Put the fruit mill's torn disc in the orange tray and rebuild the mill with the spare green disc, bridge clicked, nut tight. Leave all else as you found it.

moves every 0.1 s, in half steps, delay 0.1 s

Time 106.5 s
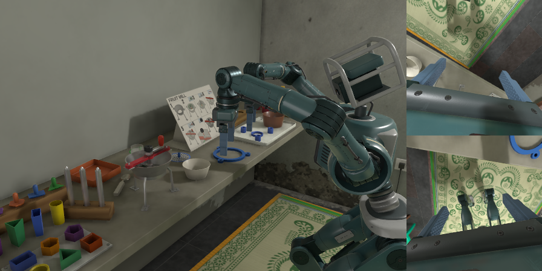C520 R546609581500600499525501597110e594567637 L517601504499600500476500403110e573564456

hold
R500496500 L500496500
R500488500e500488500 L500488500e500488500
R500476500e500476500 L500476500e500476500
R500466500e500464500 L500466500e500464500
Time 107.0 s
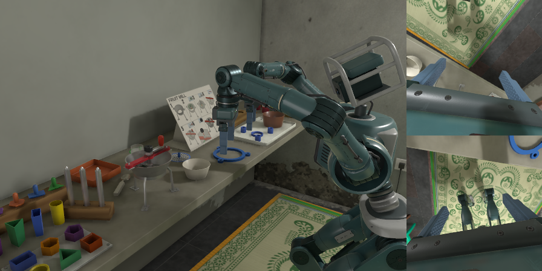C520 R546607581500600499525501597110e594566637 L517599504499600500476500403110e573563456

R500456500e500458500 L500456500e500458500
R500446500e500452498 L500446500e500452502
R500446500e500452498 L500446500e500452502
R500450500e500454498 L500450500e500454502
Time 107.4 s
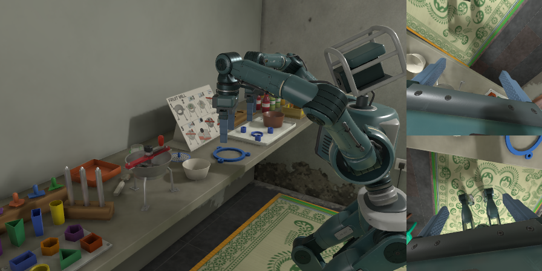C520 R546596582500600499525501597110e594555637 L517588504499600500476500403110e573552456

R500456500e500456500 L500454500e500456500
R500460500e500456500 L500458500e500456500
R500460500e500456500 L500460500e500458500
R500456500e500458500 L500458500e500458500
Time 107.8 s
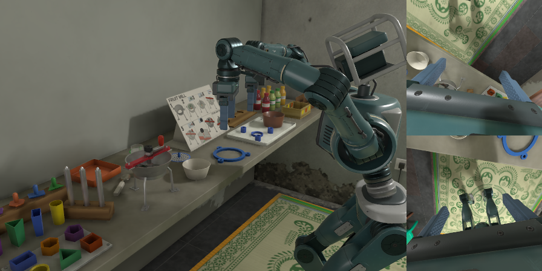C520 R546587582500600499525501597110e594546637 L517578504499600500476500403110e573543456

R500458500e500458500 L500458500e500458500
R500458500e500458500 L500458500e500458500
R500460500e500458500 L500460500e500458500
R500458500e500458500 L500460500e500458500
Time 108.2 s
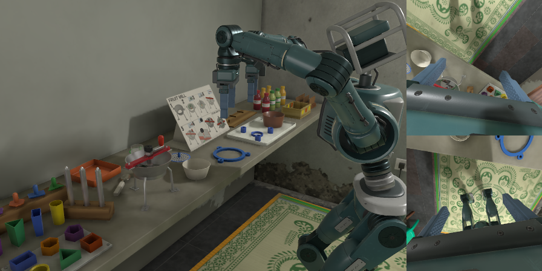C520 R546578582500600499525501597110e594537637 L517570504499600500476500403110e573534456

R500458500e500458500 L500458500e500458500
R500458500e500458500 L500458500e500458500
R500460500e498458500 L500460500e500458500
R500458500e500458500 L500458500e500458500
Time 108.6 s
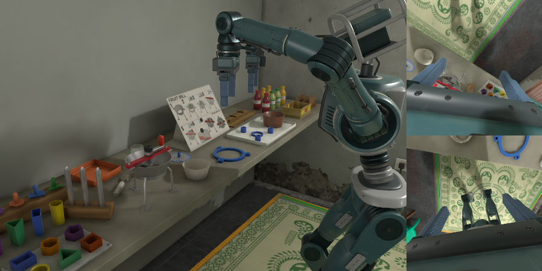C520 R546569581500600499525501597110e594529637 L517561504499600500476500403110e573525456

R500458500e500458500 L500458500e500458500
R500464500e498460502 L500462500e500460498
R500474500e498464504 L500474500e500464496
R500486500e498478502 L500486500e500478496
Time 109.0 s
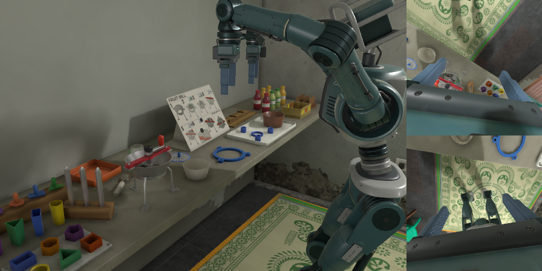C520 R546562581500600499525501597110e594520637 L517553504499600500476500403110e573517456

hold
L500500500
hold
hold
hold
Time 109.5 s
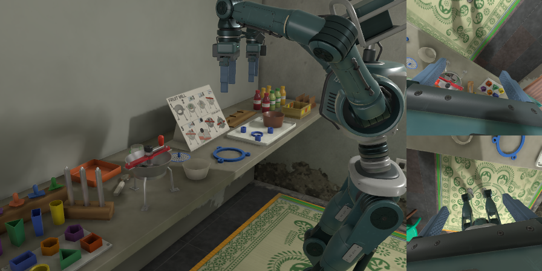C520 R546561581500600499525501597110e594519637 L517553504499600500476500403110e573516456

B502502498
B507506494
B515511487
B524517481
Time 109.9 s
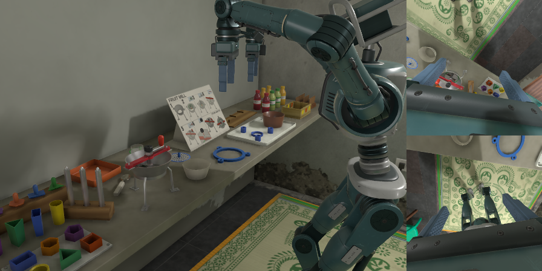C520 R545561582500600499526501597110e593519637 L515553504499600500475500403110e571516456

B531522475
B537527470
B542530465
B547533462
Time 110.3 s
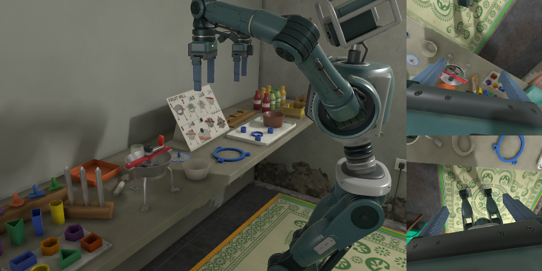C520 R532561583500600499533501594110e586519635 L497553508499600500468500405110e551516456

B549534460
B551535459
B551536458
B550535459
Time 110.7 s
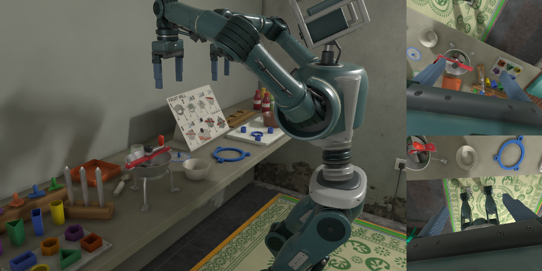C520 R511561588500600499545501589110e570519632 L466553519499600500456500410110e510516460

B547533461
B544531464
B539528468
B533524473
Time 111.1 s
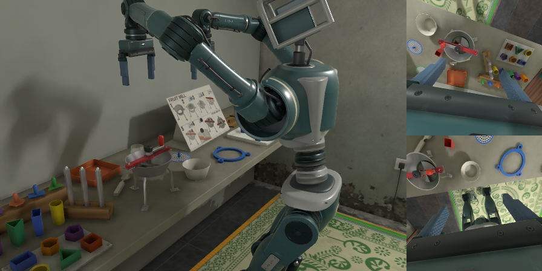C520 R495561594500600499555501584110e558519632 L443553530499600500446500416110e480516467

B526519478
B519513484
B511508491
hold
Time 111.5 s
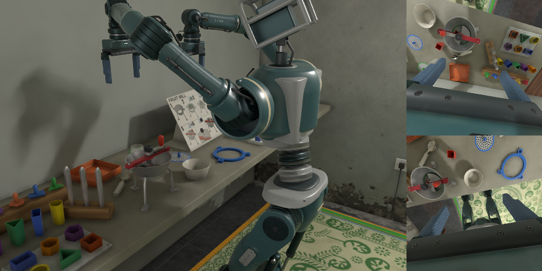C520 R488561598500600499558501581110e553519632 L433553536500600500442500418110e468516471

hold
hold
hold
hold
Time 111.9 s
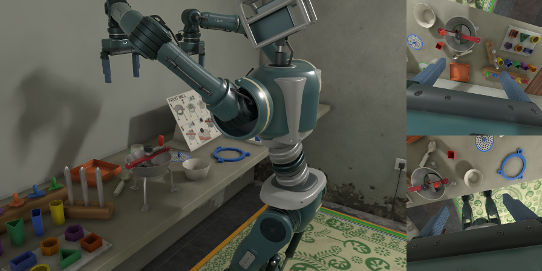C520 R488561598500600499559501581110e553519632 L433553536499600500442500418110e467516471

hold
hold
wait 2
R498506496500496504460 L502510502500504500460
R493516493501492510460 L506522505500510500460e488516495
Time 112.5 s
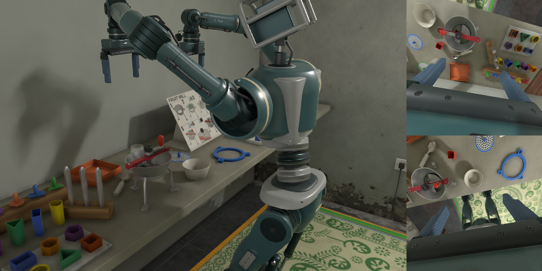C520 R488561598500600499559501581110e553519632 L433553536499600500442500418110e467516471

R487528485503488516460 L511542511500518500460e479528492
R482538479504482524460 L515560517500524500460
R480546474504478528460 L520574518500530500462
R480550472505476532500 L524582522500534500500e472540496
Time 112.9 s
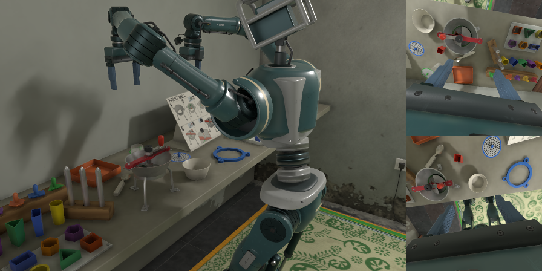C520 R485568594486599501549506587075e554522635 L435563539499600500431500427074e462522469

R477552470505476532500 L522586522500536500500
R475552470505476532500 L522588522500536498500
R477550468505476532500 L522586522500536498500
R477548468505474532500 L524586522500536500500e475542510
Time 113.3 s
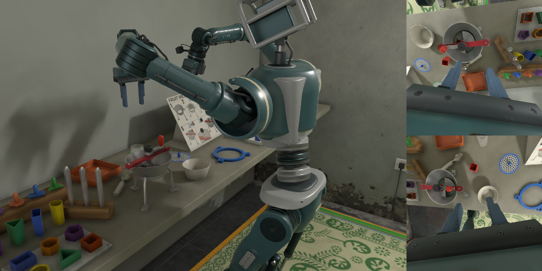C520 R481577589467595501534511593048e554524638 L439579543500600500417500445049e458528470

R477548468505474532500e497516508 L524586522502536500500e475544512
R477550468505476532500e493516507 L522584522502534500500
R479548468505476534500 L520578520500532500500
R481548467505474534500 L520568518500528500500
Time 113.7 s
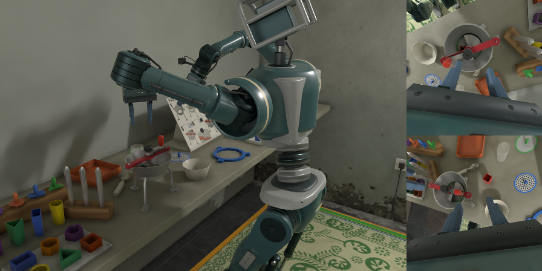C520 R475589582444583496512512599048e552529640 L444599548500600500405500470049e452537474

R481548467505474532500 L515550513500520500500
R479548466505476532500 L509532507500514500500
R479546466505476532500 L502514504
R481546465505476532500
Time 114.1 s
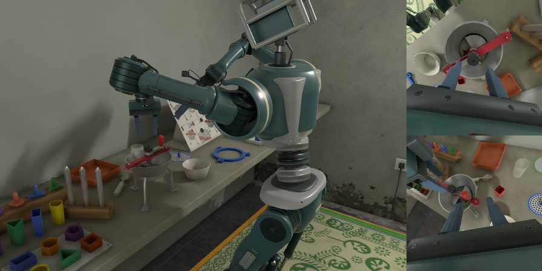C520 R471598576430571489494509599048e548536641 L447608550500600500401500483049e451540476

R483542469505476532500
R486538471504478530500
R488528479502484522500
R493516485501490514500
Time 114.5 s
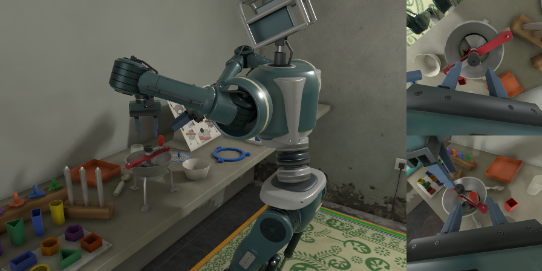C520 R468607569419555479476503597048e543552644 L447608551500600500401500484049e451540476

R495506492
hold
R500500500500500502500
hold
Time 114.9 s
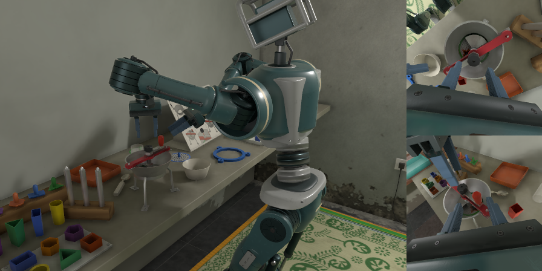C520 R467610567417550475472500596048e542557644 L447608550500600500401500484049e451540476

R500500502
R498500502 L500502500
R488508501 L500512500
R478518498 L502524500
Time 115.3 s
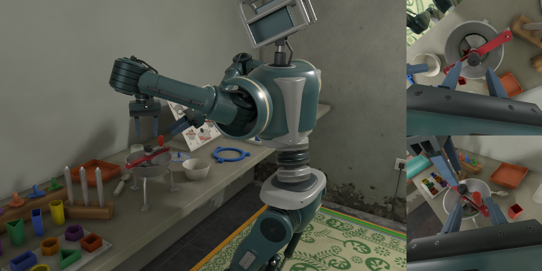C520 R467610567417550475472500596048e542558644 L447608551500600500401500484049e451541476

R467528495 L502536500
R461534493 L500542500
R463530493 L500540500
R469522493 L500534500e497508506
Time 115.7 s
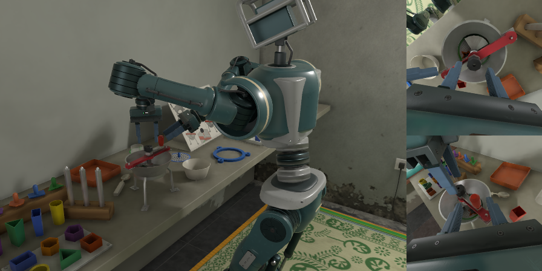C520 R461615567417550475472500596048e539562642 L447615551500600500401500484049e450543477

R475516494 L502528500e498502504
R479512494 L500522500
R488508497 L500512502
L500504500
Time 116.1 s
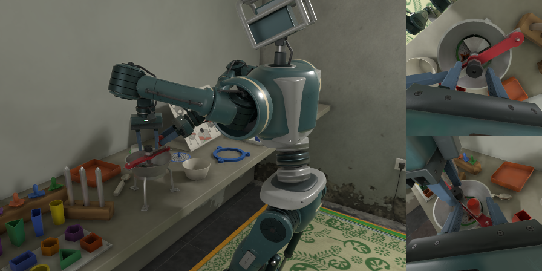C520 R455619565417550475472500596048e535565639 L447621551500600500401500484049e449544478

L500500500
R500498500500500500460 L500500500500498500460
R500500500500500500460 L500500500500498498460
R500500500500500500460 L500500500500500498460
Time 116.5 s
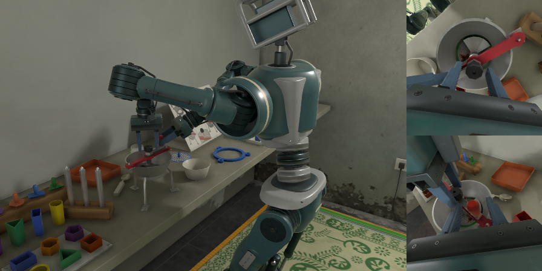C520 R454619565417550475472500596047e535565639 L447622551500600500401500483046e449545478

R500500500500500500462 L500500500500500500463
hold
hold
hold
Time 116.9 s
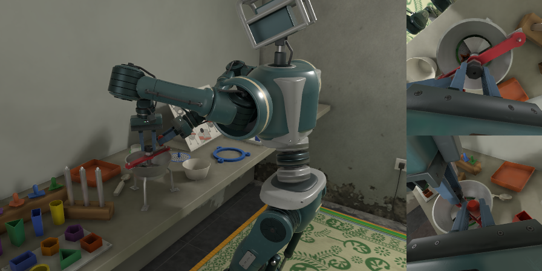C520 R455619565417550475471500596021e535565639 L447622551500600500401500483030e449545478

hold
L500500500500456500500
L500500500500410500500
L500500500500386500500e504486504
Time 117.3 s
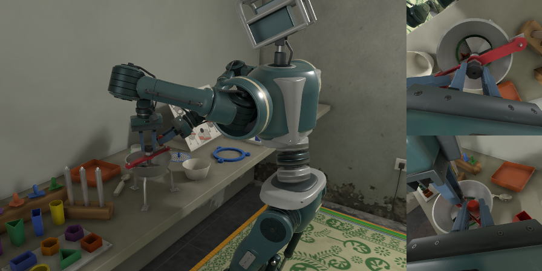C520 R454619565417550475471500596020e535565639 L447622551500600500407500464030e449545478

L500500500498384500500
L500500500498384500500
L500500500498386500500
L500500500498386500500e498504498
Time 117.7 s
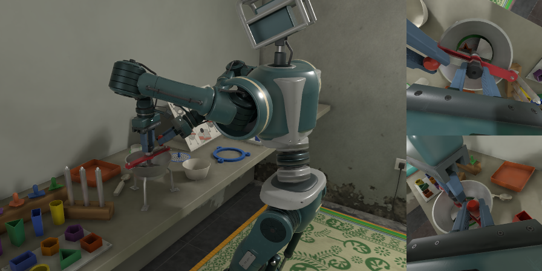C520 R454619565417550475471500596020e535565639 L447622551500600500472500404030e450542479

L500500500498384500500
L500500500498384500500
L500500500498386500500
L500500498498386500500e500502496
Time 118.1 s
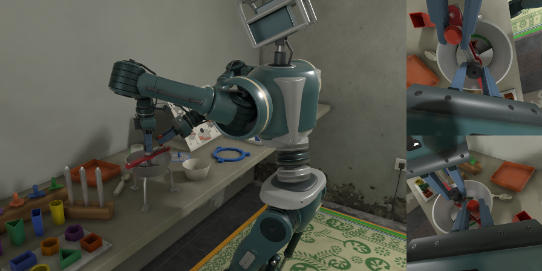C520 R454619565417550475472500596020e535565639 L447621551500600500551500414030e449542479

L500500498500384500500
L500500500500384500500
L502500500498384498500
L502500500498384498500e498506500
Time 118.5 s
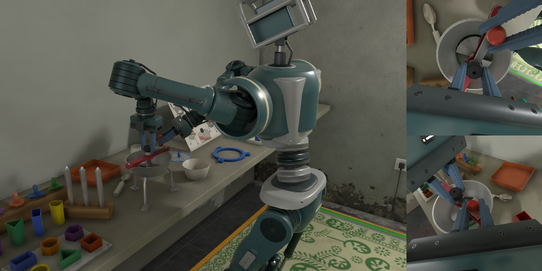C520 R454619565417550475471500596020e535565639 L447621551499600500595501469030e449542479

L502500500500386498500
L500500500500386500500
L500500500500384500500
L500500502500384500500e500500498
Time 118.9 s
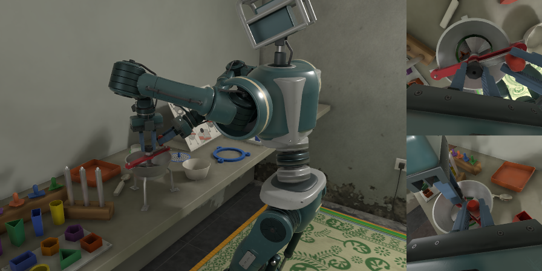C520 R454619565417550475471500596020e535565639 L447621551500600500582500557030e449542479

L500500500500386500500
L500500500500386498500
L500500500500384500500
L500500502500384500500e500500500
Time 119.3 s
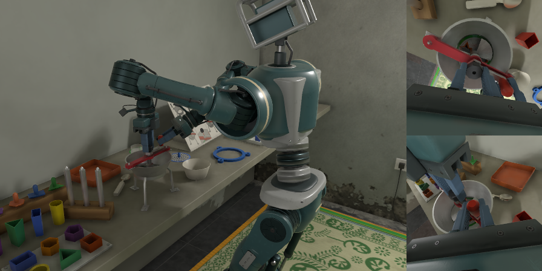C520 R454619565417550475471500596020e535565639 L447621550500600500525500597030e450542479

L500500502500386500500e498510496
R500500500 L500500500500386500500
L500500500500384500500
L500500500500384500500
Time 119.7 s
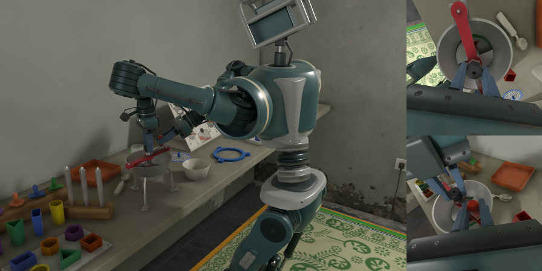C520 R455619565417550475471500596020e535565639 L447621551500600500438500578030e450542479

L500500500500390500500e504484506
L500500500500424500500
L500500500500460500512
hold
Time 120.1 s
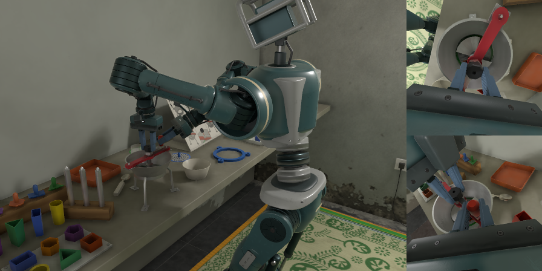C520 R455619565417550475471500596020e535565639 L447621551500600500406500535030e450540480

hold
hold
L500500500500508500500
L500500500500546500500
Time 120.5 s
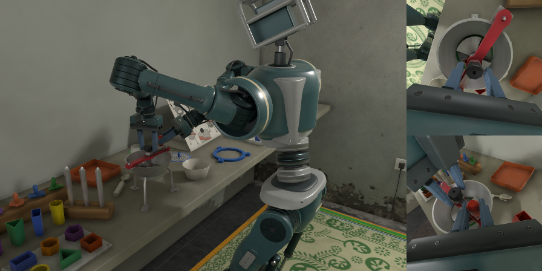C520 R454619565417550475472500596020e535565639 L447621551500600500406500534042e450540480

L500500500500588500500
L500500500500612500500
L498500500502616500500e498510496
L498500500502618500500
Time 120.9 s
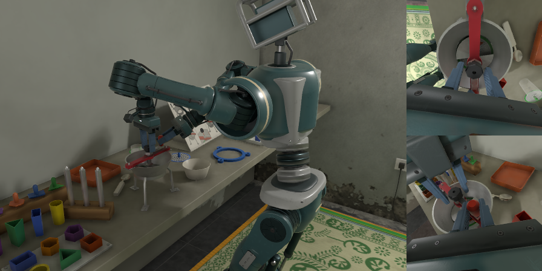C520 R454619565417550475472500596020e535565639 L447621551500600500450500587042e449543479

L500500500502618500500
L500500500500618502500
L500500500500618502500
L500500500500616500500e498506498
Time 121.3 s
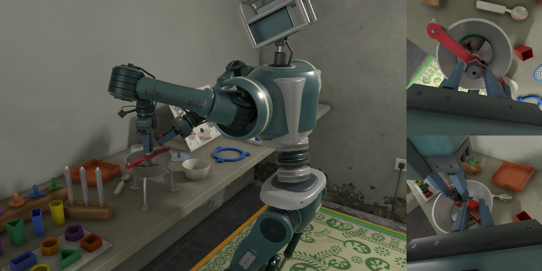C520 R454619565417550475472500596020e535565639 L447621551500600500531500595042e449546478

L500500500502616500500
L500500500502618500500
L500500500500618500500
L500500500500616500500e498508500
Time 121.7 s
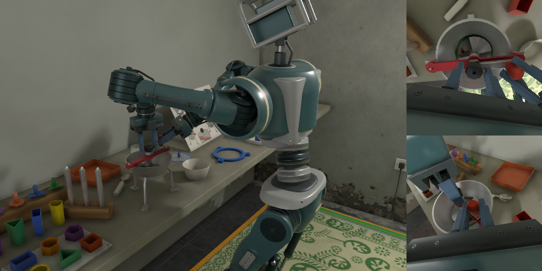C520 R454619565417550475472500596020e535565639 L447621551500600500591500540042e448548477

L500500500500616500500
L500500498502618500500
L500500500502618500500e500504498
L500500500500618500500
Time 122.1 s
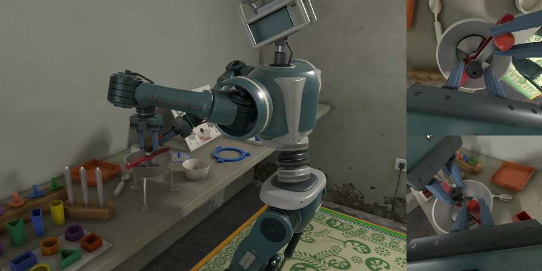C520 R454619565417550475472500596020e535565639 L447621551500600500595500469042e448550477

L500500502500618500500
L500500500500618500500
L500500500502616500500e500504496
L500500498500616500500
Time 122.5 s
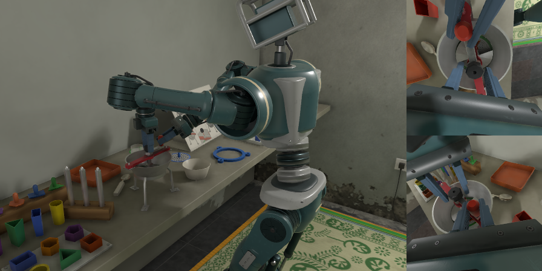C520 R454619565417550475472500596020e535565639 L447621551500600500531500405042e448551477

L500500500500618500500
L500500500500618500500
L500500500500618500500e500502496
L500500500500616500500
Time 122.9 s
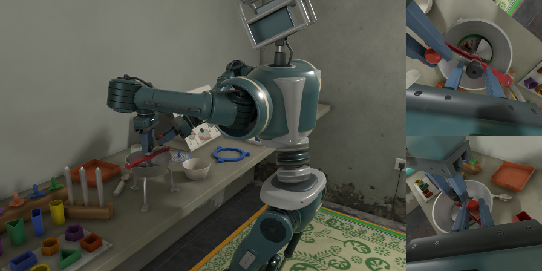C520 R454619565417550475472500596020e535565639 L447621551500600500450500413042e447553476

L500500500500612500500
L500500500500582500500
L500500500500548500500
L500500500500520500500
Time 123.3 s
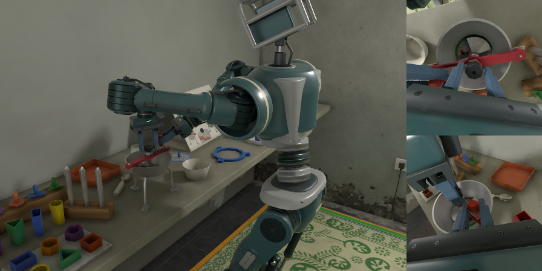C520 R454619565417550475472500596020e535565639 L447621551500600500410500456042e447554476

hold
hold
L500500500500500500460
L500500500500500500460
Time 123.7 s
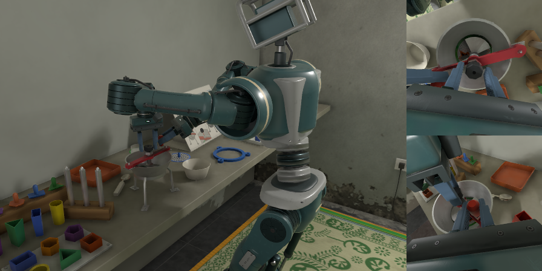C520 R454619565417550475472500596020e535565639 L447621551500600500409500459040e447554476

L500500500500500500460
hold
hold
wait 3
L500500500500454500500e502490498
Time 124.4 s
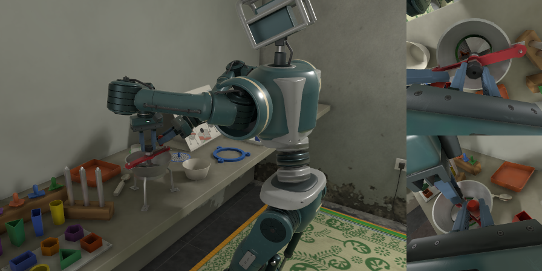C520 R454619565417550475472500596020e535565639 L447621551500600500409500459030e447554476

L500500500500406500500
L500500500500384500500
L500500500500384500500
L500500500500382500500e500494504
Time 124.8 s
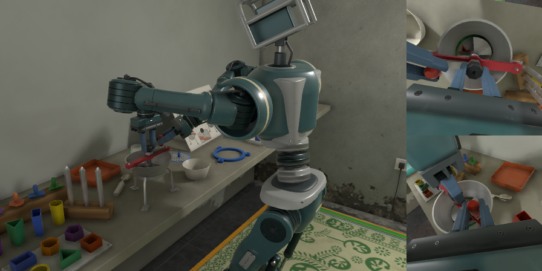C520 R454619565417550475472500596020e535565639 L447621551500600500442500419030e447553476

L500500500500382500500
L500500500498382500500
L500500500498382500500e502488504
L500500500498382500500
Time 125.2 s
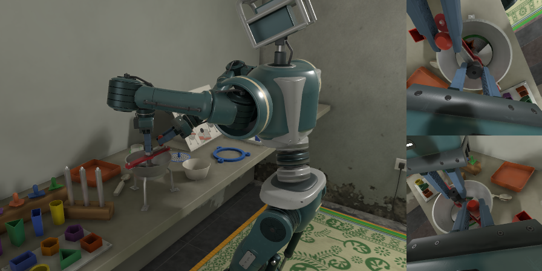C520 R454619565417550475472500596020e535565639 L447621551500600500521500402030e447552476

L500500500500384500500
L500500500498384500500
L500500500498382500500e502486502
L500500500498382500500
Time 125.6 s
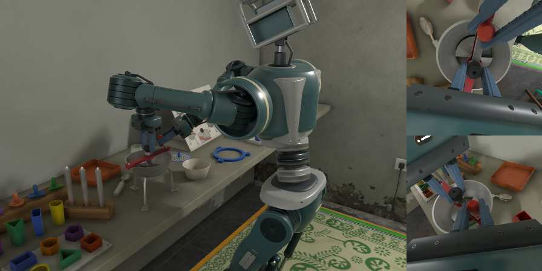C520 R454619565417550475472500596020e535565639 L447621551500600500591500459030e448549477

L500500500498382500500
L500500498498382500500
L500500498498382500500e502488504
L500500500498382498500
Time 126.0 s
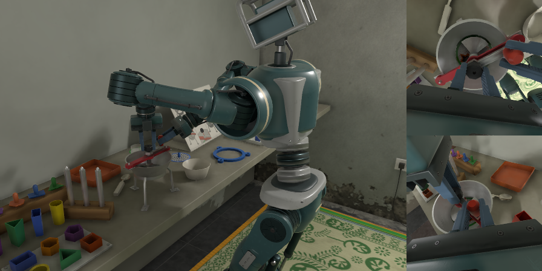C520 R454619565417550475472500596020e535565639 L447621551500600500591500541030e448548477

L500500500498382498500
L500500500498382498500e502486504
L502500500500384500500
L502500500500382500500
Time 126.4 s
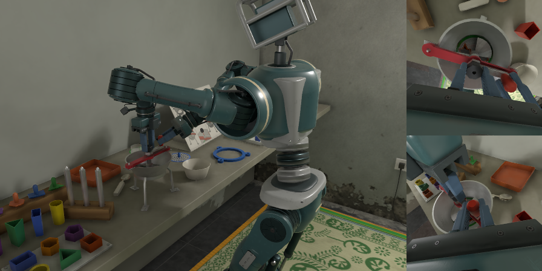C520 R454619565417550475472500596020e535565639 L447621551500600500540500591030e449546478

L502500500500382500500
L500500500500382498500e504486506
L500500500500384498500
L500500502500382498500
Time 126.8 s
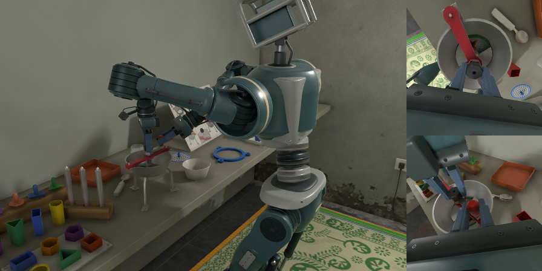C520 R454619565417550475471500596020e535565639 L447621550499600500459500591030e449543478

L500500502500388498500
L500500502500422498500e502490504
L500500500500460500512
L500500500502486500500
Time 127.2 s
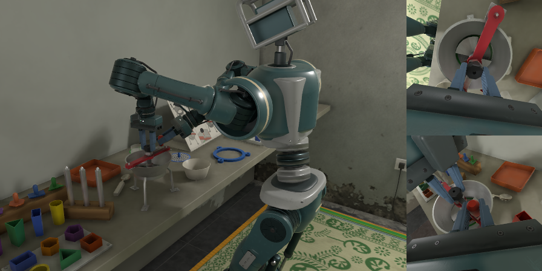C520 R454619565417550475471500596020e535565639 L447621551500600499408500538030e450540480

hold
L500500500
L500500500500508500500
L500500500500546500500
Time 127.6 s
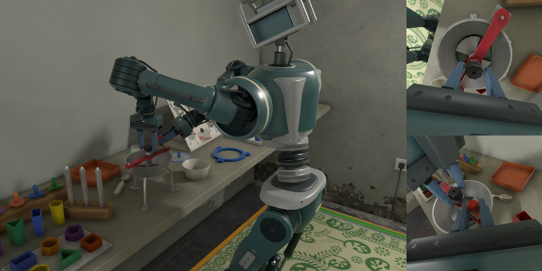C520 R455619565417550475471500596020e535565639 L447621551500600500406500535042e450541479

L500500500500588500500
L500500500500612500500e498508496
L500500500500618500500
L500500500500618500500
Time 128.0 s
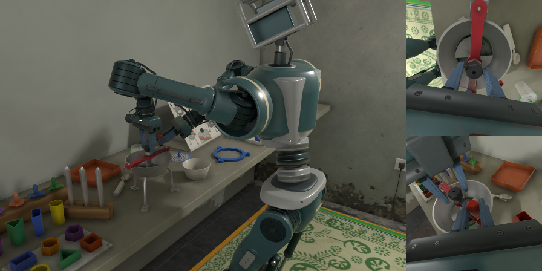C520 R454619565417550475471500596020e535565639 L447621551500600500436500577042e449542479

L500502500502618500500
L498500500502616500500
L500500500500616500500e498508498
L500500500500618500500
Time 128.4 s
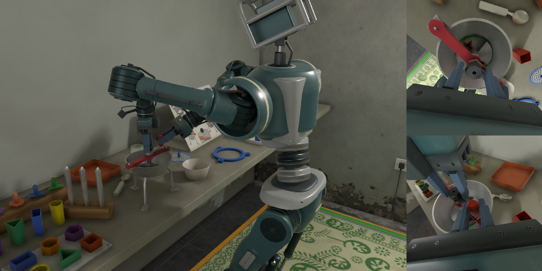C520 R454619565417550475471500596020e535565639 L447621551500600500524500597042e449546478

L500500500500618500500
L500500500502618500500e498510498
L500500500502616500500
L500500500502616500500
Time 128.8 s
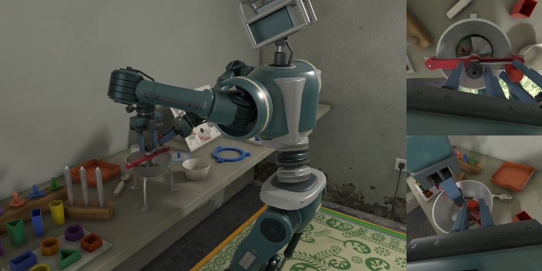C520 R454619565417550475471500596020e535565639 L447621551500600500583500556042e448547478

L500500500500618500500e498508500
L500500500500618500500
L500500500500618500500
L500502500502616500500e500506496
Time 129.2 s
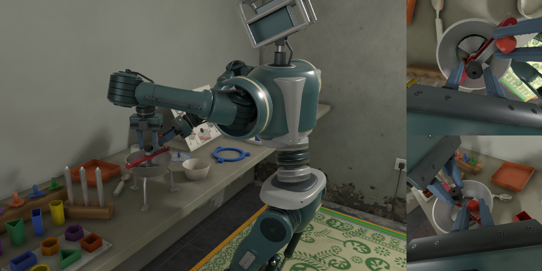C520 R455619565417550475471500596020e535565639 L447621551500600500594500466042e448550477

L500500500502616500500
L500500500500618500500
L500500500500618500500
L500500500500618500500e500502496
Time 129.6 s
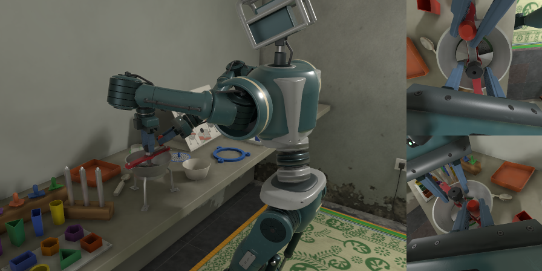C520 R455619565417550475471500596020e535565639 L447621551500600500548500412042e448551477

L500500500502618500500
L500500500500618500500
L500500500500616500500
L498500500500616500500e500500498
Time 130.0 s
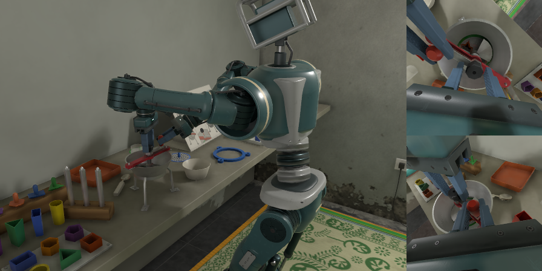C520 R455619565417550475471500596020e535565639 L447621551500600500457500410042e447553476

L500500500500612500500
L500500500500582500500
L500500500500548500500
L500500498500520500500
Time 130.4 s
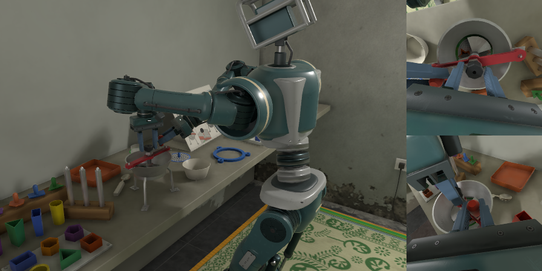C520 R455619565417550475471500596020e535565639 L447621551500600500412500453042e447553476

L500500500
hold
L500500500500500500460
L500500500500500500460
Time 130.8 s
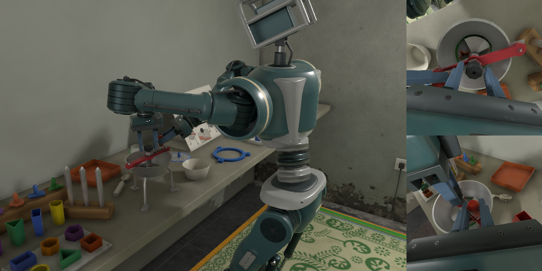C520 R455619565417550475471500596020e535565639 L447621551500600500408500461042e447554476

L500500500500500500460
hold
hold
hold
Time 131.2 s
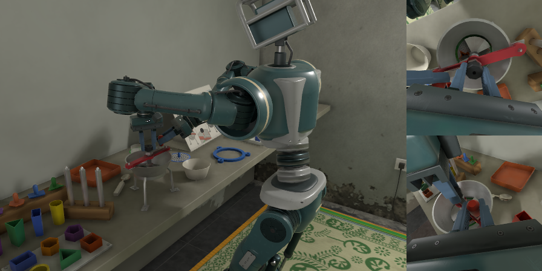C520 R454619565417550475472500596020e535565639 L447621551500600500408500462030e447554476

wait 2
L500500500500454500500
L500500500500408500500
L500500500500384500500e502488500
L500500500500382500500
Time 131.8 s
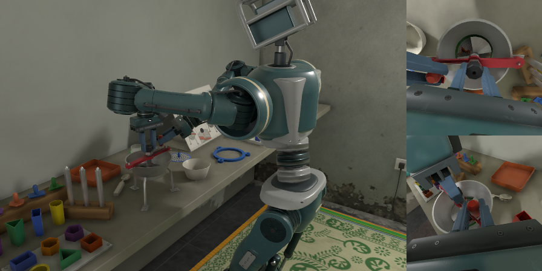C520 R454619565417550475471500596020e535565639 L447621551500600500439500421030e447553476

L500500500500382500500
L500500500500382500500
L500500500500382500500e502490502
L498500500500382500500
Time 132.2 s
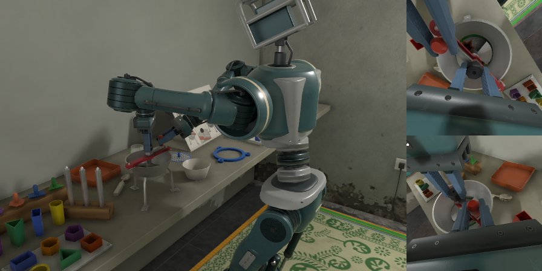C520 R455619565417550475471500596020e535565639 L447621551500600500518500402030e448551476

L498500500498382500500
L498500500498382500500
L500500500500384502500e502488502
L500500500500384502500
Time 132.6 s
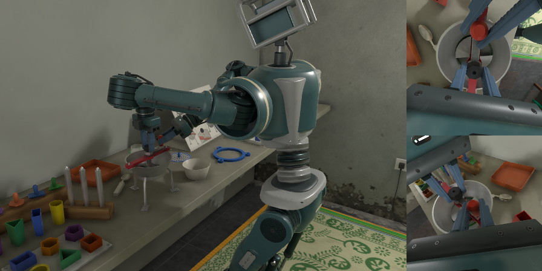C520 R454619565417550475472500596020e535565639 L447621551501600500579499439030e448551477

L500500500500382500500
L500500500498382500500
L500500500498382500500e502488504
L500500500498382500500
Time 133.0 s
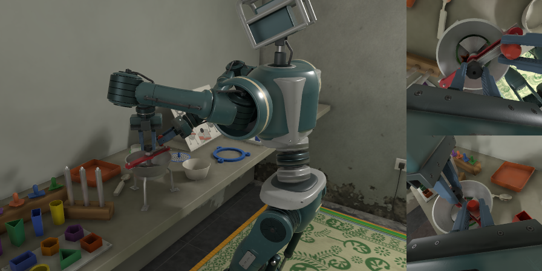C520 R454619565417550475472500596020e535565639 L447621551500600500598500518030e448549477

L500500500500382500500
L500500500500382500500e502488504
L500500500500382500500
L500500500498382500500
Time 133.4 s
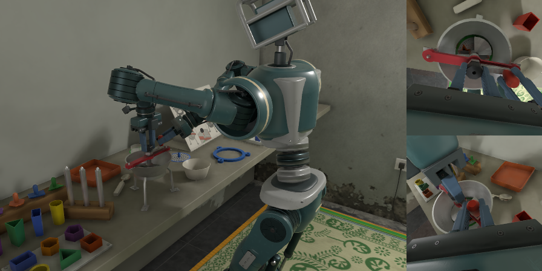C520 R454619565417550475472500596020e535565639 L447621551500600501543500590030e449546478

L500500500498382498500e502488506
L500500500498384498500
L502500500498384498500
L502500500498382500500
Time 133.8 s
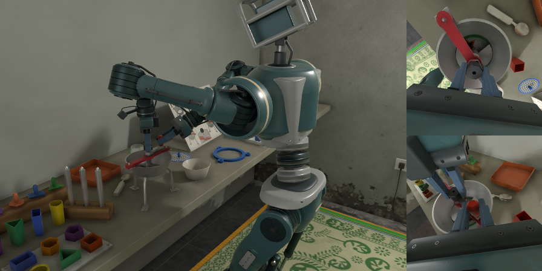C520 R454619565417550475472500596020e535565639 L447621551500600500463500593030e449544479

L502500500500382500500e504484506
L500500500500388498500
L500500500500422498500
L500500500500460498512
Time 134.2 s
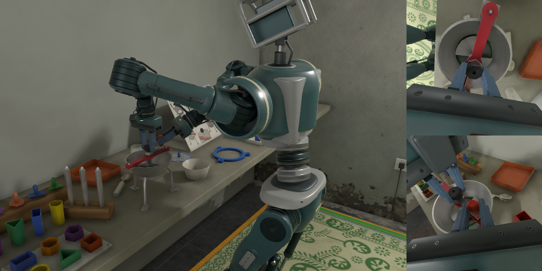C520 R455619565417550475471500596020e535565639 L447621551500600500410500544030e450541479

L500500500500486500500
hold
hold
L500500500500508500500
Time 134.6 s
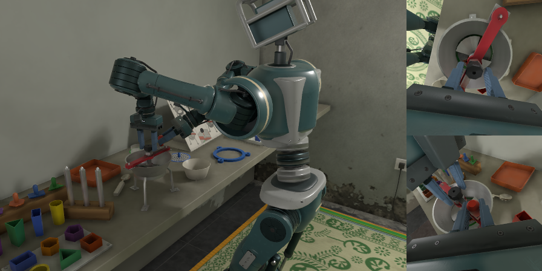C520 R455619565417550475471500596020e535565639 L447621551500600500407500538042e450541479

L500500500500546500500
L500500500500588500500
L500500500500612500500e498510496
L500500500500618500500
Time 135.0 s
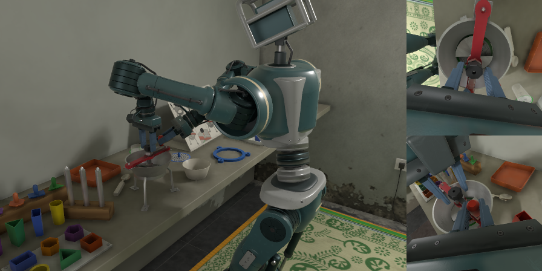C520 R454619565417550475471500596020e535565639 L447621551500600500438500579042e449543479

L500500500502618500500
L500500500502618500500e498510494
L500502498500618500500
L500500500500618500500
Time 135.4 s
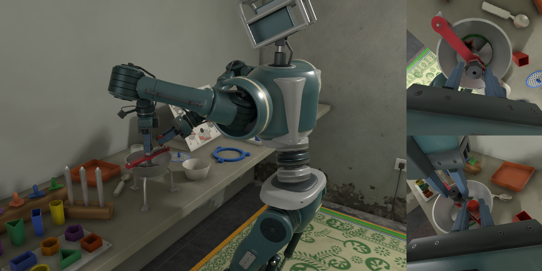C520 R454619565417550475471500596020e535565639 L447621551500600500507500600042e449545478

L500500500502616500500
L500500500502616500500e498510498
L500500500500618500500
L500500500500618500500
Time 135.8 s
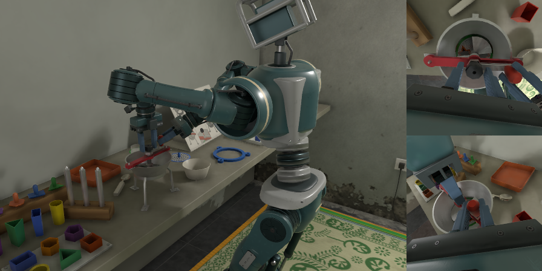C520 R454619565417550475471500596020e535565639 L447621551500600500579500562042e448547477

L500500500502616500500e500506496
L500500500502616500500
L500500500500618500500
L500500500500618500500
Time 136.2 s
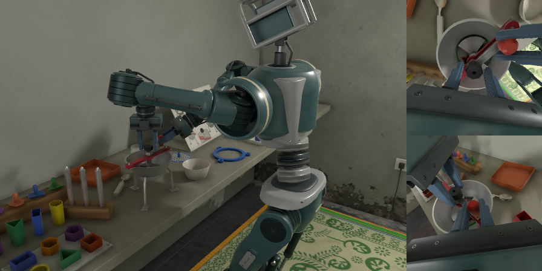C520 R455619565417550475471500596020e535565639 L447621551500600500599500483042e448549477

L498500500502618500500e498508500
L498500500502618500500
L500500500500618500500
L502502500500616500500e500504500
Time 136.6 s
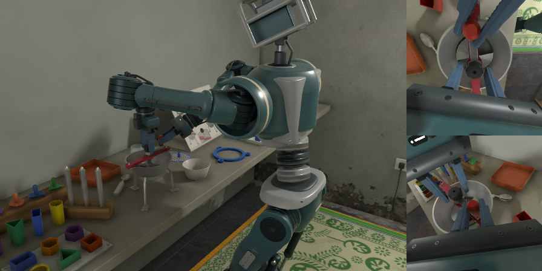C520 R455619565417550475471500596020e535565639 L447621551500600500544500410042e447551476

L500500500500616500500
L500500500500618500500
L500500500500618500500
L500500500502618500500e500502498
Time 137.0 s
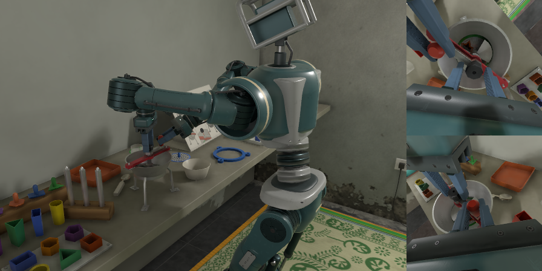C520 R455619565417550475471500596020e535565639 L447621551500600500463500407042e447553476

L500500500502616500500
L500500500500610500500
L500500500500582500500
L498500500500548500500
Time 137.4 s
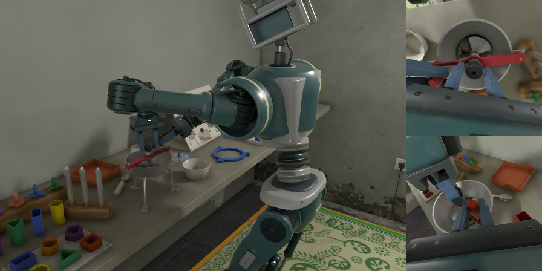C520 R455619565417550475471500596020e535565639 L447621551500600500412500452042e447553476

L500500500500520500500
L500500500
L500500500500502500500
L500500500500500500460
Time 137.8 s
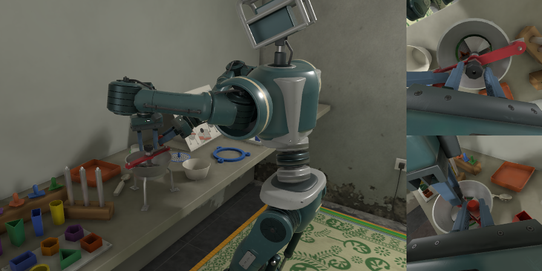C520 R455619565417550475471500596020e535565639 L447621551500600500406500465042e447554476

L500500500500500500460
L500500500500500500462
L500500500
hold
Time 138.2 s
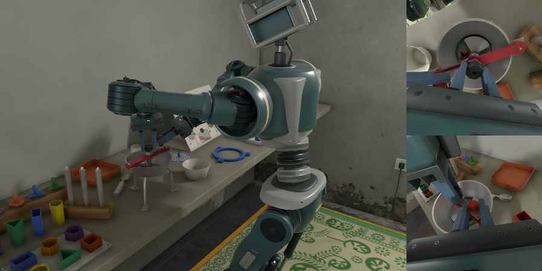C520 R454619565417550475472500596020e535565639 L447621551500600500406500465030e447554476

hold
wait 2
L500500500500454500500
L500500500500410500500e502488500
L500500500500388500500
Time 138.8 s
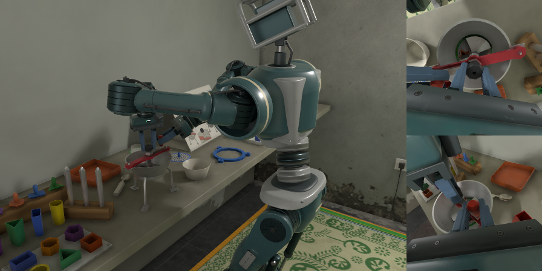C520 R454619565417550475471500596020e535565639 L447621551500600500421500438030e447553476

L500500500498388500500
L500500500498386500500
L500500500500386500500e502490500
L500500500500386500500
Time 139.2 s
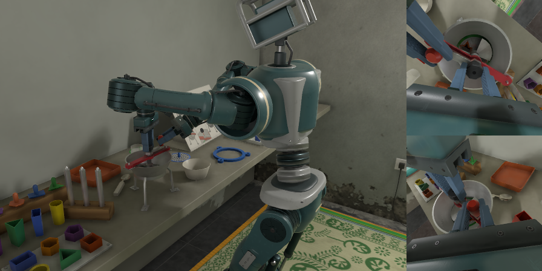C520 R454619565417550475471500596020e535565639 L447621551500600500480500402030e447552476

L500500500500386500500
L500500500500386500500
L500500500500388500500e502488502
L500500500500388500500
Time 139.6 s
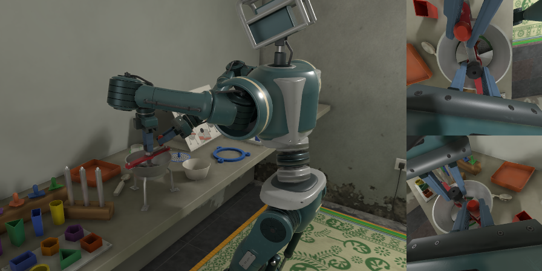C520 R454619565417550475471500596020e535565639 L447621551500600500557500418030e448551476

L500500500498386500500
L500500500500386500500
L500500500500386500500
L500500500500386500500e502488502
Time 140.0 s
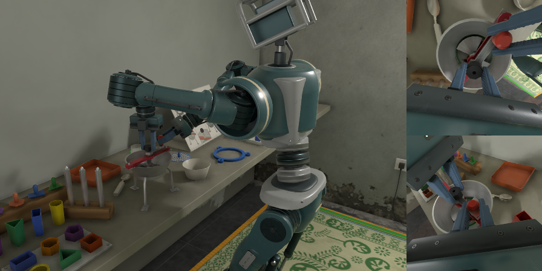C520 R454619565417550475471500596020e535565639 L447621551500600500600500495030e448549477

L500500500498386500500
L500500500498386500500
L500500500500388500500e502492504
L500498500500388500500
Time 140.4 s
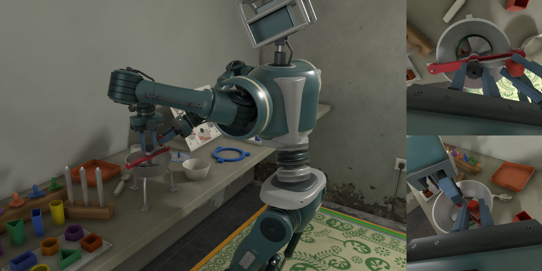C520 R455619565417550475471500596020e535565639 L447621551500600500579500561030e448548478

L500498500500386500500
L500500500500386500500e504484504
L500500500500386500500
L500500500498386500500
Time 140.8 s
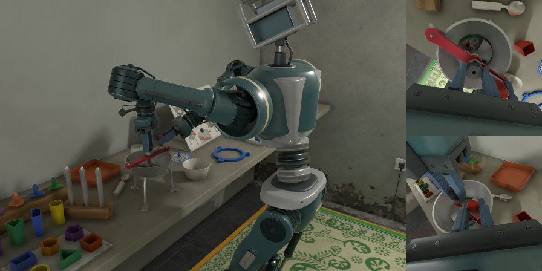C520 R454619565417550475471500596020e535565639 L447621551500600501500499600030e449544478

L500500500498386498500
L500500500500386500500
L500498500500394500500e504484504
L500496500500432500500
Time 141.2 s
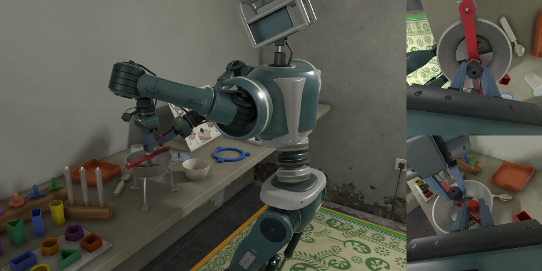C520 R454619565417550475471500596020e535565639 L447621551500600500429500571030e450542479

L500494500
L500496500500496500500
hold
L500498500
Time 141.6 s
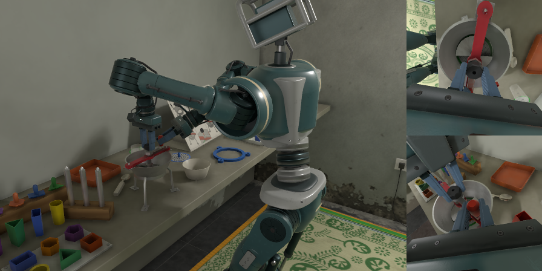C520 R454619565417550475471500596020e535565639 L447620551500600500421500562030e450541479

hold
L500498500
L500488500
L500476500
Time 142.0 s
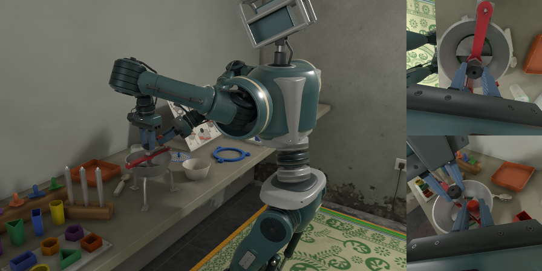C520 R454619565417550475471500596020e535565639 L447619551500600500421500562030e450541479

L498466494
L497464482
L490478453
R500498500 L484496423
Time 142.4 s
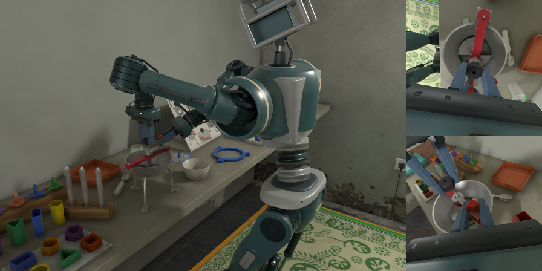C520 R455619565417550475471500596020e535565639 L446613548500600500421500562030e451539476

R500490500 L478514402500498500500e518542402
R500480500 L477522396e524558398
R500472500 L477528396498498500500e530568399
R500468500 L477530396498498500500
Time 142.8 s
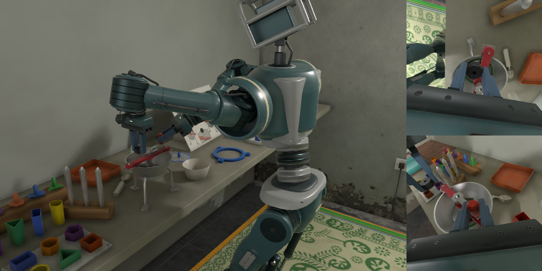C520 R455616565417550475472500596020e535562639 L441616525500600501421500561030e456550452

R500462500 L477536398
R502456502 L478544402500498500500
R511442515 L480554405
R525430532502500500500e544426520 L481564411498498500500
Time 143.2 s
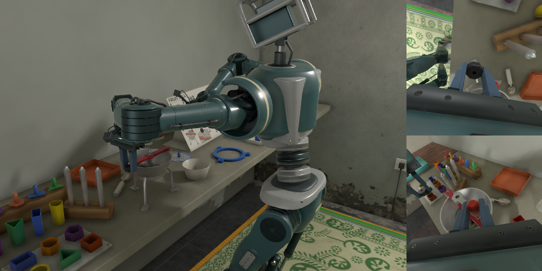C520 R455606566417550475472500596020e538554640 L436625505500600501420500560030e467562436

R543430555 L484576423498498500500
R558442571 L485586437
R565458585 L490596451500498500500
R570470588500500498500 L493600462
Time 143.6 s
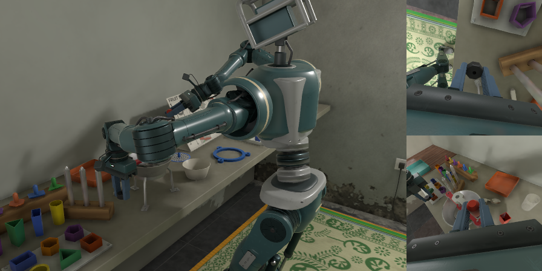C520 R466594580417550476472500596020e556542648 L433643491501600500419501559030e473568430

R572478590 L494600476500498502500
R572480590 L497594486
R572482592502500500500e638494521 L500576496e478510522
R572482592e639508510 L500558500
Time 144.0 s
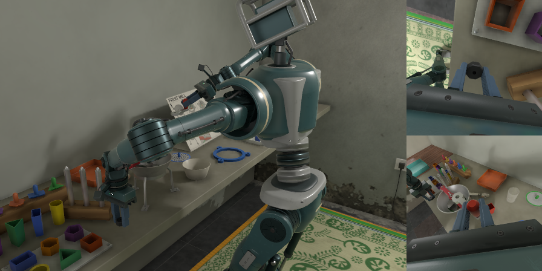C520 R481589598417550475472500596020e583539655 L432662487500600500419500558030e469569433

R567484587e633522503 L500542500
R561484577e618538498 L500530500
R545488558e586544497
R529494538e556542499 L502506500
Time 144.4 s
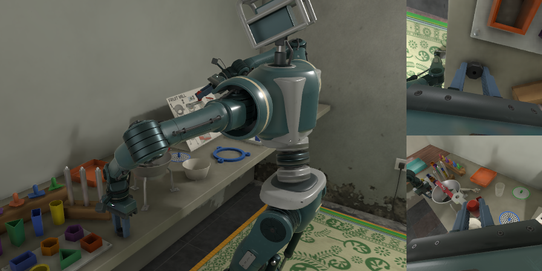C520 R493585612417549475471500596020e603543655 L432668487500600500419500558030e467570435

R512498519e526526500
R502500506
hold
hold
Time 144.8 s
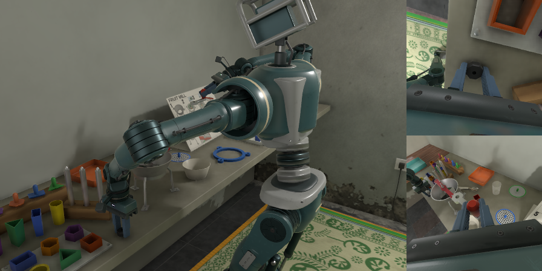C520 R496585615417550475471500596020e611549655 L433668487500600500419500558030e467570436

L502504500
L502502500500500500510
L502502502500500500509
hold
hold
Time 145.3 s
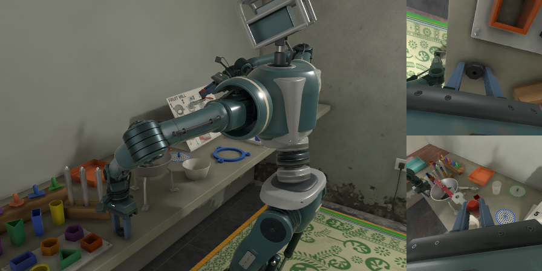C520 R496585615417550475471500596020e611549655 L433669488500600500419500558039e467570436

hold
hold
L500486498
L500470500500500500515
L500442502
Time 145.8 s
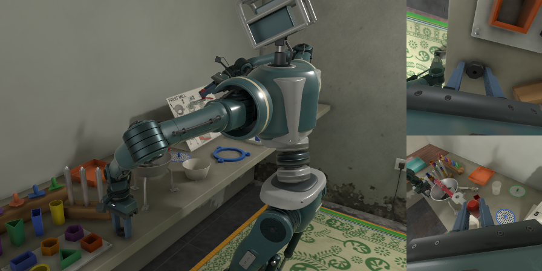C520 R496585615417550475471500596020e611549655 L433667487500600500419500558039e468570434

L500418504
L501400512
L504394522
L507396538
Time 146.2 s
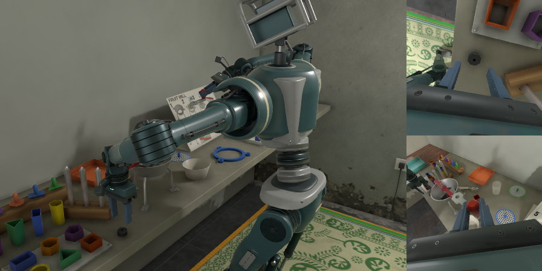C520 R496585615417550475471500596020e611549655 L433649489499600500419499558054e473568430

L510402549
L513410565
L516418577
L519432587500498498500
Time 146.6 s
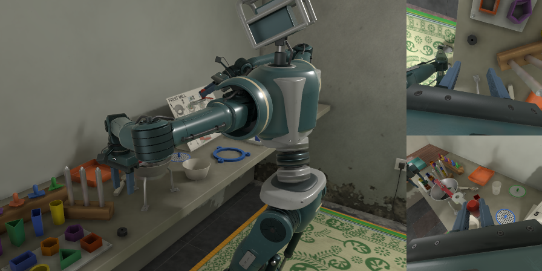C520 R496585615417550475471500596020e611549655 L436629500499600500419499558054e468566434

L520442593e445468565
L522454598e444462575
L523460602
L523468606
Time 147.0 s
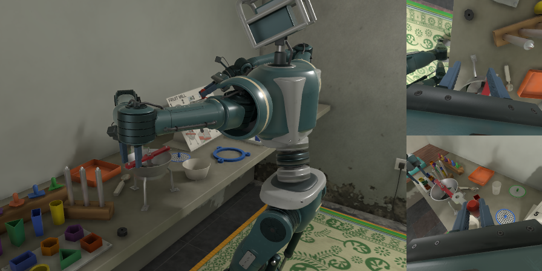C520 R496585615417550475471500596020e611549655 L440618520500600500418500557054e457559449

L523472608
L523482608
L523496602
L516524577e480492576
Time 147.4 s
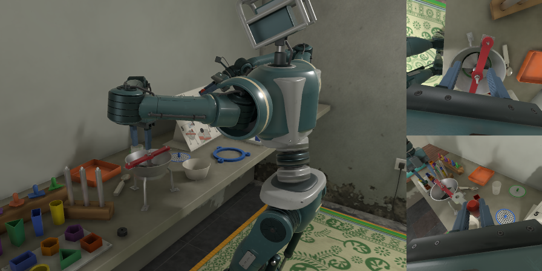C520 R496585615417550475471500596020e611549655 L445613542500600500418500557054e448555469

L510552543
L503566516
L500564504
L500548500
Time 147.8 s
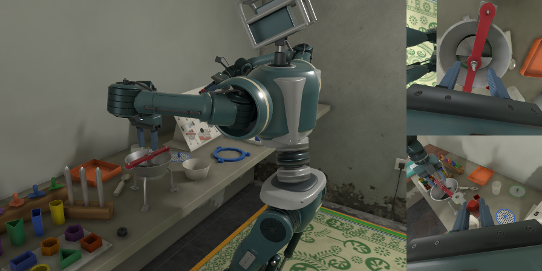C520 R496585615417550475471500596020e611549655 L447623551500600500418500557054e447558476

L500534500
L500516498
hold
L500500500
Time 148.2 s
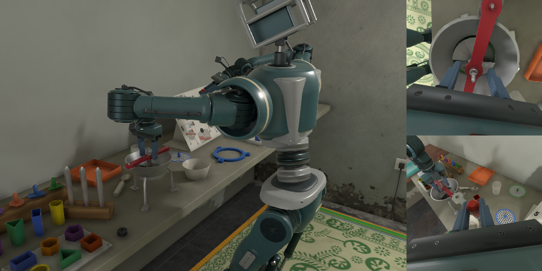C520 R496585615417550475471500596020e611549655 L447629551500600500418500557054e446560476

L500500500500500500460
L500500500500500500460
L500500500500500500460
L500500500500500500461
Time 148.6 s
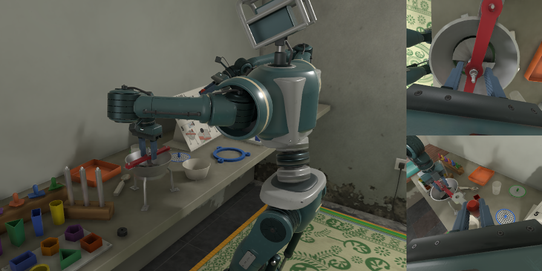C520 R496585615417550475471500596020e611549655 L447629551500600500418500557035e446560476

hold
hold
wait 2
L500488500
L500478500
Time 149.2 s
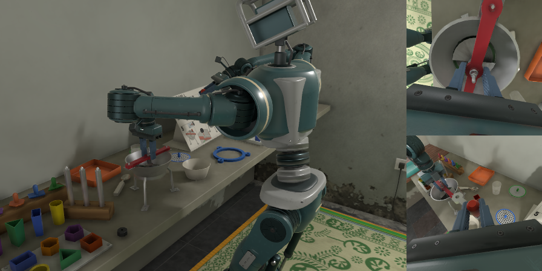C520 R496585615417550475471500596020e611549655 L447629551500600500418500557033e446559476

L500466500
L500464500
L500462502
L500462500
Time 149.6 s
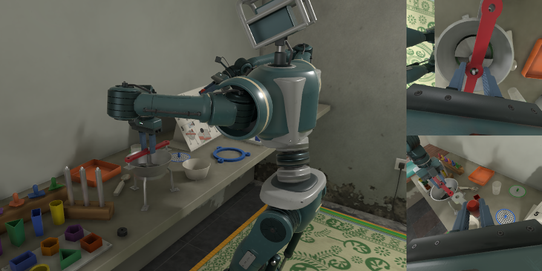C520 R496585615417550475471500596020e611549655 L447622551500600500418500557033e447557476

L500460498500502500500
L497460490500506500500
L494468470500514500500
L488476447500522500500
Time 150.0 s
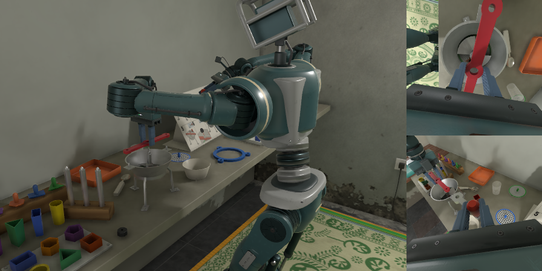C520 R496585615417550475471500596020e611549655 L446614548500600500421500561033e448554472

L486490423500530500500
L482500409500534500500
L480508399500536500500e538514406
L479510393498536500500
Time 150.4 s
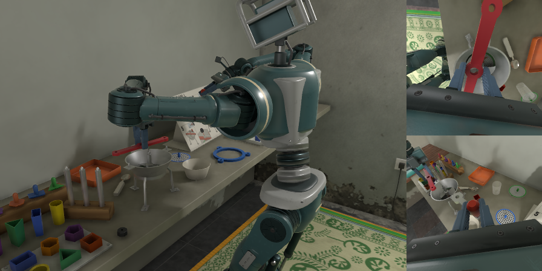C520 R496585615417550475471500596020e611549655 L443613530500600501437500578033e454557455

R500500500500502500500 L479518395498536500500
L480532403500536500500
L486562427500526500500
L492588453
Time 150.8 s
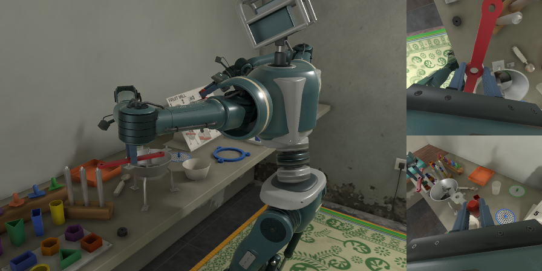C520 R496585615417550476472500596020e610549655 L439618512500600501456500590033e461561442

L496604478498504500500
L498610494
L500612500
L502612500e482516522
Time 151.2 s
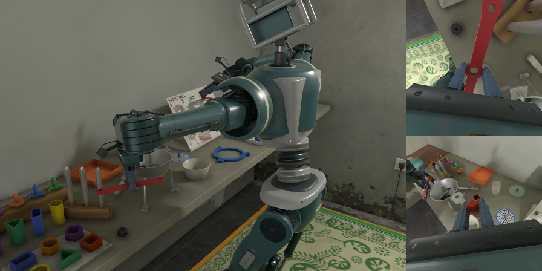C520 R496585615417550476472500596020e610549655 L438643508501600499459501591033e463567440

L500606500e480516526
L500598500e478516530
L500580500
L500560500
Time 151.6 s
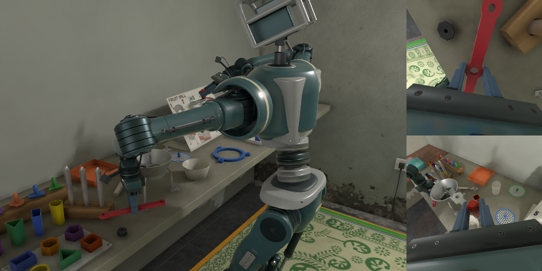C520 R496585615417550476472500596020e610549655 L438663508500600500459500591033e458571446

L500540500
L500528500
L500514500
hold
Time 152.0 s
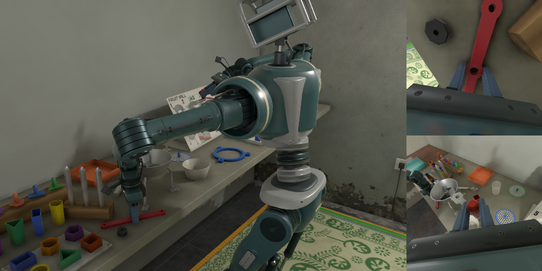C520 R496585615417550476472500596020e610549655 L438669508500600500459500591033e457573448

hold
hold
L502502500500500500510
hold
hold
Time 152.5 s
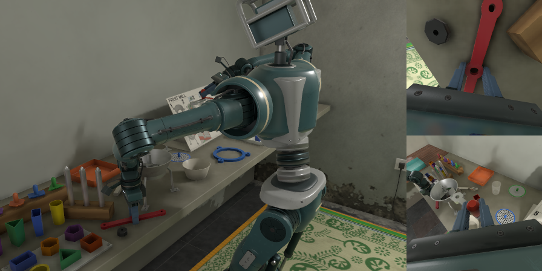C520 R496585615417550476472500596020e610549655 L438669507500600500458500591043e457573448

hold
hold
hold
L498490502
L498472502500500500493
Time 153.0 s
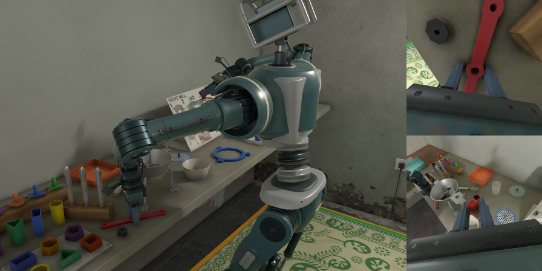C520 R496585615417550476472500596020e610549655 L438669508500600500459500591043e457573448

L500444502500498500500
L502420500500496500500
L500402500500494500500
L498392500500492500500
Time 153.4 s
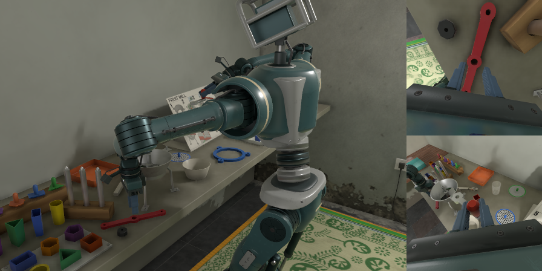C520 R496585615417550476472500596020e610549655 L438657508500600500457500590036e460570444

L498390502500490498500
L500390502500490498500
L500390504500492500500
L503394512498492500500e500478502
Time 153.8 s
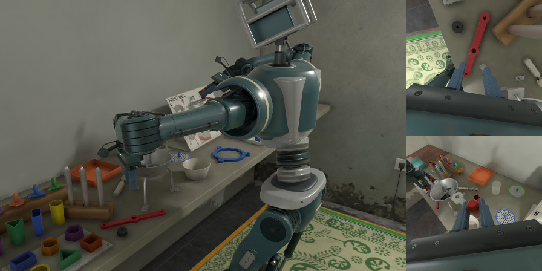C520 R496585615417550476472500596020e610549655 L438631509500600501450499587036e464566438

L507408538498490500500e480472526
L512428567500488498500e462466551
L518454591500490498500
L521474603500490500500
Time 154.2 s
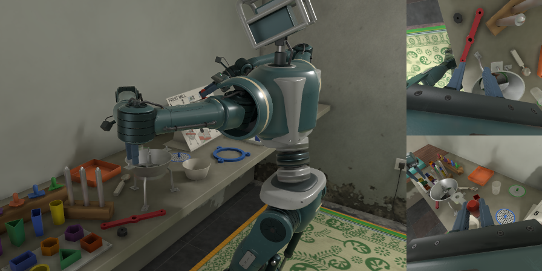C520 R496585615417550476472500596020e610549655 L441615520500600500444500583036e458559447

L523488608500492500500
L521494609500492500500
L521504605500490500500
L518516595500490500500e475486590
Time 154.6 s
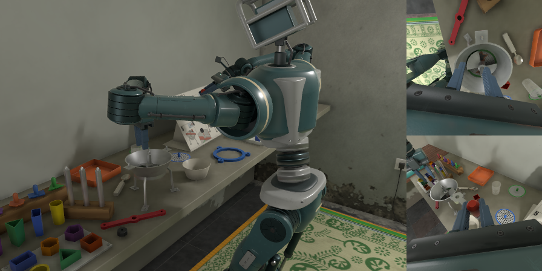C520 R496585615417550476472500596020e610549655 L445613540500600500440500580036e451556462

L513542559
L506562524502496500500
L500568502502498500500
L500562498
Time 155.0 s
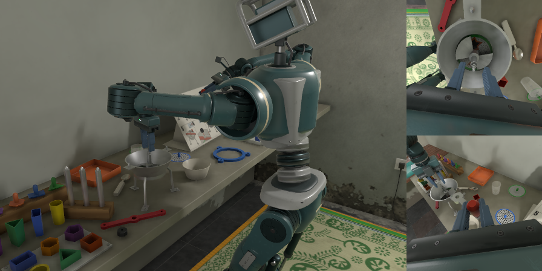C520 R496585615417550476472500596020e610549655 L447624551500600500436500577036e447558476

L500548500
L500532500
L500514500
hold
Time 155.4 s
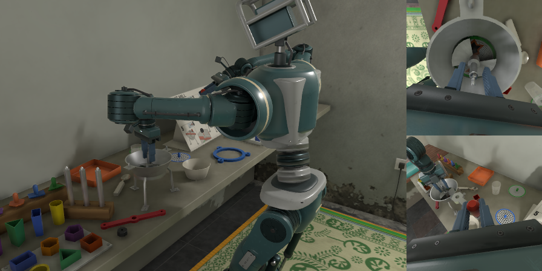C520 R496585615417550476472500596020e610549655 L447632551500600500436500577036e446561477

hold
L500500498500500500464
hold
hold
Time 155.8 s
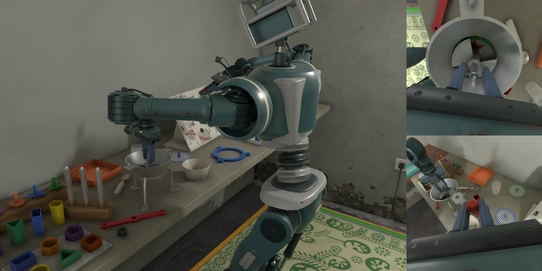C520 R496585615417550476472500596020e610549655 L447632551500600500436500577029e446561477

hold
hold
hold
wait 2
L500488502
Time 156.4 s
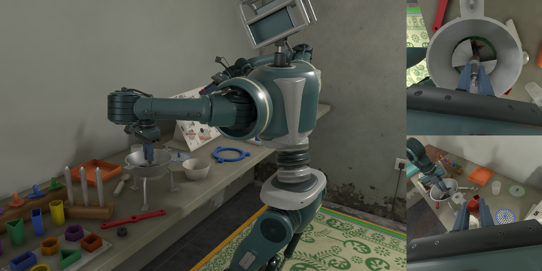C520 R496585615417550476472500596020e610549655 L447632550500600500436500577014e446561476

L500472502
L500452502
L500438500
L500428500
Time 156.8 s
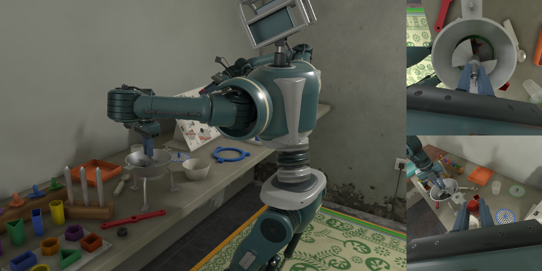C520 R496585615417550476472500596020e610549655 L447625551500600500436500577014e446559476

L499422506500498500500
L502414520500494500500e503458518
L507408538500492500500
L513422563500492500500
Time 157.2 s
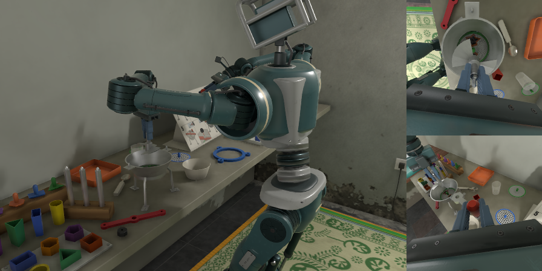C520 R496585615417550476472500596020e610549655 L447608553500600500434500575014e447553477

L517448587500492500500
L521480603500490500500
L521502607500490500500
L521520607500492502500
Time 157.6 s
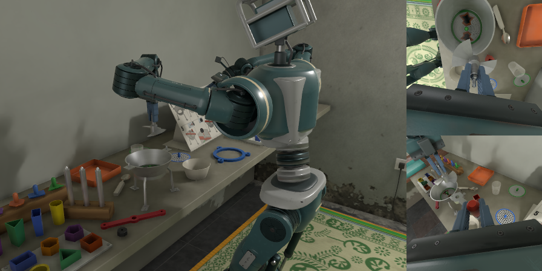C520 R496585615417550476472500596020e610549655 L452600574501600500429501570014e448546499

L521530605500492502500
L520546599500492500500
L518558593502492500500
L517570583502492502500
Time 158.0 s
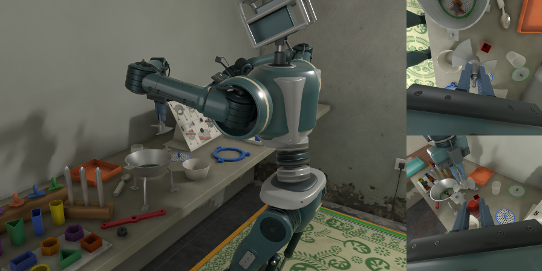C520 R496585615417550476472500596020e610549655 L456607592501600499426501567014e451549515

L514580575502492502500
L511592561500492500500
L508600549500492500500
L505606536502494502500
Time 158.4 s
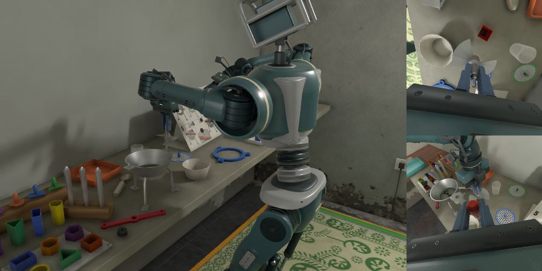C520 R496585615417550476472500596020e610549655 L459626608501600499421501562014e459561534

L504608524502494502500
L501606512500494500500
L501598506500494500500
L500580502
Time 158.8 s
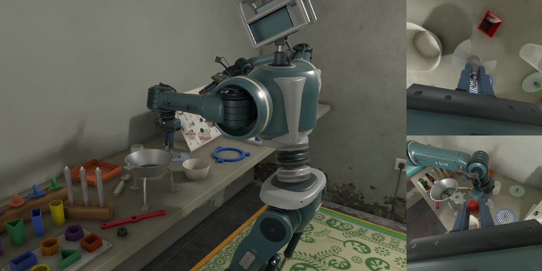C520 R496585615417550476472500596020e610549655 L460648612501600500419501558014e463574539

L500560500
L500540500
L500526500
L498512500
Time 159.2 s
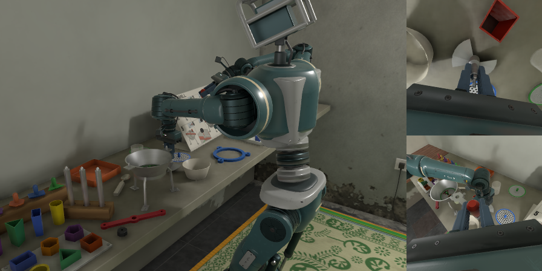C520 R496585615417550476472500596020e610549655 L460657612500600500418500558014e465579540

L500506498
hold
hold
L500504500
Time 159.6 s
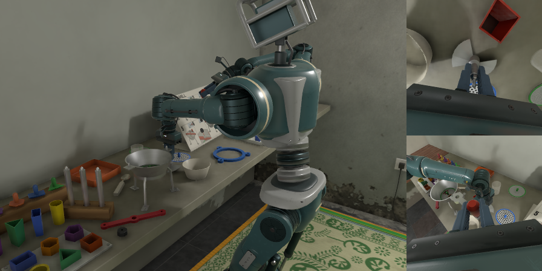C520 R496585615417550476472500596020e610549655 L460658612500600500419500558014e465579540

L500502502500500500510
L500502502500500500509
hold
hold
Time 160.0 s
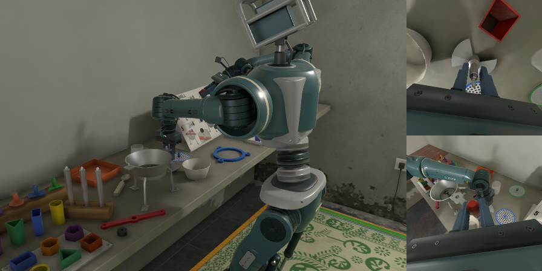C520 R496585615417550476472500596020e610549655 L460658612500600500419500558023e466580541

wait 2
L498486498
L498468498
L500442500
L500422500500502500512
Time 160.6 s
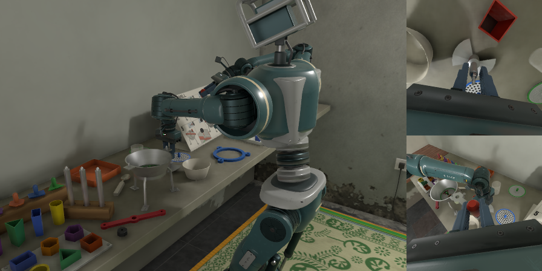C520 R496585615417550476472500596020e610549655 L460654612500600500418500558023e464576539

L500406496500508500500
L497400486498516500500
L493400466498522500500e473436462
L489410445500526498500e463436441
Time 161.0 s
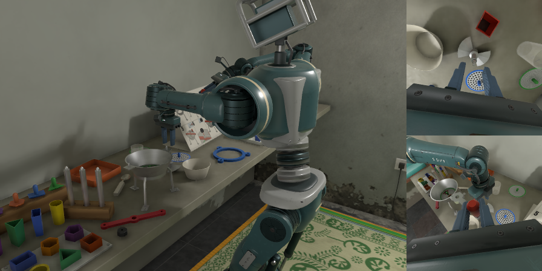C520 R496585615417550476472500596020e610549655 L460634610500600500423500564035e459564535

L484428427500530498500
L483448417500534500500
L482466407500536500500
L479474397500536498500
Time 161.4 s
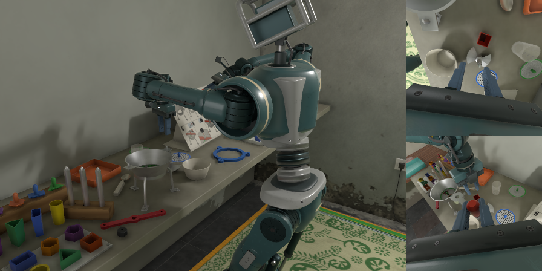C520 R496585615417550476472500596020e610549655 L457621597500600500437499577035e453556522

L477484392498534498500
L477492390498534500500
L479502395498536500500
L482510401500536500500
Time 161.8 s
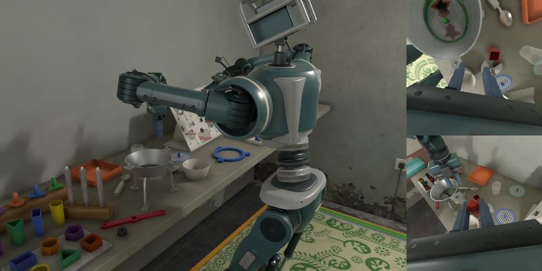C520 R496585615417550476472500596020e610549655 L452617576500600500458500591035e447554501

L482526407500534498500
L483544413498530498500
L487566435498526500500
L493582458500522500500
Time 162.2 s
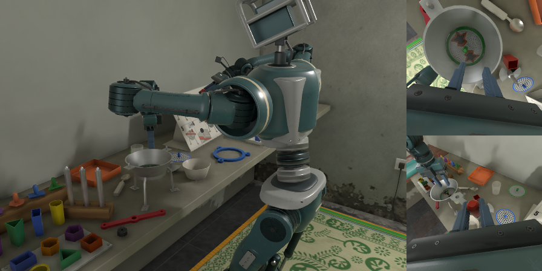C520 R496585615417550476472500596020e610549655 L448622556500600500481500598035e446557481

L497582482500514500500
L499568494e498522504
L500548500
L498532500
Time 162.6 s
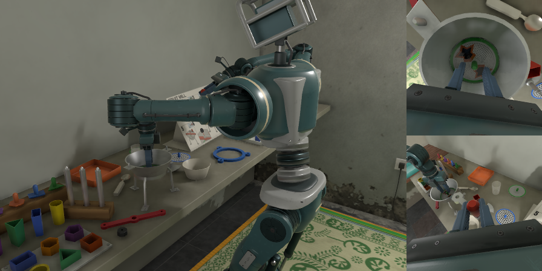C520 R496585615417550476472500596020e611550655 L447640550500600500492500600035e446564478

L500516500
hold
hold
L500500500500500500465
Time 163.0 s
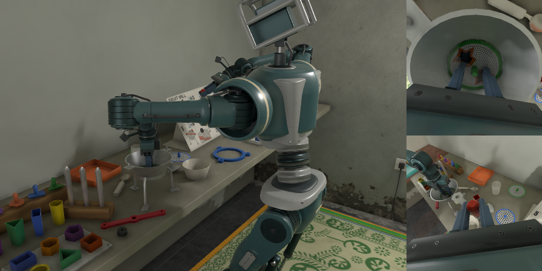C520 R496585615417550476472500596020e611549655 L447642551500600500492500600035e446565478

hold
hold
hold
hold
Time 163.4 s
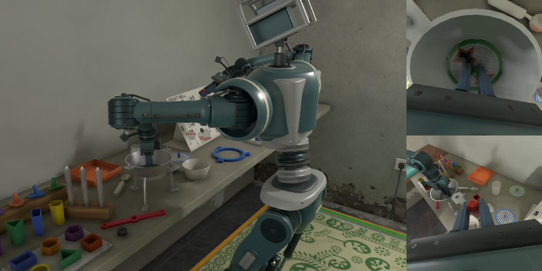C520 R496585615417550476472500596020e611549655 L447642551500600500492500600012e446565478

hold
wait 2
L500488500
L500474500
L500456502
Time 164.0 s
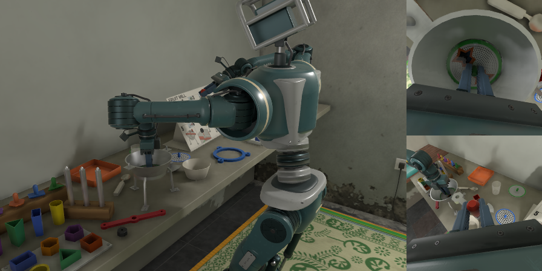C520 R496585615417550476472500596020e611549655 L447641551500600500492500600012e446565478

L500440500
L500428500
L500422500
L500412502
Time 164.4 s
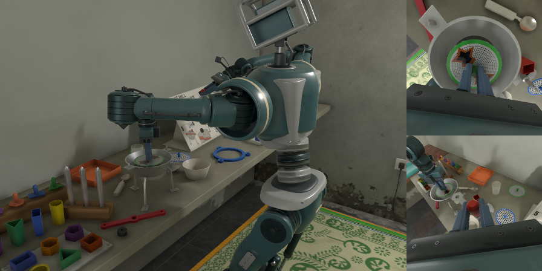C520 R496585615417550476472500596020e611549655 L447628550500600500492500600012e446561476

L498402500e506458498
L498394500e508452497
L500394500e508456501
L500404500e508462501
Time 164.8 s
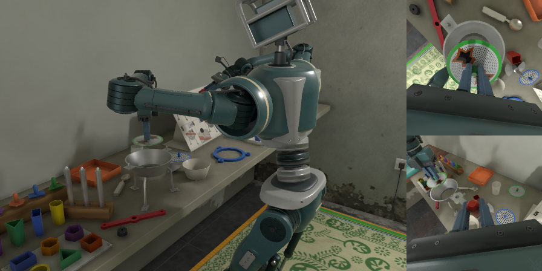C520 R496585615417550476472500596020e610549655 L447605551500600500492500600012e448550475

L500414502
L500438502
L500462500
L498482500
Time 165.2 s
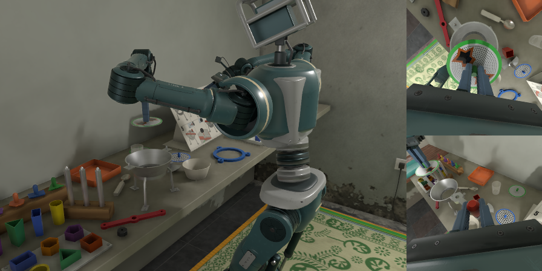C520 R496585615417550476472500596020e610549655 L447591551500600500492500600012e449545475

hold
L500500500
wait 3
B500500498
B501500492
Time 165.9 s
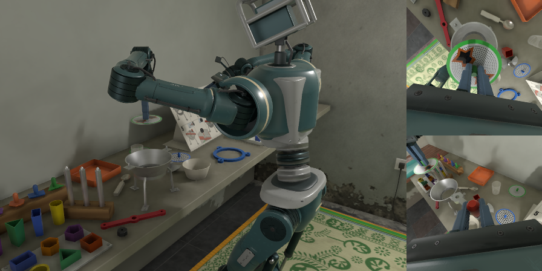C520 R496585615417550476472500596020e611549655 L447591551500600500492500600012e449545476

B501499483
B502499472
B503498463
B504498454
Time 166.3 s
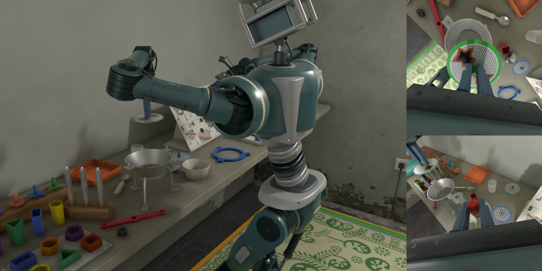C520 R500585619416550481478500597020e616549653 L448591558500600500498500600012e447545481

B505498447
B505498439
B506498433
B506497427
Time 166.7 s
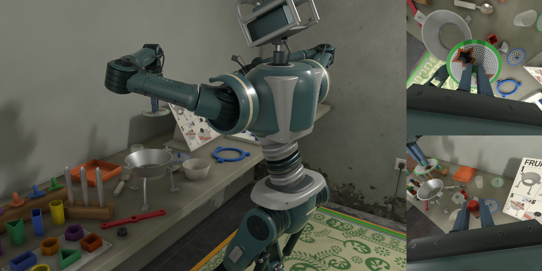C520 R515585631413550494493500600020e633549646 L453591578500600500514500599012e440545501

B507497423
B507497419
B507497416
B507496415
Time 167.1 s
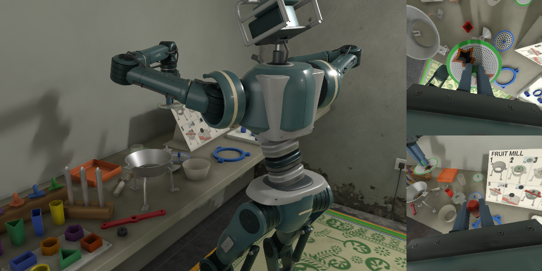C520 R541585643415550516519500598020e661549627 L468591609500600500538500592012e436545541

B507496415
B507497415
B507497417
B507497420
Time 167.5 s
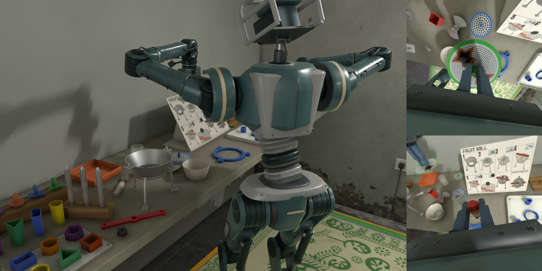C520 R568585649421550537542500591020e681549603 L489591633500600500560500580012e441545575

B507497424
B506497429
B505497435
B505498442
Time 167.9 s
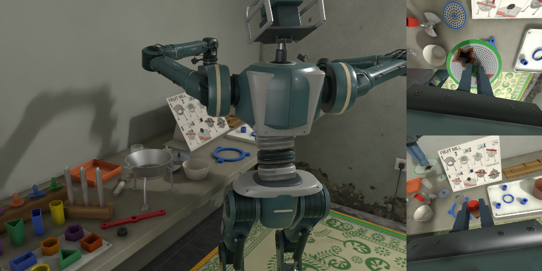C520 R592585649431550552560500580020e692549580 L511591649500600500575500566012e452545603

B504499450
B504499458
B503499467
B502499476
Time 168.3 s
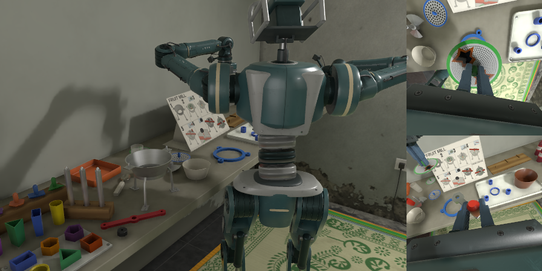C520 R606585646438550561570500572020e697549566 L526591657500600500583500556012e461545618

B501499486
hold
hold
hold
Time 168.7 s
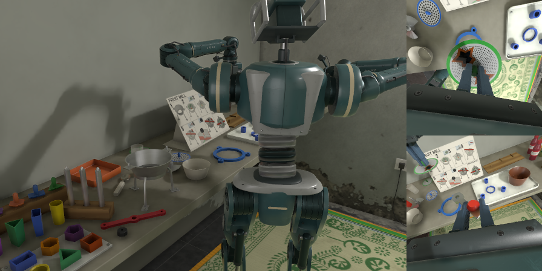C520 R609585645439550562572500570020e698549562 L529591658500600500584500554012e464545621

hold
hold
L485506493500496500500
L467512485500490500500
L444520477500484500500
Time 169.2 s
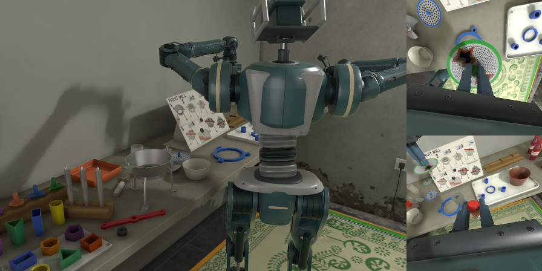C520 R608585645439550562571500570020e698549563 L527592657500600500583500556012e461546619

L427526470500480500500
L413532463500476500500
L404536458498472500500
L400538456498470500500
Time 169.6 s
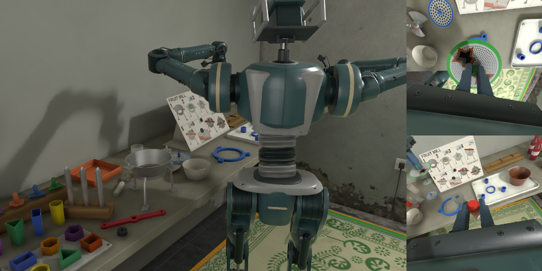C520 R608585645439550562571500570020e698549563 L511597651501600500574499568012e447553606

L398538456500470502500
L398538456500472502500
L398538456500472500500
L398538456498472500500
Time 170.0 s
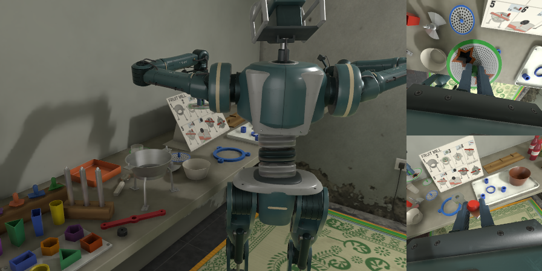C520 R608585645439550562571500570020e698549563 L490605642500600500558500582012e436562585

L398536456500470502500
L400536458500470502500
L400538458500470500500e494542402
L398538458500470500500e500538408
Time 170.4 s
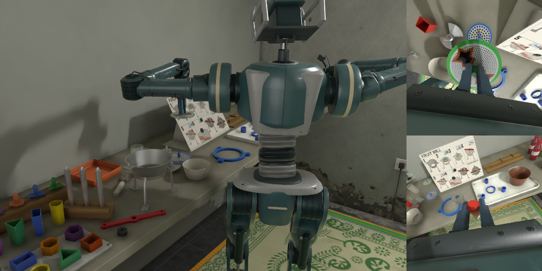C520 R608585645439550562571500570020e698549563 L471612634500600500541500591012e433569569

L398538458500472500500e507536419
L398538456498472502500
L398538458500472502500
L398538458500470502500
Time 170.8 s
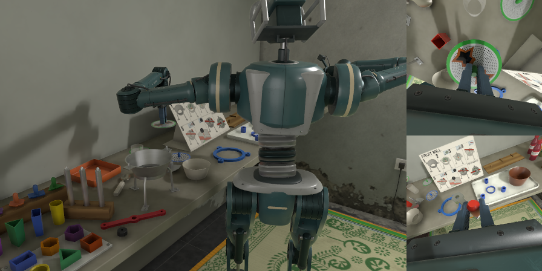C520 R608585645439550562572500570020e698549563 L447622624500600500519500598012e434577548

L398536456500470500500e514516451
L398536456500470500500e513516461
L398538458500472502500e511512467
L398538458500472502500e508510479
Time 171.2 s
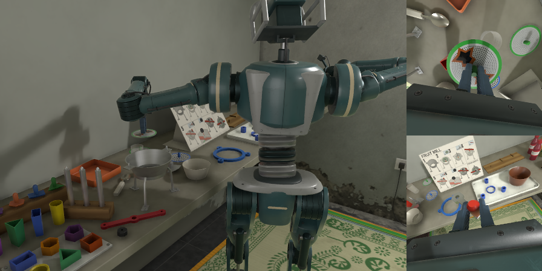C520 R608585645439550562572500570020e698549563 L426630615501600500497500600012e437579539

L398538456500470502500
L398538458500470502500
L396538457498470502500e499502506
L398536458500472500500e495506516
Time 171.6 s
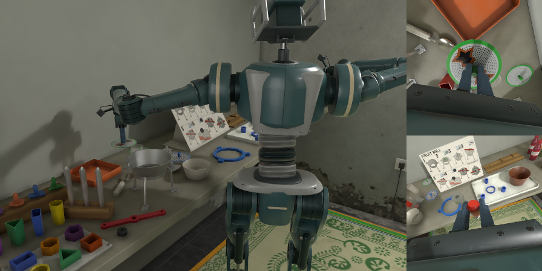C520 R608585645439550562572500570020e698549563 L407637607500600500479500598012e438580538

L398536460500472500500e494504525
L407534464500474502500e491500531
L419530469500476502500e491500535
L438522477500482502500e493502533
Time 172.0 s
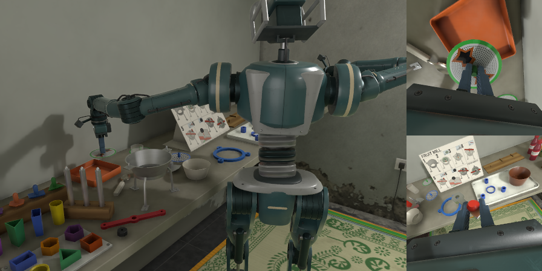C520 R608585645439550562572500570020e698549563 L387644598501600500460500592012e437581542

L455514486500488502500
L475506494500494502500
hold
hold
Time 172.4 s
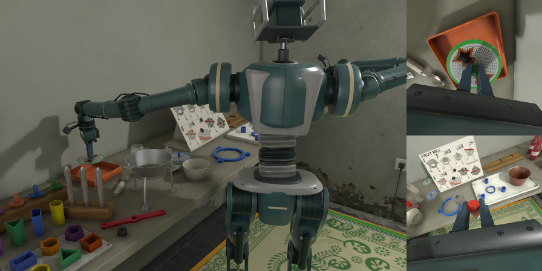C520 R608585645439550562572500570020e698549563 L377648594500600500451500587012e435581548

hold
L506512499
L510528497
L512552497
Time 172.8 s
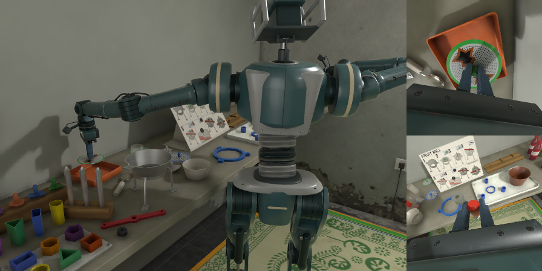C520 R608585645439550562572500570020e698549563 L377649594500600500451500587012e435581548

L510566497
L506566499
L502556500e502524518
L500540500
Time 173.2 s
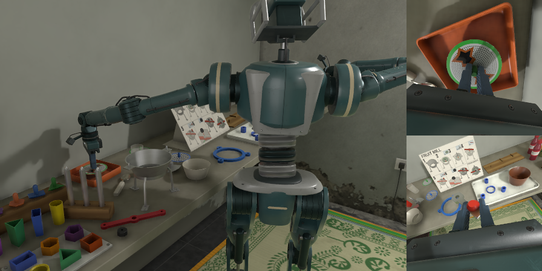C520 R608585645439550562572500570020e698549563 L379662594500600500451500587012e436585550

L500528500
L500514500
hold
hold
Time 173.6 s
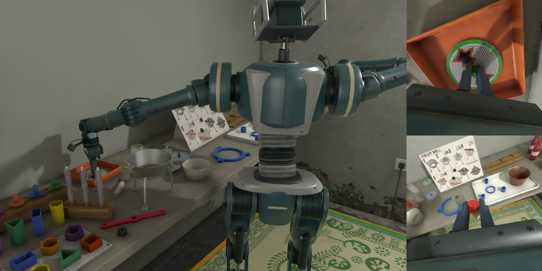C520 R609585645439550562572500570020e698548563 L379666594499600500451500587012e436587551

L500504500
L502502502500500498510
L502502502500500498509
hold
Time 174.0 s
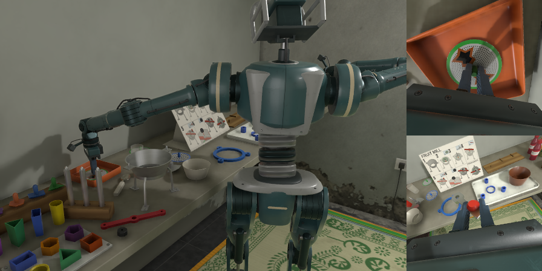C520 R608585645439550562572500570020e698549563 L379667594500600500451500587021e436587552

L500498500
hold
hold
hold
L500486500
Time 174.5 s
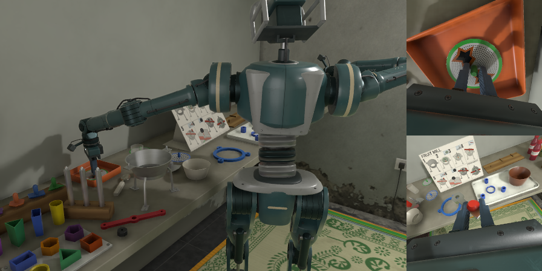C520 R608585645439550562572500570020e698549563 L379666594500600500451500587021e436587552

L500470502500500500515
L507448511
L514432527e499478484
L529430554500502500500e496482498
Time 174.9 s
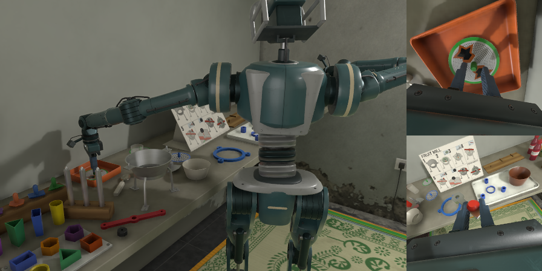C520 R608585645439550562572500570020e698549563 L379661595500600500451500587034e436584550

L540442575500504500500
L550452590500506500500
L552460594500508500500
L552464594500508500500e492482547
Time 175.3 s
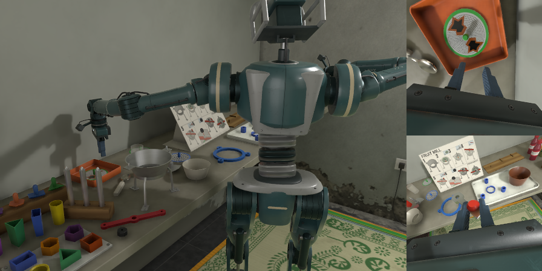C520 R608585645439550562572500570020e698549563 L389647611500600500454500589036e434579554

L552468596500506500500e493480557
L552470596500506500500
L552472598500506500500
L552476596500508500500
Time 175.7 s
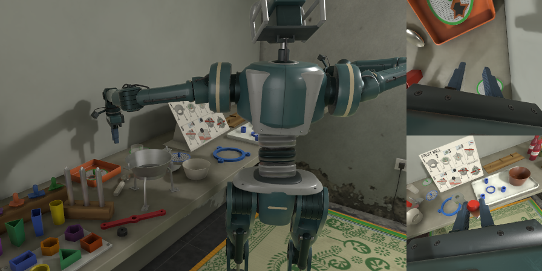C520 R608585645439550562572500570020e698548563 L398641629499600500458500591036e433575563

L552482598500508498500
L552496598500508498500
Re500502500 L550508596500506500500e522478591
L543530581502506500500
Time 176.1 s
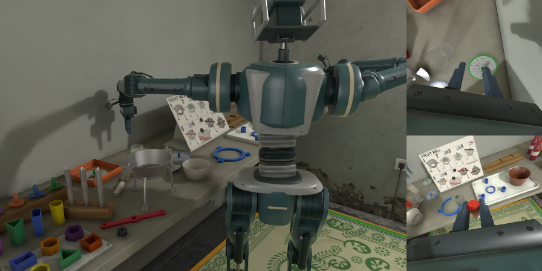C520 R608585645439550562572500570020e698549563 L409637649500600499463501593036e435566580

L535550561
L517548537502504500500
L507536515
L500520502
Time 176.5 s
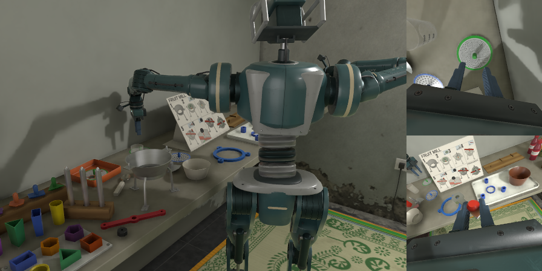C520 R608585645439550562572500570020e698549563 L417647663500600500467500594036e440567596

hold
hold
hold
hold
L500510498
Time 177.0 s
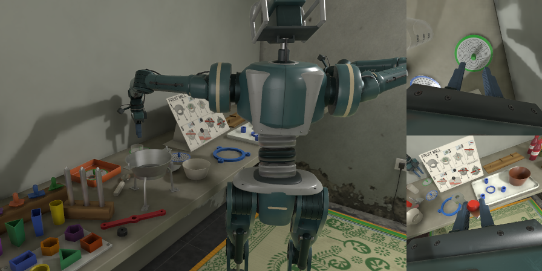C520 R608585645439550562572500570020e698549563 L417648663500600500467500594036e440567596

L500524498
L502548498
L502564500
L502568500
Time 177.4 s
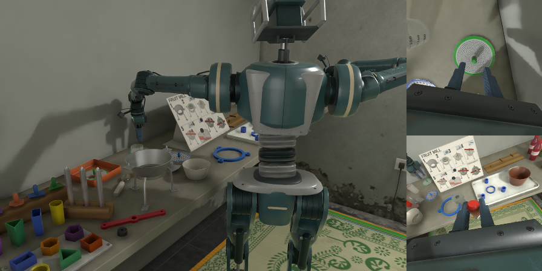C520 R608585645439550562572500570020e698549563 L417655663500600500467500594036e441569597

L500558500
L500542500
L500528500
L498514500
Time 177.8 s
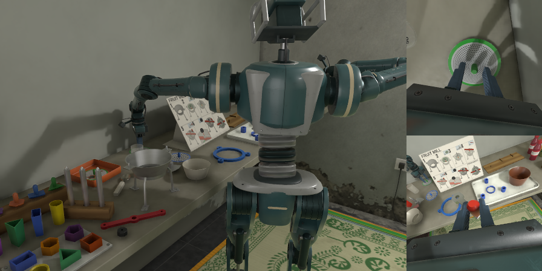C520 R608585645439550562572500570020e698549563 L417667663500600500467500594036e444575602

hold
hold
L500500500498500502464
hold
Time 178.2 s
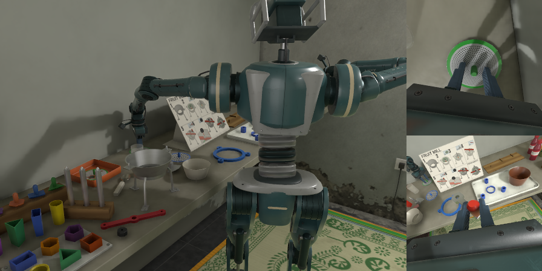C520 R608585645439550562572500570020e698549563 L417667663500600500467500594035e445575603

L500500500500500500500
hold
hold
hold
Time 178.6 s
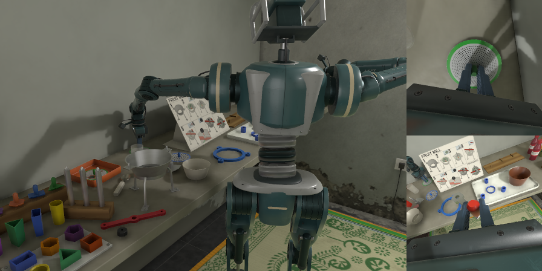C520 R608585645439550562572500570020e698549563 L417667663500600500467500594012e445575603

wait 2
L500486500
L500470500
L502446500500502500500
L502426500500504500500
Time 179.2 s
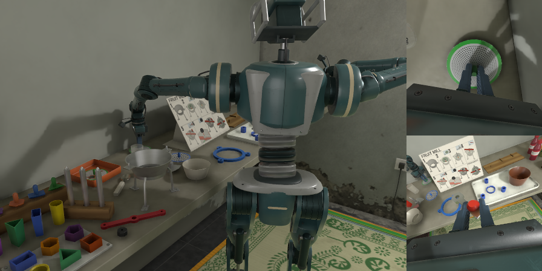C520 R608585645439550562572500570020e698549563 L417665663500600500467500594012e444574602

L504408502500506500500
L506396501500508498500
L508390501500508498500
L512390501500508500500
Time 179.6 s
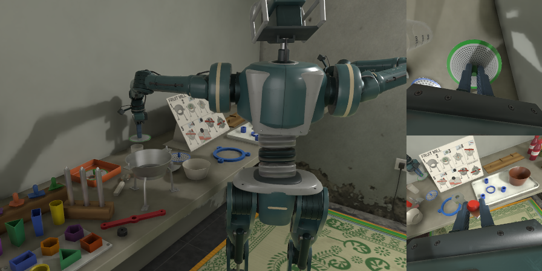C520 R608585645439550562572500570020e698549563 L418644663500600500471500596012e439566593

L516390501500510500500
L520390500498510500500
L526392500498510500500
L534394499500510500500e499478492
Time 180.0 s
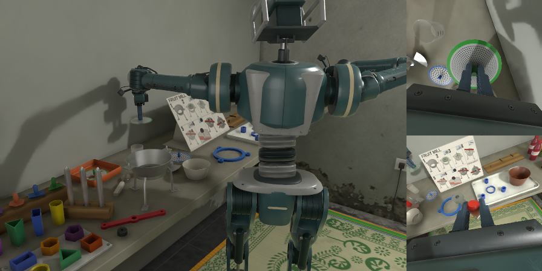C520 R608585645439550562572500570020e698549563 L421623663500600500477500597012e437563589

L542398498500510500500
L550400498500510500500
L562408499498512500500
L570414498500512498500
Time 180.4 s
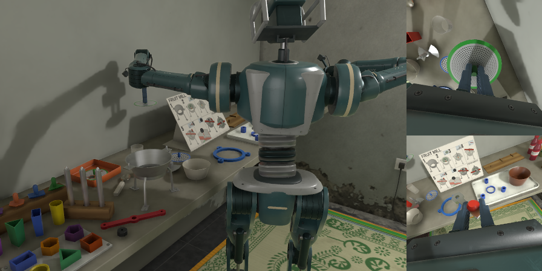C520 R608585645439550562572500570020e698549563 L429602662499600500484500599012e437559588

L582424497500512498500
L592436496500514500500
L600452498498514500500e511474517
L606464497498512498500e511476515
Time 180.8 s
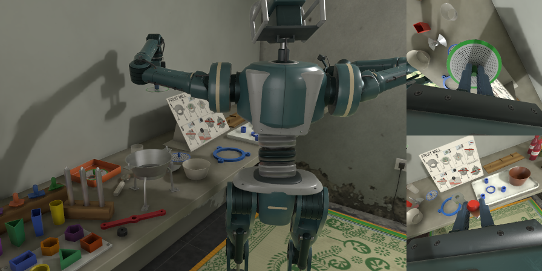C520 R608585645439550562572500570020e698549563 L448585661499600500495500600012e439554591

L608478495500510498500e511478517
L612492495500510498500
L612502495500510498500
L612508497500510500500
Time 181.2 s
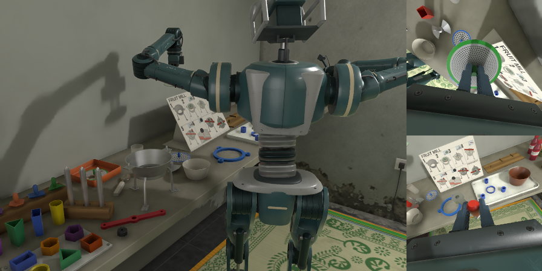C520 R608585645439550562572500570020e698549563 L471581660500600500502500600012e442550596

L612510495500510500500
L612510495500510498500
L612512495500512498500e536474543
L612514495500514498500e542470545
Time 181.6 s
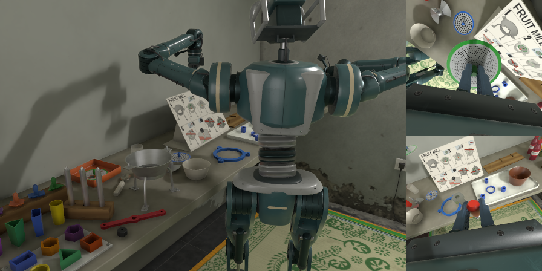C520 R608585645439550562572500570020e698549563 L494583659500600500509500600012e448546604

L610514495500512500500
L608516495500508500500
L602520495500506498500
L590522496
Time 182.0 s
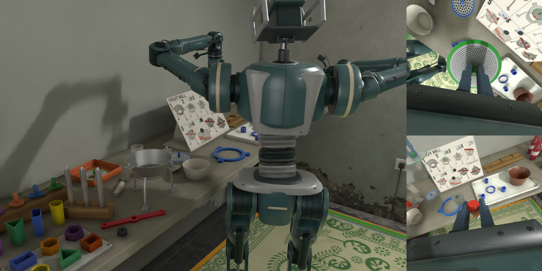C520 R608585645439550562572500570020e698549563 L517586658499600500517500599012e458541614

L564520499
L536518499500502500500
L514512499
hold
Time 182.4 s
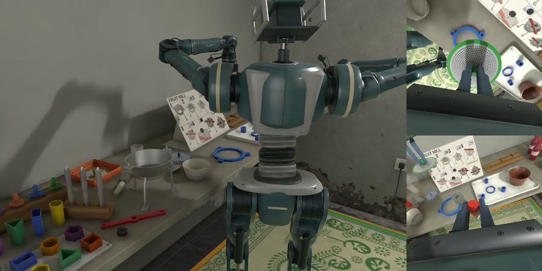C520 R608585645439550562572500570020e698549563 L528590658500600500518500598012e464541619

hold
hold
B500500502
B499500508
B498501518
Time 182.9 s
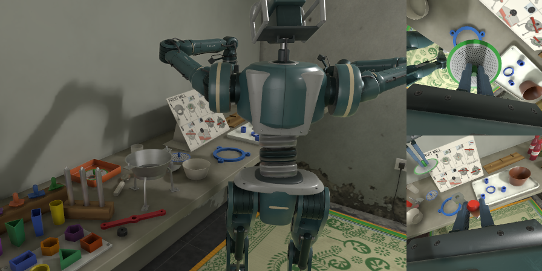C520 R608585645439550562571500570020e698549564 L528591657500600500518500598012e463541618

B498501528
B497501537
B496501545
B495502553
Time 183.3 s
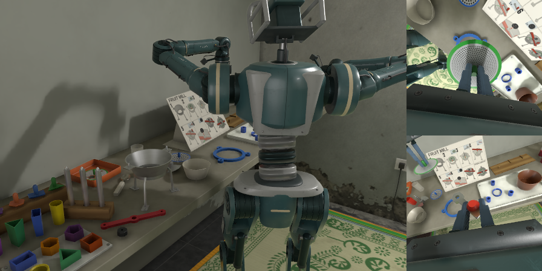C520 R597585648433550555564500577020e694549575 L516591652500600500508500600012e456541606

B495502561
B494502567
B494502573
B493502577
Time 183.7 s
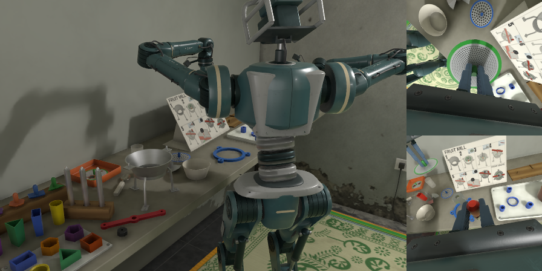C520 R578585650425550544550500586020e688549591 L498591640500600500492500600012e447541589

B493502581
B492502583
B492502585
B492502586
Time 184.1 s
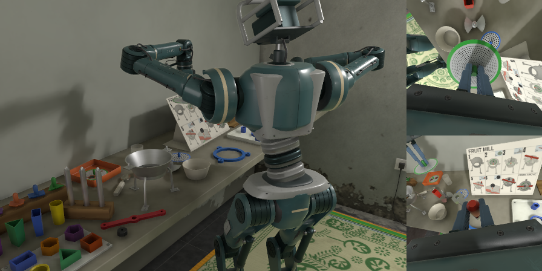C520 R552585647417550525529500596020e672549615 L476591619500600500469500595012e438541558

B493502585
B493502583
B493502580
B493502576
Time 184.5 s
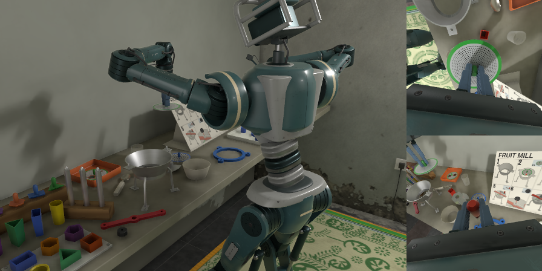C520 R523585636413550502502500600020e644549640 L457591589500600500444500583012e438541516

B494502570
B495502564
B495502558
B495501551
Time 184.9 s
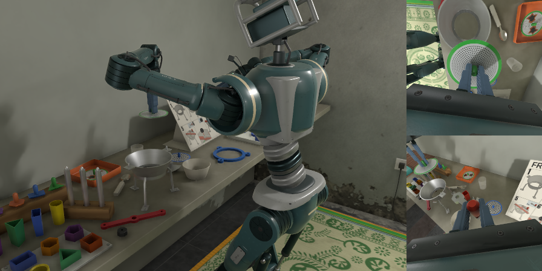C520 R505585624415550485483500599020e623549651 L449591565500600500430500571012e445541490

B496501542
B497501533
B498501523
B499501514
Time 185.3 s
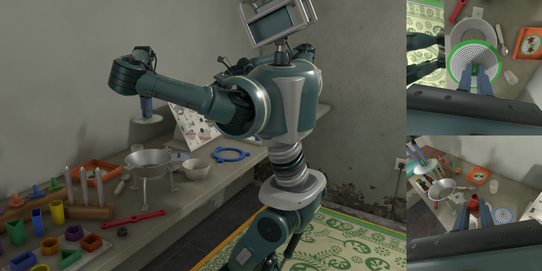C520 R497585616416550477473500596020e613549654 L447591553500600500423500564012e449541478

hold
hold
hold
hold
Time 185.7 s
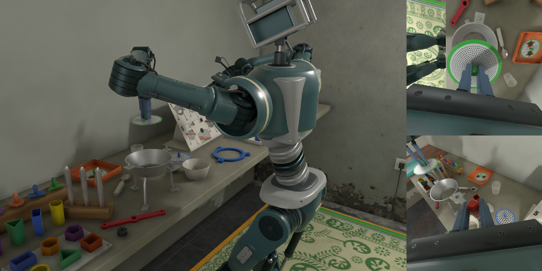C520 R496585615417550476472500596020e611549655 L447591551500600500422500563012e451541475

hold
L500510500
L500526500500502500500
L500550500500504500500
L502572500500506500500
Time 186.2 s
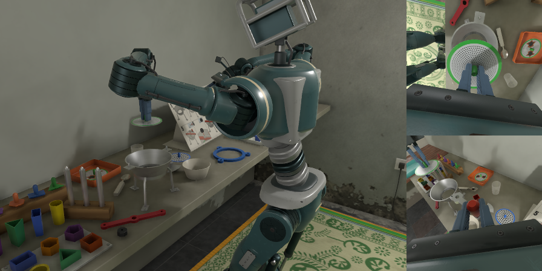C520 R496585615417550476472500596020e611549655 L447594551500600500423500563012e450543475

L502590500500506500500
L500598498500508500500
L500594498502508500500
L502582500502506500500
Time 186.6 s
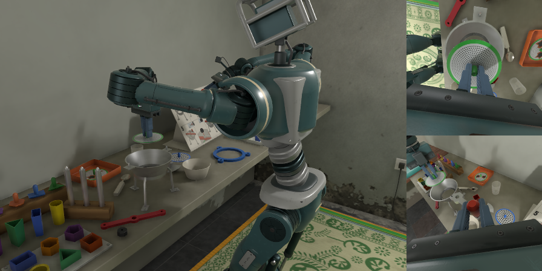C520 R496585615417550476472500596020e611549655 L447613551500600499426500567012e448551476

L502560500500504500500e495520506
L500536500e497510506
L500516500e500500500
hold
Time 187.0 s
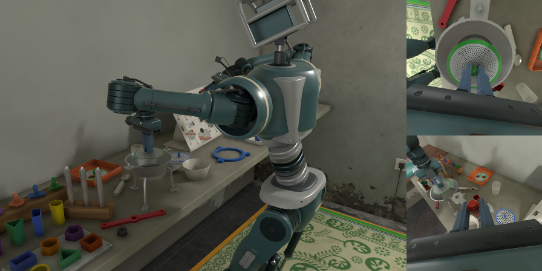C520 R496585615417550476472500596020e610549655 L447624551500600500428500569012e447554477

hold
hold
hold
hold
L498512500
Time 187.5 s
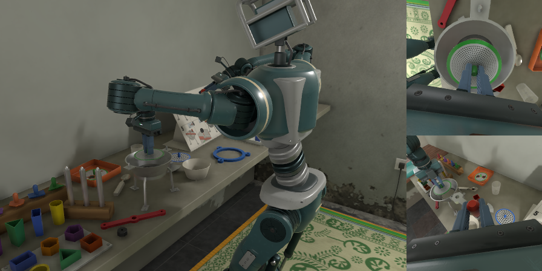C520 R496585615417550476472500596020e611549655 L447625551500600500428500569012e447554477

L496526500
L496542498
L500550500
L502552500
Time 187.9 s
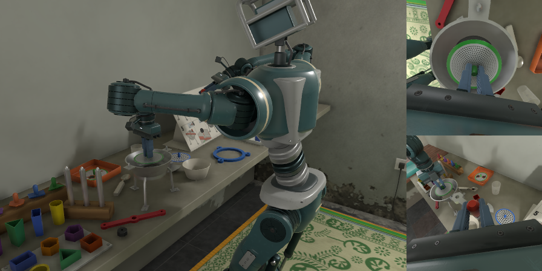C520 R496585615417550476472500596020e611549655 L446631550500600500428500569012e446557478

L500550500
L500538500
L500524500
L500516500
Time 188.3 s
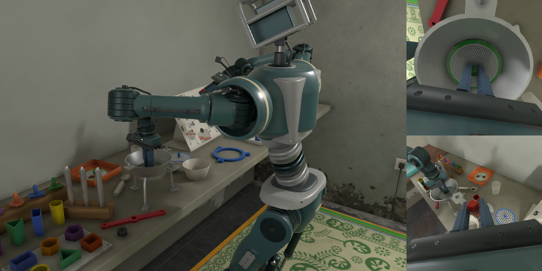C520 R496585615417550476472500596020e611549655 L447640550500600500428500569012e446560479

L500514500
L500510500
hold
hold
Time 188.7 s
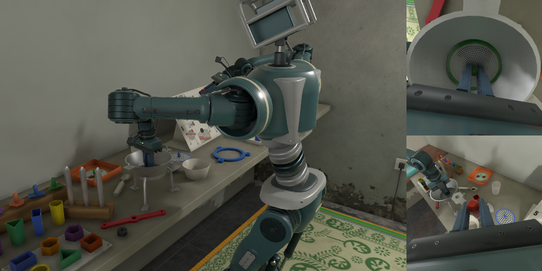C520 R496585615417550476472500596020e611549655 L447642551500600500428500569012e446562480

L500502500
L500502500500500500510
L500502502500500500509
hold
L502498500
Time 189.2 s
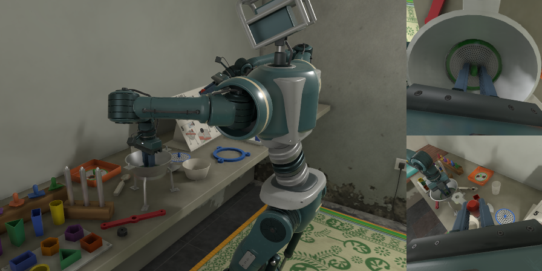C520 R496585615417550476472500596020e611549655 L447642551500600500428500569021e446562480

hold
hold
hold
L498488500
L500474500500500500515
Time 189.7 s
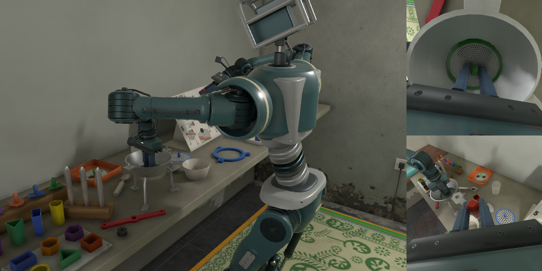C520 R496585615417550476472500596020e611549655 L447642551500600500428500569021e446562480

L500450500500502500500
L500428504e505464490
L504414520500506500500e504456506
L509414541500508500500
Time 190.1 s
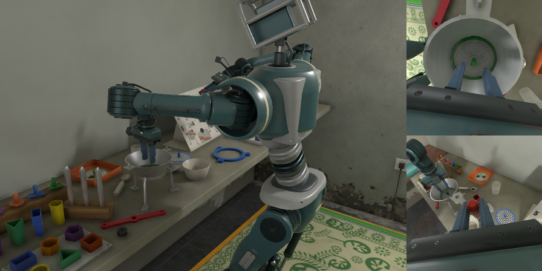C520 R496585615417550476472500596020e611549655 L447628552500600500429500570036e446555479

L514432569500512500500
L517454589500514500500
L520476601500514500500
L523490604500514500500
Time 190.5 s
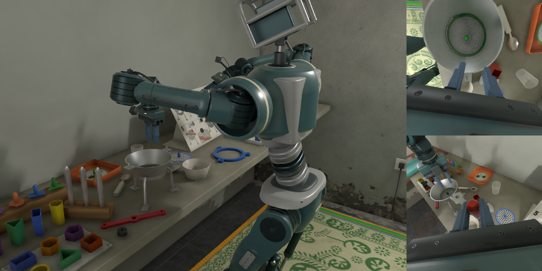C520 R496585615417550476472500596020e611549655 L450618566500600500435500576036e446551489

L523500606500512500500
L523506604500512500500
L523516604500514500500
L521524603502514500500
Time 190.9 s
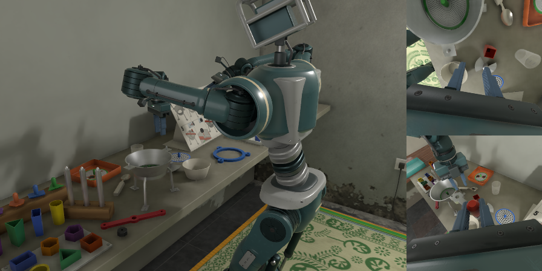C520 R496585615417550476472500596020e611549655 L455618588500600499442501582036e449552511

L520536599502514500500
L517550589502512502500
L514564569500510502500
L508570547500508502500
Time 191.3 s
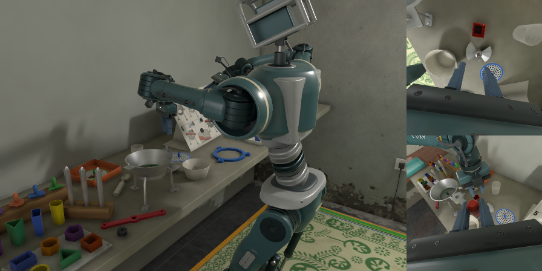C520 R496585615417550476472500596020e611549655 L460626608500600500450500587036e457558531

L502560524502506502500
L499540508502504500500
L498518500
L500506500
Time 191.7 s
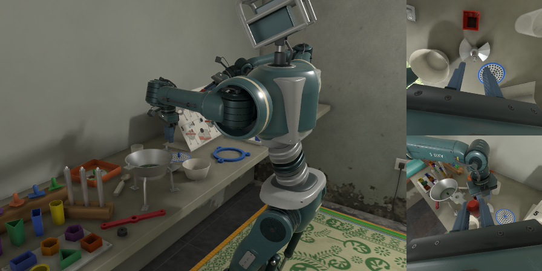C520 R496585615417550476472500596020e611549655 L460636612500600500454500589036e462566538

hold
hold
L498514500
L498530500
L500552500500498500500
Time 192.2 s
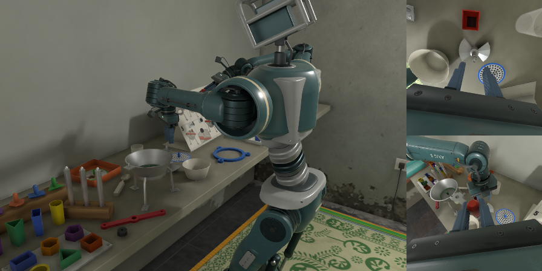C520 R496585615417550476472500596020e611549655 L460637612500600500454500589036e462567538

L500566500
L500570500
L500564500
L500550500
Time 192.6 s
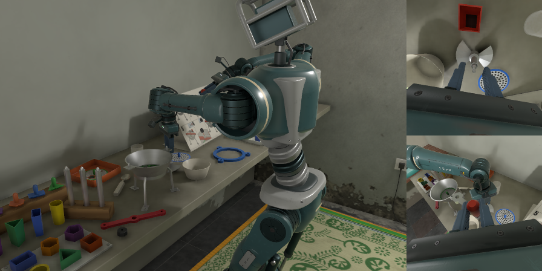C520 R496585615417550476472500596020e611549655 L460651612500600500453500588036e464576540

L500534500
L500516500
hold
hold
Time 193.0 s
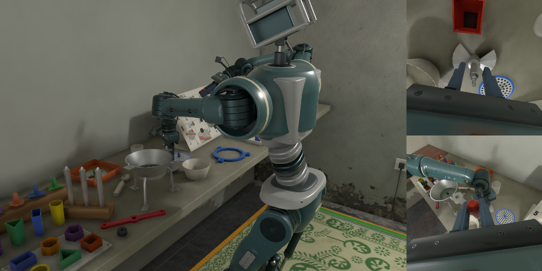C520 R496585615417550476472500596020e611549655 L460658612500600500453500588036e465579541

L500500500500500502464
hold
L500500500500500500500
hold
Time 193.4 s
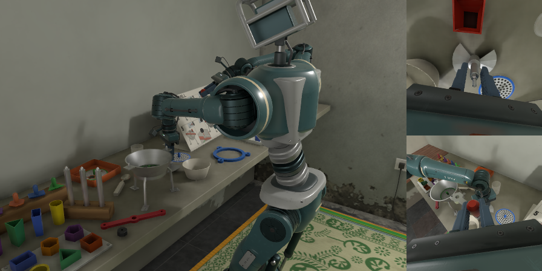C520 R496585615417550476472500596020e611549655 L460658612499600500453500588022e465578541

hold
hold
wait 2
L500486500
L500468500
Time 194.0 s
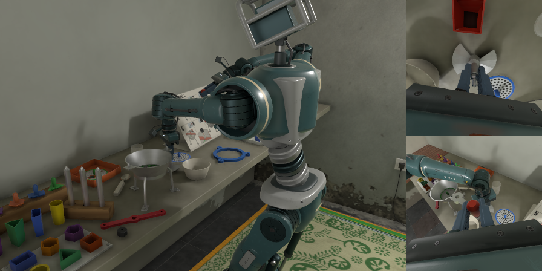C520 R496585615417550476472500596020e611549655 L460657612500600500453500588014e465578541

L498438500500504500500
L500414496500506500500
L497394492500510500500
L497388486500510500500e480432476
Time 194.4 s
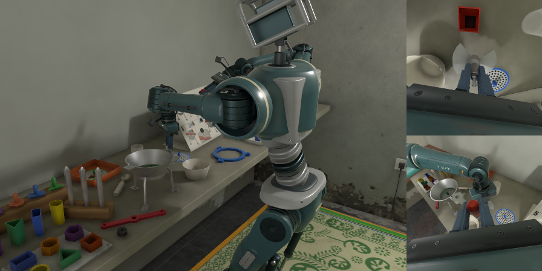C520 R496585615417550476472500596020e611549655 L460644612500600500455500590014e463572539

L496386478500512500500e482426471
L493390468500512500500
L490398455500512498500
L487402441500512498500
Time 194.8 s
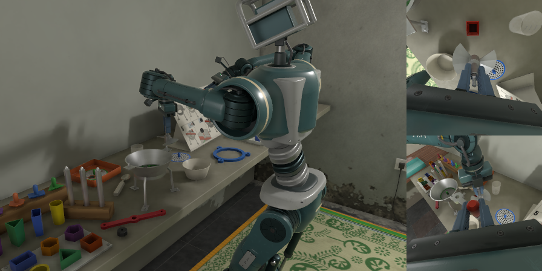C520 R496585615417550476472500596020e611549655 L459618605500600501464499593014e457554530

L484416425498514500500
L483430413498514500500
L480450401500514500500
L479466393500512498500
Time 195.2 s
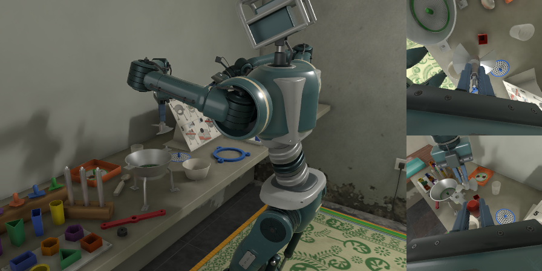C520 R496585615417550476472500596020e611549655 L456605591499600500473500596014e453547518

L477480390498514498500
L477490388498514500500
L477506390500514500500
L479522393500514500500
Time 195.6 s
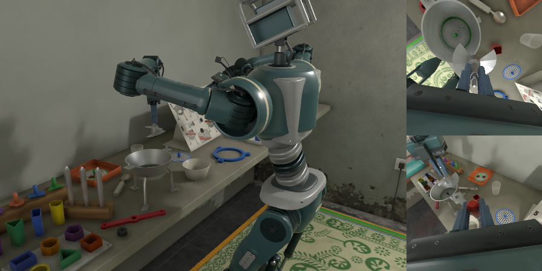C520 R496585615417550476472500596020e611549655 L450601565499600501483499599014e448546489

L483546411498512498500
L487562435498510498500
L493558466500508500500
L497540486
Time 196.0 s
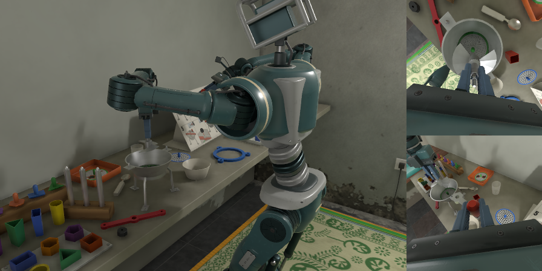C520 R496585615417550476472500596020e611549655 L447611551500600500490500600014e447551477

L500518498500502500500
hold
hold
hold
L502510500e500496502
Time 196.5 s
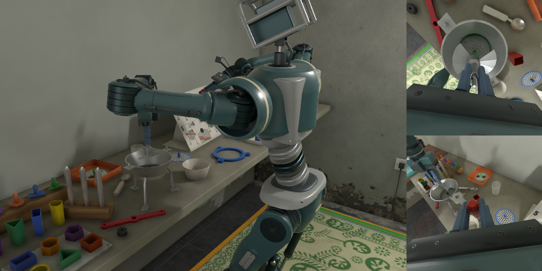C520 R496585615417550476472500596020e611549655 L447615551500600500492500600014e447554475

L502522500
L502536500
L500544500
L500542500
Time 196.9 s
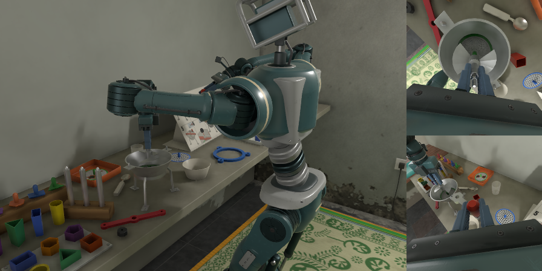C520 R496585615417550476472500596020e611549655 L447621551500600500492500600014e447556476

L500532500
L500524500
L500522500
L500522500
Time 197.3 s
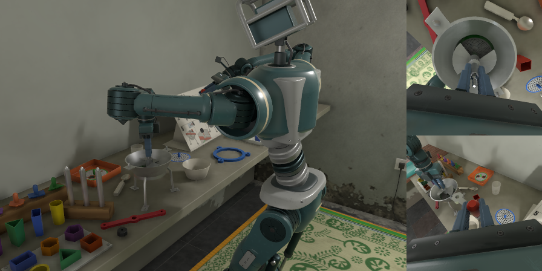C520 R496585615417550476472500596020e611549655 L447627551500600500492500600014e446558476

L502520500
L500518500
L500516500
hold
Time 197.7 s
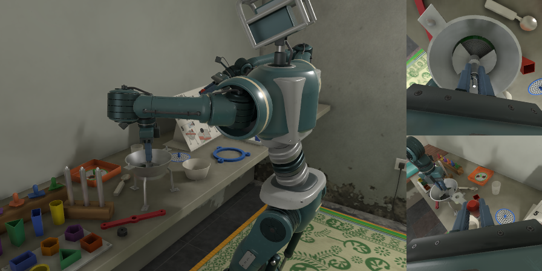C520 R496585615417550476472500596020e611549655 L447632551500600500492500600014e446560477

hold
L500502500500500500510
hold
hold
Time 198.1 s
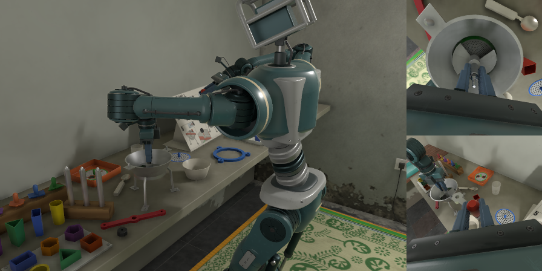C520 R496585615417550476472500596020e611549655 L447632551500600500492500600021e446560477

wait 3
L500488500
L500474500
L500448500
L500430496500500500530
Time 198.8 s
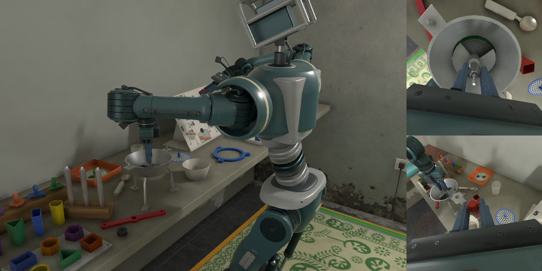C520 R496585615417550476472500596020e611549655 L447629551500600500492500600024e446558476

L497422482500498500500e510464475
L493432462500494500500
L486458433500488500500
L480484409500486500500
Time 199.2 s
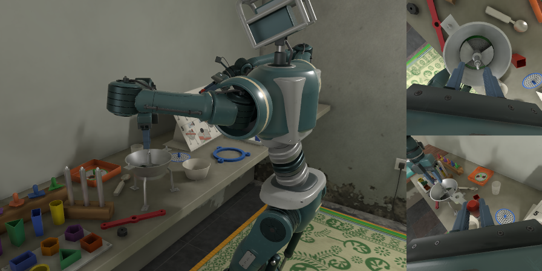C520 R496585615417550476472500596020e611549655 L446615547500600500490500599043e448553471

L477502396498484500500
L477508394498486500500
L479512395500486500500
L480522401500486500500
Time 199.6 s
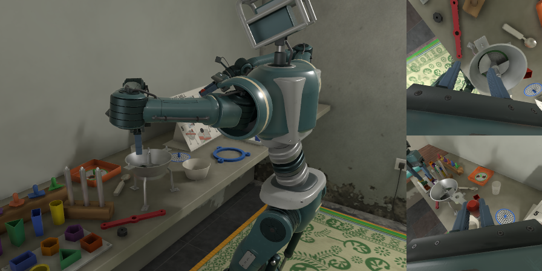C520 R496585615417550476472500596020e611549655 L442614527499600500480500598054e455557452

L483548419498484500500
L487576441498484498500
L493594468500486498500
L497602488500488500500
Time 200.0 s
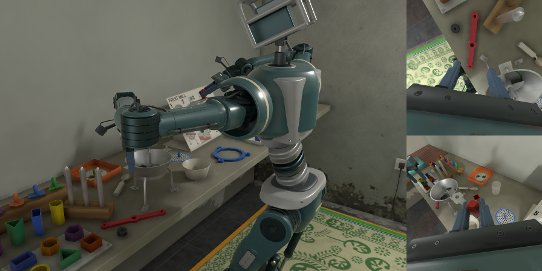C520 R496585615417550476472500596020e611549655 L438625509500600500468500595054e464565438

L500598500500488502500e489510513
L500588502500488502500e485508517
L500562500500492500500e487506513
L500540498500496500500e493506507
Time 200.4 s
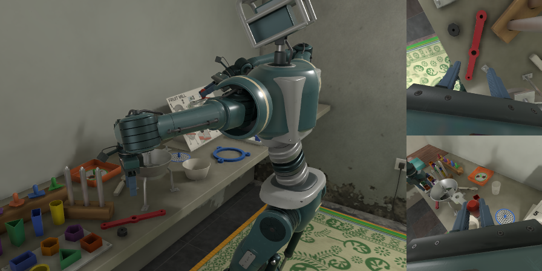C520 R496585615417550476472500596020e610549655 L438645508500600500460500592054e462567441

L500518500e494502504
hold
hold
hold
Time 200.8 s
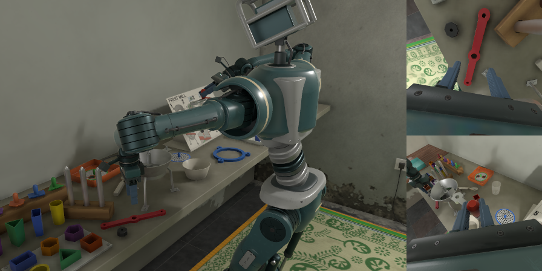C520 R496585615417550476472500596020e611549655 L438649508500600500459500591054e461567441

L500512500
L500528500
L502552500
L500570498
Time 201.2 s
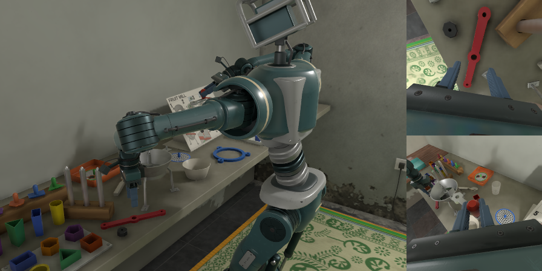C520 R496585615417550476472500596020e611549655 L438652508500600500459500591054e461567442

L502574498
L500564498
L500546500
L500530500
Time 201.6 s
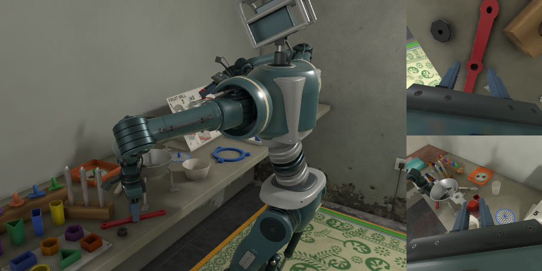C520 R496585615417550476472500596020e611549655 L438667508500600500459500591054e458571447

L500514500
hold
L500500500
L500500500500500500460
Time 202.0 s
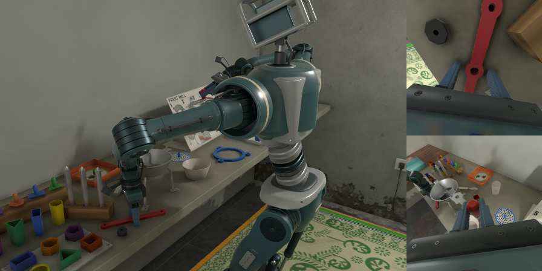C520 R496585615417550476472500596020e611549655 L438669508500600500459500591054e457572448

L500500500500500500460
L500500500500500500460
L500500500500500500460
hold
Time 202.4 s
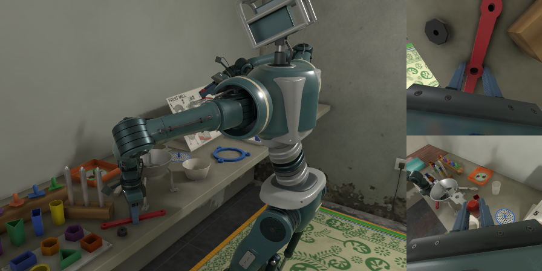C520 R496585615417550476472500596020e611549655 L438669508500600500459500591034e457572448

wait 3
L500486500
L500468502
L500438502e512480479
L500414500e518476472
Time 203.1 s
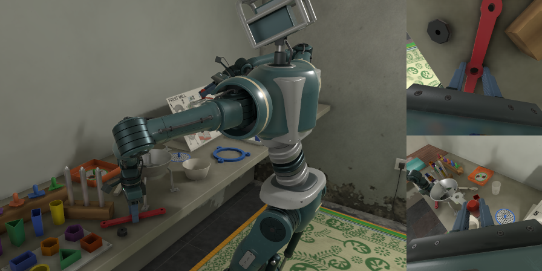C520 R496585615417550476472500596020e611549655 L438666508500600500459500591033e458571447

L498396500e521476468
L500388500e524480470
L500386500e522482476
L500386504e517480483
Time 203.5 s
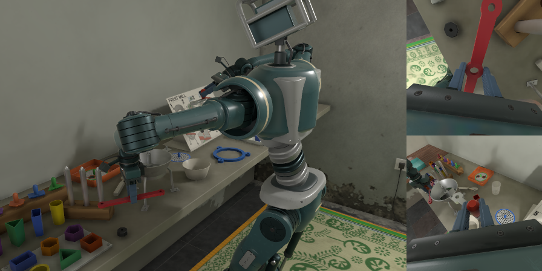C520 R496585615417550476472500596020e610549655 L438643508500600500459500591033e463566439

L503388514
L506394528500498500500
L513416557500484498500
L517438585498470498500
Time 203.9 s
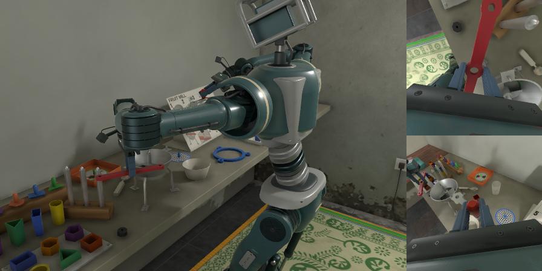C520 R496585615417550476472500596020e610549655 L439620512499600501458499591033e462561441

L519456603498466500500
L521468607500466500500
L521474607502466500500e460464598
L520480601502464500500e470462595
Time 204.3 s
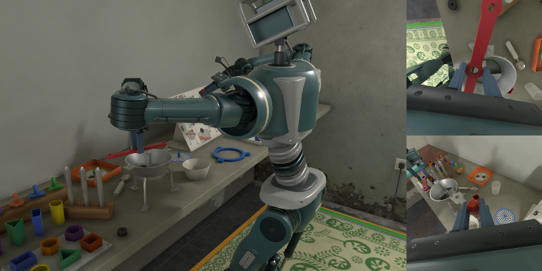C520 R496585615417550476472500596020e610549655 L443612533500600500437500578033e451554461

L517498587500466500500e477478582
L514518567500470500500e483494566
L507530540500478500500
L503530518502486500500
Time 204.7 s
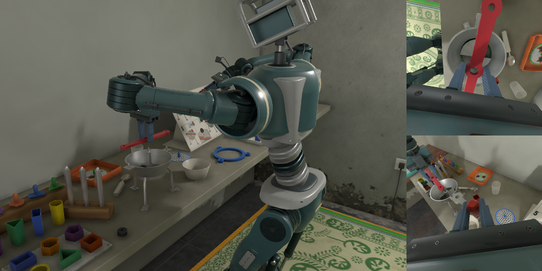C520 R496585615417550476472500596020e611549655 L447612550500600500421500562033e448551475

L502520504502492500500
L500508500
hold
hold
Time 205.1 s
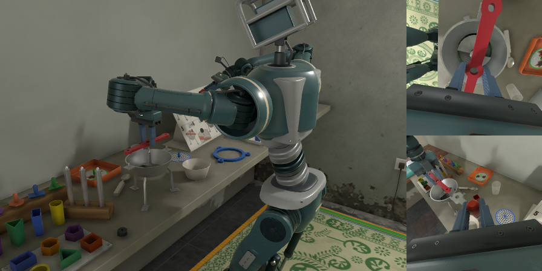C520 R496585615417550476472500596020e611549655 L447616551500600500418500557033e447552475

L500512500
L500524498
L500538498
L500542500
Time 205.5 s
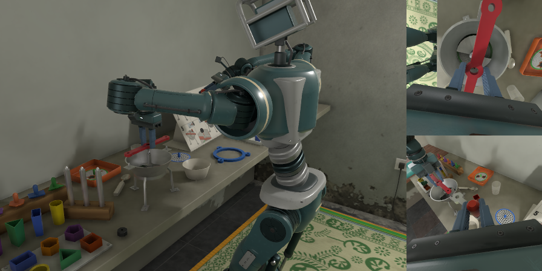C520 R496585615417550476472500596020e611549655 L447620551500600500418500558033e447554476

L500536500
L500524500
L500518500
L500518500
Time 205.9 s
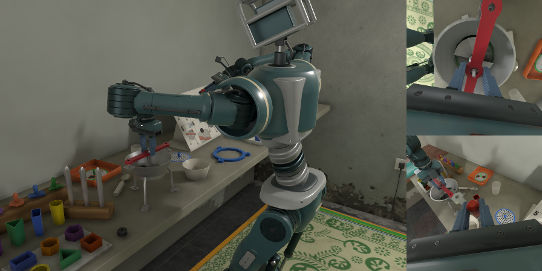C520 R496585615417550476472500596020e611549655 L447626551500600500418500558033e447556476

L500516500
L500514500
L500510500
hold
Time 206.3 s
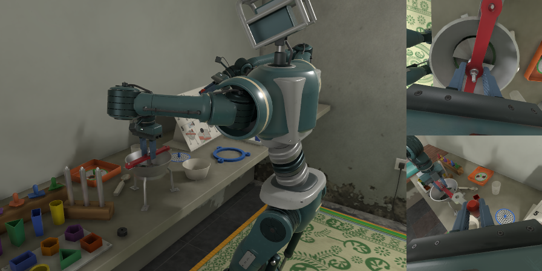C520 R496585615417550476472500596020e611549655 L447629551500600500418500558033e446558477

hold
L500506498
L500512498
L500518498
L500524498
L500528498
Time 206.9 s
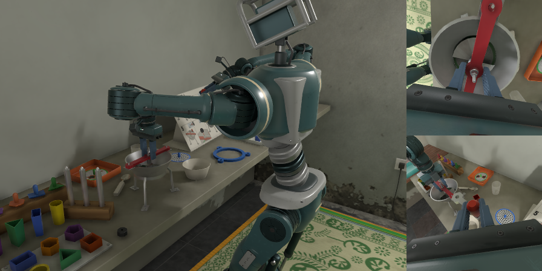C520 R496585615417550476472500596020e611549655 L447629551500600500418499558033e446558477

L500534498
hold
hold
hold
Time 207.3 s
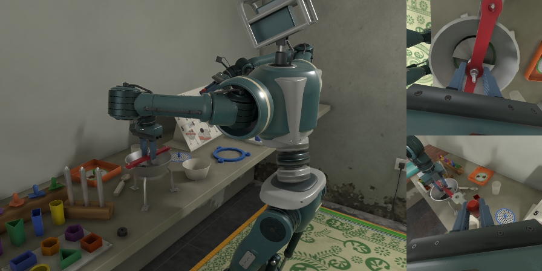C520 R496585615417550476472500596020e611549655 L447629551499600501418499558033e446558477

L500524498
L500516498
L500506498
L500498500
L500496500
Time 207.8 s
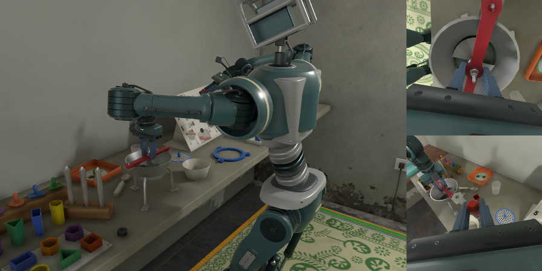C520 R496585615417550476472500596020e611549655 L447629551500600500418499558033e446558476

hold
hold
L500498500
L500500500498500500510
hold
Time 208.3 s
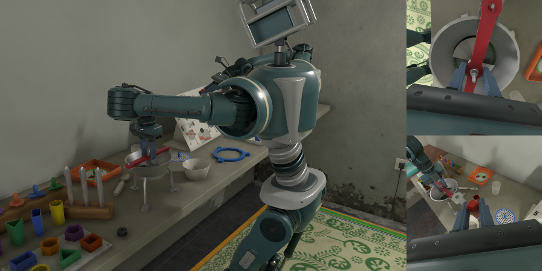C520 R496585615417550476472500596020e611549655 L447629551500600500418499558033e446558476

L502502500
L502502500500500498500
hold
hold
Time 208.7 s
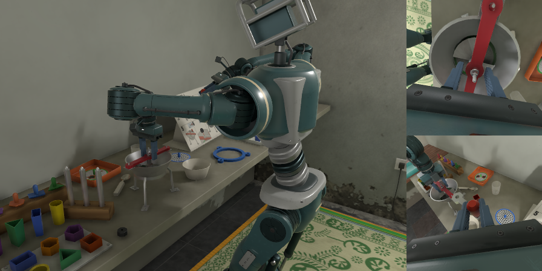C520 R496585615417550476472500596020e611549655 L447629551500600500418500558043e446558477

hold
L500486500
L500470500
L500442500e505468492
R500500498 L498428494500500500507e507466487
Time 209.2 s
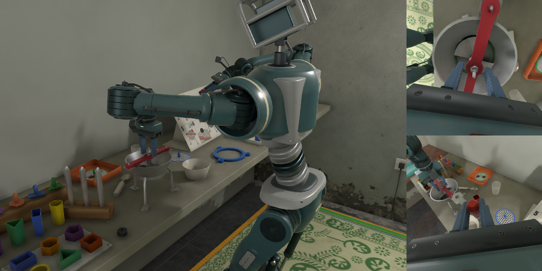C520 R496585615417550476472500596020e611549655 L447625551500600500418500558043e446557476

R493502489 L491440461
R480506476 L483470421
R462508453 L475496396
R446510432 L475512390500502500500
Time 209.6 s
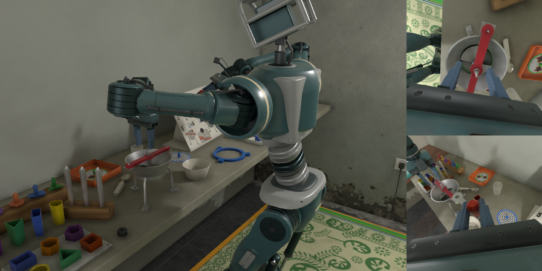C520 R492586610417550476472500596020e603546656 L444615537500600500418500558050e451554462

R435514419 L475522390
R429514414498500502500 L475526390
R428514410e362506487 L475530390
R428514408 L477536394
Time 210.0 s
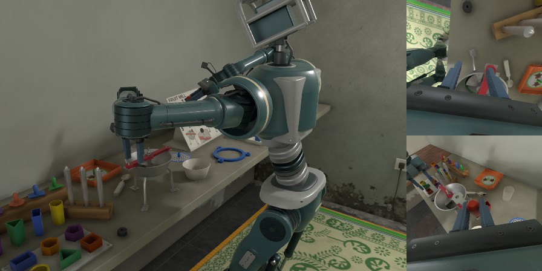C520 R479589595417550476472500596020e583546657 L439619517500600500419500558050e458559447

R430516410498498500500 L478548400
R430520412 L478562407
R433534417 L481578419
R437548421 L486588433
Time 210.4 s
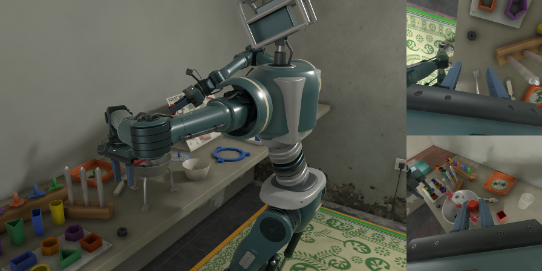C520 R465593577417550475471500596020e556548651 L435630497500600500419500558050e470566432

R451564438 L490594453
R464572459e445558466 L494590472
R482564479e468550479 L497570488
R493544493e487534493 L498544496
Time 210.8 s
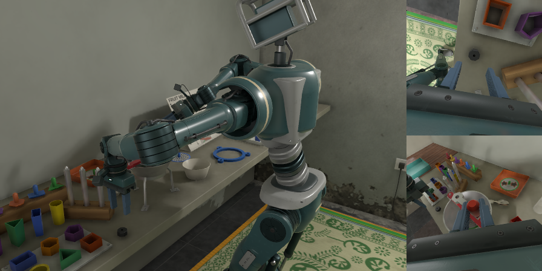C520 R455606565417550475471500596020e539559641 L433649488500600500419501558050e473568429

R500522500e498516500 L500520498
Re500506500 L502508500
hold
hold
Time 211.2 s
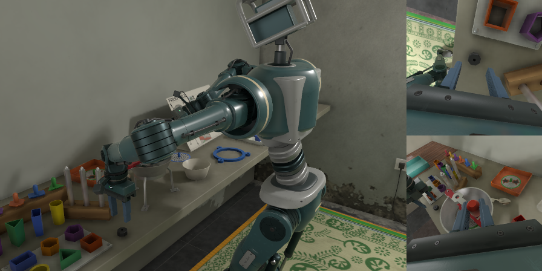C520 R455610565417550475471500596020e537564640 L433653487500600500419500558050e472568431

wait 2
R500508502498500502500 L498508500
R500516502 L498520500
R500522502 L500538498500498500500
R498524500 L500550498
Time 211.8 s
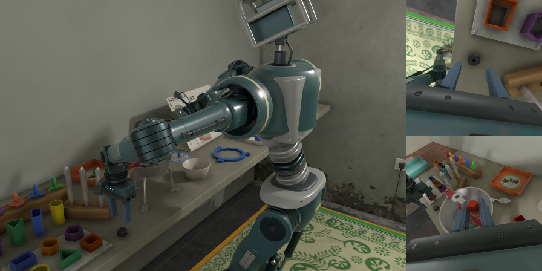C520 R455612565417549475471500596020e537566641 L432655488500600500419500558050e471568431

R500524500 L500552498
R500520500 L500544500
R500516500 L500534500
R500514500 L502524500
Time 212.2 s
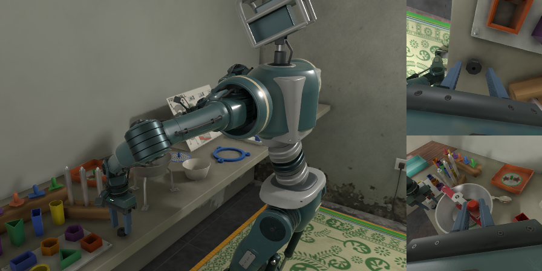C520 R454617565417549475471500596020e537570640 L432666487500600500418500558050e467570435

R500514500 L500512500
R500512500
hold
hold
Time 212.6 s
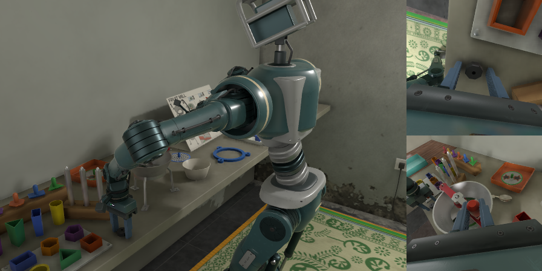C520 R454619565417549475471500596020e537572640 L432668487500600500418500558050e466570436

hold
L500500500500500500460
L500500500500500500460
L500500500500500500460
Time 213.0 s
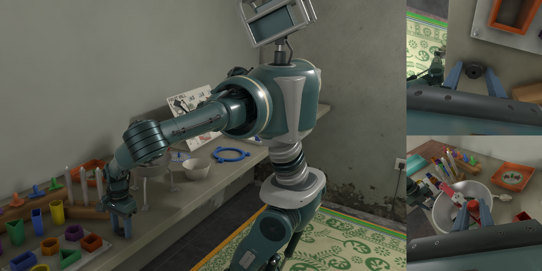C520 R454619565417549475471500596020e537572640 L432668487500600500418500558038e467570436

L500500500500500500462
hold
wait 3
L500486500
L500468500
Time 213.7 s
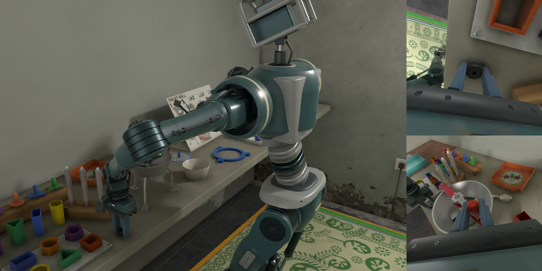C520 R454619565417549475471500596020e537572640 L432668487500600500418500558030e467570436

L500440502500502500500
L502416506500504500500
L503398514500506500500
L504392522500508500500
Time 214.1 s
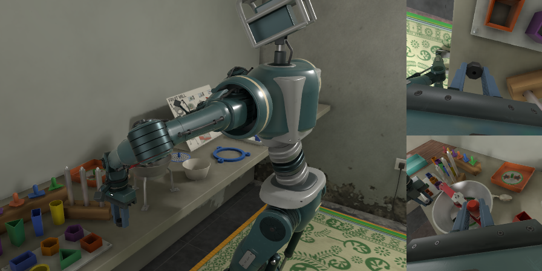C520 R454619565417549475471500596020e537572640 L433657488500600500419500559030e471569432

L507392534500510500500
L510396545500510498500
L515406563500510498500
L516416577500510500500
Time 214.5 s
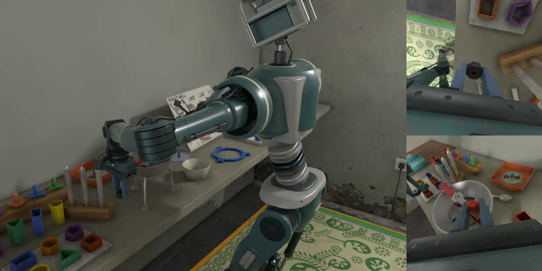C520 R454619565417549475471500596020e537572640 L434632496500600500423500564030e471566432

Re498500500 L519430589500510500500e448474553
L522442596500510500500
L523456602500510500500
L525470606500510498500
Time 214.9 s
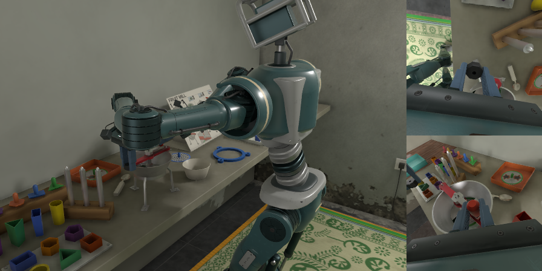C520 R454619565417549475471500596020e537572640 L439618514499600500428500570030e460561444

L525482610500510498500
L525488610500510500500
L523496604502508500500e464476595
L520500595502506500500
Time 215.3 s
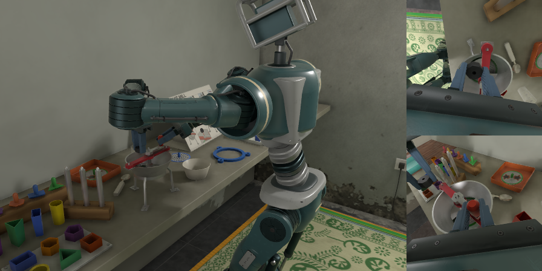C520 R454619565417549475471500596020e537572640 L443614534500600499433501574030e451557460

L516502571
L510502547502502500500
L504502522502502500500
hold
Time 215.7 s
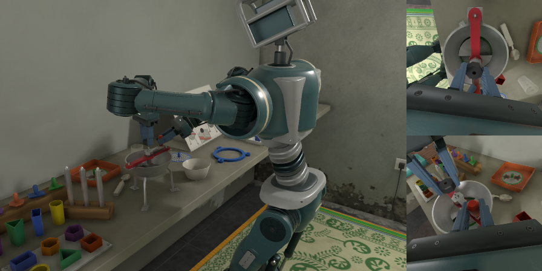C520 R454619565417549475471500596020e537572640 L447615550500600500435500576030e447554474

hold
hold
L500508498
L500516498
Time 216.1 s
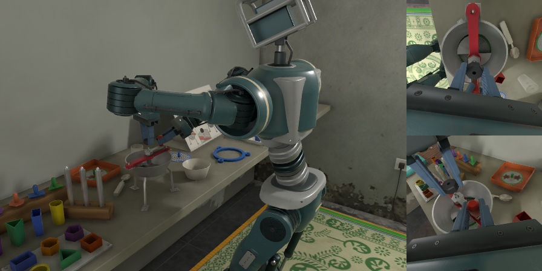C520 R454619565417549475471500596020e537572640 L447615551500600500436500577030e447554475

L500518498
L500516500
L500514500
L500514500
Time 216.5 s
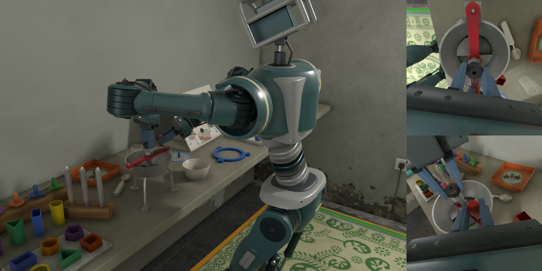C520 R454619565417549475471500596020e537572640 L447619550500600500436500576030e447556475

L500514500
L500512500
L500508500
hold
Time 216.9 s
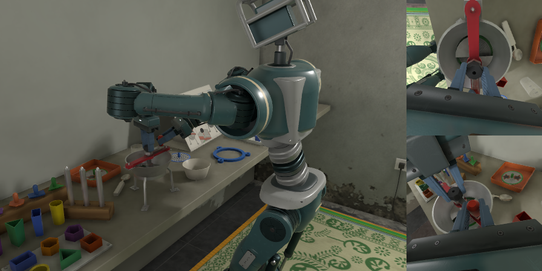C520 R454619565417549475471500596020e537572640 L447621550500600500436500577030e447557475

hold
L500502500500544500500
L500502500500588500500
L500502500500610500500e500502498
L500502500500610500500
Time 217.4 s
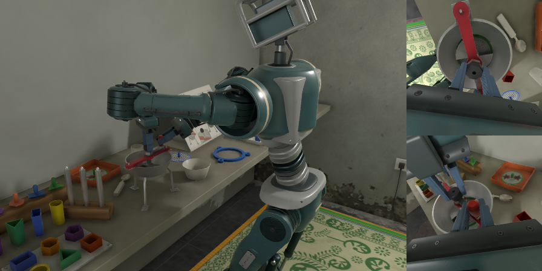C520 R454619565417549475471500596020e537572640 L447621551500600500470500595030e447557475

R500500500500502500500 L500502500500612500500
L500502500500612500500
L500502498500612500500e500500500
L500502498500610500500
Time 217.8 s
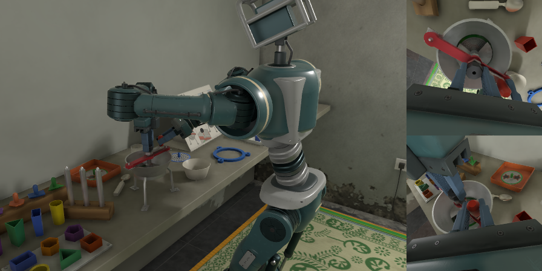C520 R455619565417549475472500596020e537572640 L447621551500600500547500588030e447558475

L500502498500610500500
L500502498500612500500
L500502498500612500500
L500502498500612500500e500500502
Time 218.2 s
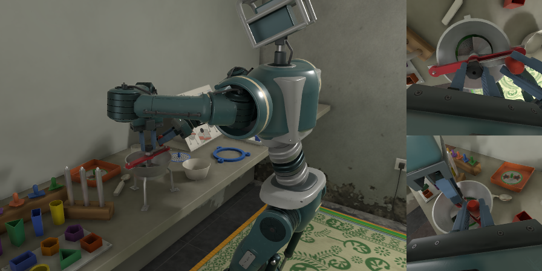C520 R454619565417549475472500596020e537572640 L447621551500600500596500529030e446559475

L500502500500610500500
L500502500500610500500
L498502498500612500500
L498502498500612500500
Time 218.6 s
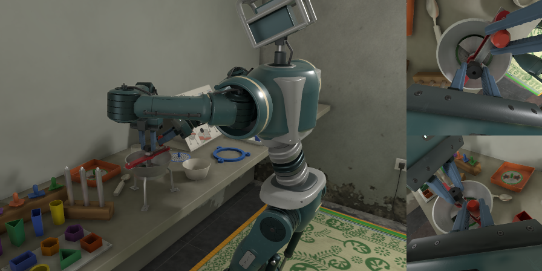C520 R454619565417549475472500596020e537572640 L447621551500600500592500462030e446559475

L500502498500610500500e500500502
L500502500500610500500
L500502500500612500500
L498502500500612500500
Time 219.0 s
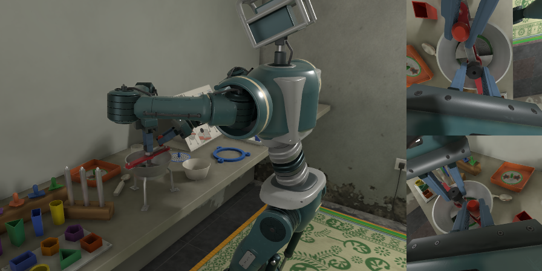C520 R454619565417549475472500596020e537572640 L447621551500600500528500404030e446560475

L498502500500610500500e500500500
L498502500500610500500
L500502500500612500500
L500502500500612500500
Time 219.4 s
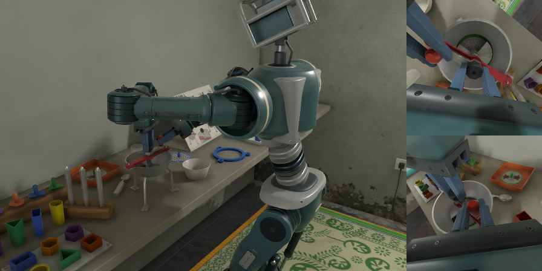C520 R454619565416549476472500596020e537573640 L447621551500600500451500413030e446560475

L500502500500610500500e500500498
L500502500500604500500
L500502500500574500500
L500502500500540500512
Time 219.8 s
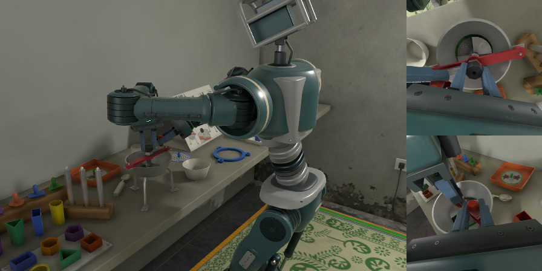C520 R454619565417549476472500596020e537572640 L447621551499600500405499469030e446561475

hold
hold
L498500500500500500500
L498500500500492500500
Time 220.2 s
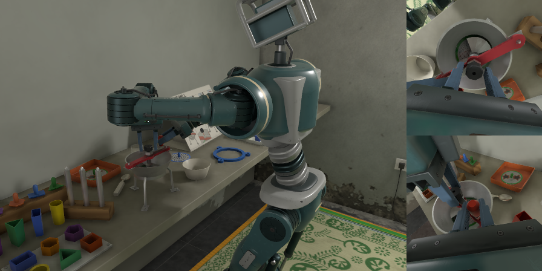C520 R454619565417549475472500596020e537572640 L447621550499600500402499479042e446561475

L500500500500454500500
L500498500500412500500
L500498500500388500500e500494502
L500500500500382500500
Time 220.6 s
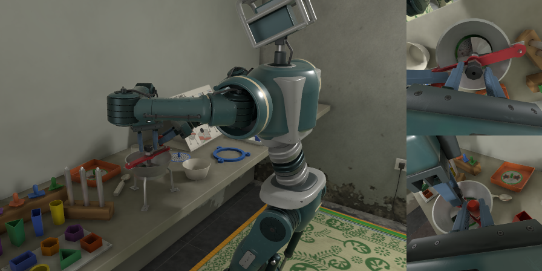C520 R454619565417549475472500596020e537572640 L447621550500600500419500442042e446561475

L500500500500382500500
L500500500500382500500e500496502
L500500500500382500500
L500500500500384500500
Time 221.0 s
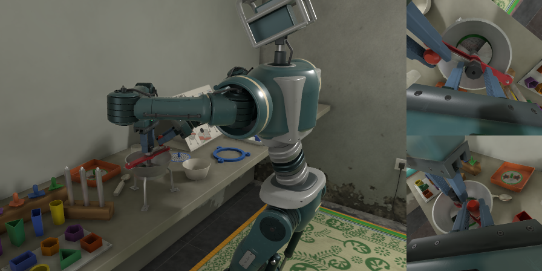C520 R454619565417549475472500596020e537572640 L447621550500600500489500401042e446560475

L500500500500384500500e500496502
L500498500500382500500
L500498500500382500500
L500500500500382500500
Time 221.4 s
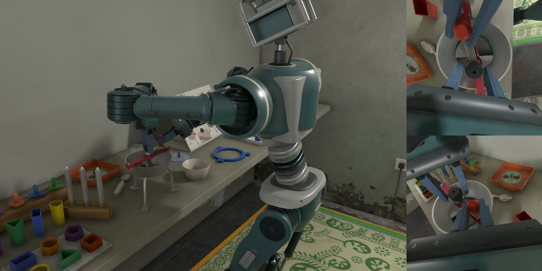C520 R454619565417549475472500596020e537572640 L447621551500600500558500419042e446559475

L500500500500382500500e502492498
L500500500500384500500
L500500500500384500500
L500500500500382500500
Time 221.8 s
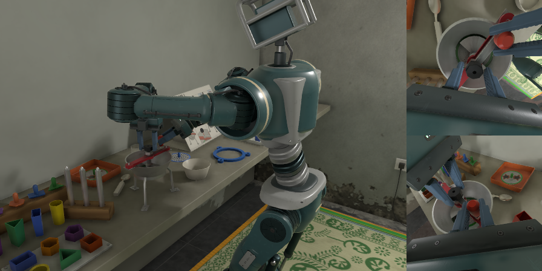C520 R455619565416549475472500596020e537573640 L447621550500600500599500488042e447559475

L500500500500382500500
L500500500500382500500e500492502
L500500500498384500500
L500500500498384500500
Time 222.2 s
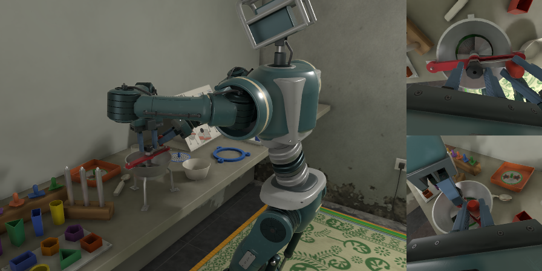C520 R454619565416549475472500596020e537572640 L447621550500600500568500574042e447558475

L500500500500382500500
L500500500500382500500e502492498
L500500500500382500500
L500498500498384500500
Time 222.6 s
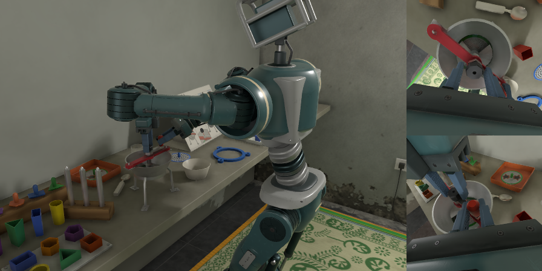C520 R454619565417549475472500596020e537573640 L447621550500600500491500600042e447557475

L500498500500384500500
R500500500 L500500500500388500500
L500500500500418500500
L500500500500452500500
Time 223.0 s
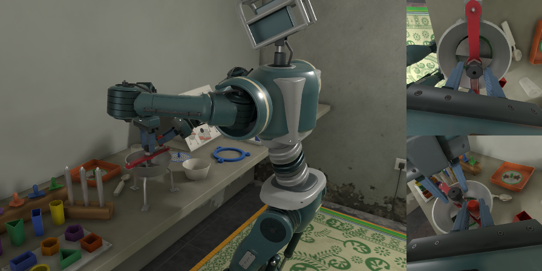C520 R454619565417549475472500596020e537573640 L447621550500600500422500563042e447557475

L500500500500480500500
hold
hold
L500500500500500500460
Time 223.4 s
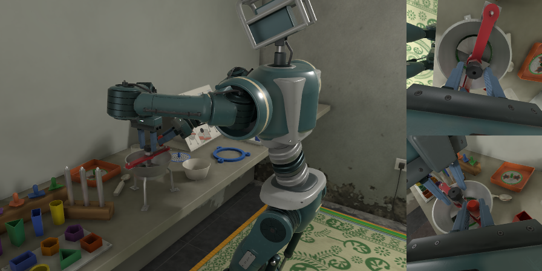C520 R454619565417549475472500596020e537573640 L447621550500600500415500552042e447557475

L500500500500500500460
L500500500500500500464
hold
hold
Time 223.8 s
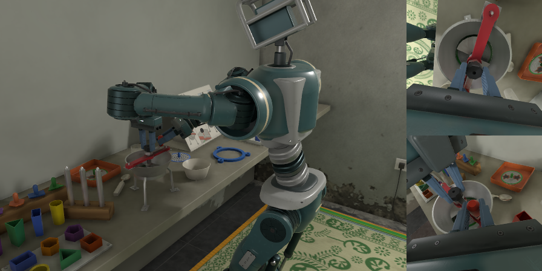C520 R454619565417549475472500596020e537573640 L447621550500600500414500552030e447557475

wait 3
L500500500500546500500e500494502
L500500500500592500500
L500500500500616500500
L500500500500616500500
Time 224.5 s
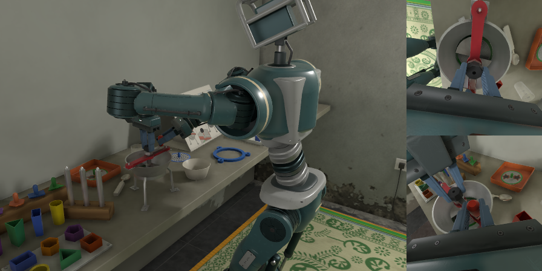C520 R454619565417549475472500596020e537572640 L447621550500600500434500575030e447556475

L500500500500618500500
L500500500500618500500e500500500
L502500500500618500500
L502500500500618500500
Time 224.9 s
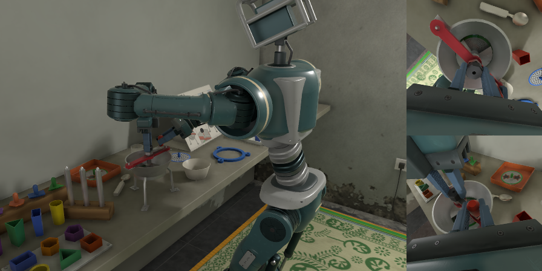C520 R454619565417549475472500596020e537573640 L447621551500600500512500599030e447558475

L500500498500618500500
L500500498500618500500e500502500
L500500498500618500500
L500500500500618500500
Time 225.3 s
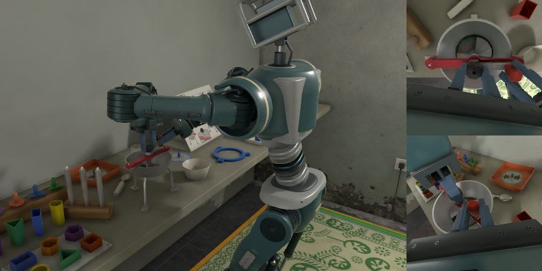C520 R454619565417549475472500596020e537572640 L447621551500600500587500549030e446558475

L500500498500616500500
L500500498500616500500e500500502
L500500498500618500500
L498500498500618500500
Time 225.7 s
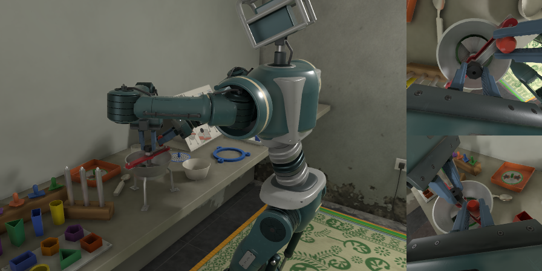C520 R454619565417549475472500596020e537573640 L447621551500600500598500478030e446559475

L498500498500618500500
L498500498500616500500e500500502
L498500498500616500500
L498500500500618500500
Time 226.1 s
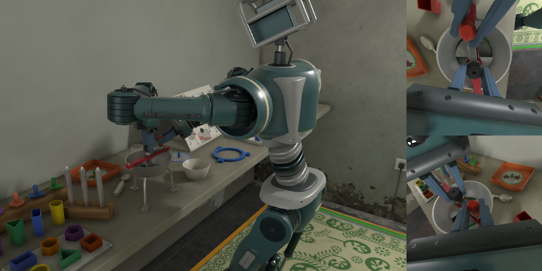C520 R454619565416549475472500596020e537573640 L447621551500600500540500408030e446560475

L498500500500618500500
L500500500500618502500e500498500
L500500500500618502500
L498500500500618500500
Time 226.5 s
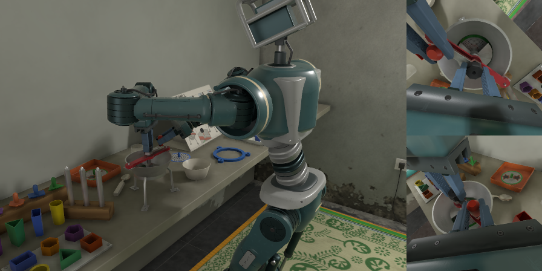C520 R454619565416549476472500596020e537573640 L447621551500600500458500409030e446560475

L498500500500616500500
L500500500500610500500e500498502
L500500500500578500500
L500500500500542500512
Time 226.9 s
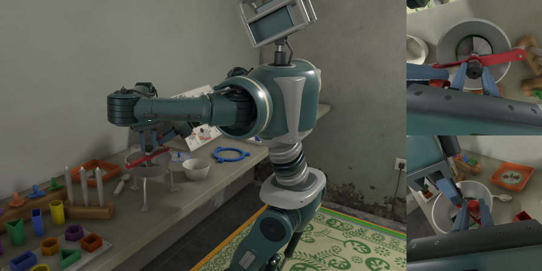C520 R454619565416549476472500596020e537573640 L447621551500600500406500466030e446560475

hold
hold
L500500500500500500500
L500500500500492500500
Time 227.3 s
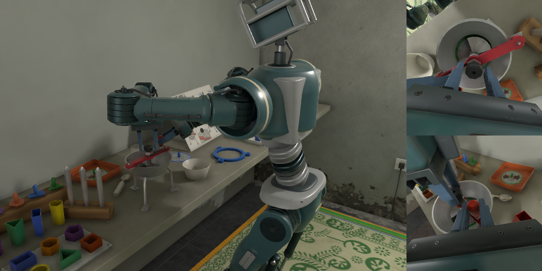C520 R454619565416549475472500596020e537573640 L447621550500600500403500476042e446561475

L500500500500454500500
L500500500500412500500
L500500500500388500500
L500500500500382500500e500496502
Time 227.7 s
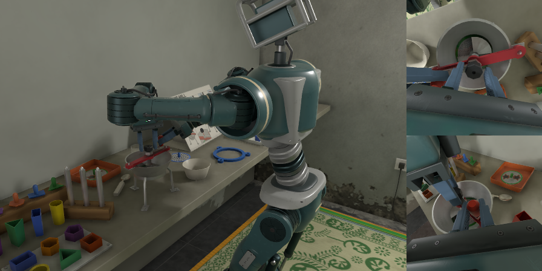C520 R454619565416549475472500596020e537573640 L447621550500600500421500439042e446561475

L500500500500382500500
L500500500500382500500
L500500500500384500500e500496502
L500500500500384500500
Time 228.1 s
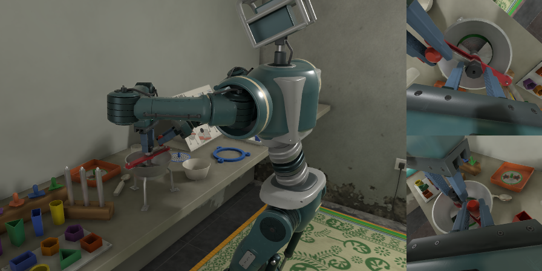C520 R454619565416549475472500596020e537572640 L447621550500600500492500400042e446560475

L500500500500382500500
L500500500500382500500e500496502
L500500500500382500500
L500500500500384500500
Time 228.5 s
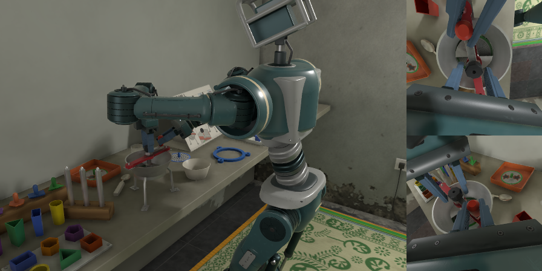C520 R454619565416549476472500596020e537572640 L447621551500600500569500427042e446559475

L500500500500382500500e500496502
L500500500500382500500
L500500500500382500500
L500500500500384500500e502492498
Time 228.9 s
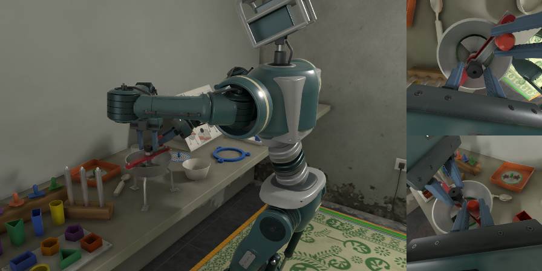C520 R454619565417549476472500596020e537572640 L447621551500600500600500492042e446559475

L500500500500384500500
L500500500500382500500
L500500500500382500500
L500500500500382500500
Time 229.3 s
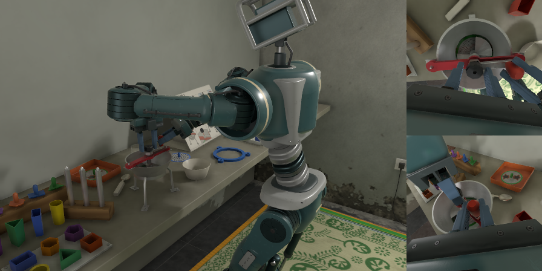C520 R454619565416549475472500596020e537573640 L447621550500600500565500576042e447558475

L500500500500384500500e500492502
L500500500500384500500
L500500500500382500500
L502500500500382500500
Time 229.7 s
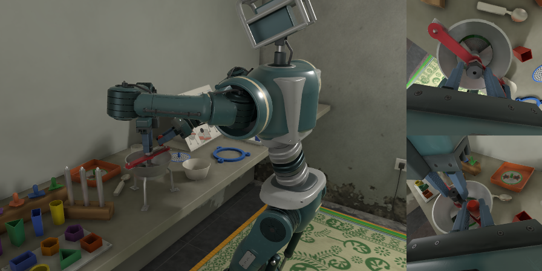C520 R454619565416549475472500596020e537572640 L447621551499600500488500599042e447557475

L500500500500382500500
L500500500500388500500e500494504
L500500500500418498500
L500500500500452498500
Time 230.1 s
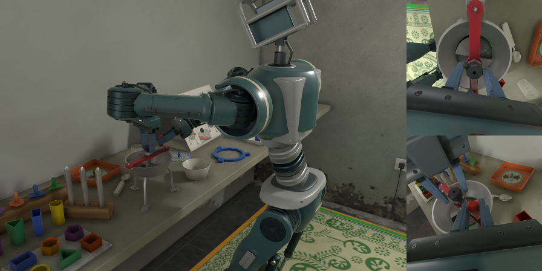C520 R454619565416549476472500596020e537572640 L447621550499600500420499560042e447556475

L500500500500480500500
hold
L500500500500500500500
L500500500500500500460
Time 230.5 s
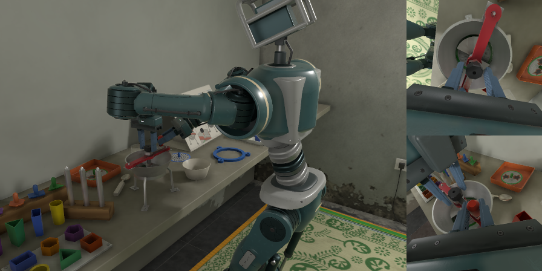C520 R454619565416549475472500596020e537573640 L447621550500600500413500549042e447557475

L500500500500500500460
L500500500500500500462
hold
hold
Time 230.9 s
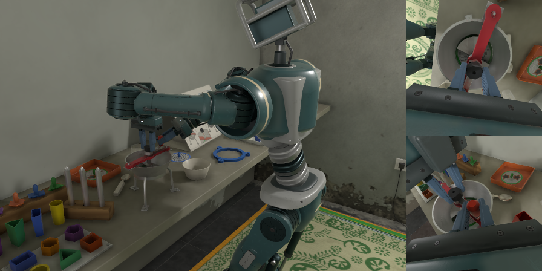C520 R454619565416549475472500596020e537572640 L447621550500600500413500549030e447557475

hold
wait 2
L500500500500548500500
L500500500500594500500
L500500500500616500500e500500500
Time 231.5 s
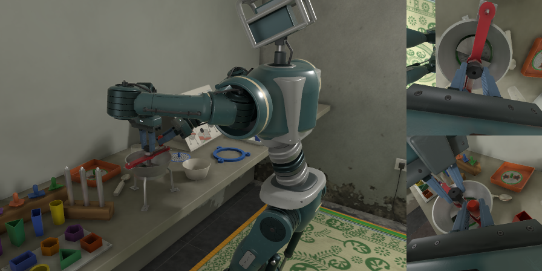C520 R454619565416549475472500596020e537572640 L447621551500600500432500573030e447557475

L500500500500616500500
L500500500500616500500
L500500500500618500500
L500500500500618500500e500500500
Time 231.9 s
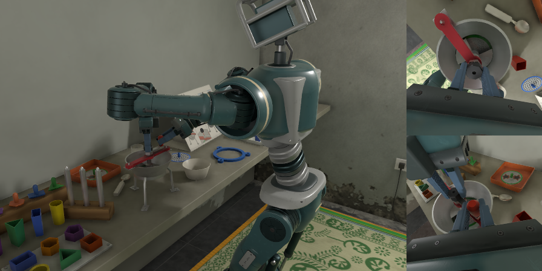C520 R454619565416549475472500596020e537572640 L447621551500600500508500600030e446558475

L500500498500618500500
L500500498500618500500
L500500498500618500500
L500500500500618500500e500500498
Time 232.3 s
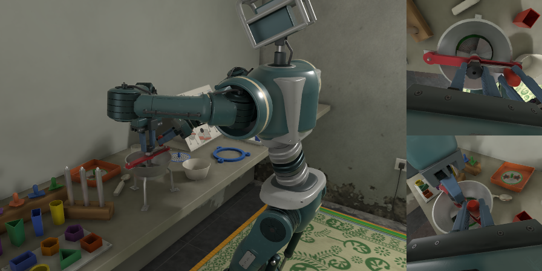C520 R454619565417549475472500596020e537573640 L447621551500600500573500568030e447558475

L500500500500618500500
L500500500500616500500
L500500498500616500500
L500500498500618500500e500502500
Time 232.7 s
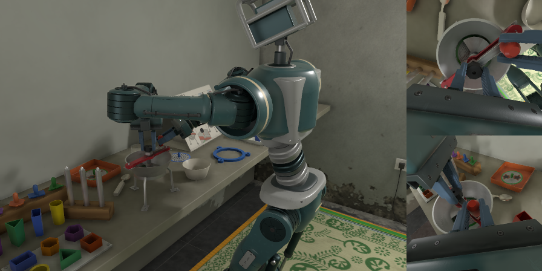C520 R454619565417549475472500596020e537573640 L447621551500600500598500482030e446559475

L500500498500618500500
L500500498500618500500
L500500498500618500500
L498500498500618500500e500500502
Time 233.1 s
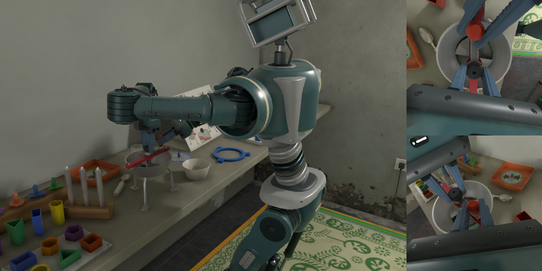C520 R454619565417549475472500596020e537573640 L447621551500600500552500415030e446560475

L498500500500618500500
L498500500500618500500
L500500500500618500500
L500500500500616500500e500498502
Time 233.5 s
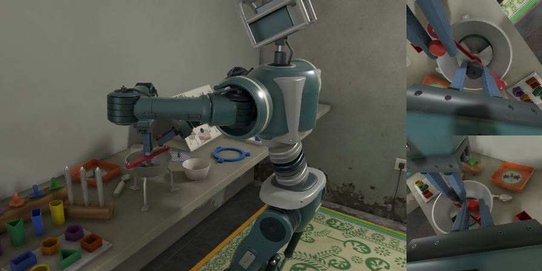C520 R454619565417549476472500596020e537572640 L447621551500600500481500402030e446560475

L498500500500616500500
L498500500500618500500
L498500500500612500500
L500500500500578500500
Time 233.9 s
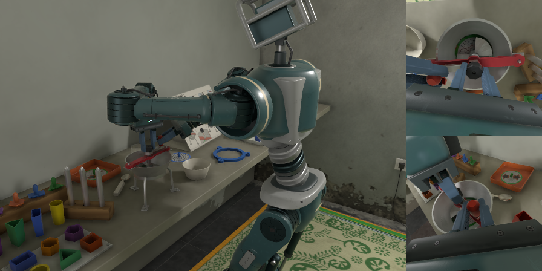C520 R454619565417550476472500596020e537572640 L447621551499600500415499447030e446561475

L500500500500540500512
L500500500500516498500
hold
L500500500500500500500
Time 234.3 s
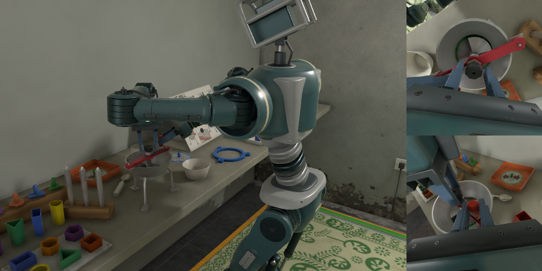C520 R454619565416549476472500596020e537572640 L447621551500600500404500473042e446561475

L500500500500492500500
L500500500500454500500e500494500
L500500500500410500500
L500500500500388500500
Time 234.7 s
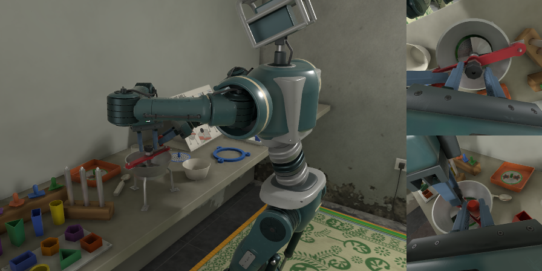C520 R454619565417549476472500596020e537572640 L447621550500600500412500453042e446561475

L500500500500384500500e502492498
L500500500500382500500
L500498500500382500500
L500498500500382500500
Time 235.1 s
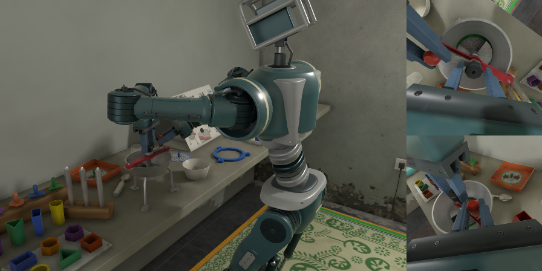C520 R454619565416549476472500596020e537573640 L447621551500600500485500401042e446560475

L500502498500382500500
L500502500500382500500
L500500500500384500500e500492502
L500498500500384500500
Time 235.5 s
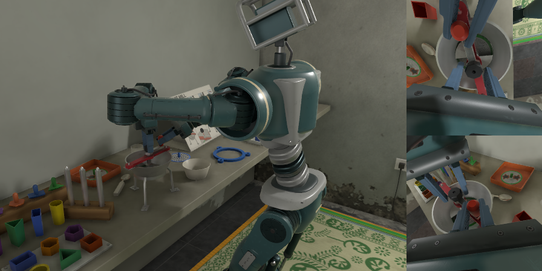C520 R454619565416549476472500596020e537573640 L447621550500600500555500417042e446560475

L500500500500382500500
L500502500500382500500
L500500500500382500500
L500500500500382500500e500492504
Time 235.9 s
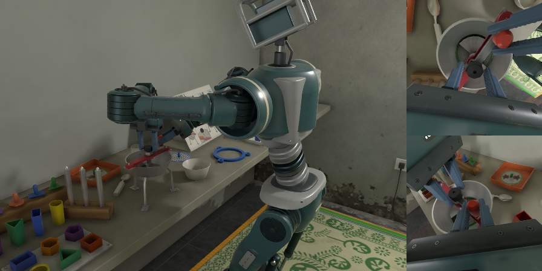C520 R454619565416549476472500596020e537572640 L447621550500600500599500485042e446559475

L500500500500382500500
L500500500500384500500
L500500500500384500500
L500500500500382500500e500496504
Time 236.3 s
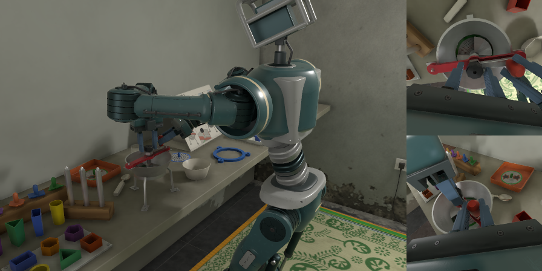C520 R454619565416549476472500596020e537572640 L447621550500600500578500563042e446559475

L500500500500382500500
L500500500500382500500
L500500500500384500500e500494504
L500500500500384498500
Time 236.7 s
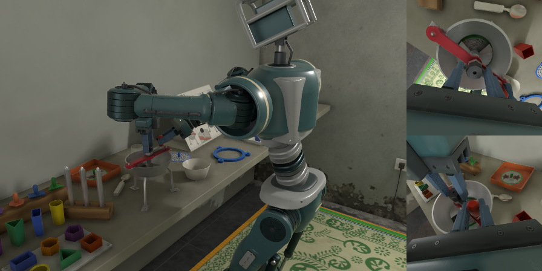C520 R454619565416549476472500596020e537572640 L447621550499600500505500600042e447558475

L500498500500382500500
L500500500500382500500
L500500500500388500500e500494504
L500500500500418500500
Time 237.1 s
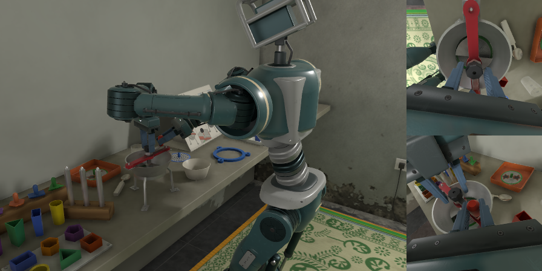C520 R454619565416549476472500596020e537572640 L447621550500600500423500564042e447557475

L500500500500452500500
L500500500500480498500
L500500500
L500500500500500500500
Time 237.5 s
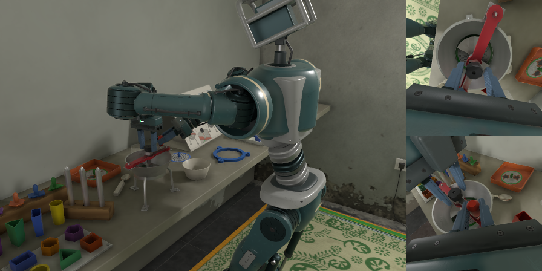C520 R454619565416549476472500596020e537572640 L447621551500600500411500546042e447557475

L502500500500500500460
L500500500500500500460
L500500500500500500460
hold
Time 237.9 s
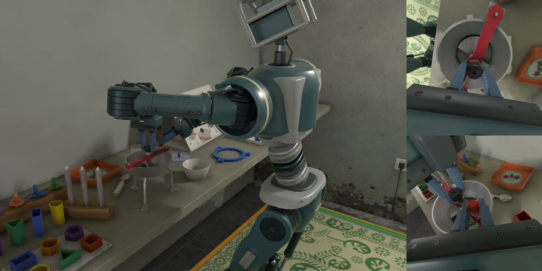C520 R454619565416549476472500596020e537572640 L447621551500600500411500546030e447557475

hold
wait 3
L500500500500546500500
L500500500500590500500
L500500500500612500500e500500500
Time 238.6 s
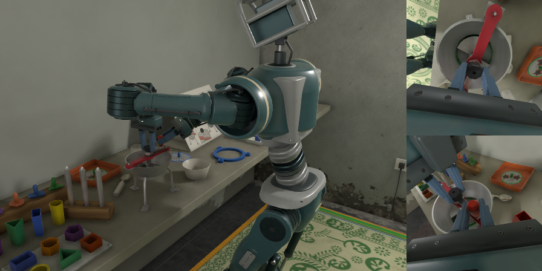C520 R454619565416549476472500596020e537572640 L447621551500600500422500563030e447557475

L500500500500614500500
L500500500500616500500
L500500500502618500500
L502500498502620500500e501498494
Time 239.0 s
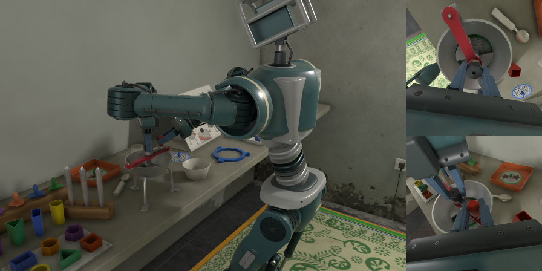C520 R455619565416549476473500596020e537573640 L447621551500600499479501598030e446558476

L502500498502620500500
L502500498500620500500
L502500498500622500500
L502500498500624500500
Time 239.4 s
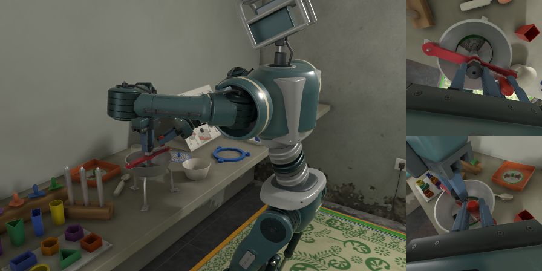C520 R456619564417550475472501596020e537573640 L447621551500600500563500577030e446558476

L502502498500624500500e500502498
L502502496500624500500
R489500513502500502500 L502502496500626500500
L500502498500626500500
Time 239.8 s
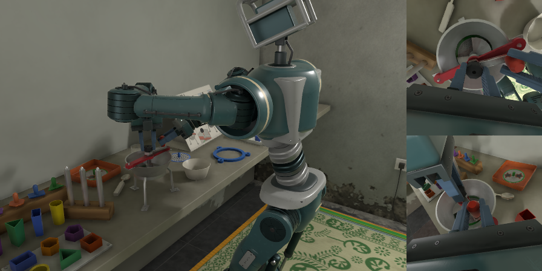C520 R456619563417550474472502596021e537573640 L447621551500600500598500518032e446559475

L500502504500624500500e500496500
L502502502500622500500
L504500502500622502500
L504500502500624502500
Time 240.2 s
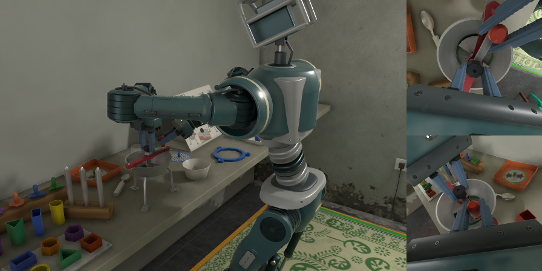C520 R456619563417549474471502596021e537573640 L446621550500600500574500433032e446559475

L506502499500624500500
L504502498500622500500
L502502498500614500500e500500500
L502502498500592500500
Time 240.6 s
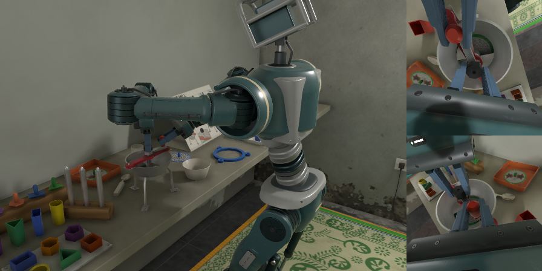C520 R456619563417550473470501595021e537572640 L447621551500600500511500401031e446561475

L500502498500560500500
L500502498500532500500
hold
hold
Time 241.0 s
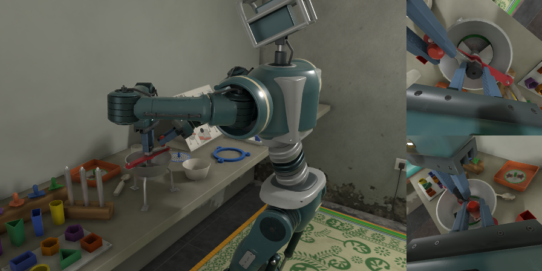C520 R456619563418550473469501595021e537572640 L447621551500600500468500405032e446560475

hold
L498502498500502500512
hold
hold
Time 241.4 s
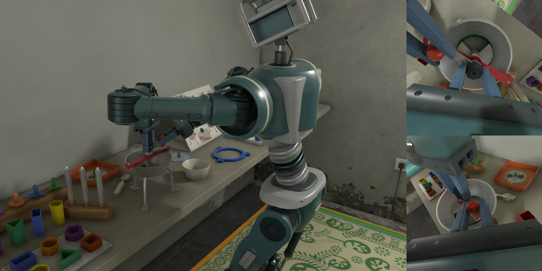C520 R456619564418549473469501595021e537572640 L447621550500600500466500406038e446560475

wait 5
L498500502
hold
hold
hold
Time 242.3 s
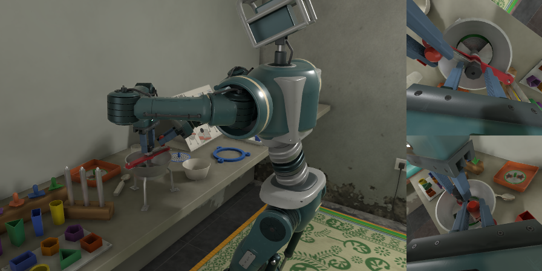C520 R455619564417549472469502595021e537572640 L447621551500600500465500406044e446560475

R495500506500502500500
R496500500500500500519
R498500500
R498498498500502502500
hold
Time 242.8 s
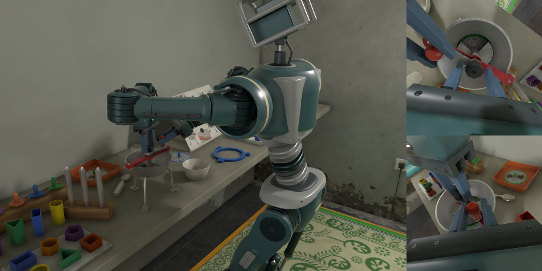C520 R455619564418549472469502595036e537572640 L447621551500600500465500406044e446560475

R502500500
hold
hold
hold
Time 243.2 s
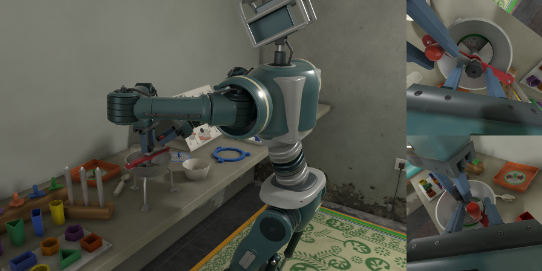C520 R455619564417549472469502595040e537573640 L447621551500600500465500406044e446560475

R510494503 L500490500
R523486508 L500476500
R539474515 L500456498
R554466524 L499440494
R563452537 L496426476
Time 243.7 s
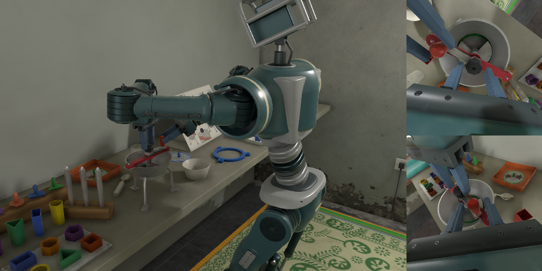C520 R461615566417549472469502595040e543569645 L447615550500600500465500406044e447558474

R564440549e572440546 L496424456
R557436555 L494432434
R547440554 L491444420e526486428
R532456542 L489458419
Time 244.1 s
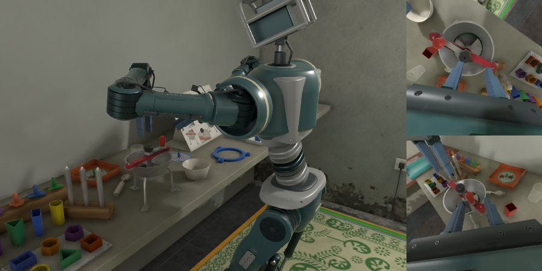C520 R473605574417548472469502595040e554560652 L446602542500600500465500406044e449555467

R518472527 L492470426
R507488513 L493482444
L495490466
L497496484
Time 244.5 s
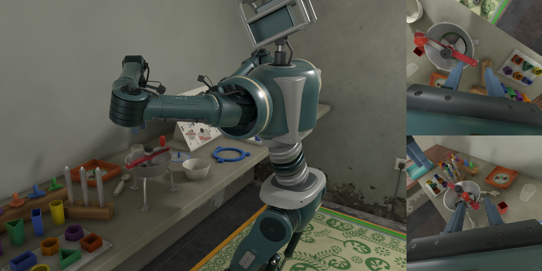C520 R477598580417549472469502595040e564554655 L444595526500600500465500406044e455555452

hold
L500500500
hold
hold
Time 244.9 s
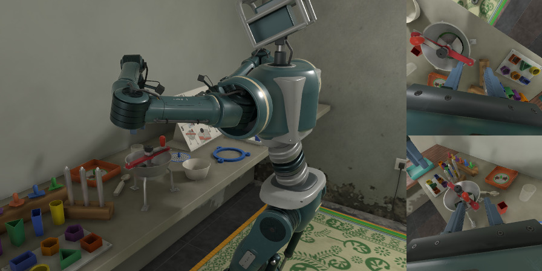C520 R477598581417549472469502595040e564554655 L444594525500600500465500406044e455555452

hold
hold
hold
hold
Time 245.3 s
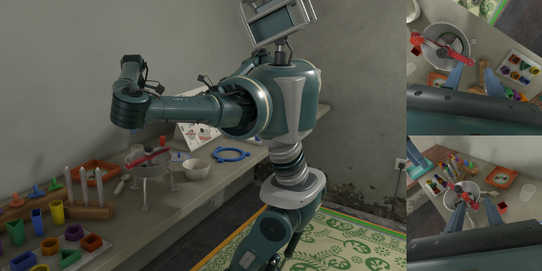C520 R477598581417549472469502595040e564554655 L444594525500600500465500406044e455555452

hold
hold
hold
hold
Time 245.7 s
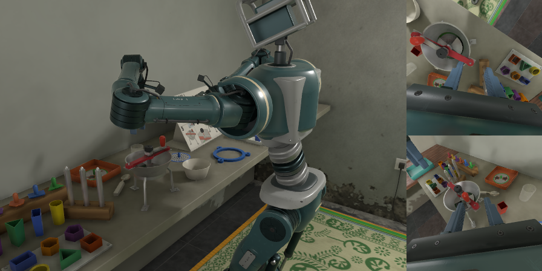C520 R477598581417549472469502595040e564554655 L444594525500600500465500406044e455555452

done
